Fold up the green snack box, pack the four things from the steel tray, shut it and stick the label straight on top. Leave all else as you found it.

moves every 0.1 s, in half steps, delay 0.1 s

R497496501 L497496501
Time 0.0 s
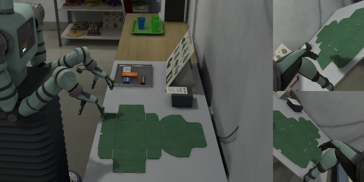C530 R452699543500600500600500493081t513490603i518589604m503590605e370697544 L456711623500600500400500507081t513510603i518411604m503410605e370698649

B497496502
B490485508
L496496496 B482472514
B477463518
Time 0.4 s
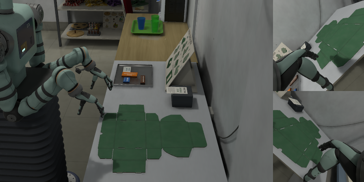C530 R450699541499600499600501495081t513490603i518589604m503590605e366697539 L451712620499600499400499505081t513510603i518411604m503410605e364698642

B475461519
B478466517
B486478511
hold
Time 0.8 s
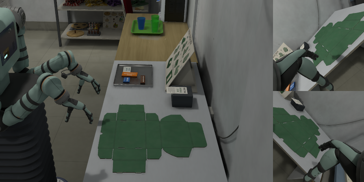C530 R440698528500600501600500500081t513490603i518589604m503590605e359697526 L438710608501600501400501500081t513510603i518411604m503410605e352698629

R513500518
hold
hold
hold
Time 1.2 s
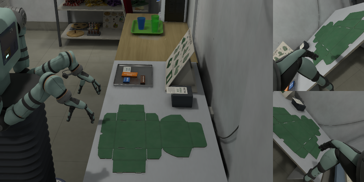C530 R442699531499600499600501500081t513490603i518589604m503590605e360697526 L440712611499600499400499500081t513510603i518411604m503410605e352698629

hold
hold
hold
hold
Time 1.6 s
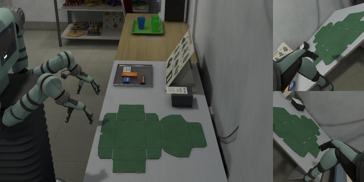C530 R441699529500600500600500500081t513490603i518589604m503590605e359697526 L439711609500600500400500500081t513510603i518411604m503410605e352698629

hold
R498498499 L498498499
R496508498e505514469 L496508498e510512530
R496526498e508532444 L496524498e520528555
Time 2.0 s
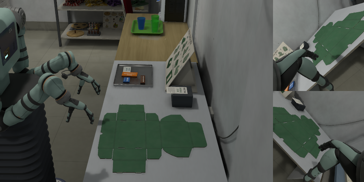C530 R441700530500600500600500500081t513490603i518589604m503590605e360698523 L439712610500600500400500500081t513510603i518411604m503410605e353699632

R500540500e512544437 L498540499e523540561
R502548501e512544432 L500550500499500502500e525542562
R499550502e511542438 L500550500e525538557
R497542501502500501500e512540454 L499542502e521538542
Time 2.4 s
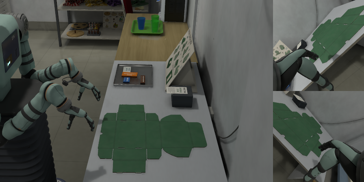C530 R442711530500600499600500500081t513490603i518589604m503590605e361708509 L439723609499600500400499500081t513510603i518411604m503410605e358708645

R496538498e514538458 L497536501e514540525
R496538498e515538461 L496538500e507542513
R498536499e513540478 L498536499e505544503
R498536499e508544493 L500536500e503544499
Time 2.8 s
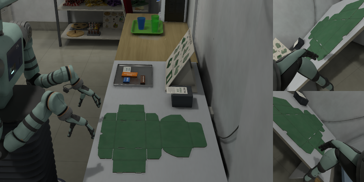C530 R441720530499600500600501500081t513490603i518589604m503590605e364716501 L439732609499600500400499500081t513510603i518411604m503410605e360717649

R497532501e508546502 L499532502e504546497
R497522501e514548512 L499522502e506548492
Re512530513 L500506500501500498500e504530491
R500496500
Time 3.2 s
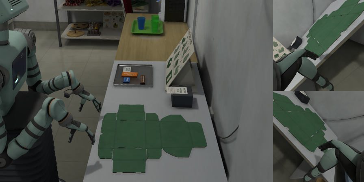C530 R441726530499600500600501500081t513490603i518589604m503590605e366726503 L439738610499600500400499500081t513510603i518411604m503410605e361726647

hold
R496500500498500499500
hold
R500498500
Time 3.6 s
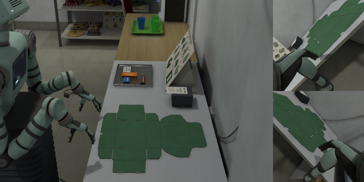C530 R441725530500600500600500500081t513490603i518589604m503590605e366725502 L439737610500600500400500500081t513510603i518411604m503410605e361726647

R500496500e504506506 L500496500
Re509518513 Le504516491
Re516528521 Le507528486
R499500502e519530525 L498500499e508530484
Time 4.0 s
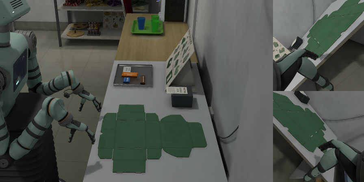C530 R441725530500600500600500500081t513490603i518589604m503590605e368728505 L439737610500600500400500500081t513510603i518411604m503410605e362729646

Re514524521 L500500500e506524487
Le503510495
hold
L496496500
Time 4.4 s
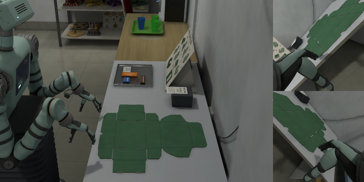C530 R442725530500600500600500500081t513490603i518589604m503590605e370731508 L439737610500600500400500500081t513510603i518411604m503410605e363732644

hold
hold
R530502493501500503500e534494472 L528498507499500502500e536498518
R564504483e564486458 L555494516498500504500e572492536
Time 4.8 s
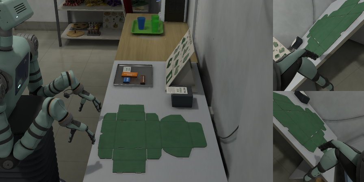C530 R444725529499600500600501500081t513490603i518589604m503590605e373731506 L441737610499600500400499500081t513510603i518411604m503410605e366731645

R588508477500500504500e574480468 L576492522500500504500e582486528
R598508475499500506500e577476476 L587490528500500504500e580484511
R601508472499500506500 L589488529500500504500e578480505
R599506471502500505500 L587488528500500504500e577476507
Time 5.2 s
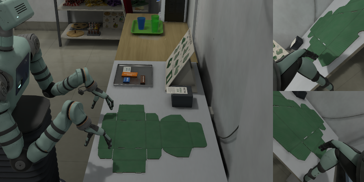C530 R465728524493600500600507500081t513490603i518589604m503590605e390725500 L460736616495600500400495500081t513510603i518411604m503410605e384728649

R601506472501500503500 L589488529500500504500
R600508474501500503500 L589488529498500504500
R601508472500500504500 L589488527498500504500
R600506474500500504500 L589488527501500503500
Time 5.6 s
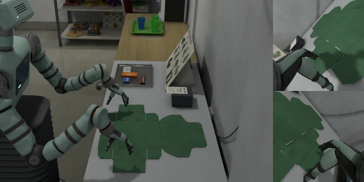C530 R487730518488599500599512500081t513490603i518589604m503590605e406716497 L479734622490599499401490500081t513510603i518411604m503410605e400721650

R590504476499500502500 L589490529501500503500
R572504480499500502500 L587490528501500503500
R540500487 L577488525501500503500
L561490522
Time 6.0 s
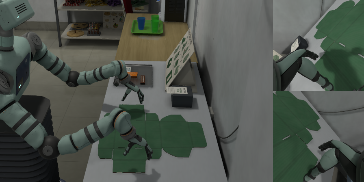C530 R503732514485599500599515500081t513490603i518589604m503590605e418706498 L498732627486599500401486500081t513510603i518411604m503410605e415710650

L534492513500500500500
hold
R497498501
L497498501
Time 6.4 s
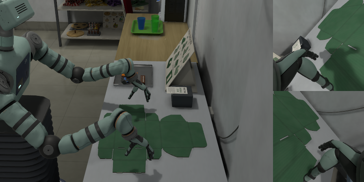C530 R503732514486599500599514500081t513490603i518589604m503590605e417707497 L503732629486599499401486500081t513510603i518411604m503410605e419706650

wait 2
R497496501
R497494501 L496496500
hold
R497496501
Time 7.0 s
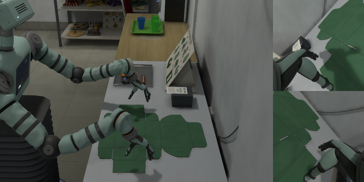C530 R503731514486599500599514500081t513490603i518589604m503590605e417707497 L503732629486599500401486500081t513510603i518411604m503410605e418707650

hold
L498496499
R496512500 L498510499
R496536500 L496536500
R496548500 L496550500
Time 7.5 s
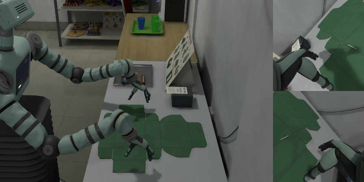C530 R502737514486599500599514500081t513490603i518589604m503590605e416708497 L503737629486599500401486500081t513510603i518411604m503410605e417707650

R496544500 L496546500
R482530500 L482530500
R461512503 L457510501
R443498503 L438498503501502498500
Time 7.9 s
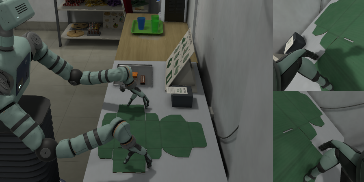C530 R499743514486599500599514500081t513490603i518589604m503590605e411712497 L499743629486599500401486500081t513510603i518411604m503409605e412712652

R436496502500502500500 L431498503500502500500
R434498503 L429498503499502502500
R434498503501502503500 L429498503499502502500e451526518
R435500501501502503500 L429498503499502502500
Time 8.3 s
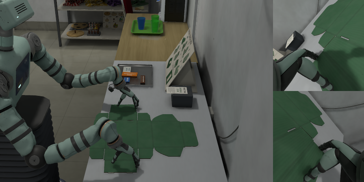C530 R485742515487599500599513499081t513490603i518589604m503591605e400719495 L484743630487599500401487502081t513510603i518411604m503409605e401719655

R436500502 L429500503m500502500
R435498501499502502500m500498501 L431500503501502503500
R435498501m500497501 L434498503
R436500502501502503500 L450498502501502503500m500502501
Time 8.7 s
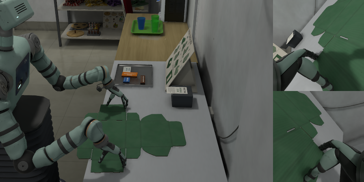C530 R469742515487599500599513497081t513490603i518589604m503591605e389724494 L468743630487599500401487503081t513510603i518411604m503410605e389724657

R441500502 L475500501m500502501
R454498502501502503500
R478500500m500498500 L498500499499500502500
L500500500
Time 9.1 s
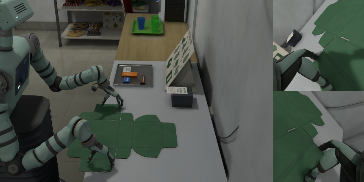C530 R462742515487599501599513496081t513490603i518589604m503590605e381727494 L466743630487599500401487504081t513510603i518411604m503410605e386725658

hold
hold
R498470499500498500500 L501468498499502502500m500502501
R496446498502496496500m500497501 L505442494499506502500
R487450494504490487500m500500501 L507450481498518499500m501500500
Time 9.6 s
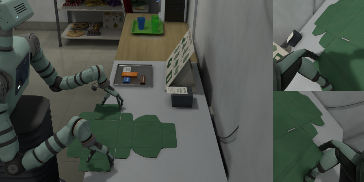C530 R462738515487599501599513497081t513490603i518589604m503589605e383726495 L467738630486599500401486505081t513510603i518411604m503412606e390724657

R478466491506482479500m500501500 L507472472498530499500m500499500
R472480488508478475500 L507486468498536499500
R472488488509478473500 L507496468496538498500m500499500
R474494489509478473500 L509500469497538496500
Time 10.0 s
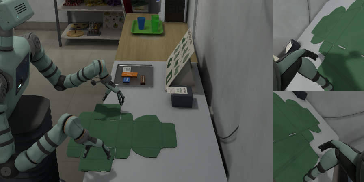C530 R458732513503600506599496511081t513490603i518589604m503589605e371726487 L469733624487599502405487528081t513510603i518411604m503411606e394721658

R476496490509478473500 L511500470497536496500
R476498490509478473500 L511498470495536497500
R478498491509478473500 L511498470495536497500
R479498489509480473500 L512500468497536496500
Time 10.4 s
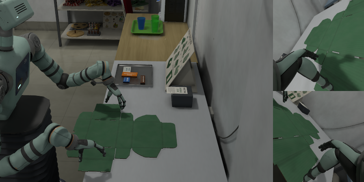C530 R453732511523596515592473528081t513490603i518589604m503589605e356724482 L472734616491600503418491556081t513510603i518411604m504411606e399719658

R479498489509480473500 L513500469497536496500
R478498491509478473500 L513500469496538498500
R479498494511478474500 L513500469496538498500e528488480
R475498496511478474500 L516498468497536496500
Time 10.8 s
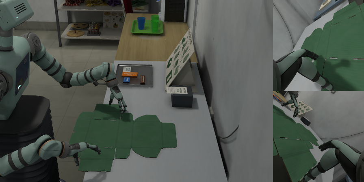C530 R449731510537590525581456539081t513490603i518589604m503589605e344720478 L475735610493600503434493575081t513510603i518411604m504411606e405716655

R470498498509478473500 L517498466497536496500
R462500501509476473500 L517500466496536498500
R452502507510476476500 L518500464496536498500
R434506516509480482500 L519500462497536496500
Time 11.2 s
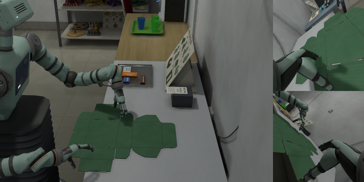C530 R442731510548579538563439547081t513490603i518589604m503589605e334715475 L479735602495600503458495590081t513510603i518411604m504411606e412712650

R415510527506482487500 L519498462497536496500
R409514535506482492500 L518498460496536496500
R411518538504484496500 L519498458496536496500
R420528547504486497500 L521498454496536498500
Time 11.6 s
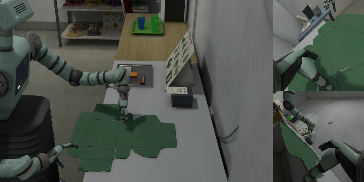C530 R425734516549572548552431550081t513490603i518589604m503589605e319712484 L484736593498600501484499599081t513510603i518411604m504411606e420706643

R431540557504490497500 L518498455499534497500
R446552567 L509498473499520497500
R457558572500496500500
R464552567 L499496502
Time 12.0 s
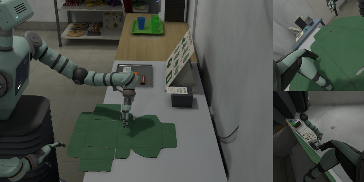C530 R411744528548570552548429551081t513490603i518589604m503589605e311712499 L487736585499600500504500600081t513510603i518411604m504411606e425701637

R471542553e493500523
R484522528e500500500
R494506508e503500495
hold
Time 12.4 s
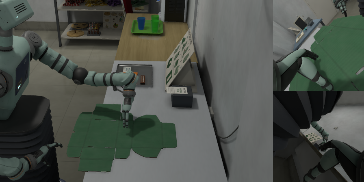C530 R407752537548571552548429552081t513490603i518589604m503589605e309711502 L487736586499600500504500600081t513510603i518411604m504411606e425701637

hold
R511524514 L504518502
R528548525e539532493 L510538503
R544542524500498500500 L510542503
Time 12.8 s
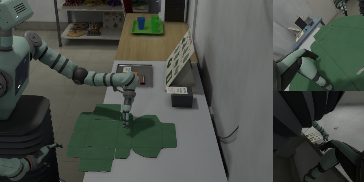C530 R409756539548570553548429552081t513490603i518589604m503589605e313715502 L488739586499600500504500600081t513510603i518411604m504411606e426701635

R554518518 L504534500
R541478512 L500516500
R521440506m500501500 L496510503m499499500
R520414501
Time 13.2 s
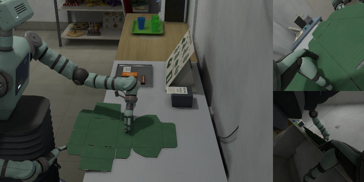C530 R418756543547571553547429553081t513490603i518589604m504589605e320719499 L490744586500600499504501600081t513510603i518411604m504411605e426701634

R530402499
R546404498497502501500 Lm499500501
R564414498496506504500e561516459
R579430499496506504500m499501499e581530482
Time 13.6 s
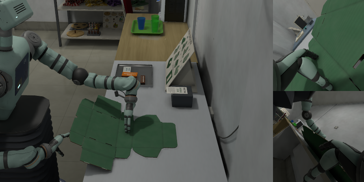C530 R428735542547573550549432554081t513490603i518589604m504589606e328719488 L490744586500600498504502600081t513511603i518411604m504410604e426701634

R588444499495508506500e593536497
R584462497495508506500e590532507
R571478497497506505500m499502500 Lm499500502
R541488498499504502500 Lm500500502
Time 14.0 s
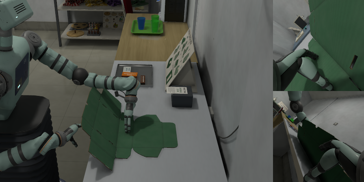C530 R444727542546576546554435554081t513490603i518589604m504590605e347725488 L490744586500600498504502600081t513511603i518411604m503410604e426701634

R513494500
hold
hold
Lm501500501
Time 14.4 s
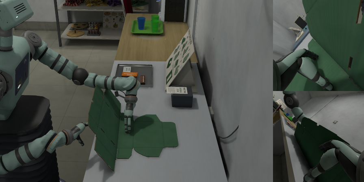C530 R448726542546576545555435553081t513490603i518589604m504590605e349726488 L490744586500600498503502600081t513511603i518411604m502410605e426701634

R495500502t500502501i500497501m499497500
R470508503500502500500t500508501i500492501m500491500 Lm502501501
R442518504501502498500t500512501i500489501m500488500
R420522500504502497500t500512501i500488500m500489500e404474508
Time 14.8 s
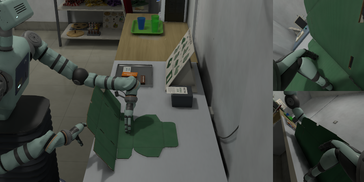C530 R441729542547576545555435553074t513495604i518581606m504582606e341724489 L490744586500600498503502600081t513511603i518411604m503410605e426701634

R410524488504504496500i500489500m500489500e394458498
R424518455504506496500t500506499i500490500m500490500e410444470 Lm502501501
R447512422504508497500t500503498i500495500m500495500e432440457 L496504500
R462508407504508497500t500507499i500496500m500496500e445448470 L492478498506494501500
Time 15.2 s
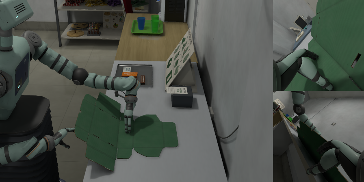C530 R426732536551573545555432549053t513505605i518570605m504570606e321713484 L490744586500600498503502600081t513510603i518411604m503410605e426701634

R468502403504508496500t500506500i500494499m500496499e451462495 L487444496504486500500
R482490406506512492500t501519498i500485498m500491498 L480416495502480501500
R500478411508516488500t502530493i499479495m500488497 L474410498502474501500m499500499
R522468420509518487500t500498500i500505501m500502501 L468426497502468501500
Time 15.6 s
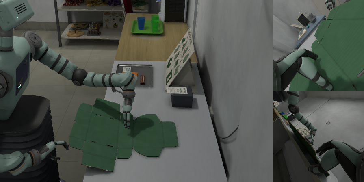C530 R422732515558569544555428541032t513517604i518559604m504564604e313708485 L487731585500600500491500600081t513511603i518411604m505411606e423703639

R542462429513520488500 L463448497499466502500
R552464446518518500500 L462464499499464502500
R553470466522512513500m500503500 L462474499501464503500
R547478483522508522500 L459478497501464503500
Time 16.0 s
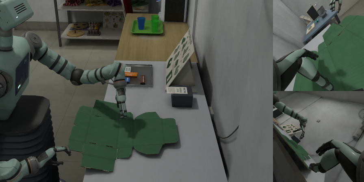C530 R431725501565563543558423526042t513513604i518567606m504567606e320710480 L479721584500600501465499594081t513511603i518411604m504411605e419707645

R538486492522506527500e542464416 L459480497499464502500
R532490498521502529500e546452413 L462484496499464502500
R530490502521500529500e554446415 L462486495501464503500
R530490504521500529500 L462486495502464501500
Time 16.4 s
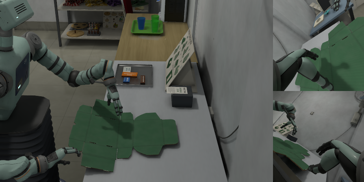C530 R439722500552567553574433512044t513511605i518568606m504567605e330700461 L471717583498600500440499580081t513511603i518411604m504411605e415711646

R529490505521500529500 L464488495500464500500
R527490505521500530500 L465488494499464502500e486514484
R527490505519498530500 L465490494498464504500e485514477
R528490503520498528500 L464492491498464504500
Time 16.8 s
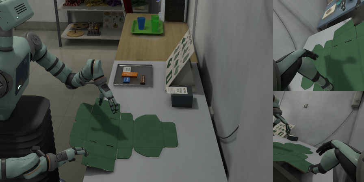C530 R445721501536568564587451503044t513511605i518568606m504567605e343687448 L463715581498600500421498561081t513511603i518411604m504411605e411714644

R528490503521500529500 L464492491496464503500
R530490504521500530500 L466496492495464502500e489510486
R532490503521500530500 L468500493494466504500e496504498
R532492503519500530500 L468506493488468505500e494504504
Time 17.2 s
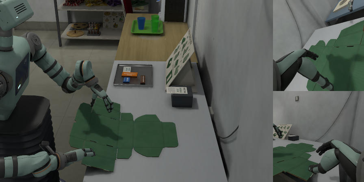C530 R451720502521563575596472497044t513511605i518568606m504567605e357678443 L456715579496600496407498537081t513511603i518411604m504411605e409717641

R532492503519500530500 L470512494484468505500e478514500
R533492505521502529500e552492499 L470522496479472505500e462524504
R535494506521504529500e547504504 L470534496475476505500e453528517
R536498509520504528500e548506506 L475554496476478504500e448526532
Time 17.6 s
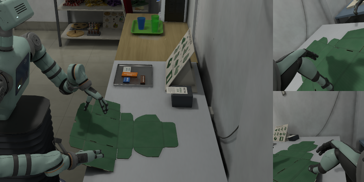C530 R459719503508553585600495494044t513511605i518568606m504567605e368676442 L450719577495598481401498515081t513511603i518411604m504411605e401722643

R539500511519506530500e552502508 L480574499480482504500e447520543
R542502514519508530500 L488586501487490503500
R540506518518512527500 L495586502
R541508521518514527500e545512513 L499564502
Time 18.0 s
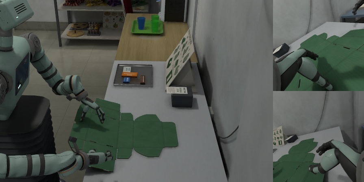C530 R468719505502540591598518490044t513511605i518568606m504567605e379676444 L447736576495595469400496504081t513511603i518411604m504411605e391725651

R542510523518516527500e548510515 L499540502
R541514525516518526500 L498518504
R541514525514520525500
R543516526513520527500
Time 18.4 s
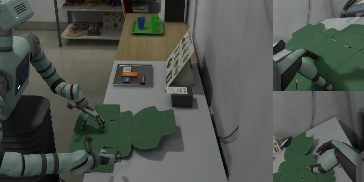C530 R477722510507528596590539482044t513511605i518568606m504567605e389678448 L446743576496595469400498504081t513511603i518411604m505410605e390725653

R545516527513520527500 Lm498500501
R545516527514520525500
R545516527516520526500 Lm497500501
R544516524514520525500
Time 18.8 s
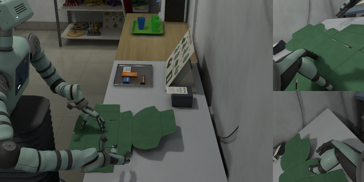C530 R487726516516519597577559476044t513511605i518568606m504567605e401677453 L447743576497595469400498504081t513511603i518411604m505410605e390725653

R542514523512518524500 Lm497500501
R526508515506512514500 Lm497500501
hold
hold
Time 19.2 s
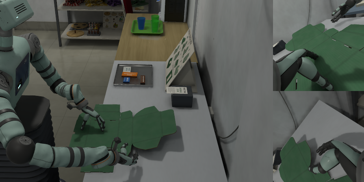C530 R495729520524514596565571474044t513511605i518568606m504567605e407677457 L447743576497595469400498505081t513511603i518411604m505411605e390725653

R497496501500500500500 Lm496499501
hold
Lm496500501
R504500504
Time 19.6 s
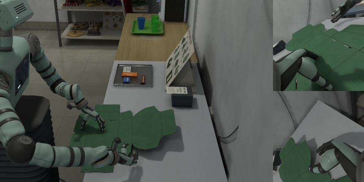C530 R495729519524514596565571473044t513511605i518568606m504567605e407676457 L446743576497595469400498505081t513511603i518411604m504410605e390725653

R524510510500498500500
R547520517500496500500
R555524534 L501506503
R547522553499498497500
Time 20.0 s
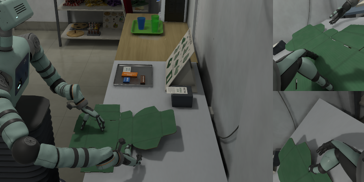C530 R502733522522513597566571475044t513511605i518568606m504567605e413683465 L446743576497595469400499505081t513511603i518411604m504410606e390725653

R529512568497498496500
R506500572497498496500
R485484566499496493500 Lm496499500
R471476553500494491500
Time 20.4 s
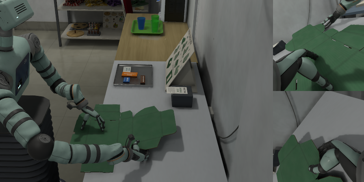C530 R506735536520513597568569476044t513511605i518568606m504567605e419684471 L447743576497595469400499505081t513511603i518411604m504411606e390725653

R456474538502488487500
R445472530503484481500
R440476526503482477500
R441478524504482475500i500499499
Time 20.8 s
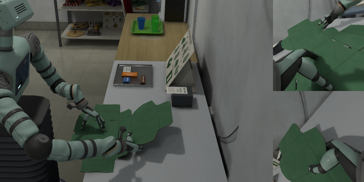C530 R496730544513510599578561484044t513511605i518568606m504567605e414686467 L447743576497595469400499505081t513511603i518411604m503411605e390725653

R448480519505482473500e453550492 Lm496499500
R453480514504482470500e450556497
R449478508503486468500i500497500e443554494
R442478504501492467500e435552492
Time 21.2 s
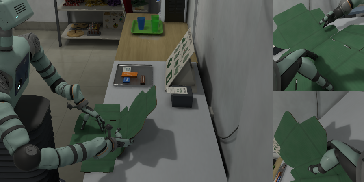C530 R485726547502507600590543495045t513511605i518570605m504568605e403695464 L447743576497595469400498505081t513511603i518411604m503411605e390725653

R437482504501496467500
R437492504502498465500i500496500 Lm497498501
R437502504502496465500m500497500
R437510504502496465500m500496500
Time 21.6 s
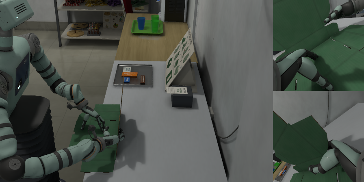C530 R470724547500507600599515498045t513511605i518567605m504570605e385709465 L446743576497595469400499505081t513511603i518411604m503410605e390725653

R440516504501498467500
R448522501499498470500i500500501m500495499
R470514503501498480500i500502500m500494499
R489504504i500502500m500493499 Lm498498500
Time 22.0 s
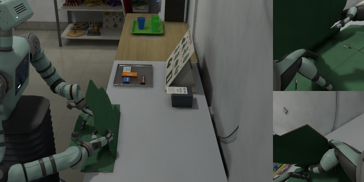C530 R460727547501508600600495500045t513511605i518566605m503570606e369721476 L446743576497595469400499505081t513511603i518411604m503410605e390725653

R497500501
Rm500494499
R499498502
hold
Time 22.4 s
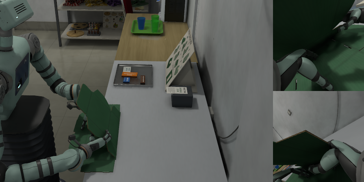C530 R460728547501507600600494500044t513511605i518567605m503568605e369721477 L447743576497595469400499505081t513511603i518411604m504411605e390725653

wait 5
Rm500497499
hold
hold
Rm500497500
hold
hold
hold
Rm500498500 Lm497498500
hold
hold
hold
hold
Rm500498499
hold
R504496502501500503500
R523488503499500515500
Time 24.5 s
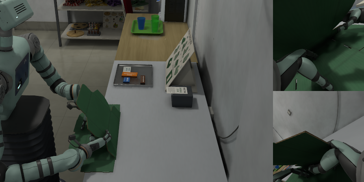C530 R460727547501507600600494500044t513511605i518567605m503567605e370721476 L446743576497595469400498505081t513511603i518411604m503410605e390725653

R543482504500502527500
R555482503501502534500 Lm497498501
R558484500500502536500
R559490498498504535500
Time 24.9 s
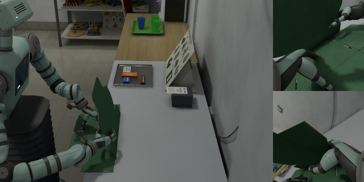C530 R470724548500506600599515499043t513511605i518567605m504566605e386709467 L446743576497595469400499505081t513511603i518411604m503410605e390725653

R556498499499504533500m499500500e582430479
R547504495499502529500
R538508492497502523500
R532510489497502519500m500501500 Lm497497500
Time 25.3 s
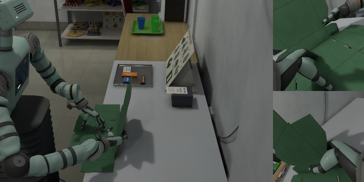C530 R481725547500506600593537497043t513511605i518567605m503566605e400698464 L447743576497595469400499505081t513511603i518411604m503411606e390725653

R527510482496502516500
R520510456494500508500
R514510427492500498500
R508506421490500493500
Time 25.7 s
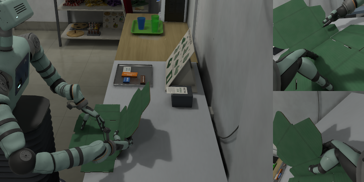C530 R487728539500509600589545496044t513511605i518567605m503567605e401697464 L446743576497595469400499505081t513511603i518411604m503410606e390725653

R503504432491500491500
R500502460
R499498488499500497500 Lm497497499
hold
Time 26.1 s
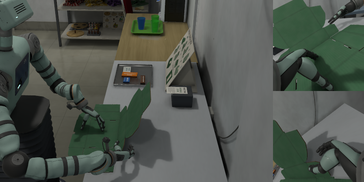C530 R487729527501514599591540494044t513511605i518567605m503567605e398697462 L446743576497595469400499505081t513511603i518411604m503410605e390725653

R500498504
R498498504498500499500t500497500i500503500m501503500
R489502499486498493500t500492500i500509500m501509500 Lm498497500
R479506496473498487500t500486500i500514500m500514500
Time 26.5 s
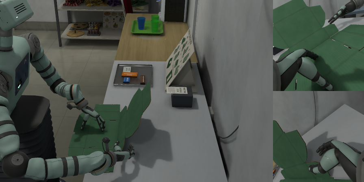C530 R486730527501518598592538492049t513508605i518571605m504570605e397696461 L446743576497595469400498505081t513511603i518411604m503410605e390725653

R478506496471498483500t500483499i500517499m500517500
R478508496471498483500t500485498i500513499m500515500 Lm498497501
R478510496468496484500i500508499
R479510496468494484500t500496499m500504500e511448479
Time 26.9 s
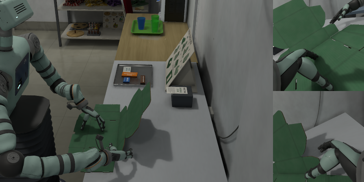C530 R482732525503537593596525487081t513492604i518588605m503587605e396689455 L446743576497595469400498505081t513511603i518411604m503410605e390725653

R483510498470490485500e519450485
R486510502470486487500e521456493
R488510505470482487500 Lm497498500
R490510506471480490500
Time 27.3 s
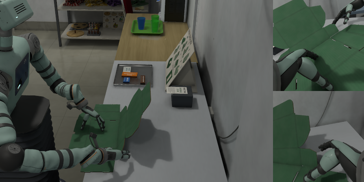C530 R479736524501557582599511491081t513490603i518589604m503590605e400679453 L446743576497595469400499505081t513511603i518411604m504410606e390725653

R491512509471480490500
R491510509471480490500
R491508509470480492500
R487508509472482493500
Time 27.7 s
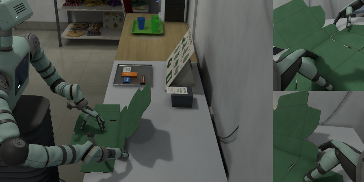C530 R477739525495573568600503505081t513490603i518589604m503590605e403676454 L446743576497595469400499505081t513511603i518411604m503410605e390725653

R465500516480486495500
R444490523488490496500
R433474531
R435466541498498499500 Lm498497500
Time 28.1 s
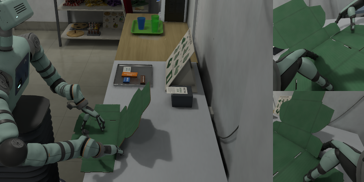C530 R468739528492582557599500514081t513490603i518590604m503590605e398678452 L447743576497595469400499505081t513511603i518411604m503410605e390725653

R449468557
R466476572
R489490580
R512504580
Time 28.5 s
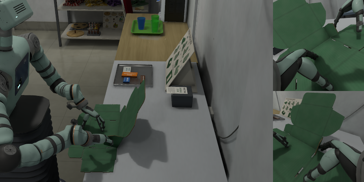C530 R458734541492582556599500514081t513489603i517590604m503590605e398686455 L446743576497595469400498505081t513511603i518411604m503410605e390725653

R528516565i501499500
R532520547
R521512526
hold
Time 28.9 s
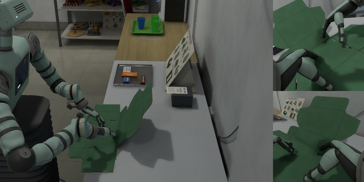C530 R464737554492582557599500515081t513489603i518588604m503589605e405693464 L446743576497595469400498505081t513511603i518411604m504410605e390725653

hold
Rm500501500
hold
Lm497498500
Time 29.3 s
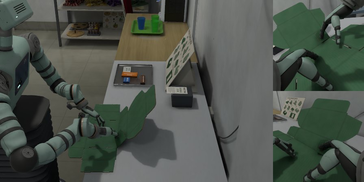C530 R464737554492582557599500514081t513489603i518589604m503589605e404693464 L446743576497595469400498505081t513511603i518411604m504410605e390725653

hold
hold
Rm500502500
hold
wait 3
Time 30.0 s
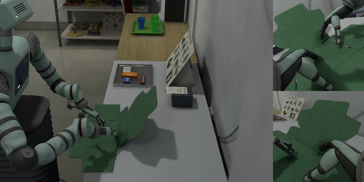C530 R464737554492582557599500514081t513489603i518589604m504590605e404693464 L446743576497595469400498505081t513511603i518411604m504410605e390725653

hold
Lm497498501
hold
Rm500501500
hold
hold
Lm497498500
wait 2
R484478487 L502480501501504503500t500495501i500505501m499504500
R467460468 L505456503501512503500m500505500
R465464440e467444445 L513456502503522499500t500495501i500505501
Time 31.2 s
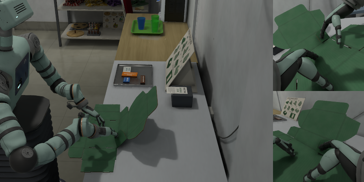C530 R461733550492582556599500514081t513489603i518589604m504590605e402690460 L447739576495595469400498509081t513507604i518415605m502413606e392724653

R472474417m500499500 L514474503504532496500t500495500i500505500m501504500
R488482404 L518488504505536494500m500504500
R499486403 L518494504505536494500m500505500
R495488417496496489500 L518498504505536494500t500493501i500504501m500503500
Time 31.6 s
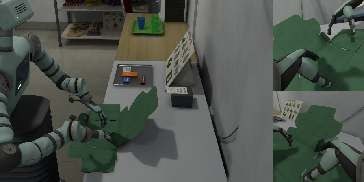C530 R458730533492582557599500514081t513489603i518589604m504590605e393674448 L451736577493596474405501530071t513502604i518420605m503417605e400718658

R485488436493492479500 L517500506504536496500t500499500i500499500
R479492458492490471500 L515500505504536496500i500499500
R478498473493488470500 L516498504505536494500
R479502483492488467500 L516498504505536494500
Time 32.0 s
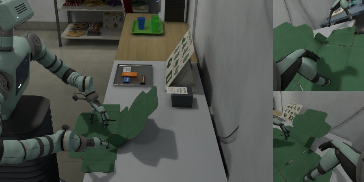C530 R456728520503585552596484521081t513489603i518589604m504590605e383668443 L454736577490598481417503555068t513500604i518420606m503419605e407712663

R482502487492488467500 L515500505504536493500
R483504489492488467500 L517500506504536493500
R482504491492488467500 L516500504505536494500
R482504491492490467500 L516500504505536494500
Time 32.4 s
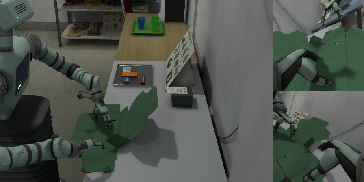C530 R453729517520585548587462531081t513489603i518589604m504590605e372675443 L458737578491599487435504576069t513501604i518420605m503419605e412706665

R483504489492490467500 L515498505505536494500
R482504491494488468500 L515498505505536494500
R479504492493486470500 L516500504505536494500
R472504493493486470500 L516500504505536494500
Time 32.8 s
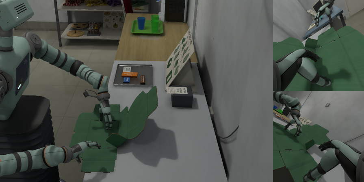C530 R450730514536581546572444541081t513489603i518589604m504590605e362682444 L462737579493600494459503591069t513501604i518420605m503419605e418701664

R462504495494488468500 L515500505505536494500
R442508500496486473500 L515502505505536494500
R422510508498484481500 L516504504505534494500
R412512514503486490500 L513514504504530496500
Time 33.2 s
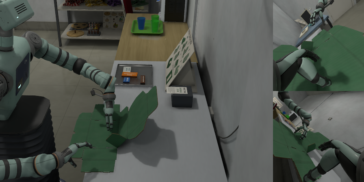C530 R440732513548574547554433551081t513489603i518589604m504590605e348685446 L466738580497600499486500599069t513501604i518420605m503419605e422698660

R409518521504486496500 L511526505503526495500
R413530535504488497500 L505534503502514496500
R424542549503492499500 L501534503
R440552562 L499520502
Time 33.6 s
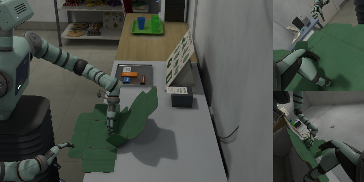C530 R419739521547571553546429554081t513489603i518589604m504590605e337688451 L469744580500600501501499600068t513501604i518420605m504420604e423699657

R455558567
R467554562
R475542550
R486522529500498500500 Lm500499502
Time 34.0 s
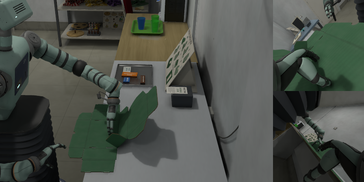C530 R411750533546570554546429553081t513489603i518589604m504590605e332699459 L469744580500600500501500600069t513501604i518420605m504421604e423699657

Lt499501500
hold
Lm500498502
hold
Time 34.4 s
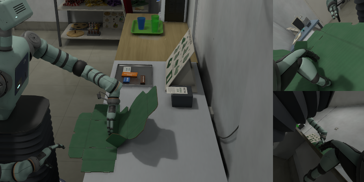C530 R410752535546570554545429554081t513489603i518589604m504590605e333700460 L469744580500600499501501600069t513502604i518420606m504421604e422700657

Lt498500500
R502498501
R503498499 Lm499497502
Lm499497503
hold
Lm499496503
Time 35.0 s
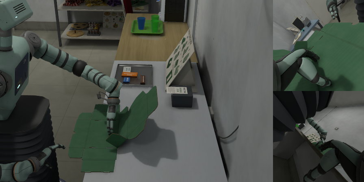C530 R410752535546570554545429554081t513489603i518589604m504590605e333700460 L469744580500600499501501600069t513502604i518420606m504421605e422700657

hold
Lt501500500
L498518504
hold
Lm499495502
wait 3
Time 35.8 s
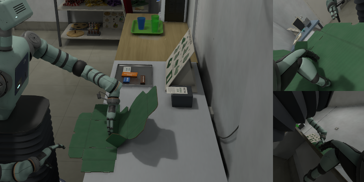C530 R410752535546570554545429554081t513489603i518589604m504590605e333700460 L469744580500600498501502600069t512502604i518420605m504420605e422700657

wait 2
Lm499494502
hold
R502498501 Lt501500501
Lm499494501
hold
Lt501502500
Lt501497500i500503500m500500501
Lt501492501i500506501m500503501
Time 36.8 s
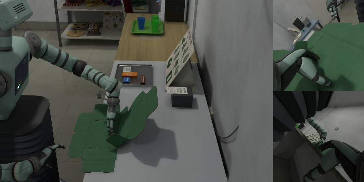C530 R410752535546570554545429554081t513489603i518589604m504590605e333700460 L469744580500600499501501600069t512501605i518420605m504421605e422700657

Lt501486501i500509501m500505500
Lt500487501m500504501
Lt500490500i500506500
Lt500492500i500505500m500502500
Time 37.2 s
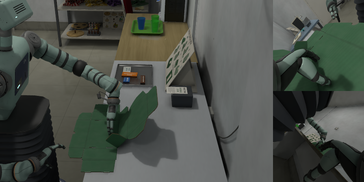C530 R410752535546570554545429554081t513489603i518589604m504590605e333700460 L469744580500600500501500600064t512499605i518423606m504421605e423699657

Lt500495500i500503500
Lt500496500i500502500m500501500
Lt500497500i500501500m500500501
Lt500499500
Li500500501m500500501
Lt500501500
Li500499500
Lm500500501
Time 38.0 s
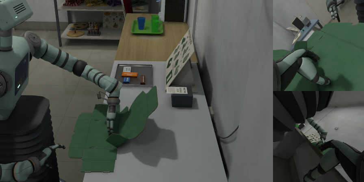C530 R410752535546570554545429554081t513489603i518589604m504590605e333700460 L469744580500600500501500600064t512498605i518422606m504421605e423699657

Lt500502500
Lm500499501
hold
hold
hold
hold
Lt500502500
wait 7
R508524515
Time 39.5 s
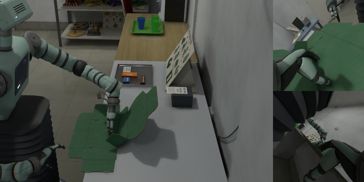C530 R410752535546570554545429554081t513489603i518589604m504590605e333700460 L469744580500600500501500600064t512498605i518422605m504421604e423699656

R520548528
R537542530
R549520522
R538480514
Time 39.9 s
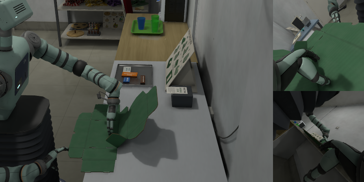C530 R418760540546570554545429554081t513489603i518589604m504588606e340709465 L469744580500600500501500600064t512498605i518422605m504421604e423699656

R521442506499500502500
R518426504496504504500m498503499
R524422505492506507500
R538430508487504513500m499505498
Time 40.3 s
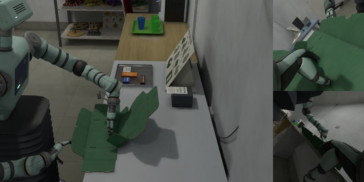C530 R422747541545573551549432555081t513490603i518589604m503586606e343704459 L469744580500600500500500600064t512498605i517422605m503421605e423699656

R550440512482502518500m499506498
R552452513476500521500m499507498
R548466511472500524500m499508498
R546478510472500524500
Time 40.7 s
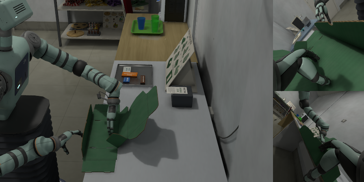C530 R432738543533587537558450564081t513490603i518589604m504587605e367696451 L469744580500600500500500600064t512498605i517422605m503421604e423699657

R544486511474500525500m498508499
R543496513475506523500e603474514
R539504515479510521500
R524504510487508513500m498505499
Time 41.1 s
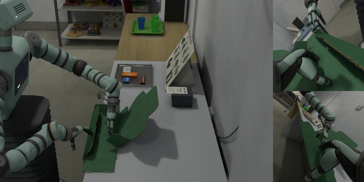C530 R441737545519596520567473569081t513490603i518589604m504592605e388691453 L469744580500600500500500600064t512498605i517422605m503421604e423699656

R509502504
hold
hold
Rm497504500
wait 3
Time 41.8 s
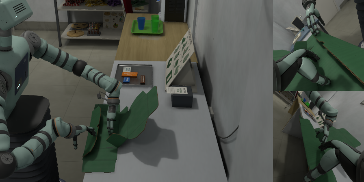C530 R441737545518597517568475569081t513489603i518589604m503590605e390691454 L469744580500600500500500600064t512498605i517422605m503421604e423699656

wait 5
Rm496504499
hold
hold
Rm497504500
hold
hold
hold
hold
R487496491506490496500m497503499
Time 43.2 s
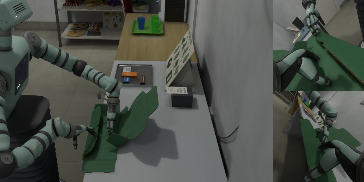C530 R441737545518597517568475569081t513489603i518589604m503590605e390691454 L469744580500600500500500600064t512498605i517422605m503421604e423699656

R470488480511480492500
R458488472511472492500
R452498467506468496500m499500500
R452508458500466500500
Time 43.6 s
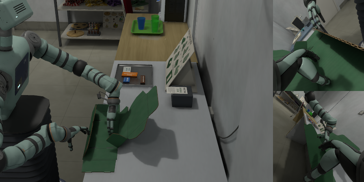C530 R432735539517594528549467581081t513489603i518589604m501593605e384678446 L469744580500600500500500600064t512498605i517422605m503421604e423699657

R457514452496466503500m500498501
R471514447490472506500m501498501
R484510447485478508500m502498500
R491508446482482509500m502498500
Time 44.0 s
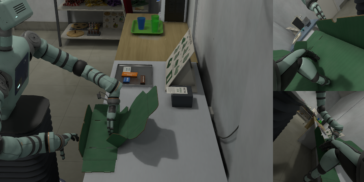C530 R426738529510597524535474590081t513489603i518589604m502591605e391657445 L469744580500600500500500600064t513498605i517422605m503421604e423699657

R492508445482482509500
R494506450483484507500
R496502471487490504500
R497502492
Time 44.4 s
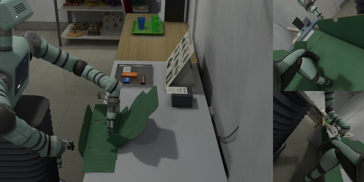C530 R424739519504599514526485595081t513490603i518589604m503590605e400641450 L469744580500600500500500600064t513498605i517422605m503421604e423699657

hold
hold
hold
hold
hold
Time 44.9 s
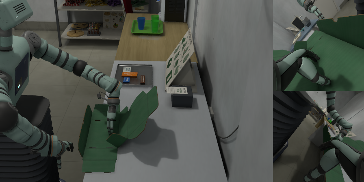C530 R424739518503599513526486596081t513490603i518589604m503590605e401641451 L469744580500600500500500600064t513498605i517422605m503421604e423699657

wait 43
R531498505e522500513
R564498505
R580494511500498500500
R583488522
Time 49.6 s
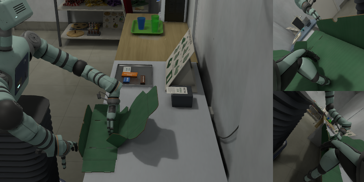C530 R433739519503599513525486596081t513490603i518589604m503590605e409639456 L469744580500600500500500600064t512498605i517422605m503421604e423699657

R572484543
R555482564
R528488579
R500496585m500502499
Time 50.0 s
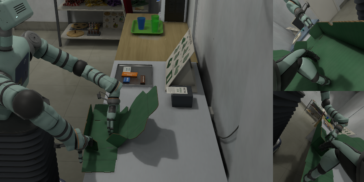C530 R447736530503599513525486596081t513490603i518589604m503588606e420638466 L469744580500600500500500600064t513498605i517422605m503421604e423699657

R477504573i500502500
R463508555m500501500
R474504529
R491500509
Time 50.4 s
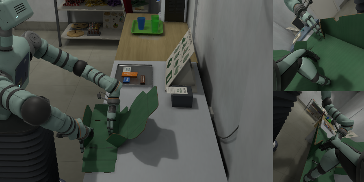C530 R442738544503599513525487596081t513490603i518589604m503590605e421648464 L469744580500600500500500600064t513498605i517422605m503421604e423699657

Rm500499500
Ri500501499
hold
hold
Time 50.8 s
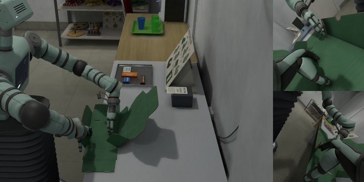C530 R442738544503599513525486596081t513490603i517589604m503590605e421649464 L469744580500600500500500600064t513498605i517422605m503421604e423699657

hold
Ri501501500
hold
Ri501500500
Ri501498500
Ri501497500
Ri500496501
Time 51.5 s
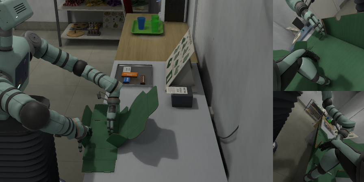C530 R442738544503599513525486596081t513490603i518589604m503589605e421649464 L469744580500600500500500600064t513498605i517422605m503421604e423699657

Ri500495501
Ri500494502
Ri500494502
Ri500494502
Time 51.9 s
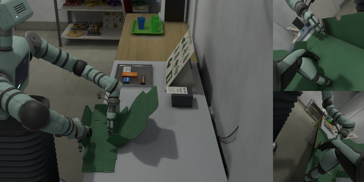C530 R442738544503599513525486596081t513490603i518583605m503589605e421649464 L469744580500600500500500600064t513498605i517422605m503421604e423699657

Ri500495501
R514494489i500495501
R538486470i500496501
R539484444i500497501
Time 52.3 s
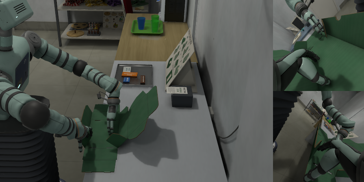C530 R446737541503599514525486596081t513490603i517577607m503589605e422644466 L469744580500600500500500600064t513498605i517422605m503421604e423699657

R524488416i500508499
R503492410505508498500i500512497
R485490423514518494500i500511497
R476488436520526492500
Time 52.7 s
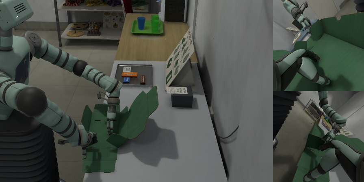C530 R448735525506598517529482594081t513490603i518585606m503589605e413638459 L469744580500600500501500600064t513498605i517422605m503421604e423699657

R476484445521528490500
R475488452521528488500
R471494454524526488500e425524462
R467506454524524488500
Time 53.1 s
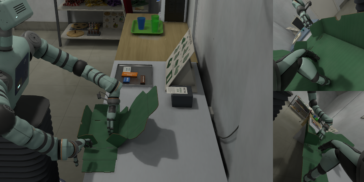C530 R443732513518593531545464582081t513490603i517585605m503589605e393644446 L469744580500600500500500600064t512498605i517422605m503421604e423699657

R462518459525524486500
R457530461525522481500
R454542463526518479500
R451558469526516479500
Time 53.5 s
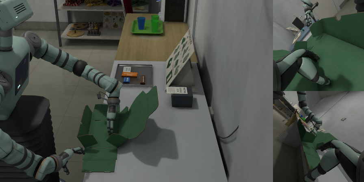C530 R435737504536583543552444565081t513490603i517585605m503589605e386651443 L469744580500600500500500600064t512498605i517422605m503421604e423699657

R451572473523516480500
R460584487516512486500
R474596503
R504582515e526582529
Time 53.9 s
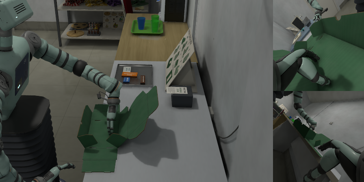C530 R426753499550571551549429550081t513490603i517586605m503589605e388673446 L469744580500600500500500600064t512499605i517422605m503421604e423699657

R539548524e535550529
R555508525e531516518
R550476521e521486504
R533446514e510456489
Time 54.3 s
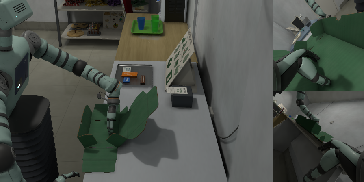C530 R435760504550571551549429550081t513490603i517586605m503589605e394677450 L469744580500600500500500600065t513499605i517422605m503421604e423699657

R513422509e495434479
R504410518504498497500e489434481
R504406531509494491500m500501500
R507414544512484490500
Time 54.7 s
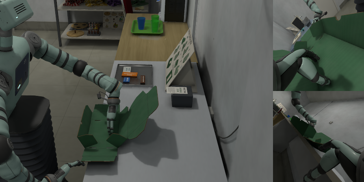C530 R437745507550570552548428550081t513490603i517586605m504588605e392664446 L469744580500600500500500600065t513499605i517422605m503421604e423699657

R511426555511472492500m500502500
R515444555509464496500
R517460551506462496500i501504499
R519472556506464496500i501505498
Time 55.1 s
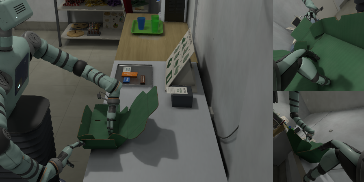C530 R439730518541563566533423554081t513490603i518585606m504590605e396658447 L469744580500600500500500600065t512499605i517422605m503421604e423699657

R518480567506466496500i500506498
R516486571508470497500i500505498e556512530
R514490570507474499500m500499500
R508494551505482498500
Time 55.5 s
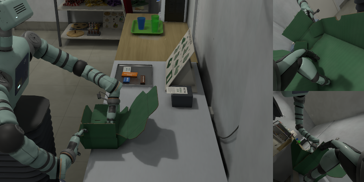C530 R442727533525558577518419556081t513490603i518590604m504590605e407661453 L469744580500600500500500600065t512499605i517422605m503421604e423699657

R503496521
Ri500502499
hold
R501498503
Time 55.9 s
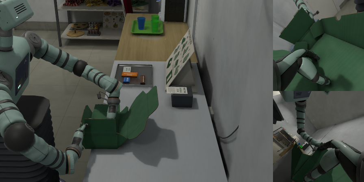C530 R443726537521557580514418555081t513490603i518589604m504589605e409662454 L469744580500600500500500600065t513499605i517422605m503421604e423699657

Ri500503499
hold
hold
hold
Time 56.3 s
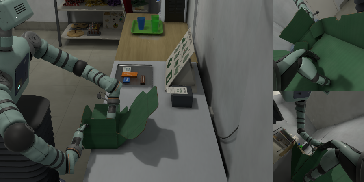C530 R443726537521557580514418555081t513490603i518591603m504589605e409662454 L469744580500600500500500600065t513499605i517422605m503421604e423699657

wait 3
Ri500499500
hold
hold
Ri500499501
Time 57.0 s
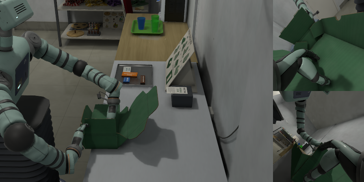C530 R443726537521557580514418555081t513489603i518591603m504589605e409662454 L469744580500600500500500600065t513499605i517422605m503421604e423699657

hold
Ri500498501
hold
hold
Ri500498501
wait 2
R498498504 L496518507504502502500 B500499501
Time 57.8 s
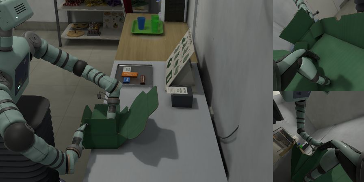C530 R443726537521557580514418555081t513489603i517589604m504589605e409662454 L469744580500600500500500600065t513499605i517422605m503421604e423699657

R493498505497502501500i501499500 L494518508 B501496504
R490498506 L492518507504502502500 B503493507
R488500505500504500500 L490518506504504502500 B504491509
R488500505 L489518508502504501500 B504490510
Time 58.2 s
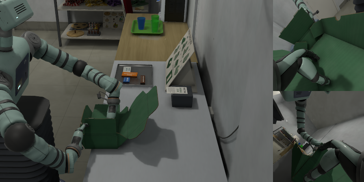C530 R442726538521558579514418556081t513489603i518586605m504589605e411663452 L469744580500600500501500600065t512498605i517421605m503421604e422699656

R487498507500504500500i500503499 L489518508502504501500 B504490510
R490498506i500504498 L492518507 B503493507
Ri500505498
Ri500505498
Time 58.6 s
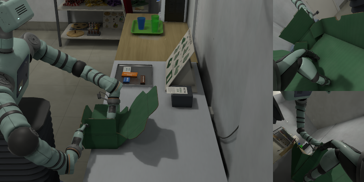C530 R443726537521557579514418555081t513490603i518586605m504589605e414663450 L469744580500600500501500600065t513499605i518422605m503422604e421700655

Ri500506498 L496518507504500500500
hold
Ri500506498
hold
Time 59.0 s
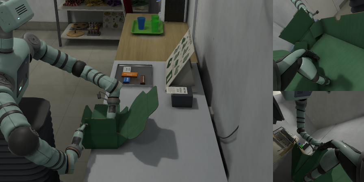C530 R443726537521557579514418555081t513490603i518590604m504589605e414663450 L469744580500600500501500600065t513498605i518421605m503421604e421699655

hold
R509498473497510501500t500506502i500495502m500496500 L499498502500500500500
R518500442495522502500i500493502m500495500
R523500422495528502500m500495500
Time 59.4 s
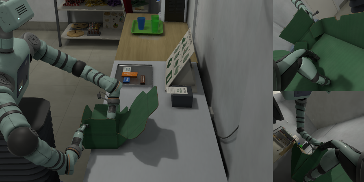C530 R445727531526559576520419556081t513493604i518588605m504586605e410661447 L469744580500600500501500600067t512500605i518421605m504420605e421700656

R524502411495528502500t500503500i500495501m500496500 Lt500502499i500499500
R526510403497516501500t500503501m500499500
R528518404502504501500t500510501i500494501m500497500e498502499
R532520418504496509500t500517501i499489502m500495500 L499500502
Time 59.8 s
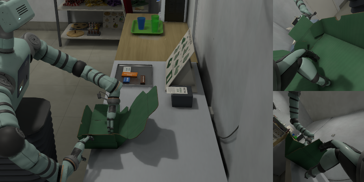C530 R451728512535560571527420554074t513497605i518583606m504583605e404658444 L469744580500600500501500600069t512501604i518420605m503420605e421700656

R537518440503494517500t500498499i500500499m500499500 L499494502m500499500
R536512473498496526500i500504499m500501500 L499468502
R531506505496496534500 L497436501
R527502518495496538500 L496410500
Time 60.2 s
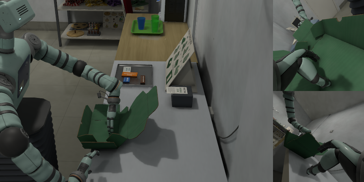C530 R458732502523564573537425554070t513499605i518581606m504582605e409659447 L469739580500600500501500600069t512502604i518420605m503420605e423696657

R527500522493498537500m500501500 L491400491499498497500
R527500522494498535500 L475408470497490492500
R527500522495498536500 L461424449497484487500
R528498521495498536500e544488533 L450440435497482483500
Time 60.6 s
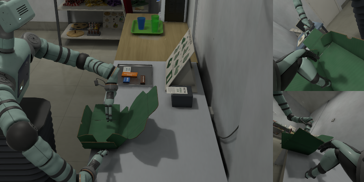C530 R464733506502570571555440558074t513496605i518583605m504583605e416656451 L466720575505600500496500600069t512502604i518420605m503419605e427688659

R529498522495498536500e541492534 L443452427496480480500
R531498522493498537500e536500531 L437460424497480479500e518502451
R531498522493498537500e534504530 L435466425503484477500e522502435
R529498522495498536500e536506536 L432478430511490474500
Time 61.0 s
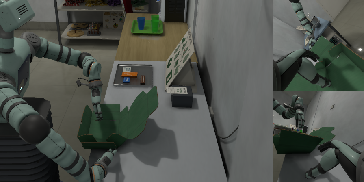C530 R470734511480570568568460561074t513496605i518583605m504583605e424655458 L454710559521598501482503598070t512502604i518420605m503419605e432687649

R531498522495498536500e535512538 L431488436516494472500
R532500525494496535500e534520539 L435498447521500472500m500501500
R534498526494498535500e536522545 L441506457526504475500
R537498525495498538500e538526555 L445512463528506476500
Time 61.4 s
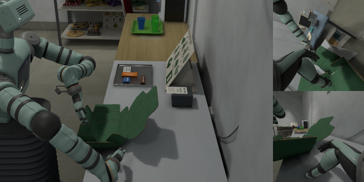C530 R477734515460565565574482564074t513496605i518583605m504583605e431658466 L441708546540590515478493597069t512502604i518420605m503420605e436683629

R533500523495498533500e535532555 L447516467526506475500
R520500514496500521500 L451528473522508473500
L458544477519508471500
R496496503 L470568485513508469500
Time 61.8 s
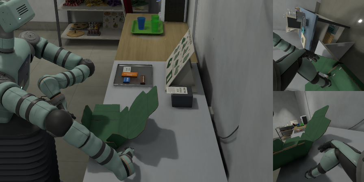C530 R483734519447557563576499565074t513496605i518583605m504583605e435662474 L431714539558576528480479596069t512502604i518420605m503420605e434681612

L479584494507510468500
L487586500501510471500e485528490
L494572504498510477500e490518493
L496542503498506486500e495508497
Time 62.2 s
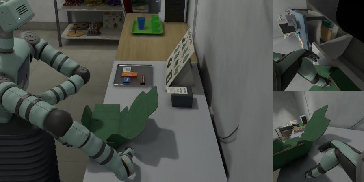C530 R482734519447557563576499565074t513496605i518583605m504583605e435662473 L428731538576559527482479596069t512502604i518420605m503420605e430688608

hold
hold
L498498504
hold
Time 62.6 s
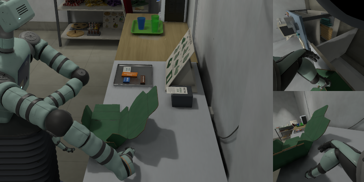C530 R482734519447557563576499565074t513496605i518583605m504583605e435662473 L428734538579556526482480596069t512502604i518420605m503420605e430688608

hold
R496496503
R495494502 L498496504
hold
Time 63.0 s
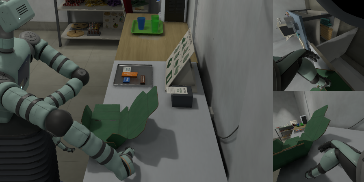C530 R482734519447557563576499565074t513496605i518583605m504583605e435661473 L428735538579556526482480596069t512502604i518420605m503420605e430688608

hold
hold
R498504526504500504500 L511500501496496496500
R497512550510500507500 L521504502490490488500
R496516565511500510500 L525504504488488487500
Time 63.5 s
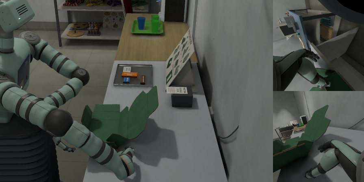C530 R482735522446554564576499565074t513496605i518583605m504583605e436664476 L430735538579555526480483596069t512502604i518420605m503420605e430689609

R496518570513500511500 L521502502488490487500
R498516566513500511500 L513500502
R494512557510500507500 L504498502497498496500
R485504535508500502500 L504498502501498494500
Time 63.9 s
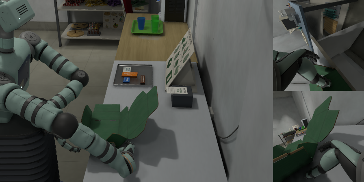C530 R482739537441544568576499565074t513496605i518583605m504583605e438672484 L434736538582551528473491596069t512502604i518420605m503420605e429691609

R475498514506502496500 L506498501503498490500
R471494504506502492500 L509498500502498487500
R471492504504500491500 L513498502502498487500
R471492504504500493500 L513498502503498490500t500499501
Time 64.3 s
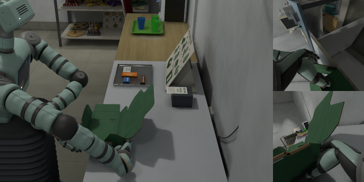C530 R477739540443542571576493565074t513496605i518584605m504583605e437671479 L436736538585544530471492595070t513502604i518420605m503420605e428692608

R473492504505500494500i500498500 L513498502503496490500
R482494504 L511498501501496489500e494512499
R492496503 L511498501502498487500e492516503
R497496501500500500500i500497501 L513498502504498488500t500498500e492514503
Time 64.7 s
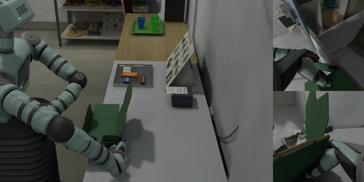C530 R473738540445542572576489564075t513496605i517584605m504583605e435670476 L439736538587537533467492594070t513503605i518420605m503420605e426694608

L513498502503498490500e493510501
R496498503i501496501 L513500502501498489500t500497500e493510501
R496498503 L512498504501498489500e496508500
L507498504e497504501
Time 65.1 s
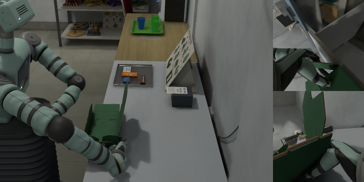C530 R473738540445542573576489564075t513496605i518584605m504583605e435670476 L442736538589529536465493593070t513502604i518420605m503420605e424697608

Ri500496501 L504498502499500497500e500498500
Ri499496501
L499498502
Ri499495501 L499496502498500499500t500497501
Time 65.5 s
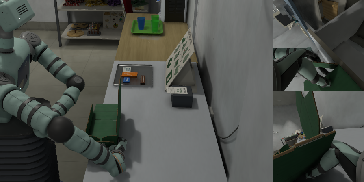C530 R473738540445542573576489564074t513496605i518584605m504583605e435670476 L443736538589527536464494593069t513502604i518420605m503420605e424698608

L504494502488490496500e486524506
L507490504479480494500e466548510
L508488506474476494500
L508486506472476493500
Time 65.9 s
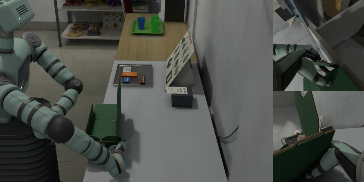C530 R473738540445542573576489564074t513496605i518583605m504583605e435670476 L444735539586529542454505589069t512501605i518420605m503420605e418705609

L506486505470476492500
L506486505470478492500t500498500
Ri500495501 L505486507470480492500m500499500
L504486509469482491500
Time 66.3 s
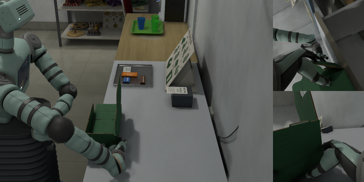C530 R473738540445542573576489564074t513496605i518583605m504583605e435670476 L445732540579535550440525576069t513501605i518420605m504420605e411711607

L502486510467484490500t500498500
L502486510466488492500
L501486512464492491500
L498488513464494491500m499500500e496508512
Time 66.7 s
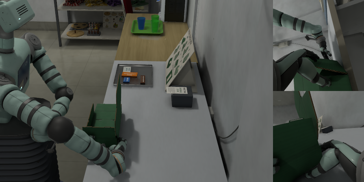C530 R473738540445542573576489564074t513496605i518582606m504583605e435670476 L446730542575545548434549557069t512502604i518420605m504419605e407714608

L498488513464496491500
Ri499497501 L498488513463498488500m499501500
L498488513463500488500
L496490512467500490500
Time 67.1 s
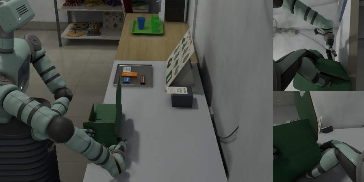C530 R473738540445542573576489564074t513496605i518582606m504583605e435670476 L446728544577551538437565542070t512502604i518420605m503419605e406717612

Ri500497500 L498494508480500495500t501497500
L500496504493500496500
hold
hold
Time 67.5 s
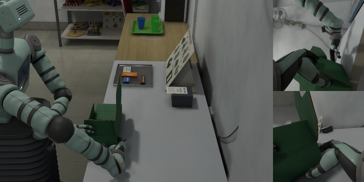C530 R473738540445542573576489564074t513496605i517582605m504583605e435670476 L446728544579552531439572533070t512502604i518420605m503420605e405718613

R491494504499512502500e496490489 L501496503498500499500t502497501
R485492508499526506500 L504496502497502501500
R482492509499530506500
R482494509500530504500
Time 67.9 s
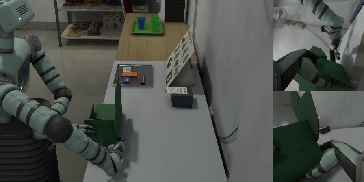C530 R472738541454541579584491554074t513496605i517583605m504583605e433668470 L446727544579553530439572533070t512503604i518420605m503420605e405717613

R482494509499530506500 Lt502496501
R484492510501530507500 Lt502495501
R485492513501530507500i501495501 Lm501500500
R485492513499528506500
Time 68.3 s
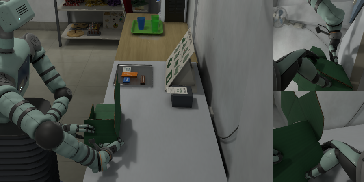C530 R470737543471539587594496533075t513496605i517584605m504584605e426669462 L446727544579553530439572533071t513503604i518420605m503420605e405717613

R487492507i501494502 Lt501494501
R491494504500504500500i501493502m500498500 Lt501493501
Ri501492502m500497500
Rm500496500 Lt501492501
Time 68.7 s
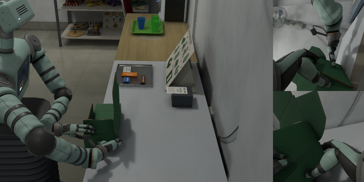C530 R469736544479539590597498523076t513496604i518585605m504585605e423671459 L446727544579554530439572533071t513504604i518420605m504420605e405717613

R495498502i501491501 L503498504498500499500t501491501
L505496507487496504500
R495498502500500500500i501491501m499496500 L508496511474492512500t501490501e494504504
Ri500491502m499496501 L509498513470490514500m499500500e497502505
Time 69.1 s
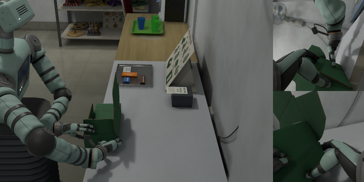C530 R469736544479539590597498523076t513496604i518584605m503584605e423671460 L447727545574562526433571522071t511503604i518420605m505419605e404718614

Ri500490502m499495501 L508498515470490514500t503490501e503500508
Rm500495501 L510500516471492517500e505500512
L511502514470494519500t505491502e502502514
L511502514471494521500m498502501e499504515
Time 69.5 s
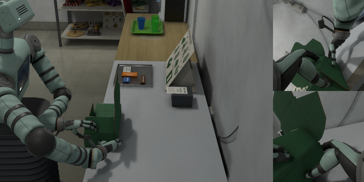C530 R469737544479539590597498523075t513496604i517584605m503583605e423671460 L448728547563576515423564504071t511502604i518420605m505418605e404719616

Ri501489502 L512504513474498525500m497503501e505500516
L511506510478502529500t505490501e511498519
Rm501495500 L511508505483506529500t505489501
L508510502492510530500t505489501m499504501
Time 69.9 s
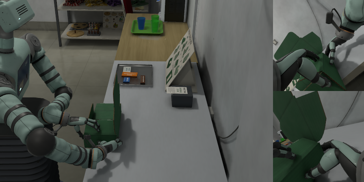C530 R469737544479539590597498523075t513496604i517583605m503583606e423671460 L449729548548588503412548498071t512503604i518420605m502419605e405719620

Ri502489502 L507512499499514529500
L505510498502510519500
L503510499
Lm502505501
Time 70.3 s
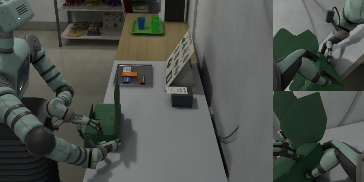C530 R469737544479539590597498523075t512496604i517583605m503583605e423671460 L449730548538592501408538503070t515501605i517419605m500418605e406718621

Lt501491501
R498494504t500503500i501495501m501498500 Lt500491501m502506502
R519490498493494496500t500507501 Li501501501m503506502
R537488485487490496500t501522502i500486502m500493500
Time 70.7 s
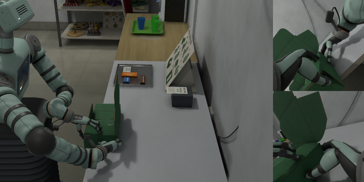C530 R471736544478541589597498525071t512497604i518581606m504581605e424669461 L449730548538592501408538503070t515500605i517418605m501417605e406718621

R530488450482496491500t502536497i499478500m500488499 Lt499493500i501503500m503508501
R510488422482502487500t502536494i499477499m500487499 Lt498494500i501504500m504510501
R488486434485498477500t502525493i500482497m500489499
R475484461488492470500t499478501i501511499m500502501 Lt497494500i501504501m503511501
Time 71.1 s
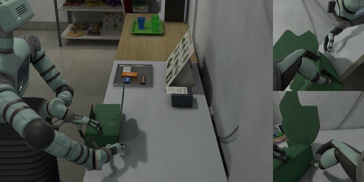C530 R473734531482554582596491527015t514535601i517557606m504568605e421662456 L449730548539592501408538503069t515499605i518418605m502417605e406718621

R473486482490488470500t498467504i501521500m500509501 Lt497495500i500504501m503511501
R485490495494492481500 Lt496495500m503512501
Rm500506500 Li499505501
R499498502t500494499 Lt496496501m503513501
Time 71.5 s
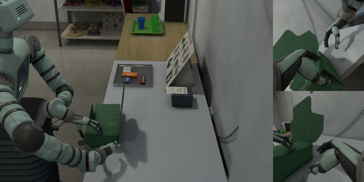C530 R470733528486560579592478533061t512503605i518577606m504577606e417662452 L449730548539592500408538503069t514500605i519419605m503417605e406718621

hold
L499498502500500500500t496496500m503514500
Lt496496500
Lt496496500
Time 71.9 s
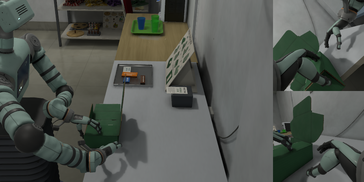C530 R470733528486560579592479533064t513501604i518577606m504577605e417662452 L450729548540592501408540502067t512501605i518422606m505422605e406718620

hold
hold
R491494500497496492500 L497510501501502507500i499500500m500508500
R485490499495492484500 L496516498502504510500
R479488498494490477500 L496518498502504510500t499496500m500508500
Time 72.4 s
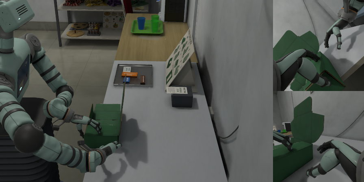C530 R469733528487562578590475535064t513501604i518577606m504577605e416661451 L449729548538592500408538503067t511500605i517421606m505421605e406718620

R475486496492486471500 Li500501500m499509501
R479484501491484469500 L500516500t500499500
R484484505491482469500 Lt501500500i501502500
R489482513491480469500
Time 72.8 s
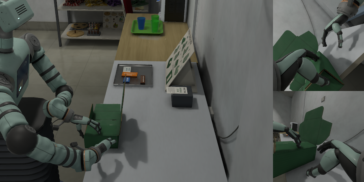C530 R464730528493569572579459546064t513501604i518577606m504577605e412661449 L449730547538593500407538504067t510499605i517420605m504419604e406718620

R496482521490480470500 Lt502501500i501502500
R503480526492480471500 Lm500511502
R504480527492478471500 Lt502502500
R506480528492478471500 Lt501502500
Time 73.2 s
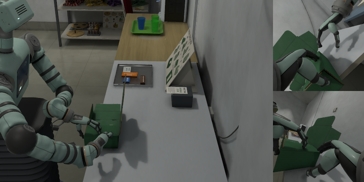C530 R464726532499574567559447560064t513501604i518577606m504577605e414660450 L449730547538593500408538504068t512499605i517420605m504419604e406718620

R507480530492480471500 Lm499511502
R509482531488478474500
R508484529483478476500
R509490527479480479500
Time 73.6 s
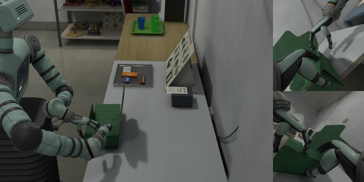C530 R466723538505580559534443575064t513501604i518577606m504578605e418658453 L449729547538592500408538504069t513501605i518420605m503419605e406718620

R508494529476480481500
R507496526471480486500 Li501502501m500512502
R505498525470482487500
R505500525470484489500
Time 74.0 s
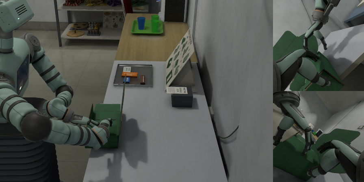C530 R468723543507589546517454587064t513501604i518577606m504578605e426650460 L449729547538592500408538504069t513501605i518420605m503419605e406718620

R506500528468482488500
R506500528468482488500 Lm500512502
R505500525470484489500 Li500501500
R504498515481490493500
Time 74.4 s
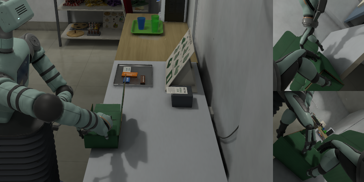C530 R469724548511596526502474597064t513501604i518577606m504578605e434639472 L449729547538592500408538504069t513501605i518421606m503420605e406718620

hold
hold
hold
Lm500512501
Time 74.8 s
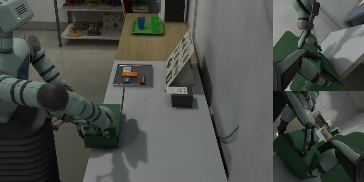C530 R469724549513597521498479598064t513501604i518577606m504578605e434637474 L449729547538592500408538504069t513501605i518421606m503419606e406718620

hold
R502498501 Li500500499
R504500502
hold
Lm500512500
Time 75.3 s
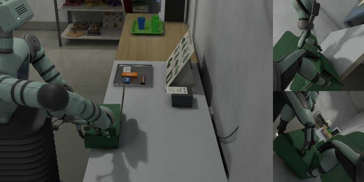C530 R470724549513597521498479598064t513501604i518577606m504578605e435638474 L449729547538592500408538504069t513501605i518421605m503420605e406718620

Li500499501
hold
R500502504496500500500t500506500i500495500m500495500
R502514510491500500500t500512500i500490500m500489500
R504524513487500500500t500512500i500489500m500488500
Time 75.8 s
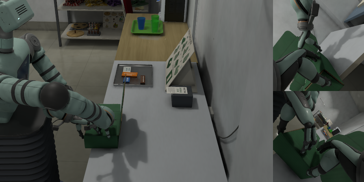C530 R470725550513598518498482598055t513506605i518573606m504573606e436637476 L449729547538592501408538504069t513501605i518419606m503419605e406718620

R504528511484502501500t500511500i500489500m500488500 Li499501500
R501528507482502500500t500499500i500488500m500488500
R504526506485502499500i500489500m500494500 Li500502500m501512501
R501514503487502500500i500494500m500494500
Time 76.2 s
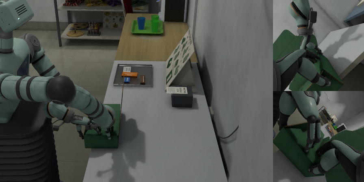C530 R471731551513599505500495600041t512506605i518559606m504559606e439635485 L449730547537593500407537504068t513502604i517418605m503426606e406718620

R497512496488502501500t500508500i499496499m500498499 Li501503500m501506500
R498510495491502500500 Li500504501m501502500
R498512495 Li500505501m501499500
R498514495t501508499i500495499m500497499 Li500506501m500495500
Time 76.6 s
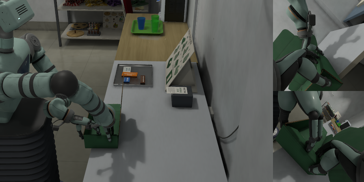C530 R470733550513599500501500600035t512511605i517558605m504558605e440634488 L449730547536593500407536504067t513502604i518416604m504429606e406718620

R501516494m500496499 Li500507501m500492499
R501516494i500495500m500496500 Lt500499500i500508501m500492499
R499514493t500505500i500495500m500496500
R499514493 Lt500498500i501509502
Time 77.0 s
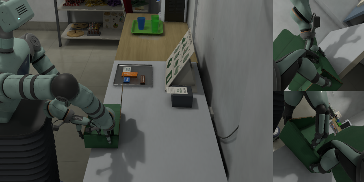C530 R470737548512599500501500600024t513517604i517553605m504553604e441636487 L449730547536593500407536504071t513502604i517417604m504420605e406718620

R499514493t500505500i500496499m500497500
R500510496t500506499i500495499m500497500 Li501510502
R499506497t500507499i500494499m500496500
Rt500507499i500494499 Li500511502
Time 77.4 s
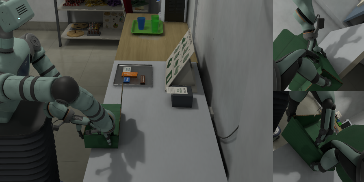C530 R470738547513599500501500600019t513520604i518551605m504551605e441638487 L449730547537593500407537504071t513502604i518417605m504420605e406718620

Rt501507498i500493498m500496499 Li500512502
Rt501509498 Lt499498501
Rt501504499i500496499m500497499 L496492503i500513502
Rt500502500i500497500m500498500 L490462506503502504500t499497501
Rt500501500i500498500m500499500 L488446514505510503500e504496504
Rt499500500i500499500 L495456527511524501500t500499500i500497499e527486536
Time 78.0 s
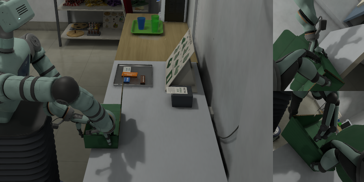C530 R471738547512599500501500600019t513519604i518551605m504551605e441638487 L448725548535593500407535506064t512501605i518429607m504420605e406719620

Rm499500500 L504474538514532498500t501501500i500492499e541478561
Rt500499500 L507486539514534498500t501502499i500491498e546470574
Ri500499500 L510490538514534498500i500494499e545460576
Rm501500500 L508492538514534498500e544454578
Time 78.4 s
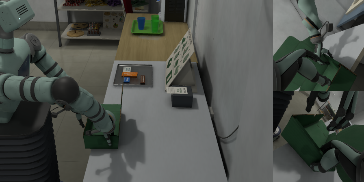C530 R471739547512599500501500600021t513517604i518551605m503551605e441638486 L449720557537593501413535535068t513501605i518421605m504420605e415712635

L508492538514534498500e541448579
L508492538514534498500e536442576
Ri500500499 L510492538514534498500
L510492538514534498500
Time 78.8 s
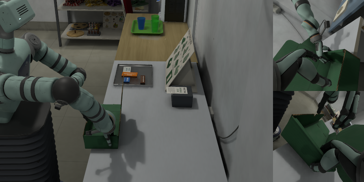C530 R471739547512599500501500600022t513517604i518552605m504551605e441638486 L451719564539592501424532557069t513502604i518420605m504420605e422700652

Rt500499500 L509494536513534500500
L510498534513536504500
Rt501502500i500498500 L513504531513536506500
Rt501506500i500497500m500499500 L515508528511534510500
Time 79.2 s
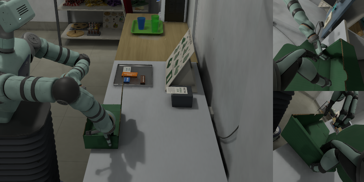C530 R471739547512599500501500600023t513516604i518552605m504552605e441638486 L453719572539592501442524578069t513502604i518420605m504420605e424687666

Rt500507499i500496499m500497499 L514512525509534513500
Rt500505499 L513516522508534515500
Ri500497500m500497500 L515518519509532518500
Rt500503500m500498500 L516520517509532518500e516440504
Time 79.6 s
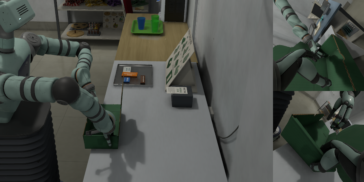C530 R471739547512599500501500600020t513518604i518551605m504551605e441638486 L456722577530595499463513592069t513502604i518420605m504420605e425674672

Rt500503500i500498500 L517522515508532520500
Rt500502500i500499500m500499500 L517522515508532520500
L518526513508530520500
Rt500502500 L519532512507530521500
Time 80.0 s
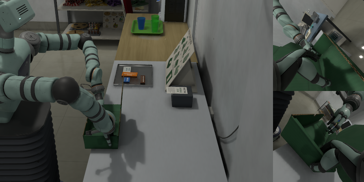C530 R471739547512599500501500600021t513517604i518551605m504550605e441638486 L460728581516599499485503599069t513502604i518420605m504420605e429664670

L513548509507526521500
L509570504506516519500
L504572502504508513500
Rt500501500 L500552500
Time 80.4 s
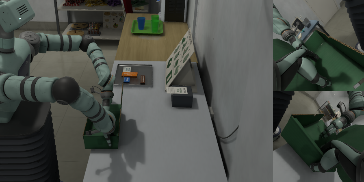C530 R471739547512599500501500600021t513517605i518551605m504550605e441638486 L463741583501600502500498600069t513502604i518420605m504420605e432671663

L497528501
Lm499499501
L496520503m499499501
Lm499499502
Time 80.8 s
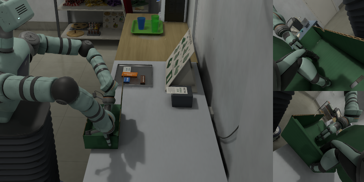C530 R470739547513599500501500600022t512516605i518551606m504550605e441639487 L463744582500600500501500600070t513502604i517419605m504420604e431674663

hold
Rt501510498i499495498m500498499
Rt502522494i499487495m500494497 Li501501501
Rt504533488i499480491m500490495 Lt500499501m499498503
Rt504535485i499479489m500489494
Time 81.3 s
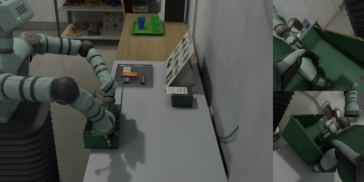C530 R470739547512599500501500600018t512519604i517549605m504549605e441639486 L463744582500600499501501600069t513502604i517420606m504421604e431674664

Rt505536485i499478489m500488495 Lt499498501
R503496499 Lm499497502
R501494503i500485493m501493498 Lm499496502
R500492504t504532485i499487494m501494498 Li501499499m499495502
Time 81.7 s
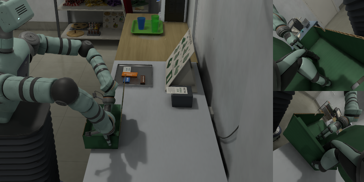C530 R470739546512599500501500600004t513524603i517540602m503541602e441639486 L463744582500600499501501600067t513502605i517421606m504422605e431674664

R501492503499500497500 Li501498499m499494502
R501492503i500486492m500493496 Lt500499499
R499492502
R500492500 Lm498493502
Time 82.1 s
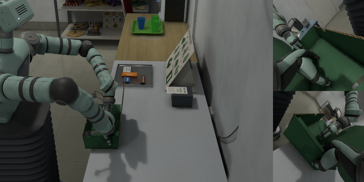C530 R470739546514599500501500600003t512525603i517541603m502542603e440638486 L463744582501600500501500600068t513501604i518420605m504421605e431674664

Li499500500m498493503
R500490500
R501490498 Lm498493503
R501488498501500498500
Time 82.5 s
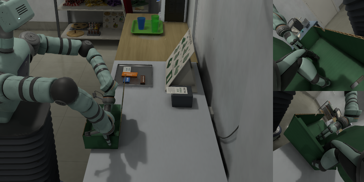C530 R470739545513599500500500600003t512526603i517542603m502542603e440638485 L463744582501600499501501600068t513501604i518419605m504421605e431674664

R501488498t504530486m503491495 Lt500501500
R500488496 Lm498492502
hold
hold
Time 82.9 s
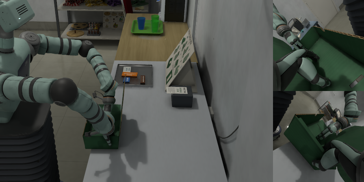C530 R470739545514599500500500600003t512526603i517542603m501542604e440638484 L463744582501600499501501600070t512502604i517420605m503419605e431674664

Rm503490493
hold
hold
R496490498498500486500
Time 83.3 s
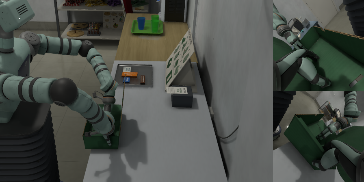C530 R470739545514599500500500600003t512526603i517542603m503543603e440638484 L463744582501600499501501600070t512502604i517420605m503419605e431674664

R494492499499500470500
R491492500499500466500
R491492500499500466500 Lm498495503
R492492498499500466500i500485492m501489493 Lt500500501
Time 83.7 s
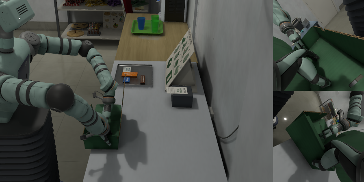C530 R470739545537593500501500600003t513526604i517542603m503543603e437642477 L463744582501600499501501600070t512502604i517420605m503419605e431674664

R491494500500500464500
R491494500500500464500
R491496500501500467500 Lm498496502
R493504501501500476500t502529486m500488492
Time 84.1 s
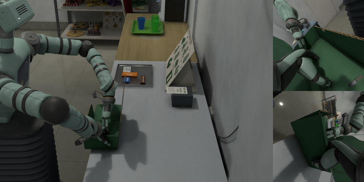C530 R470739544559581500501500600003t513526604i517542603m504543604e434651470 L463744582501600499501501600070t512502605i517420605m504418606e431674664

R494510499499500484500 Lt501500499
R496518500 Lm498497502
R496524498
R496522498
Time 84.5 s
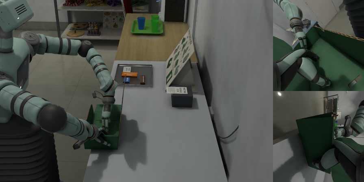C530 R469740544565576499501500600003t511526603i516542603m504542603e433655469 L463744582501600499501501600070t513501604i517420605m503418606e431674664

Rt506530485i500483490m500492496 Lm499498502
hold
R499518497
Rt505524491i500487494m502494497 Lm499499501
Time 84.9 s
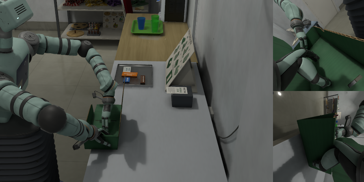C530 R469740544565576499501500600003t510526603i517542603m501542603e433656469 L463744582501600499501501600070t513502604i517420605m503418605e431674664

Rt502508498i500496498m501498499
Rt500499500i500501500m500501500 Lm500500502
Ri500501500m500501500
Rt501499500i500502500m499502500 Lt499500501
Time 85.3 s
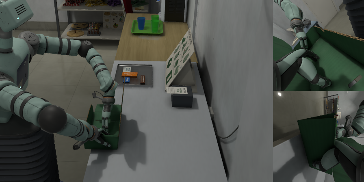C530 R469741545564577499501500600007t509524603i516543603m501544604e433656469 L463744582501600499501501600071t513502604i517420605m503418605e431674663

Rt501499500 Lm500501503
Lt499499501
hold
Lt499499500m500501503
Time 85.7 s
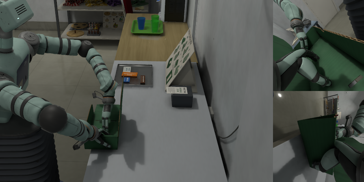C530 R469741544563577499501500600010t509523603i516545603m501545604e433656469 L463744582501600499501501600070t513502605i517420605m503418605e431674663

R501514498
R501518498 Lm500502503
R500520496
R500522496
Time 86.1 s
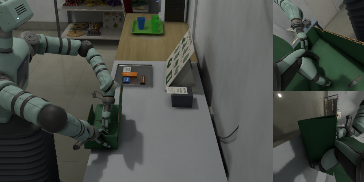C530 R469741545563578499501500600010t509522603i516545603m501545604e433656469 L463744582501600499501501600070t513501605i517420605m503418605e431674664

R502524496 Lt498500499m500503502
R502526496t501501499
R501526494501498494500
Rt501502499 Lt501500500m500504502
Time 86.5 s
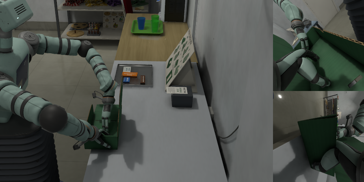C530 R469742545562578499501500600011t509522603i516545603m501545604e434656470 L463744582501600499501501600070t511501604i517420605m503418605e431674663

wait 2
R503526495t501503499 Lm500505502
R503528495t501504499
Rt502505499 Lm500505502
Lm500505502
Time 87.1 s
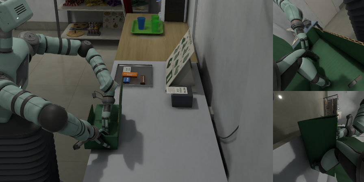C530 R469742545561579499501501600010t510522603i516545603m501545604e434656470 L463744582501600499501501600070t512501604i517420605m503418605e431674663

Rt502506498 Lm501506502
Rt502507498 Lt502500501
Rt502503499i500506501m500507500 Lt502502501i500498501m501504503
Rt504497501i500514502m499514501 Lt502509499i500496500m501497503
Rt505490502i501520502m501517502 Lt502512497i500493499m501494503
Rt505482502i501522501m500520501 Lt501511496i500494498m501492502
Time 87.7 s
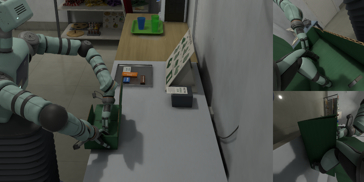C530 R469742545561579499501501600025t513520603i517557605m500557605e434656470 L463744582501600499501501600079t514508604i518415605m503417605e431674663

Rt503479501i501521500m501521500 Lt499504499i500495499m501492502
Rt502475499i501519500m502520500 Lt498499500m501491501
Rt501479498 Lm500490501
Rt499483496m502507500 Lm500489501
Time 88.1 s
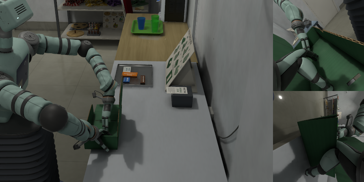C530 R469742545562579499501501600076t516492604i518581606m502580605e434656470 L463744583501600499500501600081t513511603i518410604m504416606e431674664

Lm500489500
Rt498496498 Lm500488499
Rt500501500 Lm500487499
Rt500503501 Lm500486498
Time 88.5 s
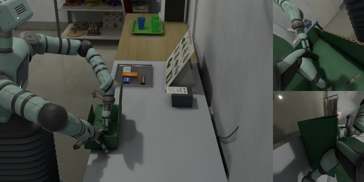C530 R469742545562579499501501600081t514485601i518583606m503582605e434656470 L463744583501600499500501600081t512510603i518410604m504415606e431674664

Rt501505502 Lm500485498
Rt500506502
Rt500506502 Lm500484498
Rt500506502 Lm500483497
Rt498505501
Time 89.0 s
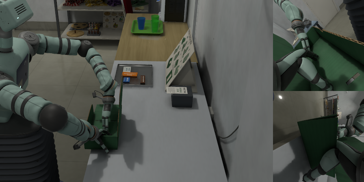C530 R469742545562579499501501600079t515491603i518583606m503582605e434656470 L463744583501600499500501600081t512510603i518410604m504414606e431674664

Rt498504501 Lm500483497
Rt498503500
Rt499502500 Lm500495500
Lm500501501
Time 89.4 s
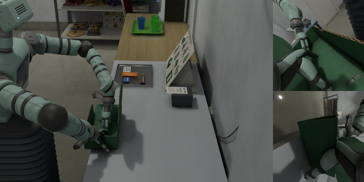C530 R469742545562579498501501600074t513496604i518583606m503582605e434656470 L463745583501600500501500600081t512511602i517410604m504397602e431674663

Lt501499501m500504502
Li501501501m500506503
Lm500509503
Rt500502500 Lt501498500m500511503
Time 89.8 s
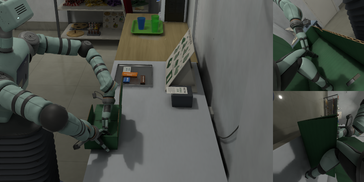C530 R469742545562579498501501600073t512497604i518583606m503582605e434656470 L463745583500600500501500600081t512511603i517411604m504397603e431674663

Lm499513503
Lm499516504
L500514500t501496501m500519503
R500522491t501500500 L500510500t501495502m500520503
R495498493 L499486502t501494502m500522503
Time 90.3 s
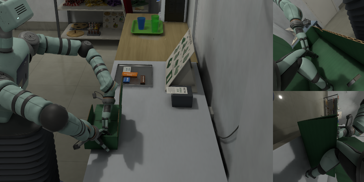C530 R469742545561579498501501600071t513498604i518583606m503582605e434656470 L463745582500600500501500600081t513511603i518412604m503401603e431674663

R487470496t501499500 L498458508t501494502m500521503
R478442500t500497500 L497438532504496497500t500500501m500511502
R471424504 L490436560498492495500t499504499m500495500
R473422509502502501500e492440498 L487448583496490496500m500489500
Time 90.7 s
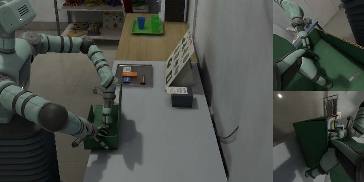C530 R467734544564577499501500600073t513497604i518583606m503582605e431648467 L463736587501600502499498600078t514507604i518411604m503422606e428666672

R480430512504506511500e497434510 L490464596494490495500m500490499
R492456521505512521500e506448519 L495470596494488495500
R501480525507516530500 L496474597494488495500t500501500m500498499
R505490525508518533500 L499474596494488495500
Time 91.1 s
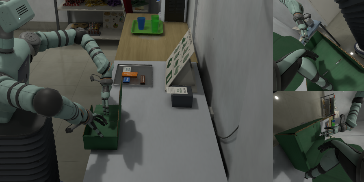C530 R463721549552585498509497600075t513495604i518583606m503582605e432636470 L462726610507600496489504599081t513510603i518411604m503411605e414660688

R504494524509518531500 L499478596494488495500
R501494525509518531500 L503484596492490494500
R503496526509520531500 L515490595492490494500e450492529
R504504522507522530500 L532502588493490492500
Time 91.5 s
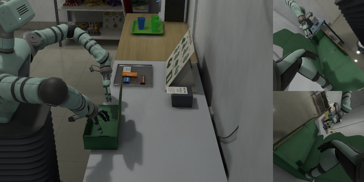C530 R463720554530595498525495597075t513495604i518583606m503582605e435631478 L464723631513599491481511598081t513511603i518411604m503411605e400657697

R505512521506522528500 L548514573493490492500
R504524518505526525500 L567530540494494495500
R506532514504528522500 L578540505
R506542510503530521500 L564548471
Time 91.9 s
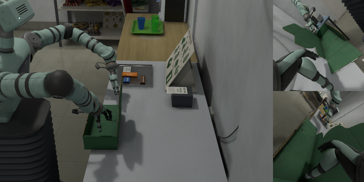C530 R464724558512599498541497591075t513495604i518583606m503582605e439633485 L475727641517598487478517596081t513511603i518411604m503411605e404665694

R503552508502530519500 L539550444e554540455
R500570504501520512500 L517546435
R499582502502510505500 L503536441
R497566501 L496520462
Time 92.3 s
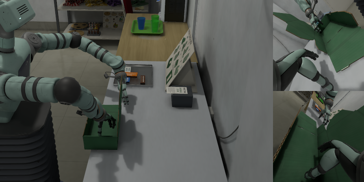C530 R465741560499600498558503582074t513495604i518583606m503582605e442646488 L483739629517598487478516596081t513511603i518411604m503411605e412673687

R496542498e504544504
R496520498e503520504
R496518496e503514508
Rm501501502
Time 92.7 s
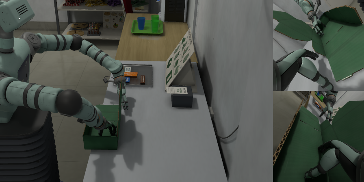C530 R465744561501600500558500582075t513495604i518583605m503582604e442652487 L483740628517598488478516596081t513511603i518411604m503411605e413673686

Ri500499500
R497516496t499501500
Rm501502503
L501498498
L502498496
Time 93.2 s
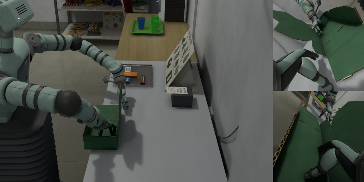C530 R465744561501600500558499581074t513495604i518583605m503582604e442652487 L483740628517598488478516596081t513511603i518411604m503411605e413673686

hold
Rm501503503
Rt499502501
hold
Rm500504503 L485500495
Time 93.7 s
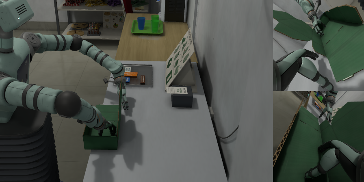C530 R465744561502600501558499581073t513496605i518583605m504581605e442652486 L483740627517598488478516596081t513511603i518411604m503411605e413673686

Rm500504502 L461502485
Rt499501500m500505502 L440502477
L428500470i500499500e479476523
L432496457i500499500e494472513
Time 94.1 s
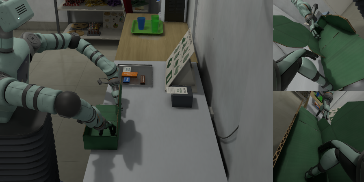C530 R465744561502600501558498581073t513496605i518583605m504582605e442652486 L471740623518598488477516596081t513511603i518411604m503411605e409670690

Rm500506502 L446496442e510476498
L469496428e533482479
Rt500501499m500506501 L494498419e551490461
L516500423e555498454
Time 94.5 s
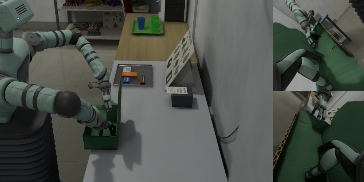C530 R465744560502600501558498581073t512496605i518583605m504582606e442652486 L464740608517598488477516596081t513510603i518411604m503412605e415666687

Rt500500499m500506501 L532500440e546506454
L530500462m500498500e530510466
L515498483m500498500e513506484
Le504502497
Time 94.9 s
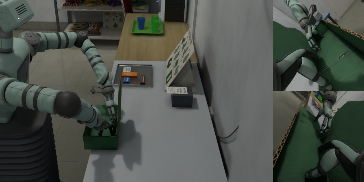C530 R465744560502600501558498582073t513496604i518583605m504582605e442652486 L469740599517598488478516596081t513510603i518411604m503411605e422667679

Rt500500501m500507502
L502498501
Lm500499500
Rt500499500m500507501
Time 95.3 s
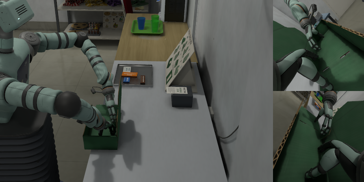C530 R465744560502600501558498581073t513496605i518583605m504582605e442652486 L469740599517598488478516596081t513510603i518411604m504410605e422667680

Rt500499500m499507501
hold
L502500501
Rm499508501
L500500500m499500500
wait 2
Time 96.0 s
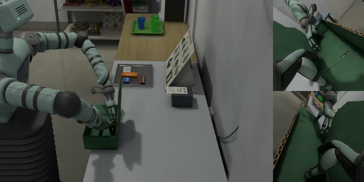C530 R465744560502600501558499582073t512496605i518583605m503582605e442652486 L469740599517598488478516596081t513510603i518411604m503410605e422667680

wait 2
Rt500498499 Lm499501500
Rm500508500
hold
L499498502
Rt501499500m499508501 L478496518
L456494538
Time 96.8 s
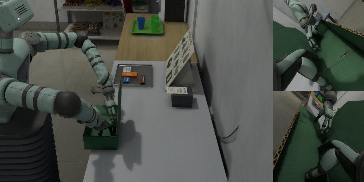C530 R465744560501600501558499582075t513495604i518583605m504582604e442652486 L467740601517598488478516596081t513510603i518411604m503410605e420666681

Rm499509501 L462494566
L479496590
L484486599m501500500
Rt501500500 L477476596
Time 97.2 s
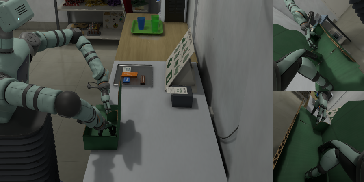C530 R465744560501600500558499582075t513495604i518583605m503583604e442652486 L461738618517598488477516596081t513510603i518411604m503411605e407664693

Rm499509502 L452478581500502509500
L431486566501502516500
L414500546500500518500e445466526
Rm500509501 L405512529500500518500
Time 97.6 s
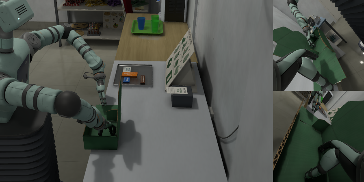C530 R465744560501600501558499582074t513496604i518583605m503583605e442652486 L450735632511599488477514596081t513510603i518411604m504410605e392658701

L412518501500500513500
L428520473
L473516455
Rm500509501 L521510450
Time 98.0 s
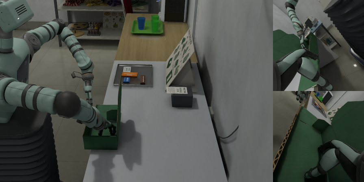C530 R465744560502600501558498582074t513496604i518583605m503583605e442652486 L432739630504599488476513596081t513510603i518411604m504410605e389657702

L557504457
L575500466
Rt500501501 L572496455e564518467
L556494438e566510462
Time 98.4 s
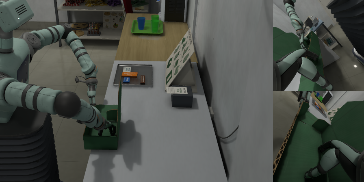C530 R465744560502600501558498582074t513495604i518583605m504582605e442652486 L445740621503599488476513596081t513510603i518411604m504411606e402663696

L529496425e564504458
Rt499501500 L501498418m499498499
Ri500498500m500503500 L478498428
Rt500506501i500495501m500499500 L464498446
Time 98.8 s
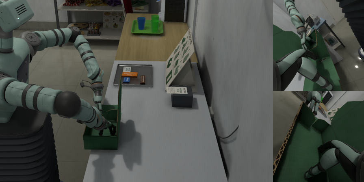C530 R465744560502600501558499582074t513496605i518582605m504583605e442652486 L448740603504599488476513596081t513510603i518412605m503410605e414663688

Rt500511501i500493501m500496500 L473500469
Rt500509501i500495501m500497501 Lm500501500
Rt500506501i500497501m500498501 L496498498
Rt500504500i500499500m500499501 Li500499500
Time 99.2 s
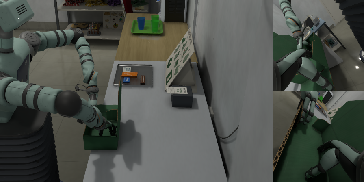C530 R465744561501600500558500581071t513498605i517580606m503582604e442651487 L445740600504599488476513596081t513510603i518411604m503410605e415664687

Rt500502500m500500501
Rt500501500i500501500
hold
Rt500501500
Rt501500500m500500501
Li501498499
Rt500499500
Ri501502499 L520496514
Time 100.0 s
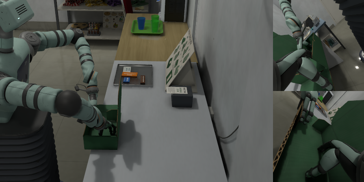C530 R465744561500600500558499582071t512498605i517580606m503582604e442652487 L445740600504599488476513596081t513510603i517412604m503411605e415664687

L542494532
L542494559
Rm500501501 L524494586i500497499
L499490587495492497500i500498499
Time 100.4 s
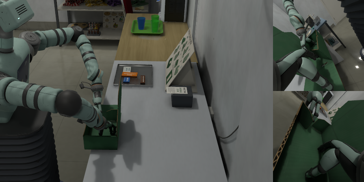C530 R465744561500600500558500582071t513497605i517581605m503582604e442651487 L452739612503599488476513596081t513510603i518413605m503411605e410661691

L480484575485482495500
L472480560479476492500
L472480551478474491500
L470484546479474489500
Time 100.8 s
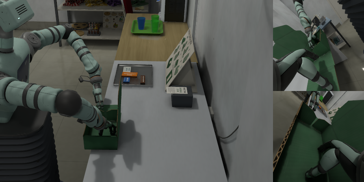C530 R465744561501600500558500581071t512497605i517581605m503582604e442651487 L448735625511597477464525590081t513510603i518414605m503411605e390661701

L470488543479474489500
L466498541477476488500
L462510539474476485500e367582503
L458526539473478482500e352612479
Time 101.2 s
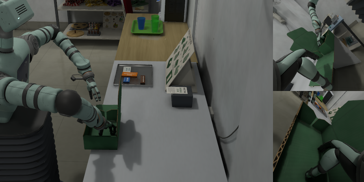C530 R465744561500600500558500582071t512497605i517581605m503582604e442651487 L441734634524590464451543576081t513510603i518414605m503411605e366671705

L453538541474480480500e348624451
L452550538474480480500e356628421
L456560534476482481500e381624398
L478578518483486485500e435616393
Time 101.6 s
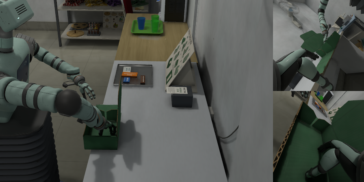C530 R465744561501600500558500581071t512497605i517581605m503582604e442651487 L431744643544576452450566556081t513510603i518414605m503411605e337698690

L506592496491492491500e490606399
L524588483e523586418
L527572482e534560441
L517544488e523532467
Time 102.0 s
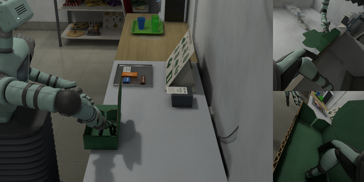C530 R465744561501600500558500582072t512497605i517581605m503582604e442651487 L434762641549571450451570552081t513510603i518414605m503411605e339717671

L505514494
hold
hold
L523490489t500499501i500499500m500503501
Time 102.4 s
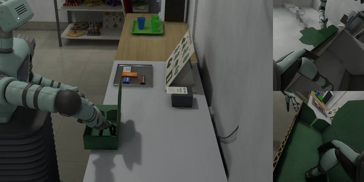C530 R465744561501600500558500582072t512497605i517581605m503582604e442651487 L435764641549572450451570552081t513510603i518414605m503411605e340718670

L544478479t500493501i500505500m500509500
L538456481t500488501i500510500m500513500
L522436487t500492501i500505500m500499500
L510420489498500499500t500490503i500502501m500501501
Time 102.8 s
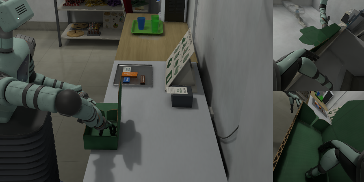C530 R465744561500600500558500582072t512497605i518581605m503582604e442651487 L442758637549572450450569552070t513504604i518422606m503421605e344717673

L507412486496500498500t501478500i500511501m500506500e496470538
L521416475494506495500t502466496i499521500m500514499e519478534
L539422463491516491500t502467494i499521499m500512499
L547434459491524491500t502475491i500518496m500512498
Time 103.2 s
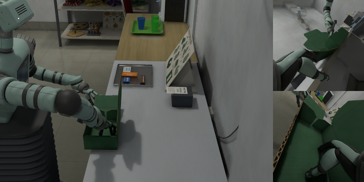C530 R465744561501600500558500581072t512497605i517581605m503582604e442651487 L447738632548568445456573552024t514472604i517439606m503430605e348712681

L549448460493530492500t498516500i501495499m500505500
L545460460494534490500t498529503i501484500m500496501
L539470462497534487500t498533504i500479501m500487501
L535476462498534486500i500487500m500486501
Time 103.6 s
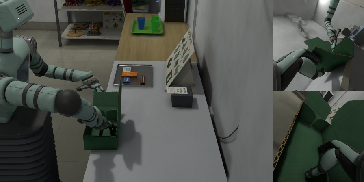C530 R465744561501600500558500582072t512497605i517581605m503582604e442651487 L456729624539563433472578556038t513484604i518434606m503433605e366713681

L534480459497532483500t500509500i500491500m500493500
L531486455497532483500i500493500m500499500e575514462
L526490448498532486500i500494499e572518451
L518492442500528487500e561516450
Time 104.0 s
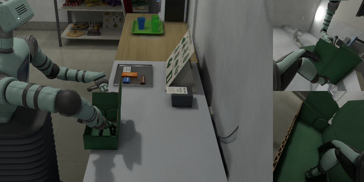C530 R465744561501600500558500582072t512497605i517581605m503582604e442651487 L462726614529557423497581559061t513497605i518424606m503423606e383716673

L510496440500526487500
L498502441502520492500i500499500
L488506443506512496500
L493504456519504498500i501500500
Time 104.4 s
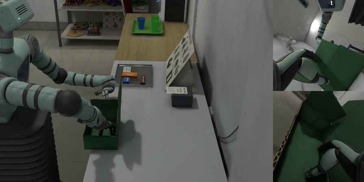C530 R465744561501600500558500582072t512497605i518581605m503582604e442651487 L463726602519555419513580558062t513498605i517422605m503424606e391717666

L502504474532500498500
L508504484536496500500i501502500
L511502487538494501500
L510502489538494499500i500503501
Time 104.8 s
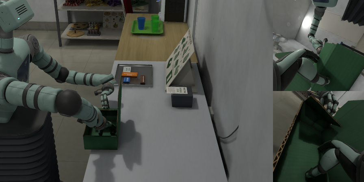C530 R465744561501600500558500582072t512497605i517581605m503582604e442651487 L464727596520572433513565574062t513498605i518421605m503424606e395713670

L510504489537494498500
L508504488536494500500i499503501
L508504488536494500500i499503500
L509506491536496500500i499503500
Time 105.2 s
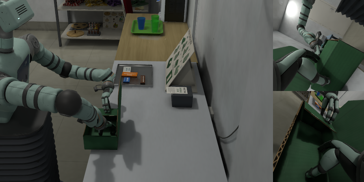C530 R465744561501600500558500582072t512497605i517581605m503582604e442651487 L465729595522587457510542590062t513498605i518423606m503424606e401707673

L509506491533496501500
L505502494522496500500
hold
hold
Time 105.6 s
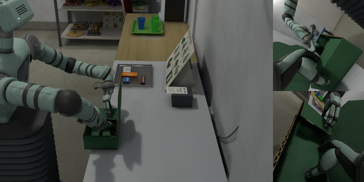C530 R465744561500600500558500582072t512497605i518581605m503582604e442651487 L467730594524594475508524597061t513498605i517425605m503424606e406702673

hold
L503502499509498500500t500496500i500506500m500505500
L506506496518496500500t500490500i500511500m500511500
L508508497523494503500t500489500i500512500m500512500
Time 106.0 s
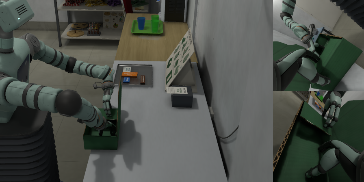C530 R465744561500600500558500582072t512497605i518581605m503582604e442651487 L467731594524595482506517598054t513494605i517428605m503428606e408701673

L509508500524494505500t500499500i500512500m500512500
L509508500521494506500t500503500i500512500
L509510500521496508500t500496499i500503499m500502499
L507512504513498504500t500493499i500501499m500500499
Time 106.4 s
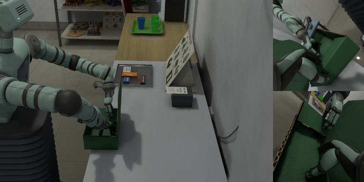C530 R465744561500600500558500582072t512497605i518581605m503582604e443651487 L469733594520598497502503600043t513493605i518438606m503439606e414697671

L505514507505498503500
L503514508500500504500t500496500
L504514506500500504500t500494500i500504500m500504500
L504516506501500503500m500505500
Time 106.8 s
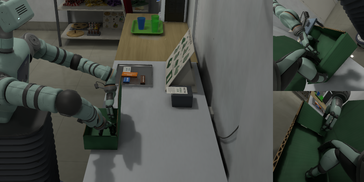C530 R465744561500600500558500582072t512497605i518581605m503582604e442651487 L470735596517599501501499600036t513486604i518437605m503438605e415697670

L504516506501500503500t500495500i500505500m500505500
L504516506500500504500t500496500i500504500m500505500
L504514506t500496500i500504500m500504500
L503508504t500496500i500504500m500504500
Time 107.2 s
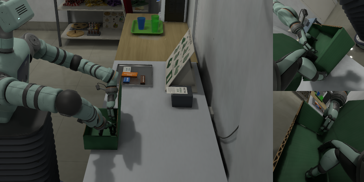C530 R465744561500600500558500582072t512497605i518581605m503582604e443651487 L470739597514599501501499600026t513481604i518442605m503443605e414698669

Lt500496499i500505499m500504499
Lt500495499i500506499m500505499
Lt500494498i500506499m500506499
R500498500500500500500 L500498500t500493498i500506499
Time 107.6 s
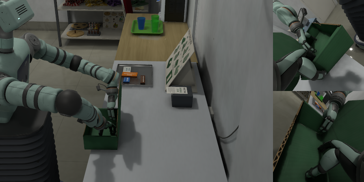C530 R465744561500600500558500582072t512497605i518581605m503582604e443651487 L470739597514599501501499600021t513478604i518444605m503445605e414698669

Lt500492498i500507498
Lt501490498
Lt501488497
Lt501487497i499507499m500505499
Li499508498m500506498
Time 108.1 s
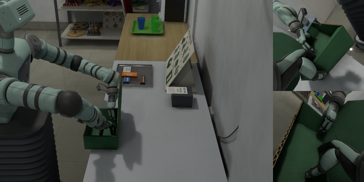C530 R465744561501600500558499581073t513497605i518582605m503583605e442651487 L471739597514599501501499600020t513479604i518445605m503446605e414698669

R495508497497500501500 Lt501486497i499509498m501507498
R492516494496498504500 L497498501497500501500t501490498i500506499m501506499
R490518493 Lt501493499i500504499m500504499
L499498502t501496499i500502499
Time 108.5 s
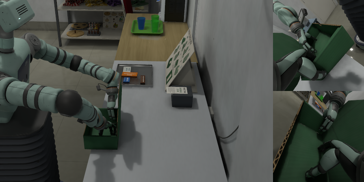C530 R465744560500600500558500582073t512498605i518583605m502585604e442651487 L470739597514599500502500600020t513479604i518445605m504446606e414698670

R494518495 Lt500498499i500502499m500503499
Lt500499500i500501500
Lt501498500
Lt501488497i500508498m500506498
Lt503476492i499516494m500510496
Lt503475491i499517494m501511496
L501496503t503474490i499518493m501513495
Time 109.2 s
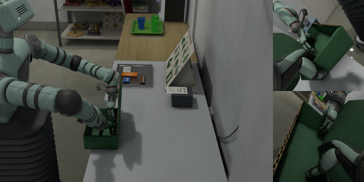C530 R465744560500600499558500582073t512498605i518583605m502585604e442651487 L470739597514599500502500600019t513478604i517446605m503446605e414698670

L501494503t503473490
L500494504t503473489i500518493m500513494
Lt503472488i500518493m501513495
L499490502t503472488i500518493m501513495
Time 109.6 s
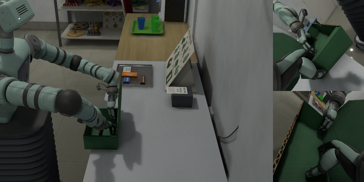C530 R465744560500600499558500582073t512498605i518583605m502585604e442651487 L470739598514599500502500600007t513472603i516453603m503453603e414698670

Lt503473487
R494518495 L501488498t504473487i501514494m500509496
L500488500t504471485i502515493m500510495
L500488500t504469484i501517492m500511495
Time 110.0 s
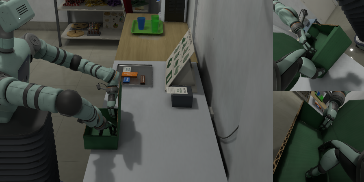C530 R465744561500600500558500582073t512498605i518583605m503585604e442651487 L470739599514599500502500600004t514471603i519455604m504454604e414697671

Lm500513495
L500490500
hold
Lt503469483i499518491m500513492
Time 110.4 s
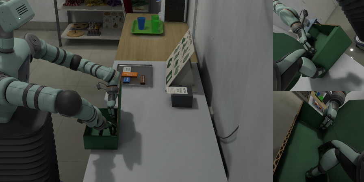C530 R465744560500600500558500582073t512498605i518583605m502585604e442651487 L471738599514599499502500600003t514470603i518455604m505454606e414697671

hold
L497492501501500489500
L495494502501500476500
L495494502500498469500
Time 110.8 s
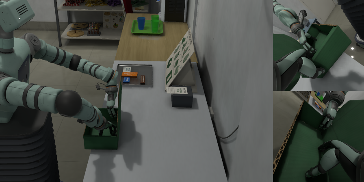C530 R465744560500600500558500582073t512498605i518583605m502585604e442651487 L470738599525597499502500600003t513470603i516455604m500455605e411699672

L495494502499498466500
L492494503500500464500
L492494503500500464500
L493496501500498464500
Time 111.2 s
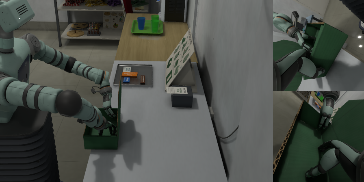C530 R465744561500600500558500582073t512498605i518583605m503585604e442651487 L470738599546589499502500600003t513470603i516455604m500454605e403704675

L493498501499498466500
L495502502499500470500
L495508502501500480500t502469484m504514492
L496516503501500489500
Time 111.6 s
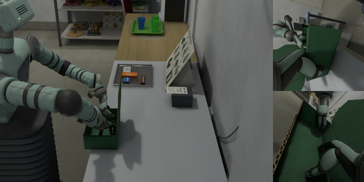C530 R465744561500600500558500582073t512498605i518583605m503585604e442651487 L469739599563578499502500600003t513470603i516455604m501454605e395709675

L498524504
L498524504
Lt506470484i500520490m502513493
hold
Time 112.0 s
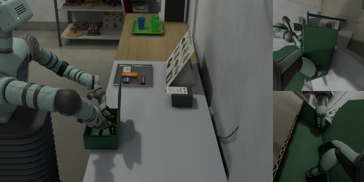C530 R464744560500600499558501582073t511499605i518583605m502586604e443651488 L469740599564577498501501600003t511470603i516455604m502454605e394709675

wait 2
Lt504479492i500513494m503509496
Lt501495499i500503499m501502500
Lt500501500i499499500m500499500
Lt500501500i498499500m499499500
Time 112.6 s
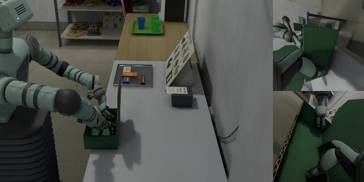C530 R464744560500600499558501582073t512499605i518583605m502586604e443651488 L469740599564577499501501600005t510471604i518454605m501454606e394710675

Lt501501499i499498499m499498499
Lt501502499i500498499m499498499
Li500498500
L501514503500500496500
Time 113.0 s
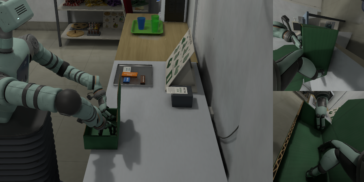C530 R464744560500600499558501582073t512499605i518583605m502586604e443651488 L469741599563578499501500600010t510473603i517451604m500451605e394709675

Lt502500502i501497501m503498500
Lt502499501i501500500m504499500
L501516503t502502501i501498500m503498500
L501518503t501499500i500499500
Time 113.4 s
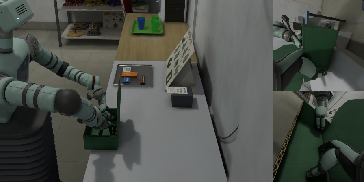C530 R464744560500600499558501582073t512499605i518583605m502586604e443651488 L469741599563578500500500600012t512474604i517449605m503449605e394710675

L500520504
L500524504
L501526503
L502528505
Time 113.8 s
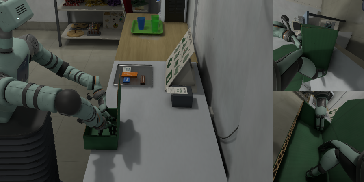C530 R464744560500600499558501582073t512499605i518583605m502586604e443651488 L469741599562578500500500600013t513474604i517448605m503448605e394710675

L502530505
hold
hold
Lt500501500i500498500m500497500
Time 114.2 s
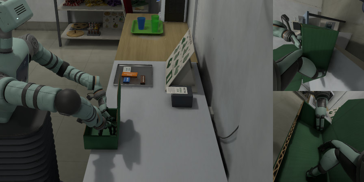C530 R464744560500600499558501582073t512499605i518583605m502586604e443651488 L469741599561579500500500600013t513474604i517448605m503448605e395709675

Lt500508500i500492500m500492500
Lt500514500i500488500m500488500
Lt500511500
Lt500506500
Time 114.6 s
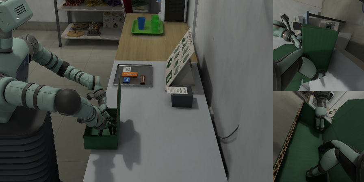C530 R464744560500600499558501582073t512499605i518583605m502586604e443651488 L469741599561579499500500600030t513482604i517440605m503439605e395709675

Lt500501500
hold
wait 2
L499510506
L493486505e482506504
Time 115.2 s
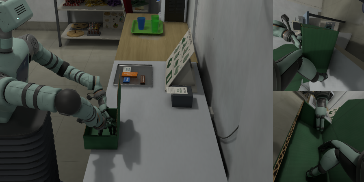C530 R464744560500600499558501582073t512499605i518583605m502586604e443651488 L469741599561579500500500600037t512485604i517436605m503436605e395709675

R499506497497496501500 L487458503e487500509
R498490499495492497500 L482432500e496486516
R500484504493484492500 L474420503496498498500e504476520
R502486510494476486500t500499500 L469414509494492504500e506470523
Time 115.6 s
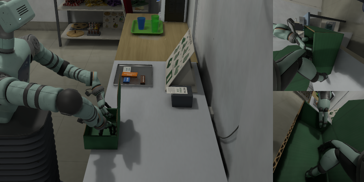C530 R465743561502600498554501584073t512497605i518582605m503584605e443648489 L466731600563577499500500600037t512485604i517436605m503436605e394707678

R504494511495474484500t500499500 L471432517490484511500e500476522
R506498510495472484500 L480458526487478516500
R508500511493472483500 L485478530484474519500
R508500511493472483500 L487484530483474521500
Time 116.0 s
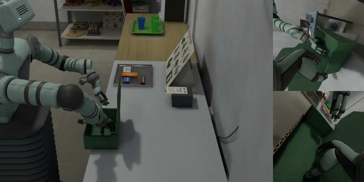C530 R467742563515599495536499593074t512496605i518582605m503583605e444647492 L461718604556583501487508599037t512485604i517436605m503436605e392702683

R507500513496472482500 L489484530483474521500
R505500512496474482500 L489486530483472521500
R506500510495474484500 L489486530483472521500
R509500509495472484500 L487484530484474519500
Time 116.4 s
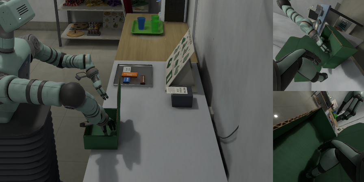C530 R469742566529596495516500599074t512496605i518582605m503583605e444647494 L458715611542591500465517592037t512485604i517436605m503436605e388700687

R506500510496472482500 L487486530484474519500
R506500510496474482500 L489486530483472521500e480494512
R513500506496482489500 L488486532483472521500
R522498500498492495500 L487484531484474519500
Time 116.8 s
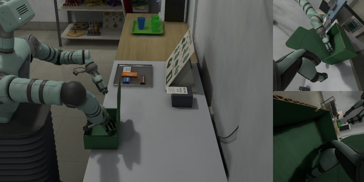C530 R472742568541591499496503600074t512496605i518582605m503583605e445647497 L456712618529596495444521580037t512485604i517436605m503436605e383697691

R526498497 L487484531484474519500
R526500497500502500500 L489484530484474519500
R530498497500504500500 L492490521488482514500
R538498496 L496496509496492507500
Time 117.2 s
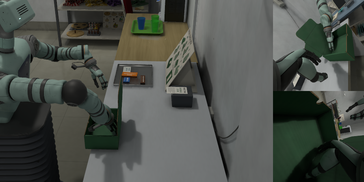C530 R479742568542591499495504600074t513496605i518582605m503583605e445647499 L453709625516598486426521564037t512485604i517436605m503436605e379693695

R540498496500502500500
R541498494500504500500
R534498495
R524498496
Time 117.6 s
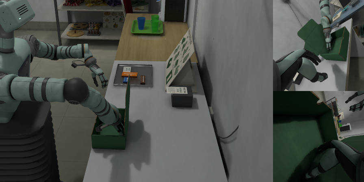C530 R487742567542591498497504600074t513496605i518582605m503583605e446647502 L453709625515598487425520563037t512485604i517436605m503436605e379693695

R514496498
hold
R486488497
R467476495
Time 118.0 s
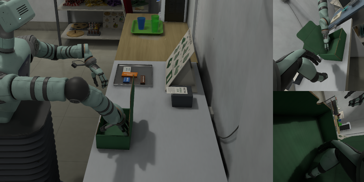C530 R490742567542591498497504600074t513496605i518582605m503583605e446646503 L453709625516598487425520563037t512485604i517436605m503436605e379693695

R461450489
R463424484
R463414475504504502500
R463416466507510504500
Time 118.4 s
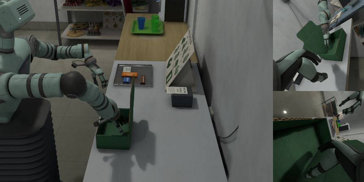C530 R481727564542591498499503600074t513496605i518582605m503583605e442633496 L453709625516598487425521563037t512485604i517436605m503436605e379693695

R469434455513516506500
R473458446516522508500
R478474442520526510500
R479480443520526510500
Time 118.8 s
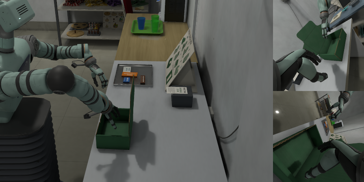C530 R476718555538592501512494599074t513496605i518582605m503583605e435630478 L453709625516598487425521563037t512485604i517436605m503436605e379693695

R481482444520526510500
R480482445520526510500e454520427
R480482445521526508500e450520435
R480484445521526508500e446520437
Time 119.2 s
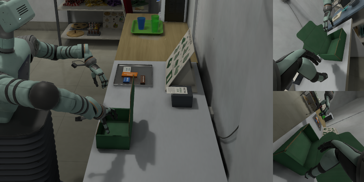C530 R471714543533594509532480593074t513496605i518582605m503583605e424634462 L453709625516598487425520563037t512485604i517436605m503436605e379693695

R480482445520526510500e446520444
R479484447520526510500
R479482447521526508500
R480482445519526507500
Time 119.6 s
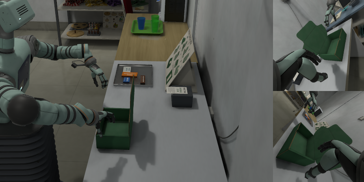C530 R467710531529594517551470580074t513496605i518582605m503583605e410638449 L453709625516598487425520563037t512485604i517436605m503436605e379693695

R480482445518526509500
R481484448518524509500
R486488466513516506500
R494494486
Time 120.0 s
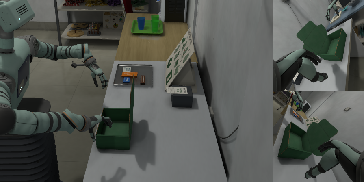C530 R463707520527593524567464565074t513496605i518582605m503583605e397639443 L453709625516598487425520563037t512485604i517436605m503436605e379693695

hold
hold
hold
hold
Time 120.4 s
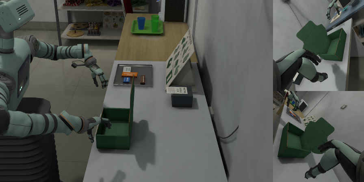C530 R463707519527593525568464564074t513496605i518582605m503583605e397639443 L453709625515598487425520563037t512485604i517436605m503436605e379693695

L496496500
R496498500 L494496499
L496496500
hold
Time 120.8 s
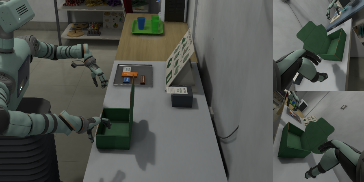C530 R463707519527593525568464564074t513496605i518582605m503583605e397639442 L452709625516598487425520563037t512485604i517436605m503436605e379692695

hold
B501502498
B504511491
B509523483
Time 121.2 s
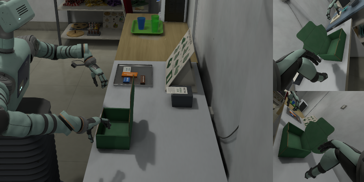C530 R463707519527593525569463563074t513496605i518582605m503583605e396639444 L453709625516598487426520564037t512485604i517436605m503436605e381692697

B511529478
B509525481
B505513490
hold
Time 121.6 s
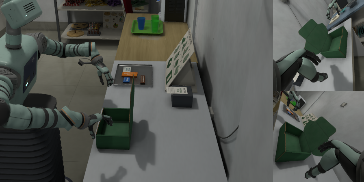C530 R464707526528594522572465560074t513496605i518582605m503583605e393639451 L460710632514598485429521568037t512485604i517436605m503436605e391692705

hold
hold
R500496504
R502496510500500500500
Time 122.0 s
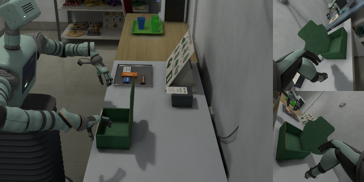C530 R464707523528593523572464559074t513496605i518582605m503583605e393639451 L460709630515598486429520568037t512485604i517436605m503436605e391692705

hold
hold
hold
L505500525497486501500t500503500i500497500m500497500
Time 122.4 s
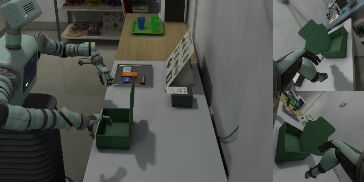C530 R464707524528593523572463559074t513496605i518582605m503583605e393639451 L460709630515598486429520568037t512485604i517436605m503436605e391692705

L516506553493472501500t500509500i500491500m500491500
L520508564493466501500t500514500i500486500m500486500
L520508564493464501500t500516500i500484500m500484500
L519508561493464501500e468516497
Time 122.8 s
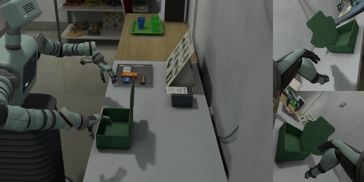C530 R464707524528593523572463559074t513496605i518582605m503583605e393639451 L464711642517597484415523548062t512498605i517423605m503423605e382693706

L518506558493464501500i500495500e472520493
L517506555493464501500
L517506555493464501500
L515506555493464501500
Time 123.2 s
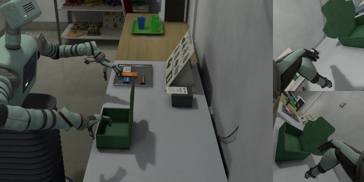C530 R464707524528593523572463559074t513496605i518582605m503583605e393639451 L468713655520596483406524523074t512504604i517418605m503417605e377696705

L515506555493464501500
L514506552493464501500
L515506550495464502500
L515504550495464502500
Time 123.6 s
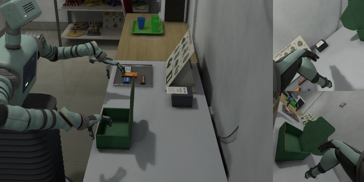C530 R464707524528593523572463559074t513496605i518582605m503583605e393639451 L472715667523596483403523495074t512504604i517418605m503417605e375699704

L516504548493464501500
L516506548493464501500
L515506550493464501500e511522483
L513504549493464501500
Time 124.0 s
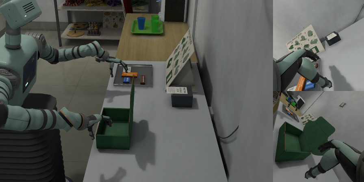C530 R464707524528593523572463559074t513496605i518582605m503583605e393639451 L476717678527595484408521468074t512504604i517418605m503417605e376703701

L514504547493464501500
L516504548493464501500
L515504550493464501500
L515504550495464502500
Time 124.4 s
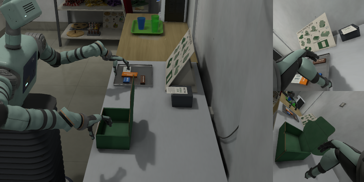C530 R464707524528593523572463559074t513496605i518582605m503583605e393639451 L480718690530594486421516440074t512504604i517418605m503417605e379706698

L515506550495464502500
L516506548493464501500
L517504551493466501500
L516504553493466501500
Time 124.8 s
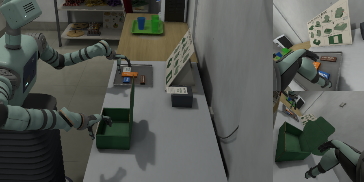C530 R464707524528593523572463559074t513496605i518582605m503583605e393639451 L483720700532594488437512423074t512504604i517418605m503417605e385707695

L518504554493464501500
L518504554495464502500
L519506556495464502500
L519506556493464501500
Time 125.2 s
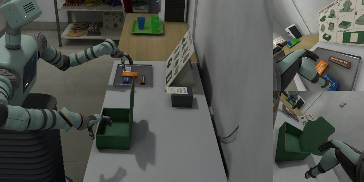C530 R464707524528593523572463559074t513496605i518582605m503583605e393639451 L488722713533594492460506409074t512504604i517418605m503417605e393708693

L520506559493464501500
L519504561495466502500
L519504556495468502500
L511500532497480501500
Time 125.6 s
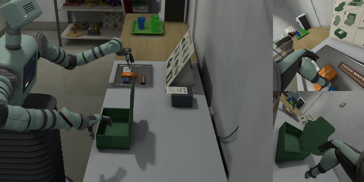C530 R464707524528593523572463559074t513496605i518582605m503583605e393639451 L492724726533594495484500401074t512504604i517418605m503417605e403704690

L502496510
hold
L498496499
L500500500
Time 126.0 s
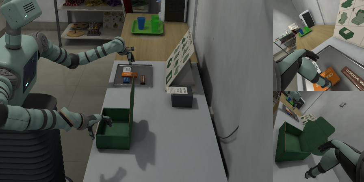C530 R464707524528593523572463559074t513496605i518582605m503583605e393639451 L493724727533594496487500401074t512504604i517418605m503417605e404704690

L503518495502498510500
L504536491503498521500
L506556492502498523500e531490487
L504568493502498519500
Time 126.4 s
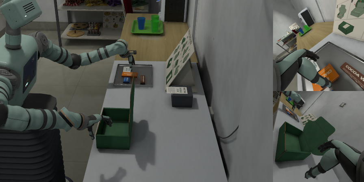C530 R464707524528593523572463559074t513496605i518582605m503583605e393639451 L494732726522598497489500401074t512504604i517418605m503417605e409703688

L500560496502498510500
L499542497
L498520499
hold
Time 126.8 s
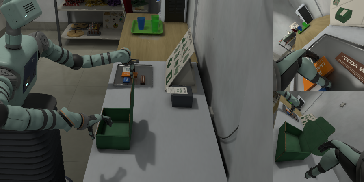C530 R464707524528593523572463559074t513496605i518582605m503583605e393639451 L494743725517598498490500401074t512504604i517418605m503417605e410704686

hold
Lt500496500i500503500m501503500
Lt500491500i500509500m501509500
Lt500487500i500512500m500512500
Lt500488500i500512500m500512500
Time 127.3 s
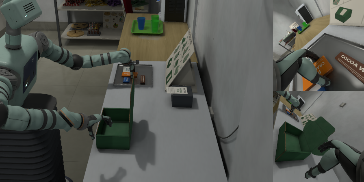C530 R464707524528593523572463559074t513496605i518582605m503583605e393639451 L494743725517598498489500401059t512496604i517425605m504424605e410704686

Lt500493500i500507500m500508500
Lt500495500i500503500m500501500
Lt501488500i500506500m500501500
Lt501482498i500510499m500503499
hold
Lt501483498i500512499m500506499
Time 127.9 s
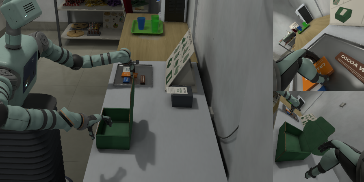C530 R464707524528593523572463559074t513496605i518582605m503583605e393639451 L494743725517598498490500401050t513491605i518429605m504428605e410704686

Lm500507499
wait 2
L496468498
L496438496500502500500
L490422479502504501500
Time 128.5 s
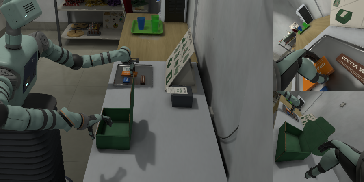C530 R464707524528593523572463559074t513496605i518582605m503583605e393639451 L494737725517598498489500401050t513491605i518429605m504429605e410703686

L483418458501508503500e497506496
L481440430501516503500e493518487
L484466407502526505500e489528477
L487482397504530506500e492530471
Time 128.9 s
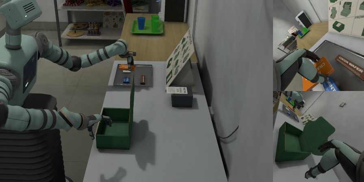C530 R464707524528593523572463559074t513496605i518582605m503583605e393639451 L490724711515599498477501403050t513491605i518429605m504429605e407707684

L487488393503532508500e494530468
L487490393503534508500e497526465
L488490391503534508500e501524462
L488490394501534507500e504522462
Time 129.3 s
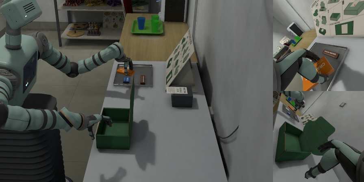C530 R464707524528593523572463559074t513496605i518582605m503583605e393639451 L487722685509600498451503413050t513491605i518429605m504429605e406713677

L488490394501534507500e507520459
L488490391502534505500e510518458
L488490391504534506500e512514454
L487490393503534508500e513512451
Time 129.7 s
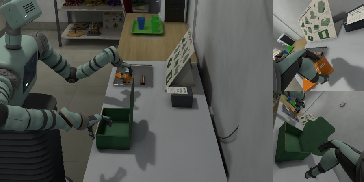C530 R464707524528593523572463559074t513496605i518582605m503583605e393639451 L485720664505600499433503426050t513491605i518429605m504429605e407718668

L487490393501534507500e514510449
L487492393500532504500e515510447
L487490393498530504500e513508446
L485492396498528504500e511506447
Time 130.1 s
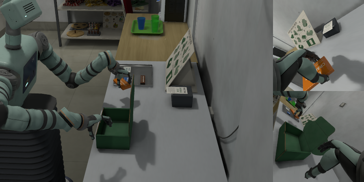C530 R464707524528593523572463559074t513496605i518582605m503583605e393639451 L482719638501600499415500447050t513491605i518429605m504429605e410720656

L483494395497526501500e508504453
L482496397494524499500e508502457
L482496397492524498500e506500461
L482496397492524498500e508498462
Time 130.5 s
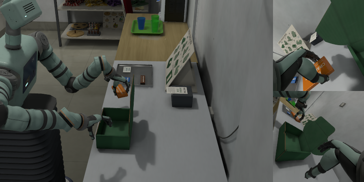C530 R464707524528593523572463559074t513496605i518582605m503583605e393639451 L479718618501600496408500461050t513491605i518429605m504429605e411721646

L482496397492524498500e513494469
L484496398492524498500e528484489
L484496398491526500500e543470508
L483498400491526500500e550462512
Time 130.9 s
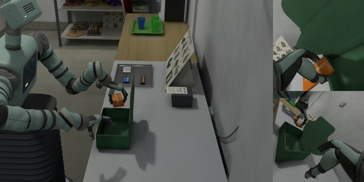C530 R464707524528593523572463559074t513496605i518582605m503583605e393639451 L476718594501600491402499479050t513491605i518429605m504429605e417718642

L483498400491524500500e554458505
L481496399491524500500e548458488
L483496400492524498500e546456480
L485504401492522498500e545454478
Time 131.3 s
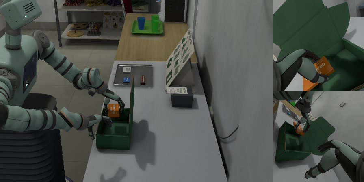C530 R464707524528593523572463559074t513496605i518582605m503583605e393639451 L472718571500599487400500497050t513491605i518429605m504429605e427709640

L490520408491518500500e542452479
L499546430494512499500e525470481
L506570456e504494484
L504576478e492510494
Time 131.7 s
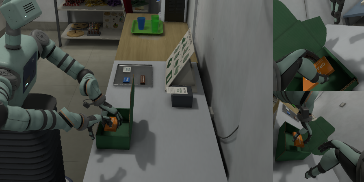C530 R464707524528593523572463559074t513496605i518582605m503583605e393639451 L472729555499599484400500506050t513491605i518429605m504429605e432703635

L500570496e489514504
L500558504
L500542504
L499520502
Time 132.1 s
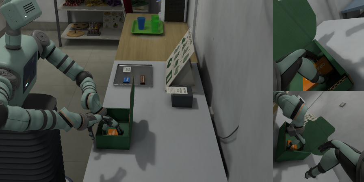C530 R464707524528593523572463559074t513496605i518582605m503583605e393639451 L472742554499599483400500506050t513491605i518429605m504429605e430706635

L499504502
hold
hold
hold
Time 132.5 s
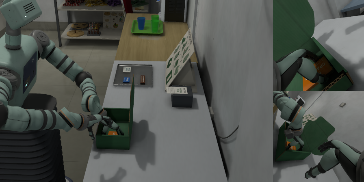C530 R464707524528593523572463559074t513496605i518582605m503583605e393639451 L472743554499599483400500506050t513491605i518429605m504429605e429706635

hold
L498496504
L500496504
hold
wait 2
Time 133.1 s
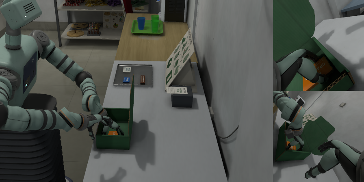C530 R464707524528593523572463559074t513496605i518582605m503583605e393639451 L472743554499599483400500506051t513492605i518429605m504428605e430706636

Lt500492500i500506500m500503500
Lt501500500i500501500m500501500
Lt500501500i500499500m500499500
Lt500501500i500498500m500498500
Lt500501500i500497500m500497500
Lt500502500i500497500m500497500
Lt500507500i500494500m500494500
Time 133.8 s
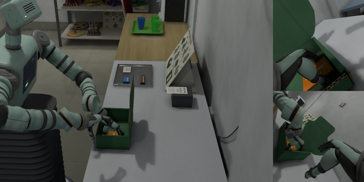C530 R464707524528593523572463559074t513496605i518582605m503583605e393639451 L472743554499599483400500506057t513495605i518426605m503425605e430706636

Lt500506500m500496500
Li500497500
hold
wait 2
L496466503t500501500i500499500m500499500
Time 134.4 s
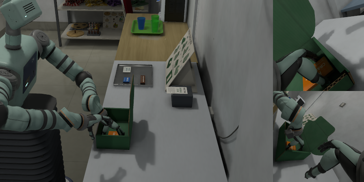C530 R464707524528593523572463559074t513496605i518582605m503583605e393639451 L472743554499599483400500506066t513500605i518422605m503422605e430706636

L496436503
L495418506e515480496
L495412515m500499500e517478502
L495422542502502501500e512486524
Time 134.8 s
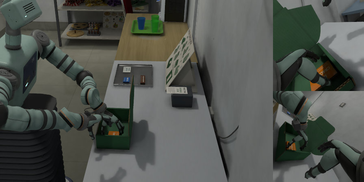C530 R464707524528593524572463559074t513496605i518582605m503583605e393639451 L472729555499598483400501506068t513501605i518421605m503421605e432703636

L495440572504506500500e509492549
L501464592509510500500e502494572
L502484604512512499500e495494585
L503492606512512499500e489492593
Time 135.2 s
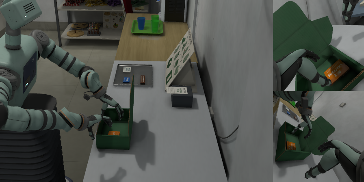C530 R464707524528593524572463559074t513496605i518582605m503583605e393639451 L472719571499599487401501512068t513501605i518421605m503420605e432702651

L504496607512512499500
L504494607512512499500
L503494606512510499500
L504496607510508498500
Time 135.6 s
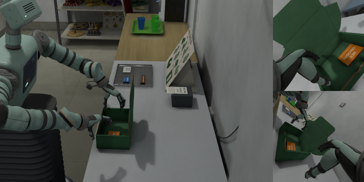C530 R464707524528593524572463559074t513496605i518582605m503583605e393639451 L472718594500600495402501521068t513501605i518421605m503420605e427699671

L506496608507506499500
L509498607506500501500
L512500605504494500500
L514500606502492501500
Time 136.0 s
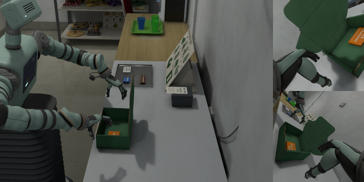C530 R464707524528593524572463559074t513496605i518582605m503583605e393639451 L474718617500600500403500523068t513501605i518421605m503420605e417693689

L514500606502490501500
L515500604503488499500
L514500606503490499500
L511502604504492500500
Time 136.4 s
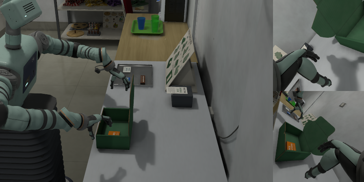C530 R464707524528593524572463559074t513496605i518582605m503583605e393639451 L478718643500600501401500515068t513501605i518421605m503420605e406687701

L509504603507492499500e457478532
L506504604510492498500e457480528
L504502603510492498500e461476525
L504502603512494499500e467474521
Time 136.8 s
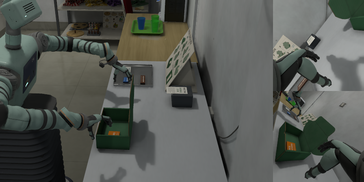C530 R464707524528593523572463559074t513496605i518582605m503583605e393639451 L480719663500600506401500510068t513501605i518421605m503420605e396681708

L503504605512494499500e471476517
L503504605512494499500e475480514
L504502603512494499500
L504504603512494499500
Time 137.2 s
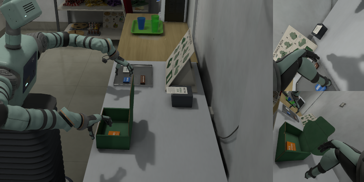C530 R464707524528593523572463559074t513496605i518582605m503583605e393639451 L481721687500599513400499506068t513501605i518421605m503420605e389676712

L503504602512494499500
L503502602512492499500
L504502603512492499500
L504504603513494500500
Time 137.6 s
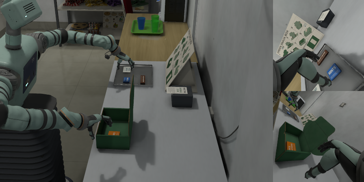C530 R464707524528593523572463559074t513496605i518582605m503583605e393639451 L483722710500598521400499501068t513501605i518421605m503420605e387673713

L505504601513494500500
L503502600512494499500
L503502600512494499500
L503504591512494499500
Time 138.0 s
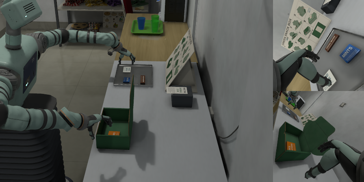C530 R464707524528593523572463559074t513496605i518582605m503583605e393639451 L484724736498595530400499496068t513501605i518421605m503420605e389674712

L503502573510496498500
L500500540
L499498511
hold
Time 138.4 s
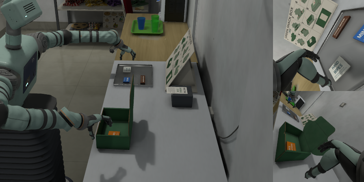C530 R464707524528593523572463559074t513496605i518582605m503583605e393639451 L484725746498594533400500495068t513501605i518421605m503420605e392675711

hold
hold
hold
L500496496
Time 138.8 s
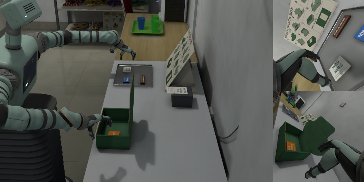C530 R464707524528593523572463559074t513496605i518582605m503583605e393639451 L484724746498594534400500495068t513501605i518421605m503420605e392675711

hold
L497496496
hold
hold
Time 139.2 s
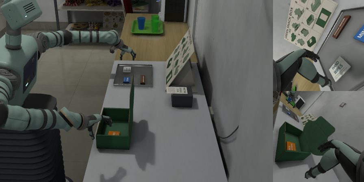C530 R464707524528593523572463559074t513496605i518582605m503583605e393639451 L485724746498594534400500495068t513501605i518421605m503420605e392675711

hold
L495518497500506500500
L493542496500514500500
L493560496500514500500
L495568497500508500500
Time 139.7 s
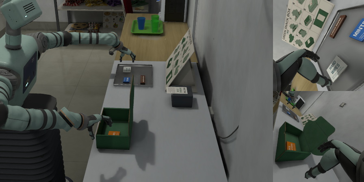C530 R464707524528593523572463559074t513496605i518582605m503583605e393639451 L484731745500594534400500501068t513501605i518421605m503420605e392680710

L496558500501504498500
L496540498
L496518498
hold
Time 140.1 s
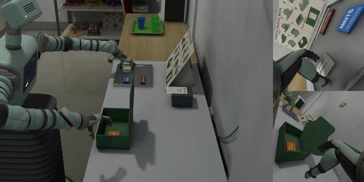C530 R464707524528593523572463559074t513496605i518582605m503583605e393639451 L483743745502594534400500504068t513501605i518421605m503420605e393685708

L498496499
hold
Lt500498500i500502500m500503500
Lt500492500i500508500m500508500
Lt500489500i500512500m500512500
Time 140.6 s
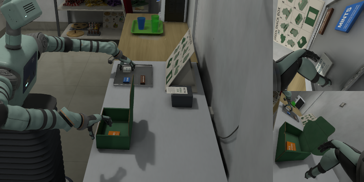C530 R464707524528593523572463559074t513496605i518582605m503583605e393639451 L484743745502594534400500504063t513499605i518423605m503423605e393685708

Lt500489500i500512500m500512500
Lt500490500i500512500m500511500
Lt500495500i500501500m500505500
Lt500497500i500501500m500500499
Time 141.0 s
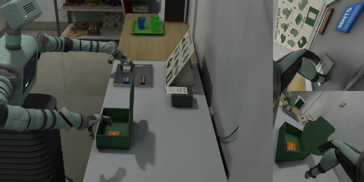C530 R464707524528593523572463559074t513496605i518582605m503583605e393639451 L484743745502594534400501504046t513492605i518432606m503434606e393685708

Lt500490499i500505499m500501499
L498498499t501484498i500510499m500504499
Lt501484498
Lt501483497i500513498m500507499
hold
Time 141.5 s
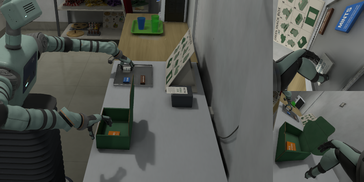C530 R464707524528593523572463559074t513496605i518582605m503583605e393639451 L483743745502594534400501504044t513490605i518432605m503433605e393685708

hold
hold
L498470499
L496440496
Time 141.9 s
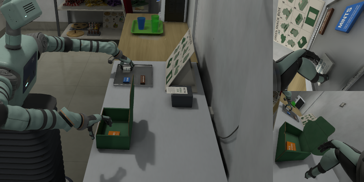C530 R464707524528593523572463559074t513496605i518582605m503583605e393639451 L483742745502594534400500504043t513490604i518433605m503435605e392684708

L490420479499500502500
L483416458497502501500
L485438428493502501500
L491466406490504502500
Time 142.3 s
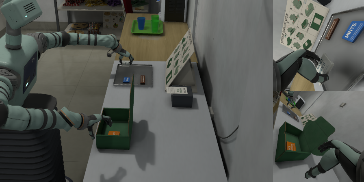C530 R464707524528593523572463559074t513496605i518582605m503583605e393639451 L482727739502594533400500505043t513490604i518433605m503435605e386674713

L496482397490504502500
L497488394488504501500
L496490393487504500500e504508497
L494490392488504501500e507514495
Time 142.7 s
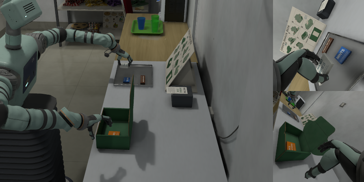C530 R464707524528593523572463559074t513496605i518582605m503583605e393639451 L481723716502596527400500507043t513490604i518433605m503435605e384672714

L493490394487506503500
L495490394487506503500
L497490394488504501500
L496490393488504501500
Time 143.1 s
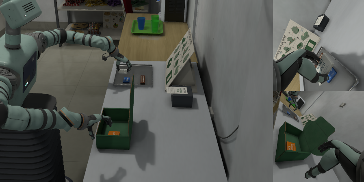C530 R464707524528593523572463559074t513496605i518582605m503583605e393639451 L480722693501598519401499511043t513490604i518433605m503435605e388675712

L495490394488504501500
L495488394488506501500
L497488395488506501500
L497490395488504501500
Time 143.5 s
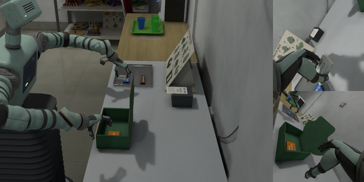C530 R464707524528593523572463559074t513496605i518582605m503583605e393639451 L479720669501599511401500514043t513490604i518433605m503435605e395680709

L495490394488504501500
L495490394490504502500e551538461
L492492395497502501500e560538452
L490492394503500499500e566534444
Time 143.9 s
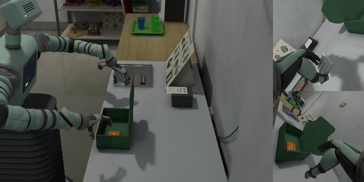C530 R464707524528593523572463559074t513496605i518582605m503583605e393639451 L479719646500600504401499516043t513490604i518433605m503435605e407688700

L488492394507498499500
L487494393513496497500
L485496392517494497500
L485496392521494499500
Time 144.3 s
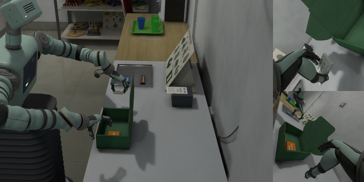C530 R464707524528593523572463559074t513496605i518582605m503583605e393639451 L477719623501599512401500514043t513490604i518433605m503435605e423693683

L485494392521494497500
L486496394521492497500
L487506397520492496500t502483498i498513498m501505499
L491520402517494497500
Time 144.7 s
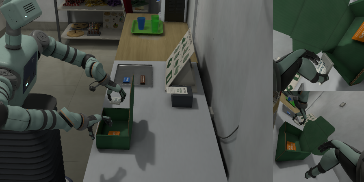C530 R464707524528593523572463559074t513496605i518582605m503583605e393639451 L474719599501596528400499508043t513490604i518433605m503435605e436695657

L497546425510498498500
L503570454
L503578481
L501574498
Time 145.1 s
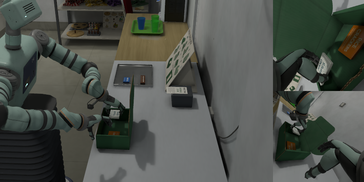C530 R464707523528593523572463559074t513496605i518582605m503583605e393639451 L474731585502594535400499506043t513490605i517433605m504435605e436698644

L497558505
L497542505
L498522504
hold
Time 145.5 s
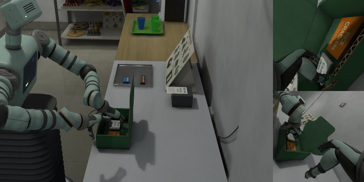C530 R464707524528593523572463559074t513496605i518582605m503583605e393639451 L474743585502594534400500506043t514490605i517433605m504435605e434700645

hold
hold
Lt500491499i500506499m500502500
Lt500499500i500499500m500500501
Lt500501500m500499500
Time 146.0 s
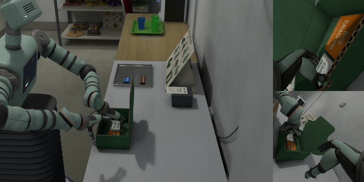C530 R464707524528593523572463559074t513496605i518582605m503583605e393639451 L474743585502594534400500507045t513491605i517432605m504435605e434700645

Lt500502500i500499500m500498500
Lt500502500i500498500m500497500
Lt500503500i500497500m500496500
Lt500506500i500493500m500490500
L499496502t500504500i500495500
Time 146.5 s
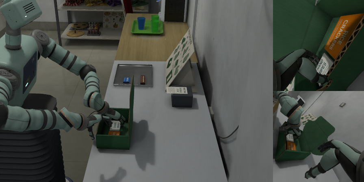C530 R464707524528593523572463559074t513496605i518582605m503583605e393639451 L474743585502594534400500507051t513494605i517429605m504432605e434701645

Lt499502500m500494501
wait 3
Li501500500
hold
L498498504
L497498505
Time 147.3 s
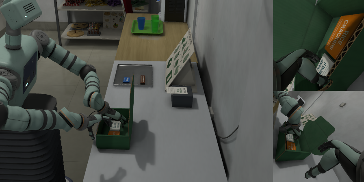C530 R464707524528593523572463559074t513496605i518582605m503583605e393639451 L474743585502594534400500507060t513497605i518425605m504424606e434700645

hold
hold
hold
L497466501e508488497
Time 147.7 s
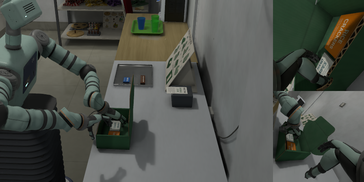C530 R464707524528593523572463559074t513496605i518582605m503583605e393639451 L474743585502594534400500507060t513497605i518425605m504424606e434701646

L495434502e510484498
L494414508e510486498
L494408517e509488504
L496422538490506502500
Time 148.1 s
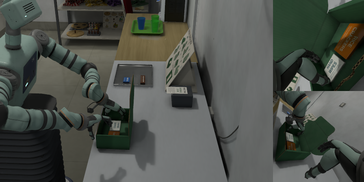C530 R464707524528593524572463559074t513496605i518582605m503583605e393639451 L473726587502594533400500507060t513497605i518425605m504424606e436698646

L496442561480512504500
L496464574473514504500
L500482580470516505500
L507490589470516505500
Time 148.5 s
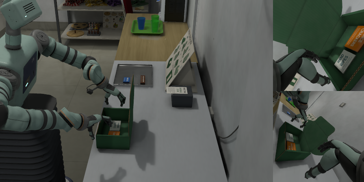C530 R464707524528593524572463559074t513496605i518582605m503583605e393639451 L473718601502599515402499517060t513497605i518425605m504424606e431695668

L516492598473514504500
L527494603481506502500
L536498603490500502500
L541500601497494501500
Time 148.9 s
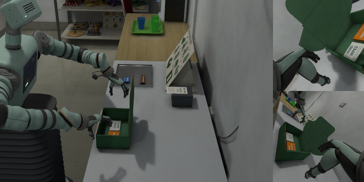C530 R464707524528593523572463559074t513496605i518582605m503583605e393639451 L479718622500600500403500523060t513497605i518425605m504424606e418691689

L544500600500492500500
L542500599501492498500e470488532
L540502598503490499500
L537504599504490500500
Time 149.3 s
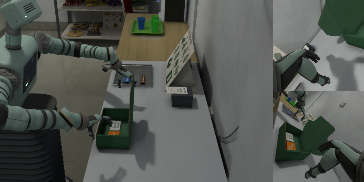C530 R464707524528593523572463559074t513496605i518582605m503583605e393639451 L488719644500600501401500517060t513497605i518425605m504424606e412687697

L534504602505492498500
L531504603508492497500
L530506600508492497500
L529506599509492500500
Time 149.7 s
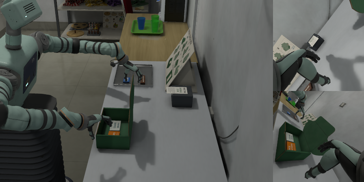C530 R464707524528593523572463559074t513496605i518582605m503583605e393639451 L496720666500600505401500511060t513497605i518425605m504424606e408684702

L529506602510492498500
L530506600510492498500
L529506599510492498500
L529506599508492497500
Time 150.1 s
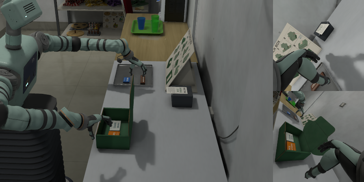C530 R464707524528593523572463559074t513496605i518582605m503583605e393639451 L503722689500599511400499506060t513497605i518425605m504424606e408681703

L529506599508492497500
L525504589510494498500
L520504571507496499500
L512500539504496500500
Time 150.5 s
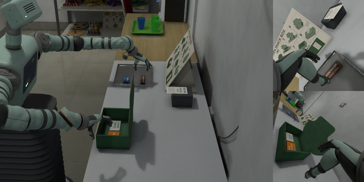C530 R464707524528593523572463559074t513496605i518582605m503583605e393639451 L509724709500599516400500501060t513497605i518425605m504424606e412681700

L504498511
hold
hold
hold
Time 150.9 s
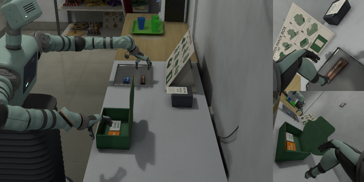C530 R464707524528593523572463559074t513496605i518582605m503583605e393639451 L509724710500599517400500500060t513497605i518425605m504424606e413680700

hold
hold
L497496496
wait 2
L498496499
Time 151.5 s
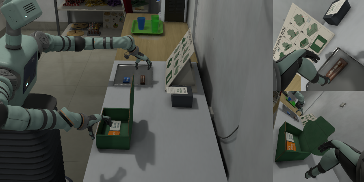C530 R464707524528593523572463559074t513496605i518582605m503583605e393639451 L509724710500599517400500500060t513497605i518425605m504424606e413680700

hold
Lt500496500i500505500m500505500
hold
Lt500496500m500505500
Lt500497500i500502500m500501499
Lt501488499i499508499m500504499
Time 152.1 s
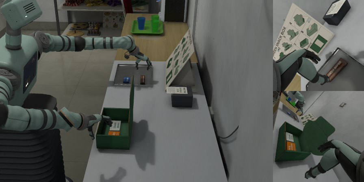C530 R464707524528593523572463559074t513496605i518582605m503583605e393639451 L509724710500599517400500500051t513493605i518430605m504430605e413680700

Lt500499500i500501500m500501500
L498508499501502498500t500501500i500499500
L497530501501504498500
L497550501500504500500
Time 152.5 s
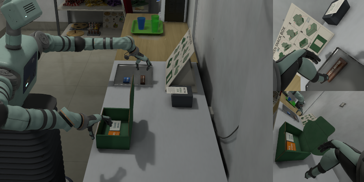C530 R464707524528593523572463559074t513496605i518582605m503583605e393639451 L509728710500598518400500502047t513490605i518431605m504431605e413682699

L497566501
L496564500
L496550498
L498530499
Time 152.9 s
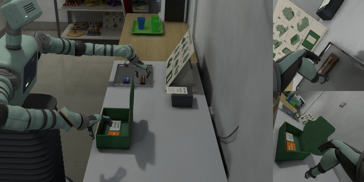C530 R464707524528593523572463559074t513496605i518582605m503583605e393639451 L509741710500598517400500503048t513491605i518431605m504431605e414688696

L498510499
hold
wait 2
Lt500497500i500503500m500503500
Lt500492500i500508500m500509500
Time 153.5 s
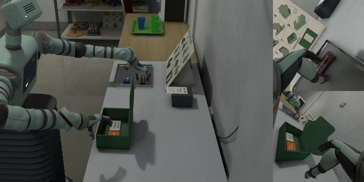C530 R464707524528593523572463559074t513496605i518582605m503583605e393639451 L509743710500598518400500503046t513490605i518432605m504432605e414688695

Lt500488500i500512500m500512500
Lt500489500i500512500m500512500
Lt500489500i500511500m500508500
Lt500499500i500502500m500501500
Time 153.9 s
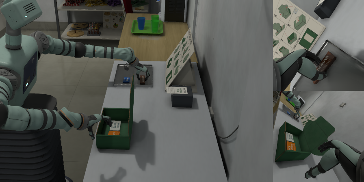C530 R464707524528593523572463559074t513496605i518582605m503583605e393639451 L509743710500598518400500503027t513482605i518442606m504442606e414688695

Lt500494498i500502499m500502498
Lt501488497i499506498m500504498
Lt501483495i499510497m500506498
hold
Lt501483496i500511497m500507498
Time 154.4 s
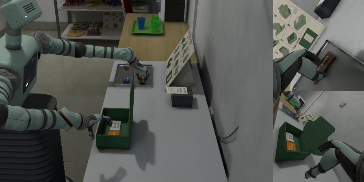C530 R464707524528593523572463559074t513496605i518582605m503583605e393639451 L509743710500598518400500503025t513480604i517442605m503442605e414688695

Lt501484496
hold
L498492499
L496468498
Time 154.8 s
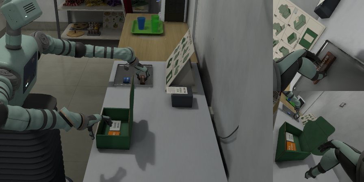C530 R464707524528593523572463559074t513496605i518582605m503583605e393639451 L509743710500598518400500503025t513480604i518443605m503443605e414688695

L496440496
L488422480498502499500
L477418462
L468438435496504500500
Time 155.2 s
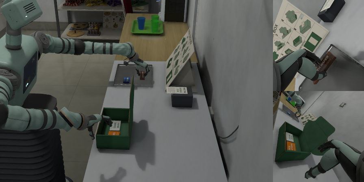C530 R464707524528593523572463559074t513496605i518582605m503583605e393639451 L508730707501598517400500503025t513480604i518443605m503443605e410683701

L465464413493506501500
L463480403492506503500
L463486401492506503500
L463488401492506503500
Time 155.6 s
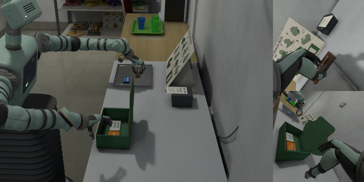C530 R464707524528593523572463559074t513496605i518582605m503583605e393639451 L501723689501599513400500507025t513480604i518443605m503443605e405682704

L463488401490506502500
L463488401490508502500
L463488401490508502500
L463488399490506502500
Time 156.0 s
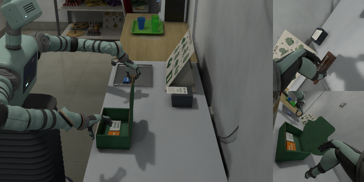C530 R464707524528593523572463559074t513496605i518582605m503583605e393639451 L493721667501600508401500512025t513480604i518443605m503443605e405684703

L463488399492506503500
L465490400495506502500
L468490399496504500500
L472490399e541530454
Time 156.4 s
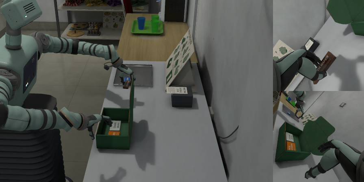C530 R464707524528593523572463559074t513496605i518582605m503583605e393639451 L485719642501600503401500516025t513480604i518443605m503443605e411687698

L473492397500500500500
L476494396504498502500
L480496396506496501500
L481496394505496498500
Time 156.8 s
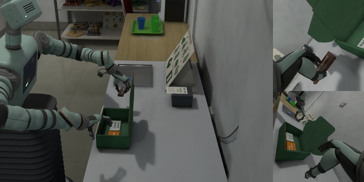C530 R464707524528593523572463559074t513496605i518582605m503583605e393639451 L480718622500600505401500515025t513480604i518443605m503443605e422693684

L480496396505496498500
L480496396507496499500
L480496396507496499500
L479496395506496501500
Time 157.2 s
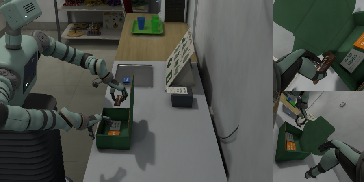C530 R464707524528593523572463559074t513496605i518582605m503583605e393639451 L476718596501599511401500511025t513480604i518443605m503443605e433696663

L479496395505496498500
L480496398505496498500
L481500399505496498500
L488524409504498500500e510482413
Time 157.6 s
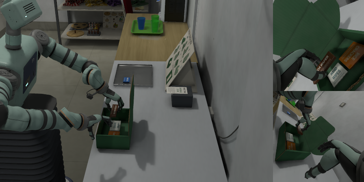C530 R464707524528593523572463559074t513496605i518582605m503583605e393639451 L473718576501599515400500508025t513480604i518443605m503443605e437696639

L497550425503498499500e509476437
L503566454e500490464
L503570481e494508486
L502558496e492512498
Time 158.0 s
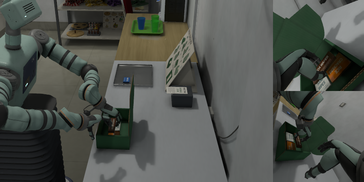C530 R464707524528593523572463559074t513496605i518582605m503583605e393639451 L473732561501598518400500506025t513480604i518443605m503443605e438694629

L499542502e495510502
L498522504
hold
hold
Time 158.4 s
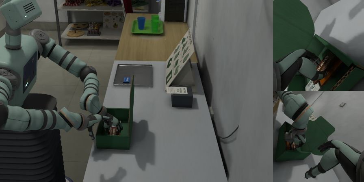C530 R464707524528593523572463559074t513496605i518582605m503583605e393639451 L473738561501598517400500506025t513480604i518443605m503443605e437696630

hold
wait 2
L497496505
hold
hold
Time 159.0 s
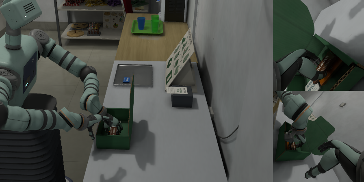C530 R464707524528593523572463559074t513496605i518582605m503583605e393639451 L473738562501598517400500506025t513480604i518443605m503443605e437696630

hold
Lt500492498i500505499m500504499
Lt500501500i500501500m500501500
Li500499500m500499500
Lt500501500i500498500m500498500
Lt500501500i500497500m500497500
Lt500502500i500497500m500497500
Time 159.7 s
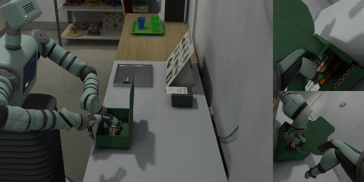C530 R464707524528593523572463559074t513496605i518582605m503583605e393639451 L473738562501598517400500506029t513483605i518441605m503441606e437696630

Lt500506500i500494500m500493500
Lt500504500
hold
hold
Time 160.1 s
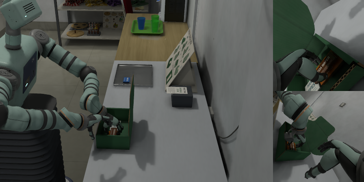C530 R464707524528593523572463559074t513496605i518582605m503583605e393639451 L473738562501598517400500506040t512487605i518435605m503434606e437696630

hold
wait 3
L496468503t500505500i500495500m500496500
L496438504t500509500i500491500m500491500
L494418517t500509500
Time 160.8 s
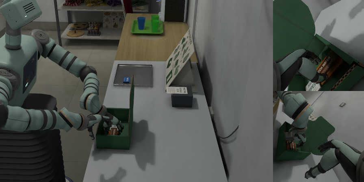C530 R464707524528593523572463559074t513496605i518582605m503583605e393639451 L473734562501599517400500506044t512489605i518432605m503432606e437695630

L491416536500502500500e513484527
L495438564496506500500
L501466592492510503500
L503484605489512504500
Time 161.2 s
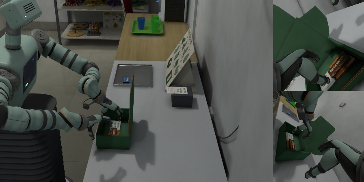C530 R464707523528593524572463559074t513496605i518582605m503583605e393639451 L472720572502599514400500510059t512496605i518426605m503425606e439693644

L502490608489514504500
L502492608490514502500
L503494606490514502500
L505494606490512502500
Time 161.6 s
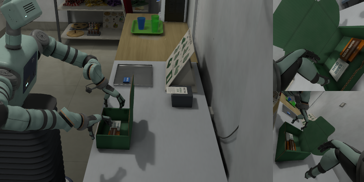C530 R464707524528593524572463559074t513496605i518582605m503583605e393639451 L473718595501600506402500520059t512497605i518426605m503425606e431693671

L507496606492508503500
L510498606495502502500
L515498604497498501500
L518500603500494500500
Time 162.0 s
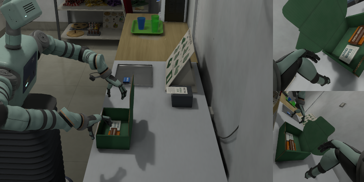C530 R464707524528593524572463559074t513496605i518582605m503583605e393639451 L475718617500600500403500525059t512497605i518426605m503425606e418688691

L518500603500494500500
L516502602500494500500
L514502601500492500500
L513502603500492500500
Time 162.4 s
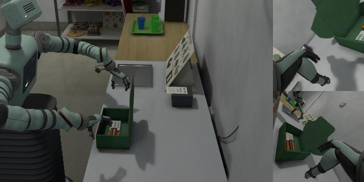C530 R464707524528593523572463559074t513496605i518582605m503583605e393639451 L479719643500600500402500520059t512497605i518426605m503425606e407682703

L512504602502492501500
L509506603502492501500
L506506604501494498500
L504506603501494498500
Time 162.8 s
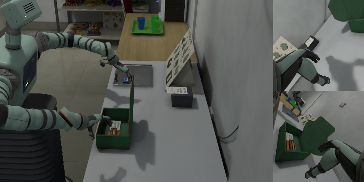C530 R464707524528593523572463559074t513496605i518582605m503583605e393639451 L481720663500600500401500515059t512497605i518426605m503425606e396674710

L504506603500492500500
L505508601500492500500e475488510
L505508601503494499500e481496506
L505506601503494499500
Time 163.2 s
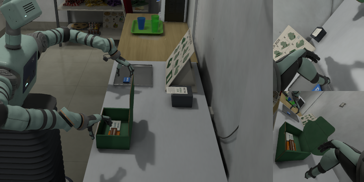C530 R464707524528593523572463559074t513496605i518582605m503583605e393639451 L483722685500600499401500510059t512497605i518426605m503425606e390670713

L505506601500492500500
L504506589500492500500
L503504571
L500500540
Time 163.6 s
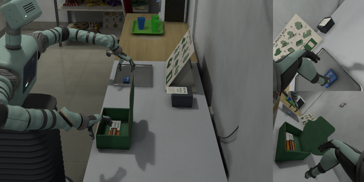C530 R464707524528593523572463559074t513496605i518582605m503583605e393639451 L484724706500600499400500506059t512497605i518426605m503425606e389670713

L498498513503498499500
hold
hold
hold
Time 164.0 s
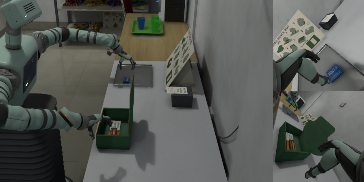C530 R464707524528593523572463559074t513496605i518582605m503583605e393639451 L485724709500600500400500505059t512497605i518426605m503425606e389670713

hold
L497496496
hold
hold
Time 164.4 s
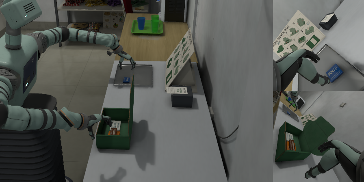C530 R464707524528593523572463559074t513496605i518582605m503583605e393639451 L485724709500600500400500505059t512497605i518426605m503425606e388670713

L499496497
hold
hold
L495518497500502500500
L494542495500504500500
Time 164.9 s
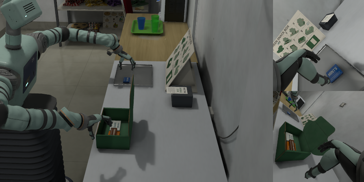C530 R464707524528593523572463559074t513496605i518582605m503583605e393639451 L484726709500600500400500505059t512497605i518426605m503425606e389671713

L496562496500504500500
L497568496
L497558496
L496540498
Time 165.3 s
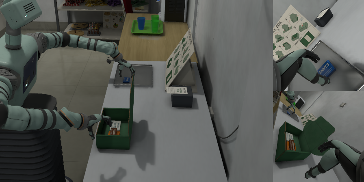C530 R464707524528593523572463559074t513496605i518582605m503583605e393639451 L484740708500600500400500507059t512497605i518426605m503425606e389680711

L498520499
hold
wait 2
Lt500494500i500505500m500506500
Lt500489500i500511500m500511500
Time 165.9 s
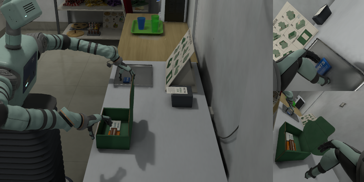C530 R464707524528593523572463559074t513496605i518582605m503583605e393639451 L484743708500600500400500507059t512496605i518426605m503425606e390682710

Lt500488500i500512500m500512500
Lt500489500i500512500m500513500
Lt500490500i500505500m500506500
Lt500499499i500502499m500501499
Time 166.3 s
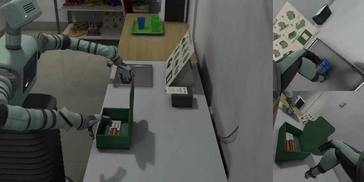C530 R464707524528593523572463559074t513496605i518582605m503583605e393639451 L484743708500600500400500507037t512487605i518437606m503437606e390682710

Lt501492498i499505498m500502498
Lt501486497i499509498m500505498
Lt501483497i499510498
Lt501483497i500511498m501506498
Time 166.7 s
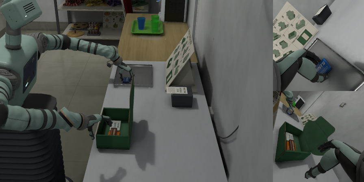C530 R464707524528593523572463559074t513496605i518582605m503583605e393639451 L484743708500600500400500507036t513486604i517438605m503438605e390682710

hold
Lm500507499
Lm500506499
L498482499
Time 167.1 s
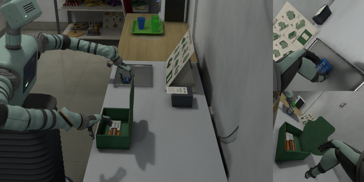C530 R464707524528593523572463559074t513496605i518582605m503583605e393639451 L484743708500600500400500507035t513486604i518438605m503438605e390682710

L496456498
L492432489
L487416473
L486426448500502500500
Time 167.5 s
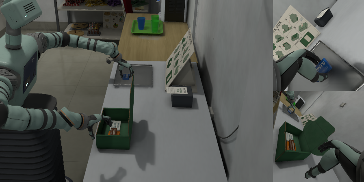C530 R464707524528593523572463559074t513496605i518582605m503583605e393639451 L483733706500600500400500507035t513486604i518438605m503438605e387673713

L488450420500506500500
L493470402497506501500
L494482396497506501500
L494486396500506500500
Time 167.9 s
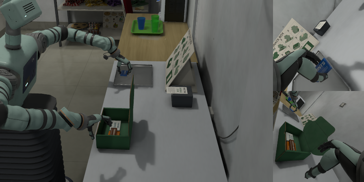C530 R464707524528593523572463559074t513496605i518582605m503583605e393639451 L481723686500600500401500511035t513486604i518438605m503438605e389670713

L494486396500506500500
L494486396497506501500
L494486396497506501500
L494486396500506500500e546540471
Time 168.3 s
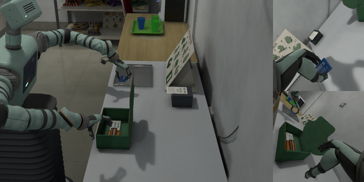C530 R464707524528593523572463559074t513496605i518582605m503583605e393639451 L480721666500600500401500514035t513486604i518438605m503438605e397675710

L494486396500506500500
L493488398
L491490397
L488490398
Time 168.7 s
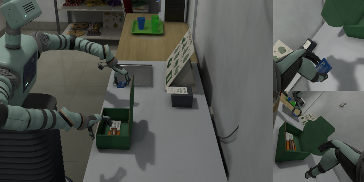C530 R464707524528593523572463559074t513496605i518582605m503583605e393639451 L479719640500600501402500517035t513486604i518438605m503438605e409683701

L486492399498498499500
L484494398498494499500
L484496398500492500500
L484496398500494500500
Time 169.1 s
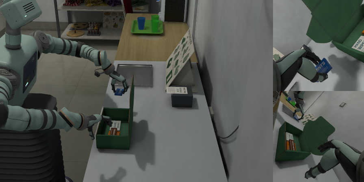C530 R464707524528593523572463559074t513496605i518582605m503583605e393639451 L477718621500600500401500514035t513486604i518438605m503438605e422689687

L484494398498494499500
L484498398498492499500
L485504401499492502500
L491522411500494500500
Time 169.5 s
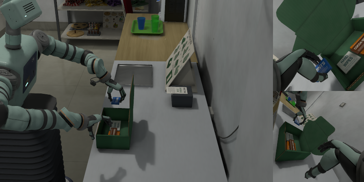C530 R464707524528593523572463559074t513496605i518582605m503583605e393639451 L474719598500600500400500509035t513486604i518438605m503438605e432694668

L498550428
L503568454
L503574481
L499564497
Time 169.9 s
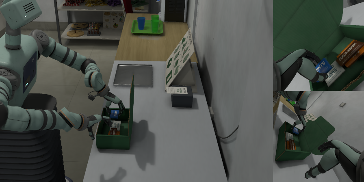C530 R464707523528593523572463559074t513496605i518582605m503583605e393639451 L474730584500600501400500506035t513486604i518438605m503438605e432700657

L497550505
L497530505
L498512504
hold
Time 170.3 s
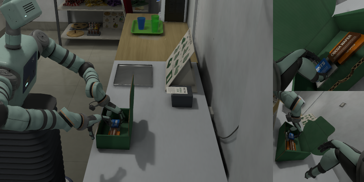C530 R464707524528593523572463559074t513496605i518582605m503583605e393639451 L474740584500600500400500507035t513486604i518438605m503438605e430703658

hold
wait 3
L498496504
hold
hold
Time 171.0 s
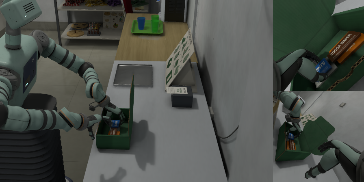C530 R464707524528593523572463559074t513496605i518582605m503583605e393639451 L474740584500600500400500507035t513486604i518438605m503438605e430703658

hold
Lt500491499i500505499m500503499
Lt500501500i500501500m500501500
Li500499500m500499500
Lt500501500i500498500m500498500
Lt500501500i500497500m500497500
Lt500502500i500497500m500497500
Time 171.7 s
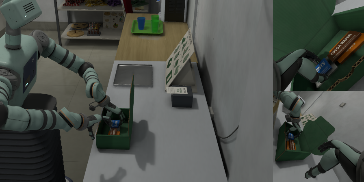C530 R464707524528593523572463559074t513496605i518582605m503583605e393639451 L474740584500600500400500507040t512488604i518436605m503435606e430703658

Lt500505500i500494500m500493500
Lt500504500i500494500
L499498502
hold
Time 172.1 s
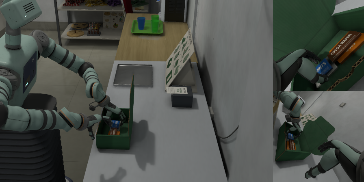C530 R464707524528593523572463559074t513496605i518582605m503583605e393639451 L474740584500600500400500507050t512492604i518430605m503429606e430703658

hold
hold
Rt500504500i499494500m500495500 L496466503t501505500i500495500m500495500e512488499
L496432503t501506500i500494500m500494500e519478498
Rm500495500 L496414507e521474499
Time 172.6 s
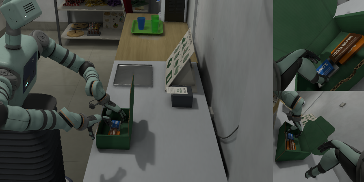C530 R464707524528593523572463559067t513499605i518578605m503579605e393639451 L474734584500600500400500507058t513496605i518426605m503425606e431700658

Rt500503499 L491404513e521470502
Rt500505501i500495501m500498500 L487398522502502501500t500501500e522464509
R500492504t500501500i501500500m500499500 L485394530502506501500e522454518
R504470515493502505500i500501500 L487398534503518499500
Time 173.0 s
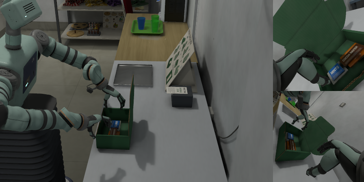C530 R464707524528593524572463559060t513503605i517574606m503577605e393639451 L472712589501600500400501509062t513498604i518424605m503423606e436693661

R504444527486506511500 L491402536504528500500
R507424535481508515500i500501500 L495412538504534500500
R509414540479508516500 L497422537505536498500
R512410544478508518500 L501424534505538498500e502470528
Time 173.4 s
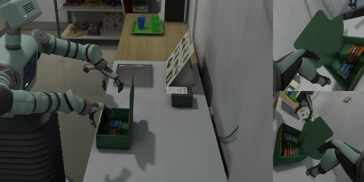C530 R466690531518598508579481559062t513502605i518577605m503577605e399625457 L471691597503600504407501536062t513498605i518424605m503423606e438682669

R514410543479510519500 L502426532505538498500e501474521
R522414545480508517500 L506424528505536498500e504470515
R534420548484506514500 L517422520504534500500e510464503
R551436550491506509500 L540428496504528500500e522466473
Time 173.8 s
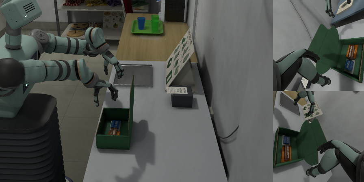C530 R471675539507600495583497556062t513502605i518577605m503577605e407609471 L473677602505600506418500558062t513498605i518424605m503423606e439674673

R563452547496504504500 L561436472503520499500e532470445
R562466538 L565454459
R551478528 L556470459501502498500
R526486515 L530482472
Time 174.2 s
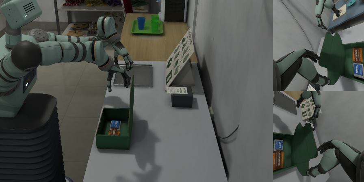C530 R484667548504600492584501555062t513502605i518577605m503577605e417605483 L487667595505600507424499565062t513498605i518424605m503423606e446668661

R504494504 L504492491
L496496500
hold
R499502502 L500502500
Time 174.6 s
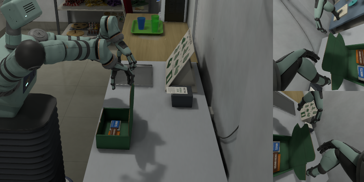C530 R485666548505600492584500555062t513502605i518577605m503577605e417605483 L488666594506600507424500565062t513498605i518424605m503423606e446667660

R503520499 L503520499
R501536498 L500538500
R485534499 L484534501
R465524503 L465522503e491528509
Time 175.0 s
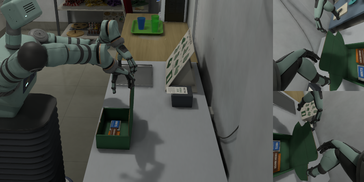C530 R485673548505600493584500555062t513502605i518577605m503577605e419607483 L487673593506600507424500565062t513498605i518424605m503423606e445672660

R451514504 L452514503
R446518504 L446520504
R452528503m501502501e494498495 L453532504
R462540501m501503501e501502498 L462544504m501501501
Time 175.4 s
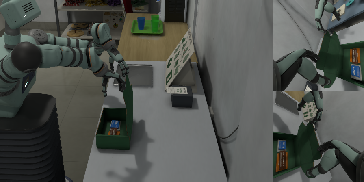C530 R473676549507600493584498555061t513502605i518577605m503574604e415606481 L476676594508599506424502565063t513498605i518424605m503423604e442676665

R477552502m501504501e512512499 L476556504
R487554503m500502500e520520501 L487556503
R490552502e525524504 L493552501
R496550500m499499500e527526505 L496548500
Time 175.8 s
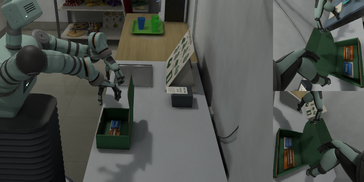C530 R471689549505600492584500555063t513502605i518577605m504578605e419610481 L474689594506600507424500565062t513498604i518424605m504423605e438685666

R504548500 L503548499
R513544500m500499500 L513544500
R512526499 L512526499
hold
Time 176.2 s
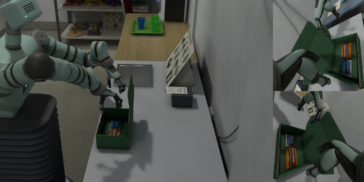C530 R473698549505600492584500555062t513502605i518577605m503577605e424615482 L476698594506600507424500565062t513498604i518424605m504423605e434692665

hold
hold
hold
L499498502
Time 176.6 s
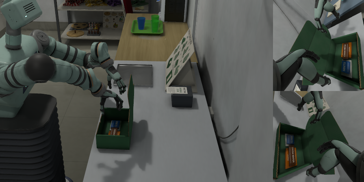C530 R473698549505600493584500555062t513502605i518577605m504577605e424615482 L475698594506600507424500565062t513498604i518424605m504423605e434693665

hold
R500498500
hold
R497496501
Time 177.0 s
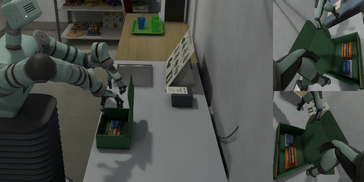C530 R473698549505600493584500555062t513502605i518577605m504577605e424615482 L476698594506600507424500565062t513498604i518424605m504423605e434693665

hold
hold
R496492494499484497500t500494500i500506500m500507500 L498492508501516498500t500505500i500494500m500495500e495508502
R496486485496468496500t500489499i500511499m500512500 L499486515503530495500t500511499i500489500m500489500
R497484483496464496500i500510499 L500482518504536493500i500489499m500489500
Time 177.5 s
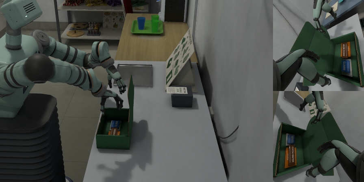C530 R473697547508599492577499564073t513496605i518582605m503582606e422615479 L476697596508599507432500573072t513503604i518418605m504419606e433693667

R497484483496464496500 L500482518505536494500t500507499
R499484484496464494500i500502500e484500483 L500484518504536496500
R501486485496464494500e488510480 L501486516503536495500
R503490486496464494500e494518481 L504490513501536494500
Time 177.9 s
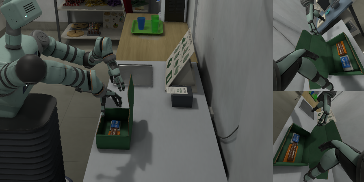C530 R473694544514599492556499583081t513491604i518589604m503588605e418615475 L476694600515599507455501589081t513510603i518415605m504412605e433692670

R508494488497464492500 L508494511500536491500
R509496491498464490500 L512494508500534491500i500497499
R511498492500464491500 L513496506500534491500e499512488
R513498493500464491500 L513496506498536490500e501512485
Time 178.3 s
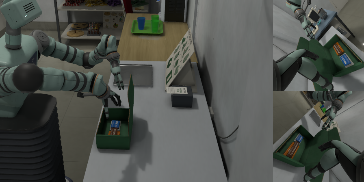C530 R476693541522598496532497595081t513491604i518588605m503588605e417621470 L479693601522597502480503598081t513510603i518414605m504412605e432694669

R513498493501462489500 L515498505498536490500e502508487
R512498495501464489500 L515498505498534490500e504502487
R513498496501464489500 L513498504498534490500e505500485
R514496498501464489500 L514498503498536490500
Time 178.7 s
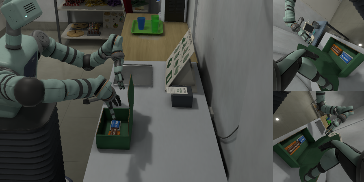C530 R480693540529596503504495600081t513491604i518588605m503588605e418630467 L483693602529596493508505600081t513510603i518414605m504412605e432695667

R514496498501464489500 L515498501498536490500
R514498498500464491500 L515496501498534490500
R515498501502464492500 L513494500498534490500
R514496503503464490500 L513496500498534490500
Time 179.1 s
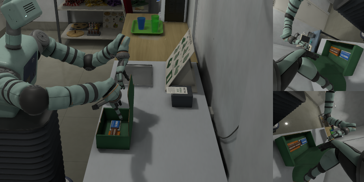C530 R484693540533593513477495597081t513491604i518588605m503588605e421637467 L487693602532593483535505594081t513510603i518414605m504412605e435693664

R514496503501464489500e523544512 L514496498498536490500
R514498503503466490500e523556512 L513496496496536491500
R514498503504466491500e527556518 L513496496495534493500
R514500503507466495500e528550525 L513498496491534496500
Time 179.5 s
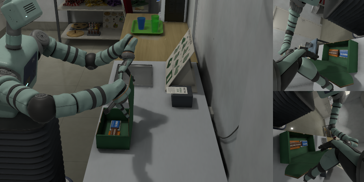C530 R488693541534590527448495585081t513491604i518588605m503588605e426648470 L491693600531590470562505579081t513510603i518413605m504412605e438690660

R513502504513468497500e528548530 L512502495487532498500
R511506505519476503500e524556528 L510506498481524506500
R505512503524484510500e520576528 L506512501477514515500
R502516501528492516500e512596530 L502514501474506521500
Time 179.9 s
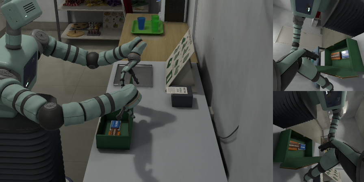C530 R490695542526586543436482574081t513491604i518588605m503588605e430660475 L493695599521586454572518567081t513510603i518413605m504412605e440687656

R500516500528500521500e505596534 L497514501476502521500
R497510501518502513500e503560526 L497508501485500513500
Re503522513
hold
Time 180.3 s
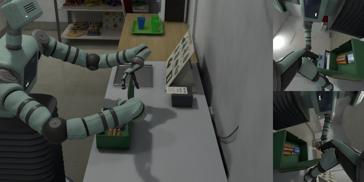C530 R490697542518582555438466571081t513491604i518588605m503588605e431673479 L493697599512582443570533563081t513510603i518413605m504412605e440689655

hold
L497498501
R497498501 L497498501
R496496503498500499500t500508501i500495501m500495500 L496496500503500499500t500491501i500505500m500505500
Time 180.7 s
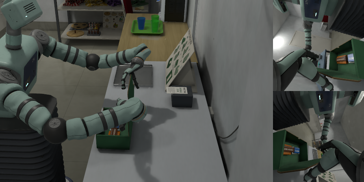C530 R490697542518582555438466571081t513491604i518588605m503588605e431674479 L493697599512582444570533563081t513510603i518413605m504412605e440689655

R495492502493500496500t500514501i500489501m500489500 L494492499504500496500t500486501i500510500m500511500
R492492503494504495500t500514500i500488500m500488500e496510500 L494492499505496494500t500486501i500510500m500511500
R490494502500512496500t500510500i500490500m500488500e485528495 L490494502500488496500t500489500m500511500
R488496501504518497500t500510500i500490500m500488500e479536489 L489496504496482496500t500489500i500507499m500512500
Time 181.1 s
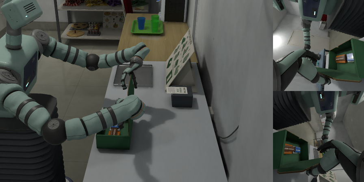C530 R489696542523582552440470574058t513505605i518575605m504576605e429676478 L492696599517583446569529567059t513495605i518425606m504423605e438691656

R489496499504520496500t500507500i500489500m500488500e476534486 L489498504495480497500t500490500i500510500m500512500
R489496499504520496500t500506500m500495500 L487498503494480499500t500495500i500510500m500505500
R487498500505520498500t500504500i500496500m500495500 L487498503495480497500t500502500i500505500m500505500
R486498502505520498500i500498500m500498500 L488498501495480497500t500498499m500502499
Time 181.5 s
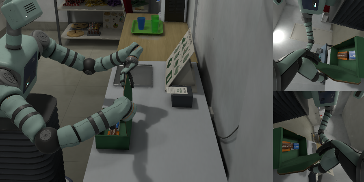C530 R487696542532580550451469582041t513512605i518565606m504566605e422682473 L490696599527580447558531575042t513488605i518435606m504433606e433699658

R488498501506522496500t501512498i500493499m500495499 L488496501494478499500t501487498i500507499m500506499e474534494
R488498501504522500500t502522495i500485497m500492498 L488498501495478502500t502475494i499514497m500508498
R487498503504520504500t501500500i500501500m500499500 L487498500496480504500t502475494i499516496m500509498
R489498504505520507500t500494501m500501500 L488498501497480505500t502487498i500507499m500508499
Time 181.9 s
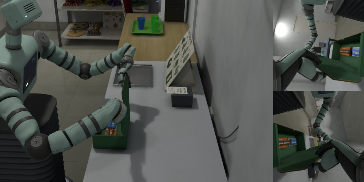C530 R485697542540579547465466587024t512522603i518555604m504562605e416684468 L488696599534579449545534583021t512476603i517447603m504437605e427706658

R488498505504522506500t501491501 L489498499498478508500t502498500i500497501m499506499
R488498505504522509500t502494501m499503501 L488498496496476512500t502502501i501493502m499505500
R487498504507524513500 L487498496496474513500t503503501i500494502
R488498505510526516500t504497501 L488498496492474516500t504502501i500496501m499503500
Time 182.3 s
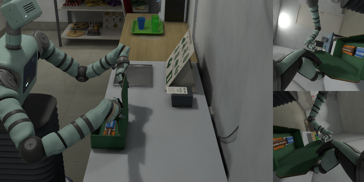C530 R483696543542580543483461590039t509513605i518564605m504564605e411685465 L486696599537580453527539588025t508479604i518443604m504439605e423710659

R489498508512526517500t505499500 L489498495491476518500t504501501i500497501m499501500
R491500509513524518500t506500500 L489498495488478519500t505501500e482520487
R491500509514520516500t507501500 L492498494487480518500t505501500i500498500e481520484
R494500508517518515500t507502500 L492500494485482517500e481520484
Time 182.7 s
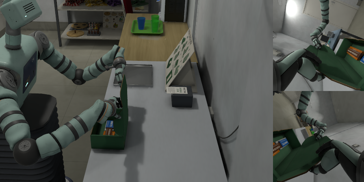C530 R481696544539581544506451587040t510511604i518564605m504563605e408685463 L484696597533581452505550587029t506482604i517440605m504442604e419714657

R496500509518516513500t505504500i500498500m500499500 L495500493485484517500
R496500509521514513500t503508499i500495499m500498499 L495500493481484515500t507500501i500499500
R497502510523514512500t503512499i500493499 L495502493479486514500
R498502508521510508500t503509499i500496499 L495502493481490511500
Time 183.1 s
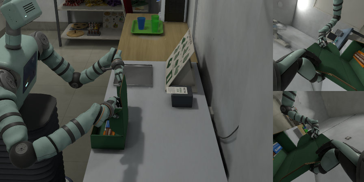C530 R480697546536577552520439577031t510516604i518559605m504561604e405688462 L483696596530578445489560579030t506484604i517439605m504442605e414718654

R496500507513506504500t503505500i500499500 L496500494488494505500
Rt502501500i500502500m500501500 L497500496494498504500
Rt502499501i500503501m500501501
Ri500503501m500502501
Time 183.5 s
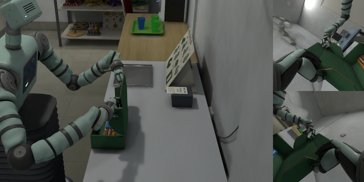C530 R480697547536576554522437574032t510516604i518560605m504561605e403690463 L483696596529576442487563576030t507484604i517439605m504442605e412719653

Rt502498501 L497498496498500499500
Ri500502500
hold
R501498503505498498500t503498500i500502500m500502500 L500498496496502500500t506500500i500498500m500496500
R502494505513494497500t503494500i500507500m500507500 L501496494487506498500t505506501i500492501m500490501
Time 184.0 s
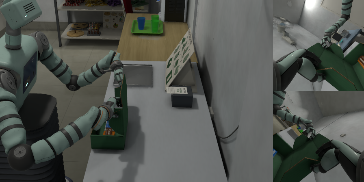C530 R480697547536575555521435573037t510513605i518563605m504563605e403691463 L483696596530575441487564575031t507484604i517439605m504442605e412720652

R502494505520492496500t503490500i500513500m500513500 L501492494481508497500t505512500i500486500m500483501
R504494506521492495500t503490500i500513500m499514500 L503492495479510498500t505513501i500486500m499483501e501500498
R504492506521492495500t503491500i500509500m499512500 L504492493479510498500t506511500m499485500e501498503
R503492508521490495500t503494500m499508500 L503492495479508498500t506508500m499488499
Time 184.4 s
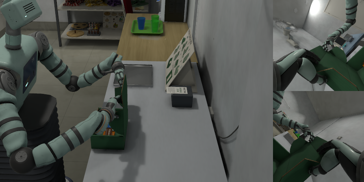C530 R481695548535566566516426566060t510503604i518575606m504575605e402699469 L484695594527567430492573567058t509497604i517425606m504428606e412720652

R501492507520490496500t504497500m500503500 L501492494479508498500t507504500m499491499
R502492505520492496500m501500500 L501492494479510498500e504498500
R505494507518500500500t502505501i500498500m500498500 L504492493483500503500t505499501m499498500e499500506
R507494508511516510500t501510501i500496500m500497500 L507494495492484512500t502490501i500504500m500504500
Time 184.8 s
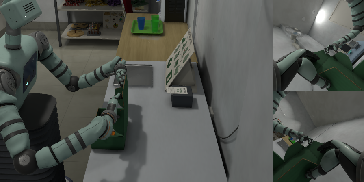C530 R482693548533556576511418555069t512496604i518577606m504579605e403705474 L484693593523556420496583556071t511504604i517423605m504419605e412720652

R506494505504526518500t501511501 L506496496497474519500t502489501
R505494503504528520500 L504496496498470521500m500505500
R507496504501528521500t503502500i500503500m500501500e502454461 L506494496501470521500e487504513
R508498506497528523500i500504500m500501500 L508496497504474522500
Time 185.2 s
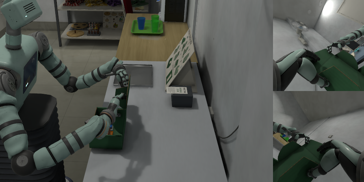C530 R484693549539558572532419549061t510501604i518574606m503577605e401699467 L486693593530558425474581552063t509500604i517426605m505423605e408722653

R507498508496524522500t504500500 L507498499506478523500t503491501i500503500m499503500
R505498507497518519500 L505500498506480519500m499503500
R500498513498510517500t505503501 L505500498505482516500
R502498501496512518500t505503501 L505498498505486516500t504497500i500499500
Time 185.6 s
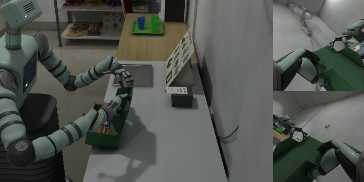C530 R486694550540566564551426544065t510500604i518577606m504578605e409672458 L488693593532567433454573550056t509496605i517429605m504426605e408721655

R509498491491518522500t505503501 L505500498510486521500t504499500m500499500
R511502492488516528500t504503501 L506502496513488527500t503502500i500497500
R509506500484506532500 L506502496517494529500t503506500i500494500m500496501
R503506504482500527500m499500500 L503504495518500522500t503506500
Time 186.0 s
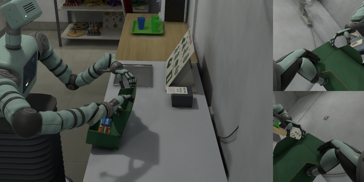C530 R487695549533576556567439542063t514502605i518577606m504578605e417646462 L490695592525577441438560551056t510495604i517427605m504426605e414718656

R487506504487496507500 L487504498511502505500t504505500m500497500
R470508505494496490500 L470508501504504488500t504503500
R458510504499496475500 L457510501497506474500
R453514505501494467500 L453514504494506468500
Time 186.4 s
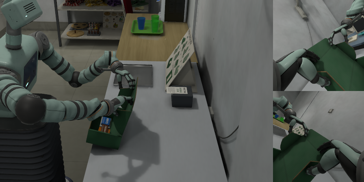C530 R484697549531580551567444548063t515502605i518577606m503578605e416644461 L486697592524580446439556556066t513501604i518423606m504422605e410720658

R453518504503494463500t500500499m501500500e472568475 L453518504493506465500t502499500
R457520505503494463500e474572480 L456520503493506465500t501498500
R460524504503494463500t499499499 L458524504493506465500
R460528504503494463500 L461528503493506465500t500498500
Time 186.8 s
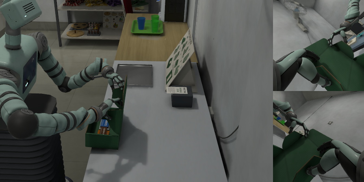C530 R475701550549569554548428550063t514502604i518577606m504578605e410657457 L477700593542569441458572555067t514501604i518422605m504422605e393727657

R462530505503494463500t499500500 L462530504494508463500t500498500e431518495
R464532504502492465500 L465532503494508463500t500498500
R467536504500492464500 L470536503495506466500t500498500
R469540504500492464500 L471542504497508465500
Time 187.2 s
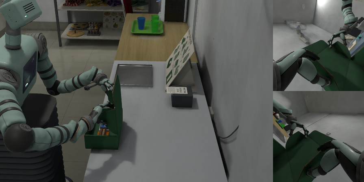C530 R468707550562553557524417551064t512501604i518577606m504578605e406669456 L470707593555553436482583554065t513499604i518422605m504422605e379731656

R471550504500490464500 L471550504497510465500e462502499
R476550504500490469500t500500501 L476548504496508469500e475500505
R485528504499494484500 L487528503497504483500
R495506502 L496506503500502496500
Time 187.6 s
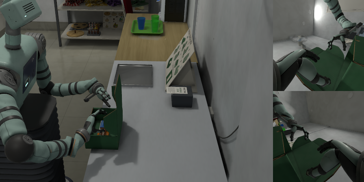C530 R462717551570537561501414552064t513501604i518577606m504578605e405678458 L465717594562538432505585552064t513498604i518422605m504422605e372731656

Lt500501500
hold
hold
Re479524498
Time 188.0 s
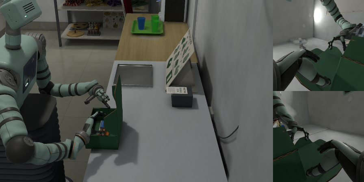C530 R462717551570537561500415552064t513501605i518577606m504578605e405678458 L465717594562538431506585552064t513499604i518422605m504422605e372731657

Re461544498
Re453548499
Re454548502
R497498501e457548505
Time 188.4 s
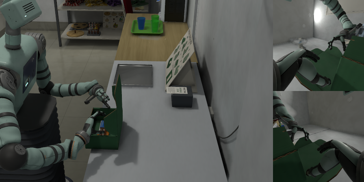C530 R462717551569538561500415552064t513501605i518577606m504578605e396688458 L465717594562538431506585552064t513499604i518422605m504422605e372731656

Re457548510
R500496500t500498500i500502500m499502500e461544512 L499496502t500501500i500499500m500499500
R509480487e479514501 L510480512t500507500i500493500m500494500
R519458471 L522460527t500508500i500493500m500492500
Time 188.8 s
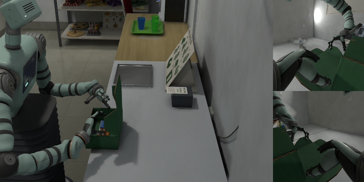C530 R463716549569538561500415552066t513500605i518579606m503579605e388695459 L466715595562538431506585552068t513501604i518420606m504421605e374731658

R524448465497504505500 L534450539505500503500i500494500
R522446469496510513500 L539448547512500508500
R513454482494516521500 L534458539519500516500i500499500
R503466499493518528500 L524472528526502520500
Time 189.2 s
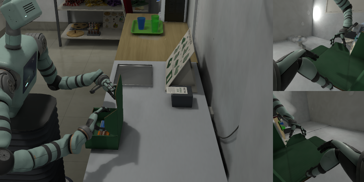C530 R468706543569547555513417554067t513499605i518579606m503580605e386688455 L474706603558548435500580559081t513507604i518414605m504414605e385725671

R496474509492518530500 L521478521528500521500
R495476511490518529500e453626577 L521482517527500522500
R496478507489518530500e478604583 L521482515529500523500
R500478504489520530500 L523482516529500523500m499500500
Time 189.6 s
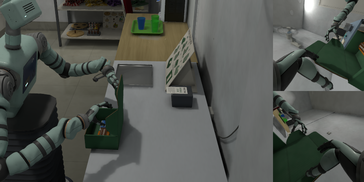C530 R467702544562565543538427556068t513499605i518579606m503580605e378710468 L478703607548570447488565575081t513507604i518414605m504414605e399711685

R501478507489520530500 L525482517529500523500
R502478510489520530500 L524484514529502523500
R501476512489520530500 L525484508529502522500
R501476512489520530500 L526486502528502521500
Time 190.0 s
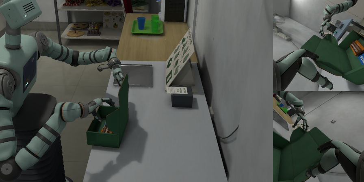C530 R468698546551581529562442554068t513499605i518579606m503580605e388714476 L484701611534587464480544587081t513507604i518414605m503413605e413696691

R501476512489520530500 L530496486528506521500
R502476514491520531500 L533506470528510521500
R503476517492522530500 L536520446527514518500
R502476519494522530500 L537534427524518514500
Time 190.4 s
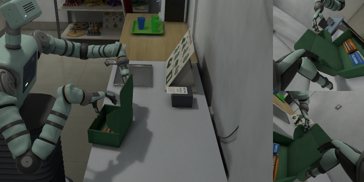C530 R468693549534592516580462546068t513499605i518579606m503580605e407707479 L491704605518597481481522596081t513507604i518414605m503414605e429686682

R503476521496524530500 L538540416522520513500
R500478527501526525500 L539540414521520513500
R495484538507528517500e555478543 L533536420520518510500
R490492546515530510500 L526530430516514508500
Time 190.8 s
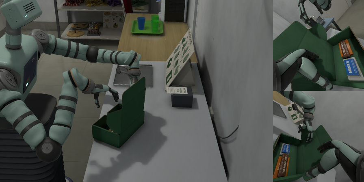C530 R468690555520597513593478529068t513499605i518579606m503580605e422699487 L499713588505600495495505600081t513507604i518414605m503414605e442681659

R487498554520528501500 L515518456511508505500
R484500555523528494500 L502504483504504500500
R484502555524528492500 L496498498
R484504555524526492500
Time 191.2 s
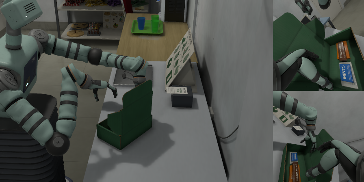C530 R466691567525594524596473504068t513499605i518579606m503580605e425703499 L501716582503600501499499600081t513507604i518414605m503414605e445679650

R488502537516518495500
hold
hold
hold
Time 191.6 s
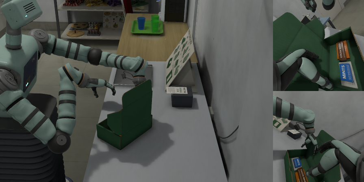C530 R465691572530591528596471494068t513499605i518579606m503580605e424706505 L501716582503600500499500600081t513507604i518414605m503414605e445679650

hold
hold
hold
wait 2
R496486480492488503500t500502500i500497500m500497500 L474510512500500509500t500503499i500497499m500496500
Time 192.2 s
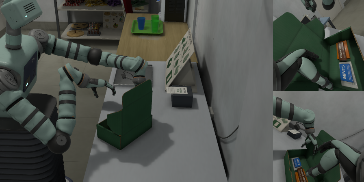C530 R465691572529591528596471494068t513499605i518579606m503580605e424706504 L501716582503600500499500600081t513507604i518414605m503414605e445679650

R496474460484478505500t500503500m500498500 L453528523500500518500
R496468451480476508500t500515501i500490501m500494500 L453544526500500518500
R496468451480474508500t500501499i500499500m500499500 L462554523501500512500
R496468451479474507500t500508500i500494500m500496500 L470556521
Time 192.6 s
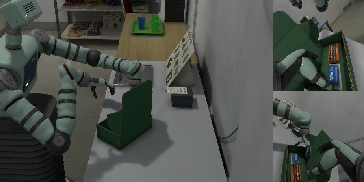C530 R464686562521596520596476515054t513508606i518573606m503575605e426699495 L492726587492600500499500600081t513510603i518411604m503410605e441685656

R496470451478474509500t500494499i500504499m500501500 L476550517
R497468452479474510500 L472530515499500502500
R499468453480474508500e502464465 L464510513
R499468453480474508500e501466471 L460500509
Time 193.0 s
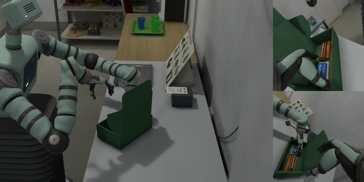C530 R463680550512599508592486537060t513503605i518576605m503576605e427689485 L486733590492600500499500600081t512510603i518411604m503410605e437691661

R499468453480474508500 L459498506
R501468453479476507500 L459496502
R501470458481478506500 L458496499t501501500
R499480475488486505500 L459496497
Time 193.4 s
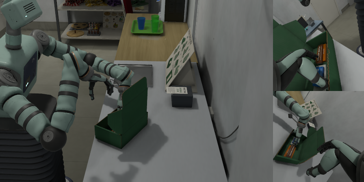C530 R464674540506600495584498555062t513502605i518577605m503576605e427680477 L478733591492600500499500600081t512510603i518411604m503410605e433693667

R497492492 L458498495
L459498493
L459498493
L461496489
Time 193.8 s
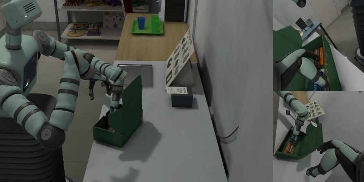C530 R464673539505600493582500557062t513502605i518577605m503576605e427678476 L469733589492600500499500600081t512511603i518411604m503410605e431694670

L462496487
L462496487
L464498487t502499500
L478498491
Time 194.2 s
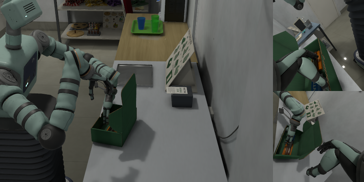C530 R464673539505600493582500557062t513502605i518577605m503576605e427678476 L461733586491600500499500600081t512511603i518411604m503410605e429696672

hold
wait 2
L497496501t500501500
hold
Lt499500500
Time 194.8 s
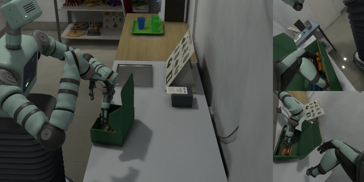C530 R464673539505600493582500557062t513502605i518577605m503576605e427678477 L460733586491600500499500600081t513511603i518411604m503410605e429696672

L503496499
L521490484500502496500
L540486469500502491500
L541490462501506480500
L532496462501508471500
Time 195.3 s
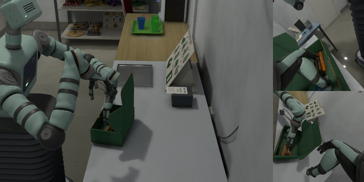C530 R464673539505600493583500556062t513502605i518577605m503576605e427678477 L466732582496600500500500600081t512510603i518411604m503410605e433695665

L527498464500510464500
L523500467499510462500
L521502468500510464500
L521502468499510466500e495520470
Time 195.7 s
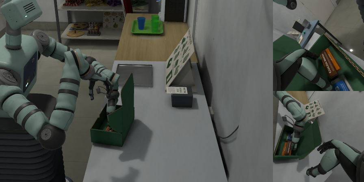C530 R464673539505600493582500557062t513502605i518577605m503576605e427678476 L474732574521598500507498600081t512510603i518411604m503410605e434697659

L526502471500508469500
L530502475501506471500
L532500485500504482500
L534498495
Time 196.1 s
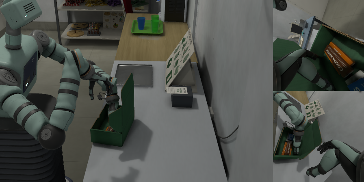C530 R464673539505600493583500557062t513502605i518577605m503576605e427678477 L481733568541591499513495599081t512510603i518411604m503410605e434699654

L534498499
L534498499
L536498500
L531498500
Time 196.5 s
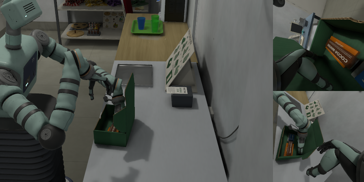C530 R464673539505600493583500557062t513502605i518577605m503576605e427678477 L489733567542591499513496599081t512510603i518411604m504410605e436697650

L518498500
hold
L499496502
hold
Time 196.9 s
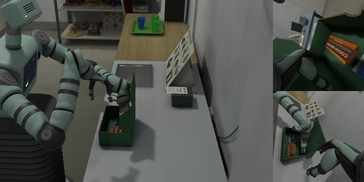C530 R464673539505600493582500557062t513502605i518577605m503576605e427678476 L492733567542591499513496599081t512510603i518411604m504410605e437696649

hold
Lm500501500
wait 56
L479478512t500497501i500501500m500502500
L461456521t500490501i500506501m500507500
L453436528i500512501m500512500
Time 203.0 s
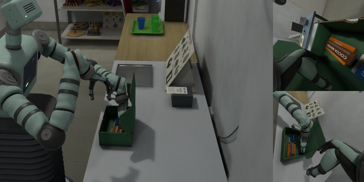C530 R464673538505600493582500557062t513502605i518577605m503576605e427678476 L489729569542591499513496599081t512507604i518413605m504413605e436695653

L453420530i500507500m500506500
L459410533t500495500i500505500m500505500
L463408533499496502500t500495500i500501500
L470412538497484505500t501489501i500505501m500504500
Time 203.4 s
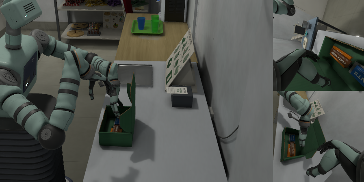C530 R464673539505600493582500557062t513502605i518577605m503576605e427678477 L480711576543590499511496599064t512498604i518422605m504421605e438688663

L475418541496476509500t500499500i500501500m500502500e506458537
L484430541494470513500t500502500e503462530
L490444538496468513500e502464528
L494452535495466511500
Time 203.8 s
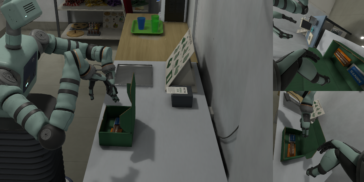C530 R464673539505600493582500557062t513502605i518577605m503576605e427678477 L476696585534594504487501599062t513497604i518423605m504423605e438679671

L495458533495466511500
L495458531495466511500
L496458530495468511500
L496458530495468511500
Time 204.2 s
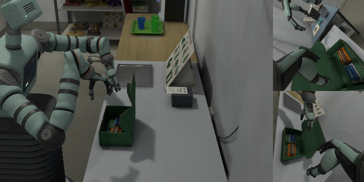C530 R464673539505600493582500557062t513502605i518577605m503576605e427678477 L475688591526596507465503594062t513498604i518423605m504423605e438671676

L496458530495466511500
L497456528495466511500
R501494503 L497456528495468511500
R519486521e523500530 L500456527495468511500
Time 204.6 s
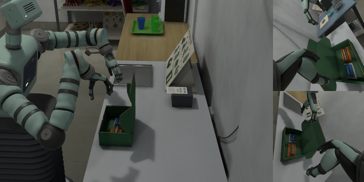C530 R464673539505600493583500556062t513502605i518577605m503576605e427678477 L474679598516598508442503581062t513498604i518423605m504423605e437661681

R542478541500502500500 L508456524495468511500
R563476554 L531456518495470511500
R577478556499502497500e546496581 L553456506496474509500
R575486547e537508583 L562468493
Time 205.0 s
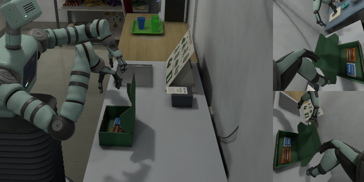C530 R477669549504600492583501555062t513502605i518577605m503576605e437675490 L481670601506600507425500566062t513498604i518423605m504423605e439653679

R563494531501502498500e523514570 L557480484500496500500
R536498513 L534490486
R509496504 L510494494
hold
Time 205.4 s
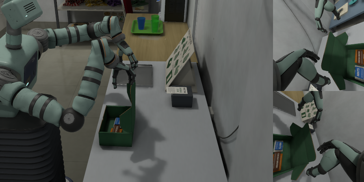C530 R486668554504600493584501555062t513502605i518577605m503576605e440676499 L489668599505600507424499565062t513498604i518423605m504423605e442652674

R496496500
hold
hold
R501496498 L499498497
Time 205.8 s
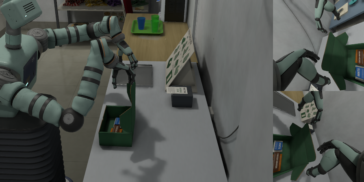C530 R486668554505600493584500555062t513502605i518577605m503576605e440677499 L489668599506600507424500565062t513498604i518423605m504423605e442652674

L497498496
hold
hold
hold
R496508498 L496508500
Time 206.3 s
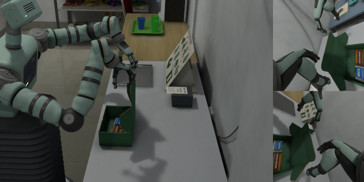C530 R486668554505600493584500555062t513502605i518577605m503576605e440677499 L489668599506600507424500565062t513498604i518423605m504423605e442652674

R494518499 L494518499
R494520499 L496520498
R494518499 L496520500
R489514499 L488516501e499522502
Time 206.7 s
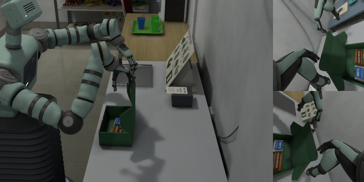C530 R486672553505600493584500555062t513502605i518577605m503576605e438681499 L489672598506600507424500565062t513498604i518423605m504423605e441655675

R481512502 L481510502
R468514502 L468514502
R459516502e488516487 L459516502
R472512502m501500500 L472514502i501501500
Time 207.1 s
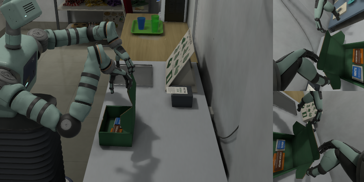C530 R479676554506600493584499555062t513502605i518577605m503577605e436683496 L482675599507600506424501565062t513498604i517423605m504423605e440657677

R491506500
L500504500
hold
hold
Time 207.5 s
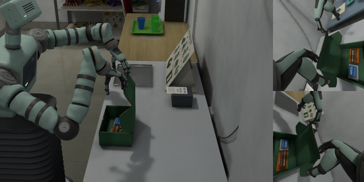C530 R478676554506600493584499555062t513502605i518576605m504577605e436684496 L481676599507600506424501565062t513498604i518424605m504423605e440657678

Ri500501501
R496502500 L496502500
R479514501 L479514501
R464530500 L466528501i500500501
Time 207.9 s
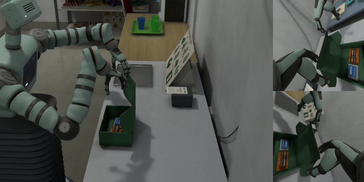C530 R477677554506600493584499555062t513502605i518576606m504577605e435684495 L480677599507600507424501565062t513498604i518424605m503423605e439658679

R469544500 L468542502
R480552499i500501499e472554506 L479552501
R494556499i499502499 L494556499m500501501
R503556499m499499501 L503556499i499498500m500501501
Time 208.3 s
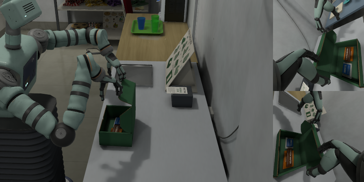C530 R472687554505600493584499555062t513502605i518576606m504577605e429694495 L475687599507600507424501565061t513498604i518425606m503423605e437664681

R512554499 L512554499i499498499
R516548499i500501500 L516548499
R510528498i500499500e482530518 L512528499
hold
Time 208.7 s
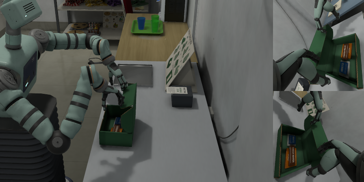C530 R475698554505600493584500555062t513502605i517578605m503576606e424703498 L478698599506600507424500565062t513498604i517423605m504424606e436671680

R498498499
Li500501500
Rm500501499
R498498499500498500500t500497500i500503500m500504499 L499498502500502500500t500503500i500498500m499497500
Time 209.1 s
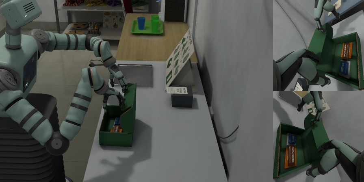C530 R475698554505600493584500555062t513502605i517577605m503576606e424703499 L478698599506600507424500565062t513498604i517423605m504424606e436671680

R497492492497484496500t500492500i500508500m500511499 L498492508501516498500t500508500i500492500m499490499
R496486485496470496500t500489499i500511499m500516499 L499488515504528496500t500511499i500491500m499484499
R497484483496466496500m500515499 L498486517504534496500t500509499m500484499e488506514
R497484483496464496500 L500484518504536496500i500496499m500487499
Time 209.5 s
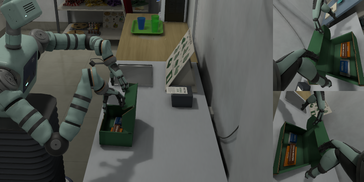C530 R475697552509599492574499567081t513493604i517586605m503588605e423703496 L478697601509599508434500575080t512506604i517415605m503414605e434671683

R500486482496464496500m500503500 L501484516503536495500
R502486483496464496500m500500501e501500498 L502486514503536495500
R503490486496464494500m500498501 L505490512504536493500m501502500
R506494487499466493500m500497501 L509494509502536492500m501506501
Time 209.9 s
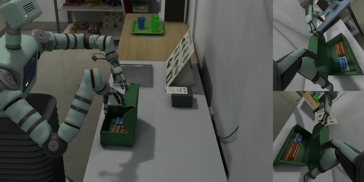C530 R476694548516598492550499587081t513490604i517588604m504593605e423702495 L479694605517598506461501592081t512510603i517412604m503404604e432671686

R510496489500466491500m500496501 L512496508500536491500m501507501
R512498490500466491500m500496501 L513496506498536490500
R513498493500464491500e504504515 L513498506498534490500m500504500
R514498494500464491500m500497500e506502519 L515498505500534491500
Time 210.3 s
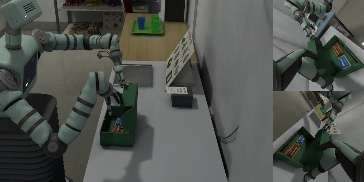C530 R478693546523597497528496596081t513490604i517588604m504590605e423703496 L482693606524597500484504599081t512510603i517412604m504411605e431674686

R514498494498466490500 L515498505500536491500m499500500
R514498494501466489500m499498500 L514498503498536490500
R514498494501466489500 L513498500498534490500
R515498496500466491500 L514498498498534490500
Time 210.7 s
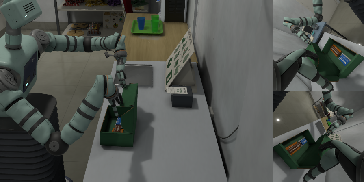C530 R482694545530595505501494600081t513490603i517588604m504588605e425702498 L486694607529595492511505599081t512510603i517412604m503411605e432676683

R514496498500466491500e517488515 L516496499498536490500
R514496498501466489500 L516496499498536490500
R515498501501466489500 L514498498498534490500
R515498501500464491500 L513496496498534490500m501500500
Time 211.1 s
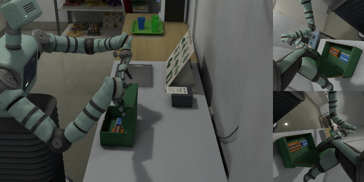C530 R486693545534593515474494596081t513490603i517589604m503588605e428699500 L490693606532593482538505592081t512510604i517411604m503411605e435677678

R515496501500464491500m500501500 L513496496497534492500i501500500
R514496503504466491500m501501500 L513498496495534493500
R514500503508468493500 L513498496492534494500
R513502502512468495500i501498501 L514502494488532496500i500501501
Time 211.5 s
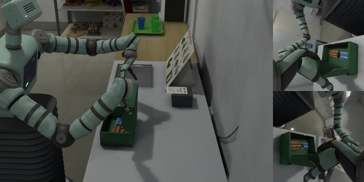C530 R490693546534590527449494586081t513490603i518589604m503588605e432694501 L493693605531590469561505579081t512510603i518411604m504411605e439676672

R510506503518474500500 L512506495483526503500i500502501
R506510501523484507500 L505512498477518511500
R503514499529492514500 L503514499473508518500
R501516498528498516500i500497500 L500514500475500519500
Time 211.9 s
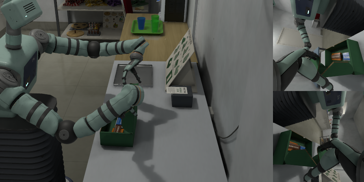C530 R492695547526585546435480574081t513490604i518589604m504588605e434693503 L495695604520585451574520565081t512510603i518411604m504411605e441678666

R498508499517502511500 L497510501485498513500i499502500
hold
R496498500
Ri499496502 Li500502500
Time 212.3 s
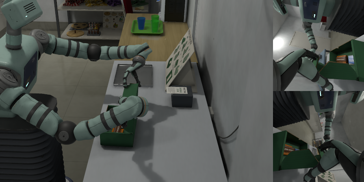C530 R492697547520581555437468571081t513490604i518587604m504588605e433694503 L495697604514581443571532563081t512510603i517412604m504411605e441680665

Ri499494502 Li500503501
Ri499493502 Li500505501
Ri500493501 Li500506502
Ri500494501 Li500506502
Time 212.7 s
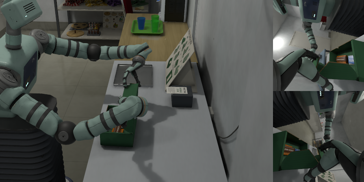C530 R492697547520581554437468571081t513490604i517584605m504588605e433694503 L495697604514581443571532563081t512510603i517416605m504411605e441680665

Li500507502
Ri500495501
Ri501494501
hold
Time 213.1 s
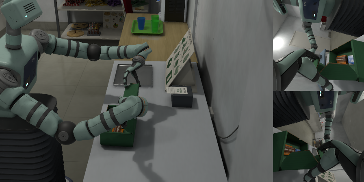C530 R492697547520581554437468571081t513490604i517580606m504588605e433694503 L495697604514581443571532563081t512510603i517420606m504411605e441680665

Li501502500
hold
R500496500498500499500t500504501i500500501m500495500 L501496498503502499500t500496501i501503500m500506500
R503494499496502496500t500510501i500503500m500490500 L507492495504504496500t500490501i500501500m500511500
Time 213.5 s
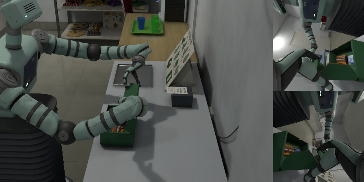C530 R492697547520581554437468571080t513491604i518579606m504588605e433694503 L495697604514581444571531563081t512510603i518421606m504411605e441679665

R501494498495508493500t500513501i500504499m500488500 L507492495505500494500t500488501i500496499m500513500
R496496500498514495500t500512500i500505499m500488500 L499496497500490496500t500488500m500512500
R491496500502518496500t500510500i500504499m500488500 L490496502497482496500t500489500m500512500
R487496500504518497500t500510500m500488500 L489498504495480497500t500489500m500512500
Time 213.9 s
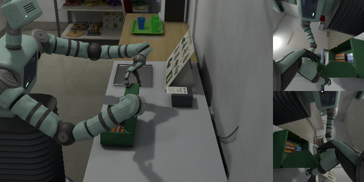C530 R492696547527582551442472576063t513504605i518584606m504576605e430698503 L496696603518582445570528566062t513496605i518418605m504425605e440680667

R487498498506520496500t500502500i500498500m500499500 L489500504495480497500t500498500i500503500m500501500
R489500499506520496500t500512499i500490501m500498499 L488500501495480497500t501488499i500512501m500503499
R491500500505520498500t502525495i500481500m500494498 L488500501492478498500t502476495i499521500m500508498
R488498501505522498500t503535489i499476498m500488497 L488500501492478498500t503465489i499526498m500513497
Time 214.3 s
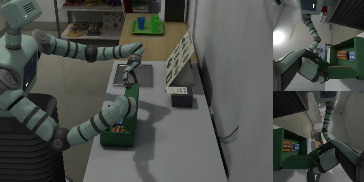C530 R490696547537579549453470583047t513514605i518577608m504570605e425705504 L495696603529579446559529575047t513487605i518424606m504430605e434687673

R487498503505522498500t503529490i499479496m500489498 L488498501496480500500t502472490m500510498
R488498501505520503500t502525488i500477491m500484497 L487498498496480504500t502478491i500520495m500513498
R490498502505520507500t501511496i500488495m500486498 L487498498496478507500t500493499i500511497m500510500
R490500502505520507500t497474509i501507501m500503502 L489500499496480507500t499505504i500502499m500505501
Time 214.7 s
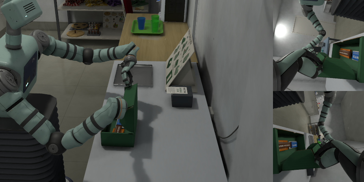C530 R488697547544578545468466588000t516546595i517551603m504554602e420711507 L493696604536578448546534582000t515456595i517447603m504446602e429691677

R489500504504522509500t497468510i500512503m500513504 L490500497496480509500t498527509i501488503m500490503
R489498504505522512500t498472507 L490502497496478512500t498529508i501484503m500486503
Rt499484502i500507501 L492500498498486508500i501489502m500485503
R497498501502504501500t500492501 Lm500490501
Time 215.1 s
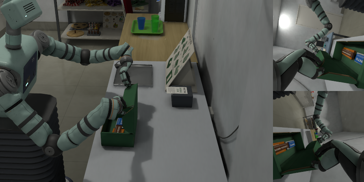C530 R486697548545579541485461591031t513519604i517562606m504562605e416714508 L491697604538579452530538587028t513478604i518436606m504439605e425693680

Rt500497501 Li500501499
Rt500499500 Lm500501500
Lm500503500
Lt500501500m500504500
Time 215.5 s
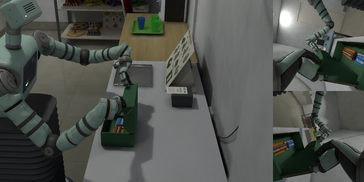C530 R486697548545579541485461591037t513514605i517564606m504564606e416714508 L491697603538579452529539587038t513485605i518435605m504433606e425693680

R497498501500502500500 L497498501500498500500i500502500
R496498503501504503500i501500500 L497498501498496504500
R495498506504508506500 L496498500496490507500
R492498507508516511500 L492500498494484513500
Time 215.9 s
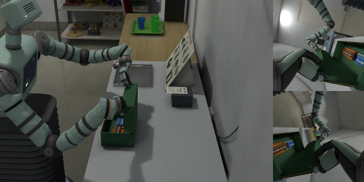C530 R486697548545579541488460591037t513514604i518564606m504564606e415715509 L490697603538579452526540588037t513485605i518436605m504435606e424694681

R492498507513520515500e483512503 L489500495492480516500
R492498507514520516500e483512494 L490498493489480517500
R492498507515518514500i499500500e483512498 L493498492487482518500i500499501m500501500
R495498506518516513500e483512498 L495500493485484517500
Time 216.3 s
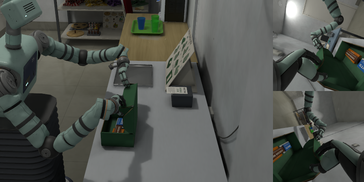C530 R484697550542580542506452587037t513514604i518564606m504564606e411718509 L489697602535580452509548587036t513485605i518437605m503436605e421696683

R495498506521514513500e480510495 L495500493483486516500i500499500
R495498506521512511500e481512502 L495500493479488514500
R497500505522510509500e480512504 L495500493480490512500
R498500504515506505500 L496500494487494507500
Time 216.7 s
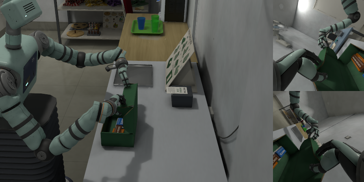C530 R484697552539577550519440578037t513514604i517564605m504564606e407721508 L488697601531577444494560579037t513486605i518436605m503437605e417700682

R497498501508504502500e492502494 L498500495494496504500
Lm500499500
hold
hold
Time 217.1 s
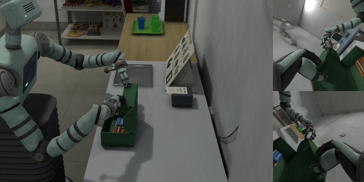C530 R484697552540575553522436574037t513514604i517564605m504564606e405721507 L488697600530575441490564576037t513486605i518436605m503436605e417701682

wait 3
R496498498m500500499
hold
R498498499 Lm500501501
hold
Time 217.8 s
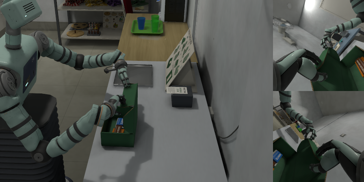C530 R483697552539575553522436574037t513514604i517564605m504564605e405721507 L488697600530575441490564576037t513486605i518436605m503436605e417701682

Ri500501500m500501501 Lm500500501
R498496499492500503500t500494500i500506500m500507501 L498498499510498503500t500506500i500494500m500494500
R499492497479502510500t500488500i500512500m500512500 L498494499523496507500t500512500i500488500m500486500
R500490496471504512500t500488500i500512500m500512500 L498490499531494509500t500513500i500488500m501483499
R501490494467506512500 L497490501533494510500m501486499
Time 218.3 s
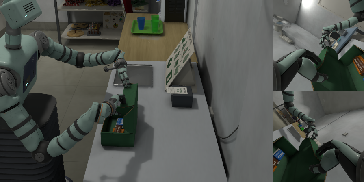C530 R483697552536582545526445579052t513507605i517572606m504572605e409718502 L487697601529582451487555583053t513493605i518428605m503427606e420694685

R499488493467506512500t500496500m500504500 L497488501533494510500m500493499
R498488495469504513500 L497488501533492510500i500498500m500502500
R501490494469500509500e539458479 L498488504531498505500m499505501
R502490492470492501500 L502488505529508496500
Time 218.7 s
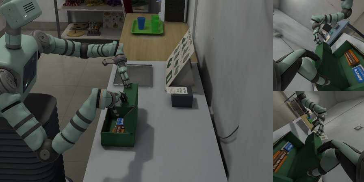C530 R483695550529594519533471590065t513501604i517578606m504580605e417709495 L487695602525594476480529594067t513499605i518422605m504419605e427682686

R501492494471484495500 L502490505529516492500m500504501
R501492494472480493500m499498500 L502492505528518489500i500501500m500504500
R503492495477478493500m499497500 L504492504522522487500
R504492496482474491500 L504492504518524487500m500504500
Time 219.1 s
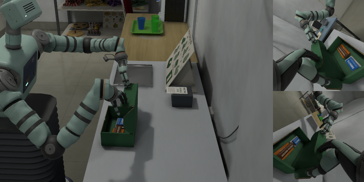C530 R484694548531595505521488597065t513501604i517578606m503579605e423701492 L488694604529595490492513599065t513499605i518422605m503422605e432675684

R506494496487472489500m500498500 L505494503513528488500
R508496497494470490500e513494511 L506496501505530489500m500501500
R508498497498468490500 L507498499499532488500
R508498497503468490500 L509500500496532489500m500499500
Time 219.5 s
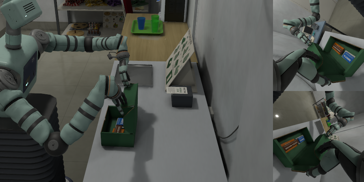C530 R486694547538592507495494600064t513501604i517579605m503577605e425699493 L490693604536592488518506598064t513499605i518422605m503424605e434676682

R508500497508470493500i501498500 L511500501492530494500
R508502497515470496500m500501500 L509504500485530499500
R505506498522476500500 L506506501479524503500
R504508497527488505500 L504508502474514507500
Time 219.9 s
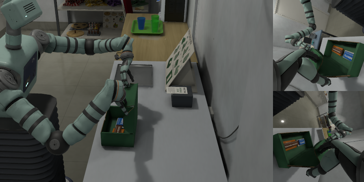C530 R488694547538590523475486596064t513501604i518578605m503577605e426700495 L492694604534590473537513592064t513499605i518422605m503423605e434679679

R501510498530496508500i500499500e490522520 L502510501472508511500
R498510499531500509500e487526522 L500510500469504513500
R498508499525500508500 L500506500477500511500
hold
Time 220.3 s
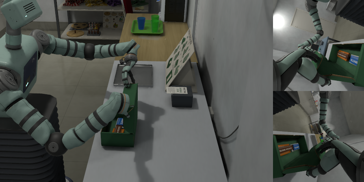C530 R489697548531584546473462588064t513501604i518577605m503578605e423704498 L493696603525584451540537584064t513499605i518422605m503423605e432686677

L498500499
Ri499499500 L496498500500500500500
L497498501
L498498499
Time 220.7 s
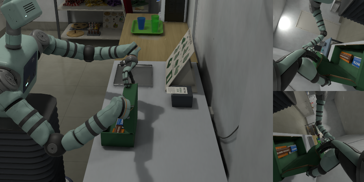C530 R489697548531583546473461588064t513501604i518577605m503578605e423705498 L493697603524583450540538583064t513499605i518422605m503423605e432686677

R496496503508504502500 L496496496492498503500
R494492508521508506500 L490494493479494510500
R489490513529508510500 L487490491473490513500
R489490513533510510500i500501500 L487492491470488514500t500499500
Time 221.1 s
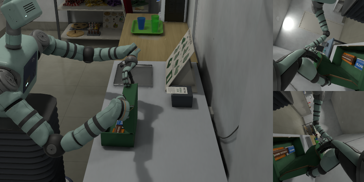C530 R488696549530579554478451584064t513501604i517577605m503578605e420708500 L492696602522579443535548580065t512500605i518423605m503423605e429690677

R492492512533510510500 L489492490468490515500
R495492511533510510500 L492492489468490515500
R496494509533510510500 L496492491470490516500
R497494510533510510500e480526539 L496494489470490516500t501497500
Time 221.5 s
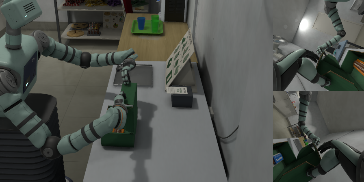C530 R487694552529566570488430571065t513500604i517577605m503578605e415715505 L490694600519566428522569569066t512501604i518423605m503423605e425699675

R497494510529512510500t500502500e481522533 L496494489470488514500
R500494509523514512500e479520516 L497494492475484514500t501496500
R502496505517518515500t501503500e478516500 L502496492485480517500
R504498504507524517500e475512487 L505496494496474518500t501496500
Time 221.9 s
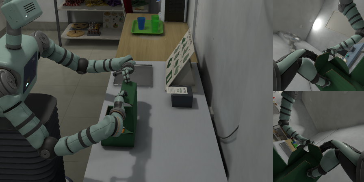C530 R487693554531554578502417556066t512499604i517577605m503578605e410719509 L490693598520554418506583556065t513500604i518423605m503423605e420706673

R505496503502528519500t501504501 L504496496502472519500
R506498501499528520500 L505496498505472521500t501496500
R506500501496526522500 L506498496507474521500
R508498502493524523500 L509498496509476522500t501496501
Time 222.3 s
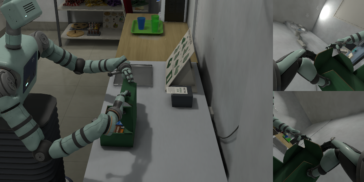C530 R489693554537559572525419553064t512501605i517577605m503578605e405721507 L492693597527559424482581556064t513499604i518423605m503423605e417704679

R508498502492524525500t502503500 L509500496511476523500
R508500502492524525500 L506500496512476524500
R508500502489518526500 L506500496515482523500
R507500504485510526500t503502500 L505500494519490525500
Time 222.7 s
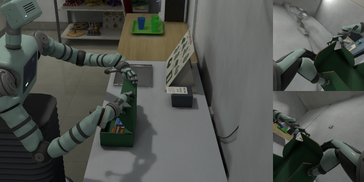C530 R491694554536570561549430551063t512502604i517577605m503578605e407720505 L494694597528571435458570558062t513497605i518423605m503423605e421691687

R509502504482506527500t503501500 L506502492521494526500
R508504506481502529500 L506502492523498525500t501499500
R504502504485500521500 L504500496518500518500
Ri501499500 L501500498509500509500
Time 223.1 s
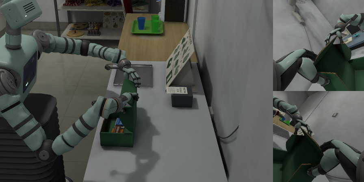C530 R493696555523584550564449558064t513502604i517579605m503578605e414713500 L496696596516584448445552566063t512498605i518422605m503423605e427679687

Lt501499500
R497498501500500500500t501501501
Ri500498501
Li500502500
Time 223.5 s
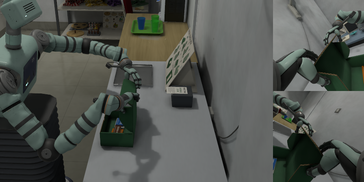C530 R493696555521585548565451558065t514501605i518579605m503578605e415713500 L496696596514585450444549567065t513499604i518421605m503423605e428679687

Ri500497501
R482500500501498489500t500501500i500498500m500499500 L484502496498500490500i500503501
R460506500502496474500t499506500i500495500m500498500 L460506495495502475500
R445512502504494466500m501497500e432552520 L444510496492506467500
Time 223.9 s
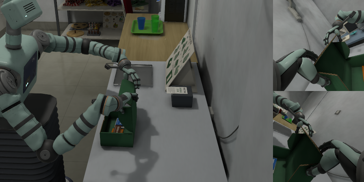C530 R489697555528583549559445559064t513501605i518578605m503577605e410717500 L493697596521583448449554566064t513499604i518423606m503423605e425681690

R445516502503494463500t499506500 L443514498491508464500e453540521
R450520502503494463500t500507500i500494500m500497500 L449520499492508462500t500497501i500501500e453538519
R454524502503492463500t500508500i500493500m500497500 L452524498492506462500e456534516
R456530503501492462500t500506500i500494500m500498500e427530508 L453530499494508463500e456538512
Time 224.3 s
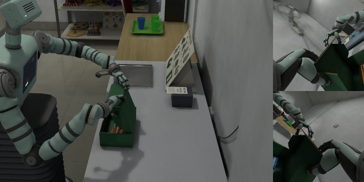C530 R479701555546571552539430560058t513504605i517577605m503574605e393726505 L482701596540571442469570565064t513499605i517423606m503423605e414689694

R459534502501492462500t500503500i500496500e429520494 L456532498494510463500e445566495
R462536501501492462500t500501500m500501500 L461534498496508464500t500499500i501500500m500501500
R464538500499492462500t499500500i501498501 L463536497496508462500t500495500i500502500m500502500
R466544501498490463500t499499500e448506496 L466546501496510462500t501490500i500505500m500504500
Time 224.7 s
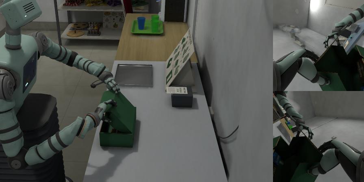C530 R470709556563554556511422562058t513504605i517576605m504574605e378730507 L473709596554555437497577564062t512498605i517423606m503424605e399708689

R469554500497488465500i501499500m500501500e456502489 L470554503496510464500t501488500i500506500
R478546500499490475500e471500495 L478542500496508473500t501493501i500504501m500502500
R491522500499496488500e490500497 L489520499t501495500i501505500m500503500
R497504501499498497500t501500500i500499500 Lt501498500i501504500
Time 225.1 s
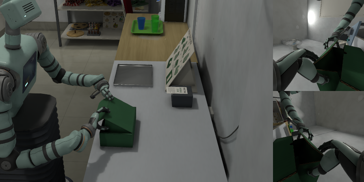C530 R467716556568545559497422563060t512503604i518576605m504574605e371731505 L470716597559545433511578562056t512494605i517425606m503427605e386722677

Lt501499500i501502500m500501500
Lt500500499i500501500
Lm500499500
Lt501500500i500501500
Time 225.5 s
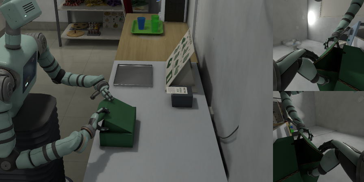C530 R467716556567545559496422563060t512502604i518576605m504574605e371731505 L470716597559545433511578562057t512496604i517425606m503428605e386722677

hold
hold
hold
R513476484m500501500 L513478511t500499500i500501500
R523454467499502502500t501499500i500501500m500503500 L525458526t500500499i499500500
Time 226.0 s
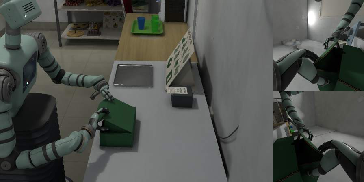C530 R467716556567545559497422563060t512502604i518576605m504574605e372730503 L470716597559545433511578562058t513497604i518425606m503428605e387721678

R525446463498506508500t500498500i500503500m500504500 L535448538504500504500t499501500i500499500m500499500
R519448467497512514500t500497500i500504500m500504500 L538448544511498510500t500502500i500498500m500498500
R509458482496518522500t500498500 L532460538517498515500t500503500i501497500m500497500
R499470497493522528500i500501500e513490479 L522474527523498521500t500506500i500494500m500492500
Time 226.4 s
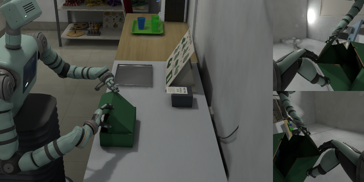C530 R472706548566552554507424565066t513500604i518579605m504578605e378726493 L478706605557552436507574566061t512498604i517424606m503427605e397710688

R496474504495522529500e515496496 L521480521524496523500t500509500i500491500m500488500
R496478507495522529500e521498506 L521482520524496523500
R496478509495522529500e530500513 L522482518524496523500
R498476508495524529500e538498517 L522482518526496524500
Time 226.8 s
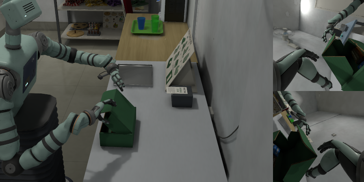C530 R472702549561568540534432565067t513499604i518579605m504579605e383726494 L483703611547572449493561579080t512507604i517414605m503415605e408690698

R498478508494524530500e548496520 L521482517526496524500
R497478510494522530500 L522484513526498524500
R497476510494522530500 L525488508526500524500
R500476509494524530500 L528490498525500521500
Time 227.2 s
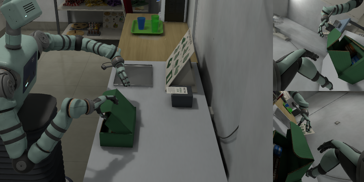C530 R471698551550583526559445560067t513499604i518579605m504579605e394724498 L488701615533588465482542589081t512508604i517414605m503414605e418675698

R501476512495524529500 L531502478526504520500
R500476513495524529500e570472530 L533514456527510518500
R501476516496524530500 L536526437523514516500
R500476518497526528500 L536534424522518513500
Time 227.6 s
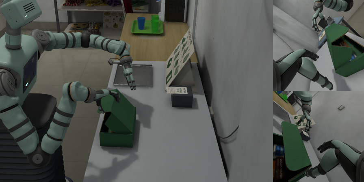C530 R472694553534593515579463549067t513499604i518579605m504579605e409718504 L495704609518597481481522596081t512508604i517414605m503414605e432671685

R500480522501526525500 L534540419521520511500
R499482529504528522500 L532538418521518511500
R495486538510530516500e531482540 L529534425518516509500
R488492546517530506500e516492526 L523526440514514507500
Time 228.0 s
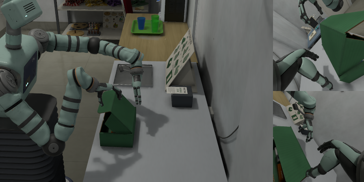C530 R472690559519597512593478530067t513499604i518579605m504579605e419713513 L503713592506600495494505600081t512508604i517414605m503414605e445670660

R486498551521528499500e504502515 L511514465
R485502553523528494500e499502506 L500504487503502499500
R483502556524528492500e498502504
R486504551524524492500e503498504
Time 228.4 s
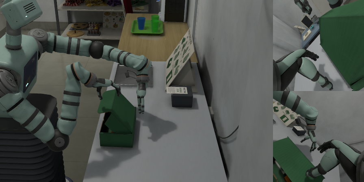C530 R469691570524594522596474505067t513499604i518579605m504579605e419713516 L505716586503600500499500600081t512508604i517414605m503414605e447670652

R491502531514514494500e505496498
R496498509505506498500e504496496
Re503496495
hold
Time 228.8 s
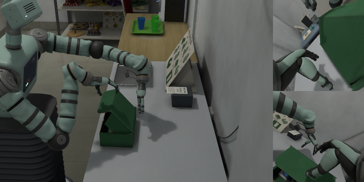C530 R468691576530591528595471493067t513499604i518579605m504579605e420713517 L505716586503600500499500600081t512508604i517414605m503414605e447670652

hold
hold
L497496501
L496494500
hold
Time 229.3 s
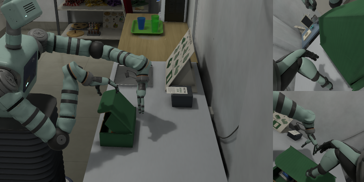C530 R468691576529591528596471493067t513499604i518579605m504579605e420713517 L505716586503600500499500600081t512508604i517414605m503414605e447670652

hold
hold
R498512499499498497500t500506500i500494500m500495500 L493518496
R498528499 L488540492
R499532497500500496500i500494500m500495500 L484552492
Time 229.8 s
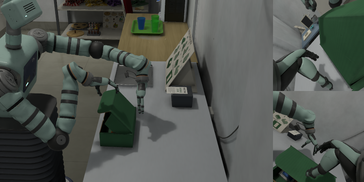C530 R468694576530591528595470494062t513502604i518576605m504577605e419713513 L505719586503600500499500600081t512508604i517414605m503414605e447673652

R499530497t500501500i500499500m500499500 L483554494
R498516499501500498500t500509500i500493500m500497500 L484550496e495524493
R498504499502500496500t500502500i500498500 L487540500
R495504502502498483500t500506500i500495500 L493522501
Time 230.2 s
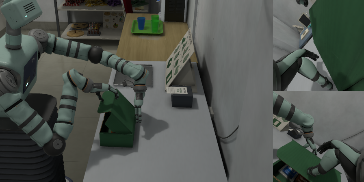C530 R468699576533590528594468494050t513509604i518570605m504573605e417714509 L501732585503600500499500600081t512508604i517414605m503414605e445678652

R493510501502498470500t500499500i500502500
R494514499503496463500m500499500
R495516497505496464500t499497500i500502500e488486438
R496520498505498473500e490488453
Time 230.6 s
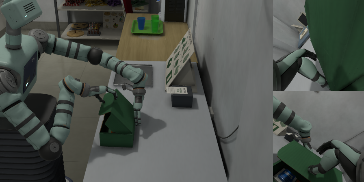C530 R468701576551581530585448495050t513509604i518571605m504572605e414712497 L501733585503600500499500600081t512508604i517414605m503414605e445679651

R500526500501498485500 L497498501
R508536502499500506500
R513544500496504525500
R509546500498502521500
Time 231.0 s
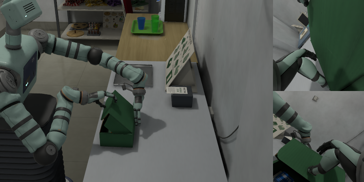C530 R469708576553579531584445495052t513507604i518571605m504571605e412713495 L501733585503600500499500600081t512508604i517414605m503414605e445679651

R500548500e491502491
R489548499500500487500e482502478
R485542499503498472500t499501500 Lt501500500
R487526500502496479500
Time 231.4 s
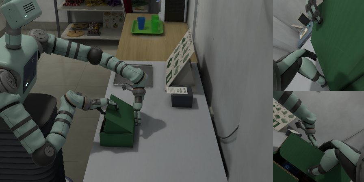C530 R469719576554579530583445494054t513505604i518571605m504572605e408714492 L501733585503600500499500600081t512508604i517414605m503414605e445679651

Rt499502500
R499500502501500498500i500499500m500499500
Rt499507500i500496500m500498500
Rt500509500i500495500m500497500
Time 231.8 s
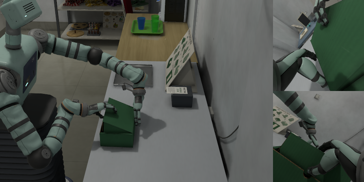C530 R468721576558575531580440495054t513505604i518571605m504573605e407714491 L501733585503600500499500600081t512507604i517414605m503414605e445679651

R500496500499500502500t500506500i500496500m500498500
R495494502498502513500t500501500i500499500m500499500
R491492504498502526500t500498500i500502500m500501500
R488492505496502534500t500497500i500502500m500501500
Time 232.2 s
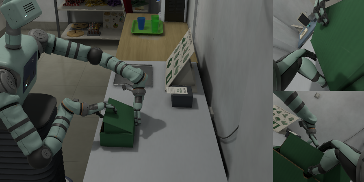C530 R467721576554579530583445495053t513506604i518571605m504574605e407715493 L501733585503600500499500600081t513507604i517414605m503414605e445679651

R487494504497502537500t500497500i500502500m500501500e512508530
R487496503498502535500t500496500i500502500m500501500e512506530
R490498502499502533500t500494500i500507500m500503500e507508530
R488502501499500529500t500492500i500510500m499506500
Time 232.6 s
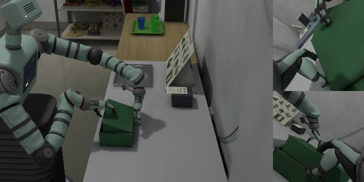C530 R464721576532591528595469494062t513503605i518574605m504579605e409717500 L501733585503600500499500600081t513507604i517414605m503414605e445679651

R488508501499500524500t500494500i500508500m499505500
R490514502500500518500m499504501
R493518501501500512500m499501501
R496520500i500499500
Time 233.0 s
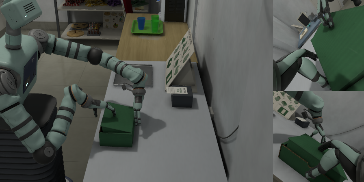C530 R462724577516595528599485494077t513496604i518583605m504587605e408719503 L501733585503600500499500600081t513507604i517414605m503414605e445679651

R498518499
R500514500499500502500m499498500
R500510500m499497500
hold
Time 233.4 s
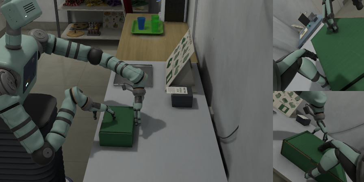C530 R462727577515595528599486494076t513496604i518582605m504586605e407719502 L501733585503600500499500600081t513507604i517414605m503414605e445679651

hold
R500470496500498500500t500503500i500497500m500496501 L510472512500496500500t500496500i500501500m500503500
R503444490497494501500t500508500i500491500m500491500e523484503 L521450526497492501500t500490500i500507500m500508500
R513450478493482501500t500512500i500488500m500488500e532468476 L515448541496482500500t500487500i500510500m500512500
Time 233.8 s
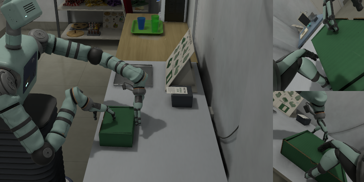C530 R462723576515595528599486496072t513497605i518580605m503583605e409718502 L503730586503600500497500600077t513505604i517415606m503416605e445676653

R522468464489472499500t500511500i500488500m500488500e531458446 L502460550494472499500t500488500i500511500m500512500
R525480459489468499500t500511500i500488500m500488500 L495468554492466498500t499488500i500510500m500512500
R526486457488466501500t500511500i500488500m500488500 L495468551490466497500t499487500i500511500m500512500
R526488457488466501500t500511500i500488500m500488500 L495470551490466497500t500494500i500510500m500510500
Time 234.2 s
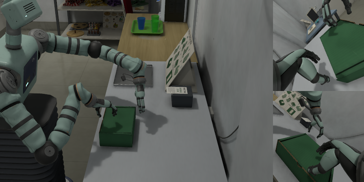C530 R468717567508597522597487521040t513512605i518564605m503567605e414708490 L504721598505600495472507596045t512488605i517430606m503432605e441673669

R526488457489466499500t500510500i500489500m500488500 L495470551492466498500t500496500i500504500m500505500
R525490459489466499500t500510500i500494500m500495500 L496472552491466500500t500497500i501505500m500503500
R523490458489466499500t500504500i500496500m500495500 L501472552490466497500t501492499i500505499m500503499
R524490456487466500500t500504500i500499500m500496500 L504474554491466496500t500499500i500503500m500501500
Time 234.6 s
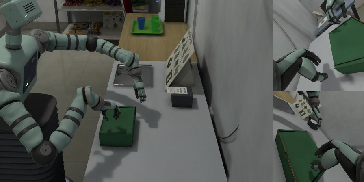C530 R473716559504599516589489543021t513522605i518554605m503557605e416699480 L504716608508599490451513586034t512484605i518437606m503438605e435670683

R525488459487466500500t500503499i500497499m500498499 L509476554493466496500t500495499i500505499m500502499e477478538
R525490459489466499500t501511497i499493498m500496499 L516478553491466496500t500502500i500499500m500499500
R526490457489466499500t500502500i499500500m500499500 L523480552492466494500i500499500
R526490457487468500500i500502501 L529484553493466492500
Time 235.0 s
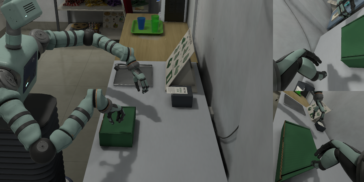C530 R479714549502600508575494566010t513529603i517549604m503553605e417691474 L508711620515598487431520570029t513481604i518440605m504439605e429666690

R524490461489470499500t499496501 L536486554494466490500
R512492477494482499500 L539490551495466488500
R502494492 L542490550496466489500
L544490551496466489500
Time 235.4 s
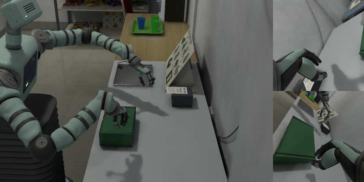C530 R483713543501600502562498578014t513526604i518552606m503553605e419688473 L516709632525596487417528549031t513482604i517439605m503438605e427666693

R497498501500500500500 L546490552495466488500
R497498501 L546492552496466487500
L545492549496466487500
L544492547495468488500
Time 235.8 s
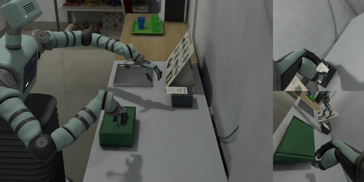C530 R483713543501600502562498578015t513526604i518553606m503553605e419688473 L527707643536593491410537525031t513482604i517439605m503438605e427670691

L537492543496472489500
L521494526499482493500
L505496507
hold
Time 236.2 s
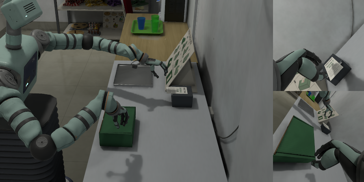C530 R483713543501600502562498578015t513526604i518553606m503553605e419688473 L534706651542591495410542509031t513482604i517439605m503438605e428673689

hold
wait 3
L499496497
hold
hold
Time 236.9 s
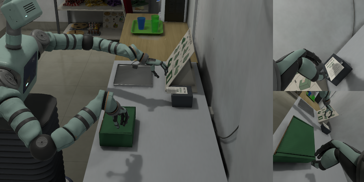C530 R483713543501600502562498578015t513526604i518553606m503553605e419688473 L534706651542591495410542509031t513482604i517439605m503438605e429673689

hold
L493516496500498487500
L489536495498496472500
L487542494496494464500
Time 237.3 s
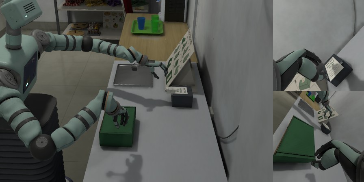C530 R483713543501600502562498578015t513526604i518553606m503553605e419688473 L534711650553584496416554507032t513482604i518439605m503438605e426680689

L487542494496494462500
L488544492498494463500
L492544494498494463500
L500538496498496463500
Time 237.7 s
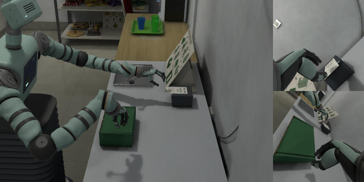C530 R483713543501600502562498578015t513526604i518553606m503553605e419688473 L533719649572570496430572503032t513483604i518439605m503438605e417703680

L510534498498498463500
L522534504500498473500
L534542504501498485500
L536534491
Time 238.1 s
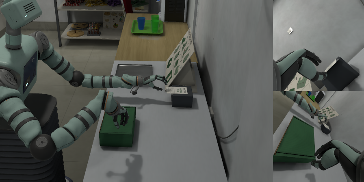C530 R483713543501600501562498578015t513526604i518553606m503553605e419688473 L540725651584554497446584502032t513483604i517439605m503438605e418716649

L531520482
L521498493
hold
L497494501
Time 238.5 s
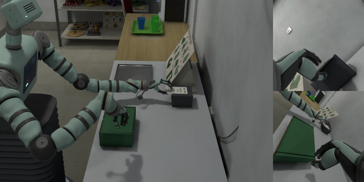C530 R483713543501600502562498578015t513526604i518553606m503553605e419688473 L544728648585553497447585502032t513483604i518439605m503438605e424711641

hold
hold
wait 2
L496494503
hold
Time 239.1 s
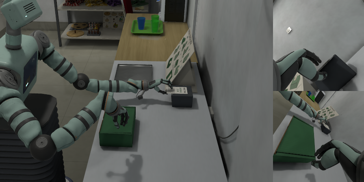C530 R483713543501600502562498578015t513526604i518553606m503553605e419688473 L545728648584553497447585502032t513483604i518439605m503438605e424711641

L495494502
hold
hold
Lt500497500i500504500m500503500
Lt500496500i500505500m500504500
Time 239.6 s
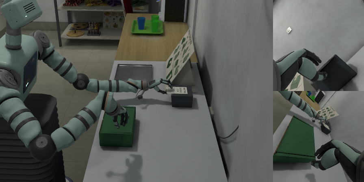C530 R483713543501600502562498578015t513526604i518553606m503553605e419688473 L544728648584553497447585502031t513482604i517439605m503439605e424712641

Lt500496500i500505500m500504500
Lt500497500i500505500m500504500
Lt500497500i500505500m500504500
Lt500497500i500505500m500504500
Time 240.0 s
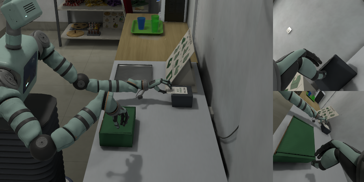C530 R483713543501600502562498578015t513526604i518553606m503553605e419688473 L544728648584553497447585502022t513478604i517445605m504443605e424712641

Lt500497500i500505500m500504500
Lt499497500i500505500m500504500
Lt499497500i500505500m500504500
Lt500496500i500506500m500504500
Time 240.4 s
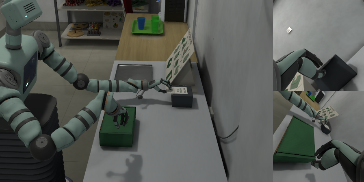C530 R483713543501600502562498578015t513526604i518553606m503553605e419688473 L544728648584553497447585502013t513475604i517451606m504448605e424712641

Lt500496500i500506500m500504500
Lt500496500m500504500
Lt500496500i500501499m500505500
Lt500496500i500500499m500505500
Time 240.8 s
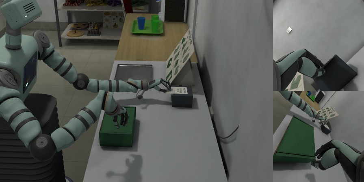C530 R483713543501600502562498578015t513526604i518553606m503553605e419688473 L544728648585553497447585502005t513471604i518455606m504453605e424712641

Lt500497500m500505500
Lt500496499i500507498m500501499
Lt501490496i499510497m500502498
Lt502484493i499513495m500505496
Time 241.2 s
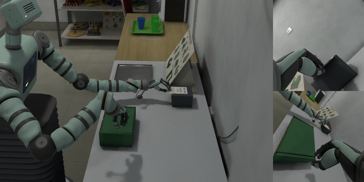C530 R483713543501600502562498578015t513526604i518553606m503553605e419688473 L544728648585553497447585502002t513470605i518456605m503454606e424712641

hold
Lt501488495
Li498512495
Lt501489496
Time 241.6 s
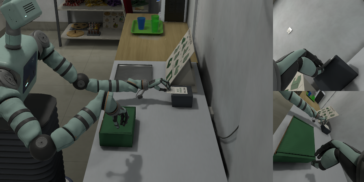C530 R483713543501600502562498578015t513526604i518553606m503553605e419688473 L544727648585553497447585502000t513467603i518456606m503455604e424712641

hold
L497494501
L499472502
L501448503
L501424503
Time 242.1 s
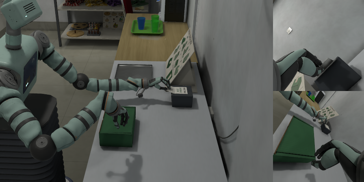C530 R483713543501600502562498578015t513526604i518553606m503553605e419688473 L545722648584554497446584502000t513466603i518458605m503457604e423712645

L498404499499500497500
L487402494
L471414486
L448444461
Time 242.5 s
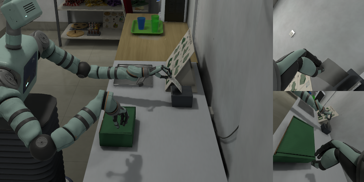C530 R483713543501600502562498578015t513526604i518553606m503553605e419688473 L543703647585552498448585501000t513466603i518459605m503457604e423704671

L429472436502504501500
L420486427
L418492423500502500500
L418496423e468536484
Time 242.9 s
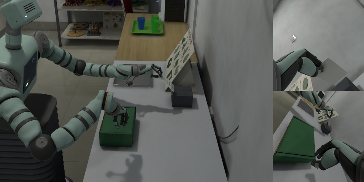C530 R483713543501600502562498578015t513526604i518553606m503553605e419688473 L527700632584553497447585502000t513466603i518459605m503457604e415709674

L419496426500502500500
L420496427
L420496424i499511495m501503499
L420494424501502498500e471536461
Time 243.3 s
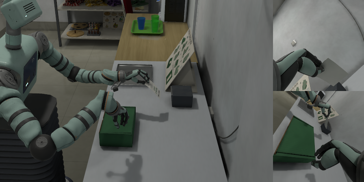C530 R483713543501600502562498578015t513526604i518553606m503553605e419688473 L509700616584554496446584503000t513466603i519459605m503457604e408717668

L420494424e471532459
L419496426e469532451
L419496426498502499500e466530447
L420496424t501487495e467528445
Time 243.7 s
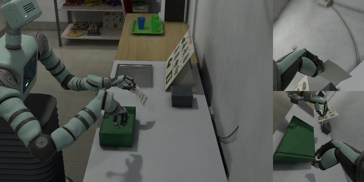C530 R483713543501600502562498578015t513526604i518553606m503553605e419688473 L492700599584553495447585503000t513467603i522461604m504456605e401724658

L422498423e469524442
L430502420
L444506416
L463510419
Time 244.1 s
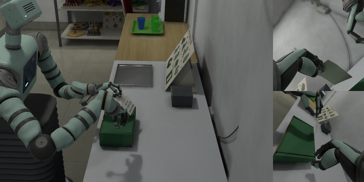C530 R483713543501600502562498578015t513526604i518553606m503553605e419688473 L476701579585553494447585503000t513467603i522461604m504456605e394729644

L480510432500502500500e503500450
L492506462t503487495i495510495
L498500490
L499496502
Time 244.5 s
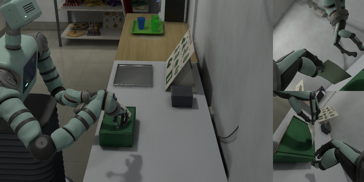C530 R483713542501600502562498578015t513526604i518553606m503553605e419688473 L475703571584553494447585504000t512467603i517460604m504456604e394729637

Li499509496
hold
hold
L501500503
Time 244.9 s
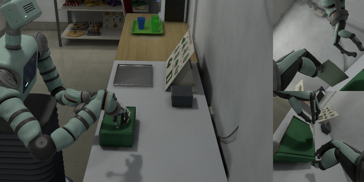C530 R483713542501600502562498578015t513526604i518553606m503553605e419688473 L475703571584553494447585504000t511467603i515459605m504456604e394729637

hold
hold
L499498502498498499500
L502508501488492501500
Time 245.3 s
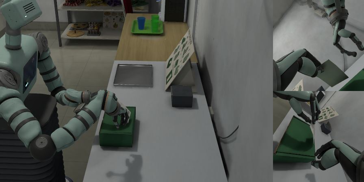C530 R483713543501600502562498578015t513526604i518553606m503553605e419688473 L475703571585553494447585503000t511467603i515459605m504456604e394729637

L504518500481486502500
L500526500484486501500
L491530500491492500500
L479532503
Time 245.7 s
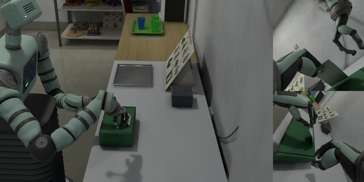C530 R483713542501600502562498578015t513526604i518553606m503553605e419688473 L475709571585553495447584489000t511467603i515459605m504456604e389730632

R498498508 L470536505
R496504534 L470540505
R494512562 L474542503e482504513
R495516585 L480546504e487502512
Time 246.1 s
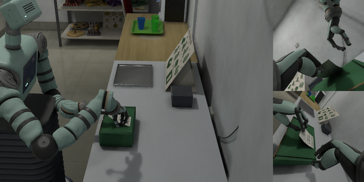C530 R482715549501600502562498578015t513525604i518553606m503553605e421689477 L469718571585553495447584489000t511467603i515459605m504456604e384731635

R494522597 L485542504e491502509
R492536592500502500500 L490524502
R491548576
R494546544
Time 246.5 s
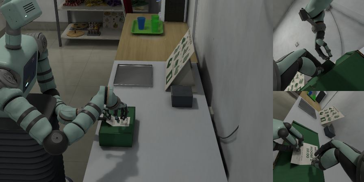C530 R481723568500600501563499578015t513525604i518553606m503553605e427695490 L467724572585553495447584489000t511467603i515459605m504456604e382732637

R496536516 L499498502
R497518501
R496516498i500502500
hold
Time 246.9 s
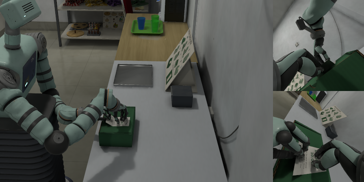C530 R481726570501600502563498577014t512526604i518552605m503553605e426697492 L467725572585553495447584489000t511467603i515459605m504457604e382731637

Ri500502500
Rm500501501
Rt501499501
Rt501501500i500499500m500500501 L502498501
Rt501506499i500497499m500499500
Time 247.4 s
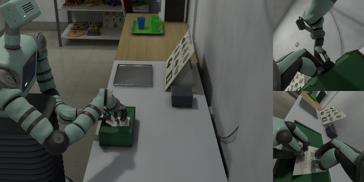C530 R481726570501600502563498578014t512526604i517552605m503553605e426697492 L467725572585553495447584489000t511467603i515459605m504457604e382731637

Rt501509497i500494498m500497499 L502498501
Rt501509498
hold
hold
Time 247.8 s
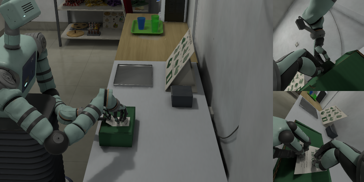C530 R481726570501600501563498578008t512528603i517547603m503550604e426697492 L467724572585553496447584489000t511467603i515459605m504457604e382731637

R501514503t502506499i500500501 L502496501t503494498i501506497m500502499
Rt501497501i500506502m500503501 L499494502t501500500i500501500m500501500
Rt501496501 L499492502t500501500i500499500m500499500
Rt501496501 L499492502t500501500i500498500m500498500
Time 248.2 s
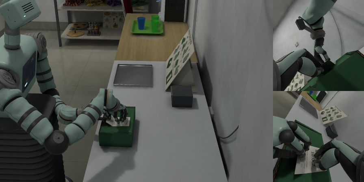C530 R481726570501600501563499578011t512527603i517550604m503551604e426697492 L468724572585553495447584489000t511468604i515458605m504456604e382731637

Rt502497502i500504501m500502501 L497492501t500502500i499495501m500497500
Rt502497502 L497492501t500502499i499495500m500496500
Ri500504501m500503501 Lt501505500i500491500m500493501
Rm500502501 Lt502505500i501489500
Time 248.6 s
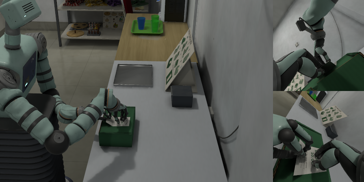C530 R481726570501600501563498578014t512526604i517553605m503553605e426697492 L468723572585553495447584489006t510473604i514457606m504452604e382731636

Rm500502501 Lt503505500i502490500
Rt502497501i501502501 Lt503504500i502493500m500498500
Lt504503500i502497500
Rt503497501m500502501 L497498501t504501500
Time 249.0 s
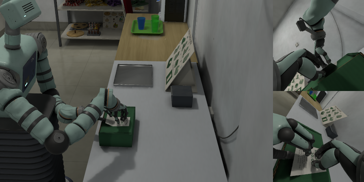C530 R481726570501600501563498578015t512526604i518553605m503553605e426697492 L467723572585553495447584489019t511478604i517447605m504448605e382731636

Rt503497501 L495498502
L493496501
L492496498t503499500
L491496500t503498500
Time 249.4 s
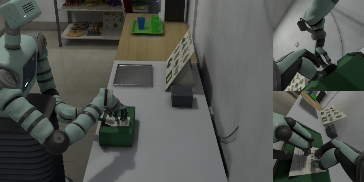C530 R481726570501600502563498578015t513526605i518553605m503553605e426697492 L467723572585553496447584489019t513479604i517447605m504447605e382732637

L491494500
Ri500502500 L491494500t502498500
L489494499t502498500
L489496499t501497500
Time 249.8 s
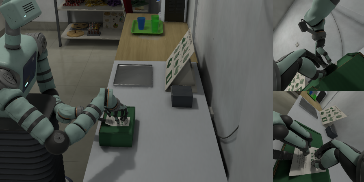C530 R481726570501600501563498578015t513526605i518554605m503553605e426697492 L466723572585553496447584489018t514478605i517447605m504447605e381732637

Rt503497501 L489496499
Ri499500500 L488494501
Ri499500501m500502502 L488494501
L488496501t500498499
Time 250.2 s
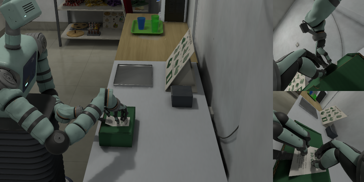C530 R481726570501600501563498578015t513525605i518554605m503553605e426697492 L465723572585553495447584489017t514477605i517447605m504447605e380732637

L486496502
L484494501t499499499
Rt502498501 L490498502t499500500
Ri501500500 L495500502t499500500
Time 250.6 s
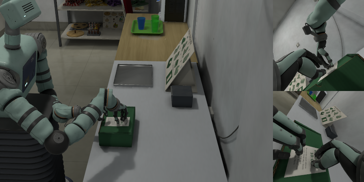C530 R481726570502600502563498578015t513525605i517553606m503553606e426697492 L462722572585553495447584489015t514475604i517447605m504447605e378732637

hold
hold
R500498500500500500500t501497500i500500499
Rm500502501
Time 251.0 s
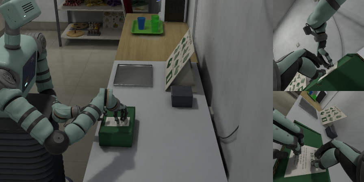C530 R481726570501600502563498578016t514525605i518553606m503553606e426697492 L461723572585553495447584489015t513475604i517447605m504447605e378732637

Rt500499500
Rt499502499m500502500
hold
R497500501
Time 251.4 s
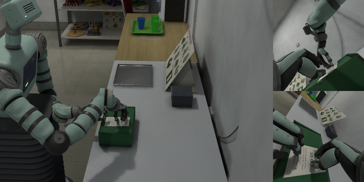C530 R481726570501600502563498578016t514525605i518553605m504554606e426697492 L462722572585553495447584489015t513475604i517447605m504447605e378732637

R497508501t499501500 L497498501
R497516501m501500500
R498518499
L500500500
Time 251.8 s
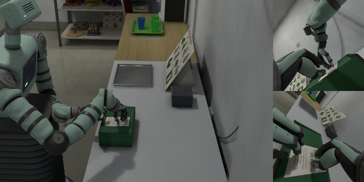C530 R481726570502600502563497578015t513526604i518553605m504554605e426697492 L461722572585553495447584489015t513475604i517447605m504447605e378732637

R500518500499500502500
Rm499500501
Rm499499501
Rt499499501
R498508499 L500488513t499506500i500493500m499493500
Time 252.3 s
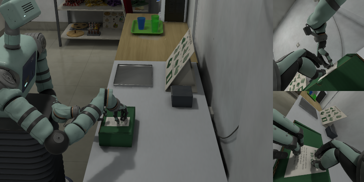C530 R481726570501600502563498578015t513526604i518553605m504553605e426697492 L461722572585553495447584489015t513475604i517447605m504447605e378732637

R498490499500498500500 L498472535t499512500i500488500m499487500
R510480498 L503464562500502500500t500513500i500487500m500487500
R525482499 L514468583504504502500t500509500m500491500
R525496499m500500499 L522478594505506503500e512488589
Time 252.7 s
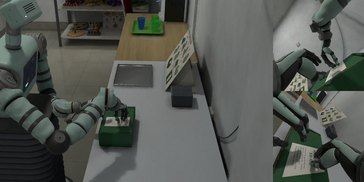C530 R483724570501600502562498578016t512525605i518553605m503553606e428695493 L462717582584554494446584490038t513486604i517435605m503435605e377732647

R512514499t501501499 L529486598506508505500e518480598
R502522501 L534490598506510505500e518474598
R497518501 L535490596507510504500e515466599
R498516499 L535490596507510504500e513456598
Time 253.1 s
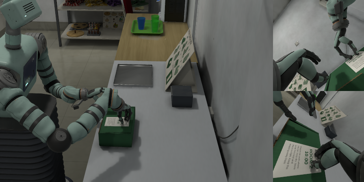C530 R486726570501600502562498578015t512525604i518553605m503553605e428696494 L469715603581557491442582498043t512488604i517433605m503433605e380726670

R500516500 L537492597508508506500e512446598
R500506500t501500501m500500501 L534492589506508505500e510444588
R500490500 L529492577505508503500e507446575
R487482500500500500500t502500501i500500501 L520494555505504503500e504460551
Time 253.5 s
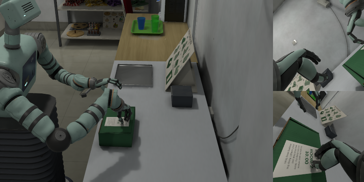C530 R486726570501600501562498578015t512525604i518553605m503553605e428696494 L476713623579561488440580507043t512488604i517433605m503433605e382714689

R462482501t501500500 L506494523
R443488503
R438494503
R454506502 L498498499500500500500
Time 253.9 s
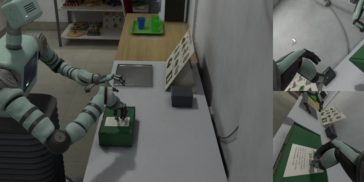C530 R477723571502600501562498578015t513526605i518553606m503553606e425697490 L478713628578562488439579509043t512488604i517433605m503433605e382712692

R479520501
R496524500
R498518499
R499516497t499500500m500501500
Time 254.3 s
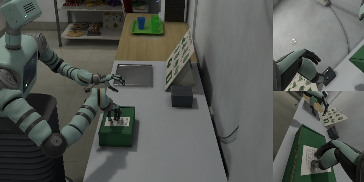C530 R473726571502600502562498578015t513525604i518553606m503553605e424699489 L478713628578562488439579509043t512488604i517433605m503433605e382712692

R499516497
R499506497i500500499
R499488497
R487478498
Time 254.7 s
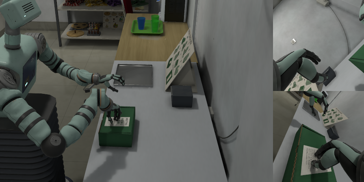C530 R473726571501600502562498578015t513526604i518553605m503553605e424698489 L478713628578562488439579509043t512488604i517433605m503433605e382712692

R466480501
R459498502i500500501
R477518502
R496524500
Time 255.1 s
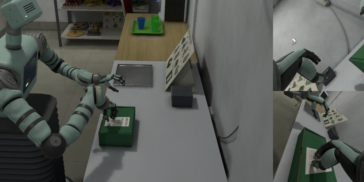C530 R468725571502600501562498578015t512525604i518553605m503553605e422699487 L478713628578562488439579509043t512488604i517433605m503433605e382712692

R500518500e490516506
R498514499t500501500
hold
R501506498i500501500 L501498498
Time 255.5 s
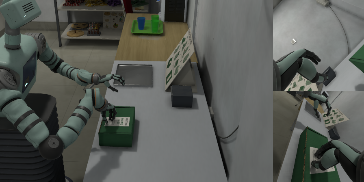C530 R467726571501600502562498578015t512525604i518553606m503553605e421700488 L478713628578562488439579509043t512488604i517433605m503433605e382712692

R501492498t501501500
R499478497
R498466499
R496470500
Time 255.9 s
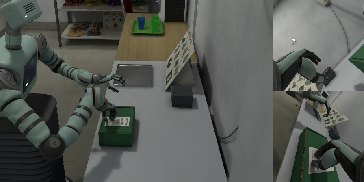C530 R468724571501600501562498578015t513526604i518553606m503553605e423698488 L478713628578562488439579509043t512488604i517433605m503433605e382712692

R497482501
hold
hold
R498498499
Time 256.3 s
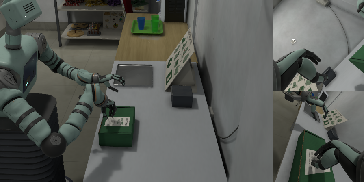C530 R468721571501600501562498578015t513526604i518553606m503553605e424697488 L478713628578562488439579509043t512488604i517433605m503433605e382712692

hold
hold
L496498498
hold
L496498498
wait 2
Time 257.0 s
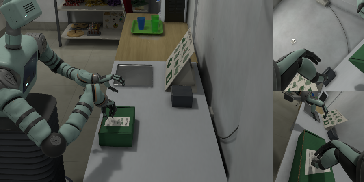C530 R468721571501600501562498578015t513526604i518553606m503553605e424697488 L478713627578562488439579509043t512488604i517433605m503433605e382712692

R500476482t500497500i500502500m500503500
R505456460500502500500t500491500i500508500m500508500
R510458436501508498500t500486500i500513500m500513500
R513468417504514497500m500511500
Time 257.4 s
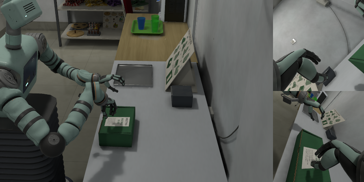C530 R469714563502600502564498576029t513519605i518560606m503560605e423692481 L478713628578562488439579509043t512488604i517433605m503433605e382712692

R514474406504518497500e456484440
R514476404504520497500
R514478406502518496500
R513480408502518496500
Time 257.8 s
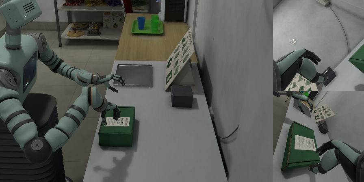C530 R473710543505600504574494567042t513512604i518567606m503567605e412688468 L478713627578562488439579509043t512488604i517433605m503433605e382712692

R512482419502516496500
R511484434502514496500
R505490462
hold
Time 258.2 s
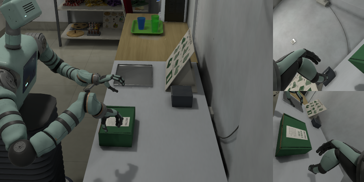C530 R475707529507600505580491559043t513512604i518567606m503567605e405683460 L478713627578562488439579509043t512488604i517433605m503433605e382712692

hold
hold
hold
hold
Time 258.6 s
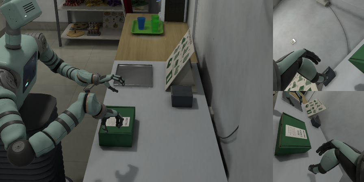C530 R475707529507600505580491559043t513512604i518567606m503567605e405683460 L478713627578562488439579509043t512488604i517433605m503433605e382712692

hold
hold
hold
hold
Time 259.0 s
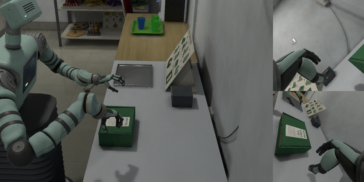C530 R475707529507600505580491559043t513512604i518567606m503567605e405683460 L478713627578562488439579509043t512488604i517433605m503433605e382712692

hold
hold
hold
hold
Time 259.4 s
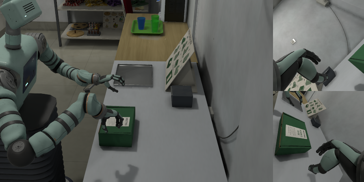C530 R475707529507600505580491559043t513512604i518567606m503567605e405683460 L478713627578562488439579509043t512488604i517433605m503433605e382712692

done
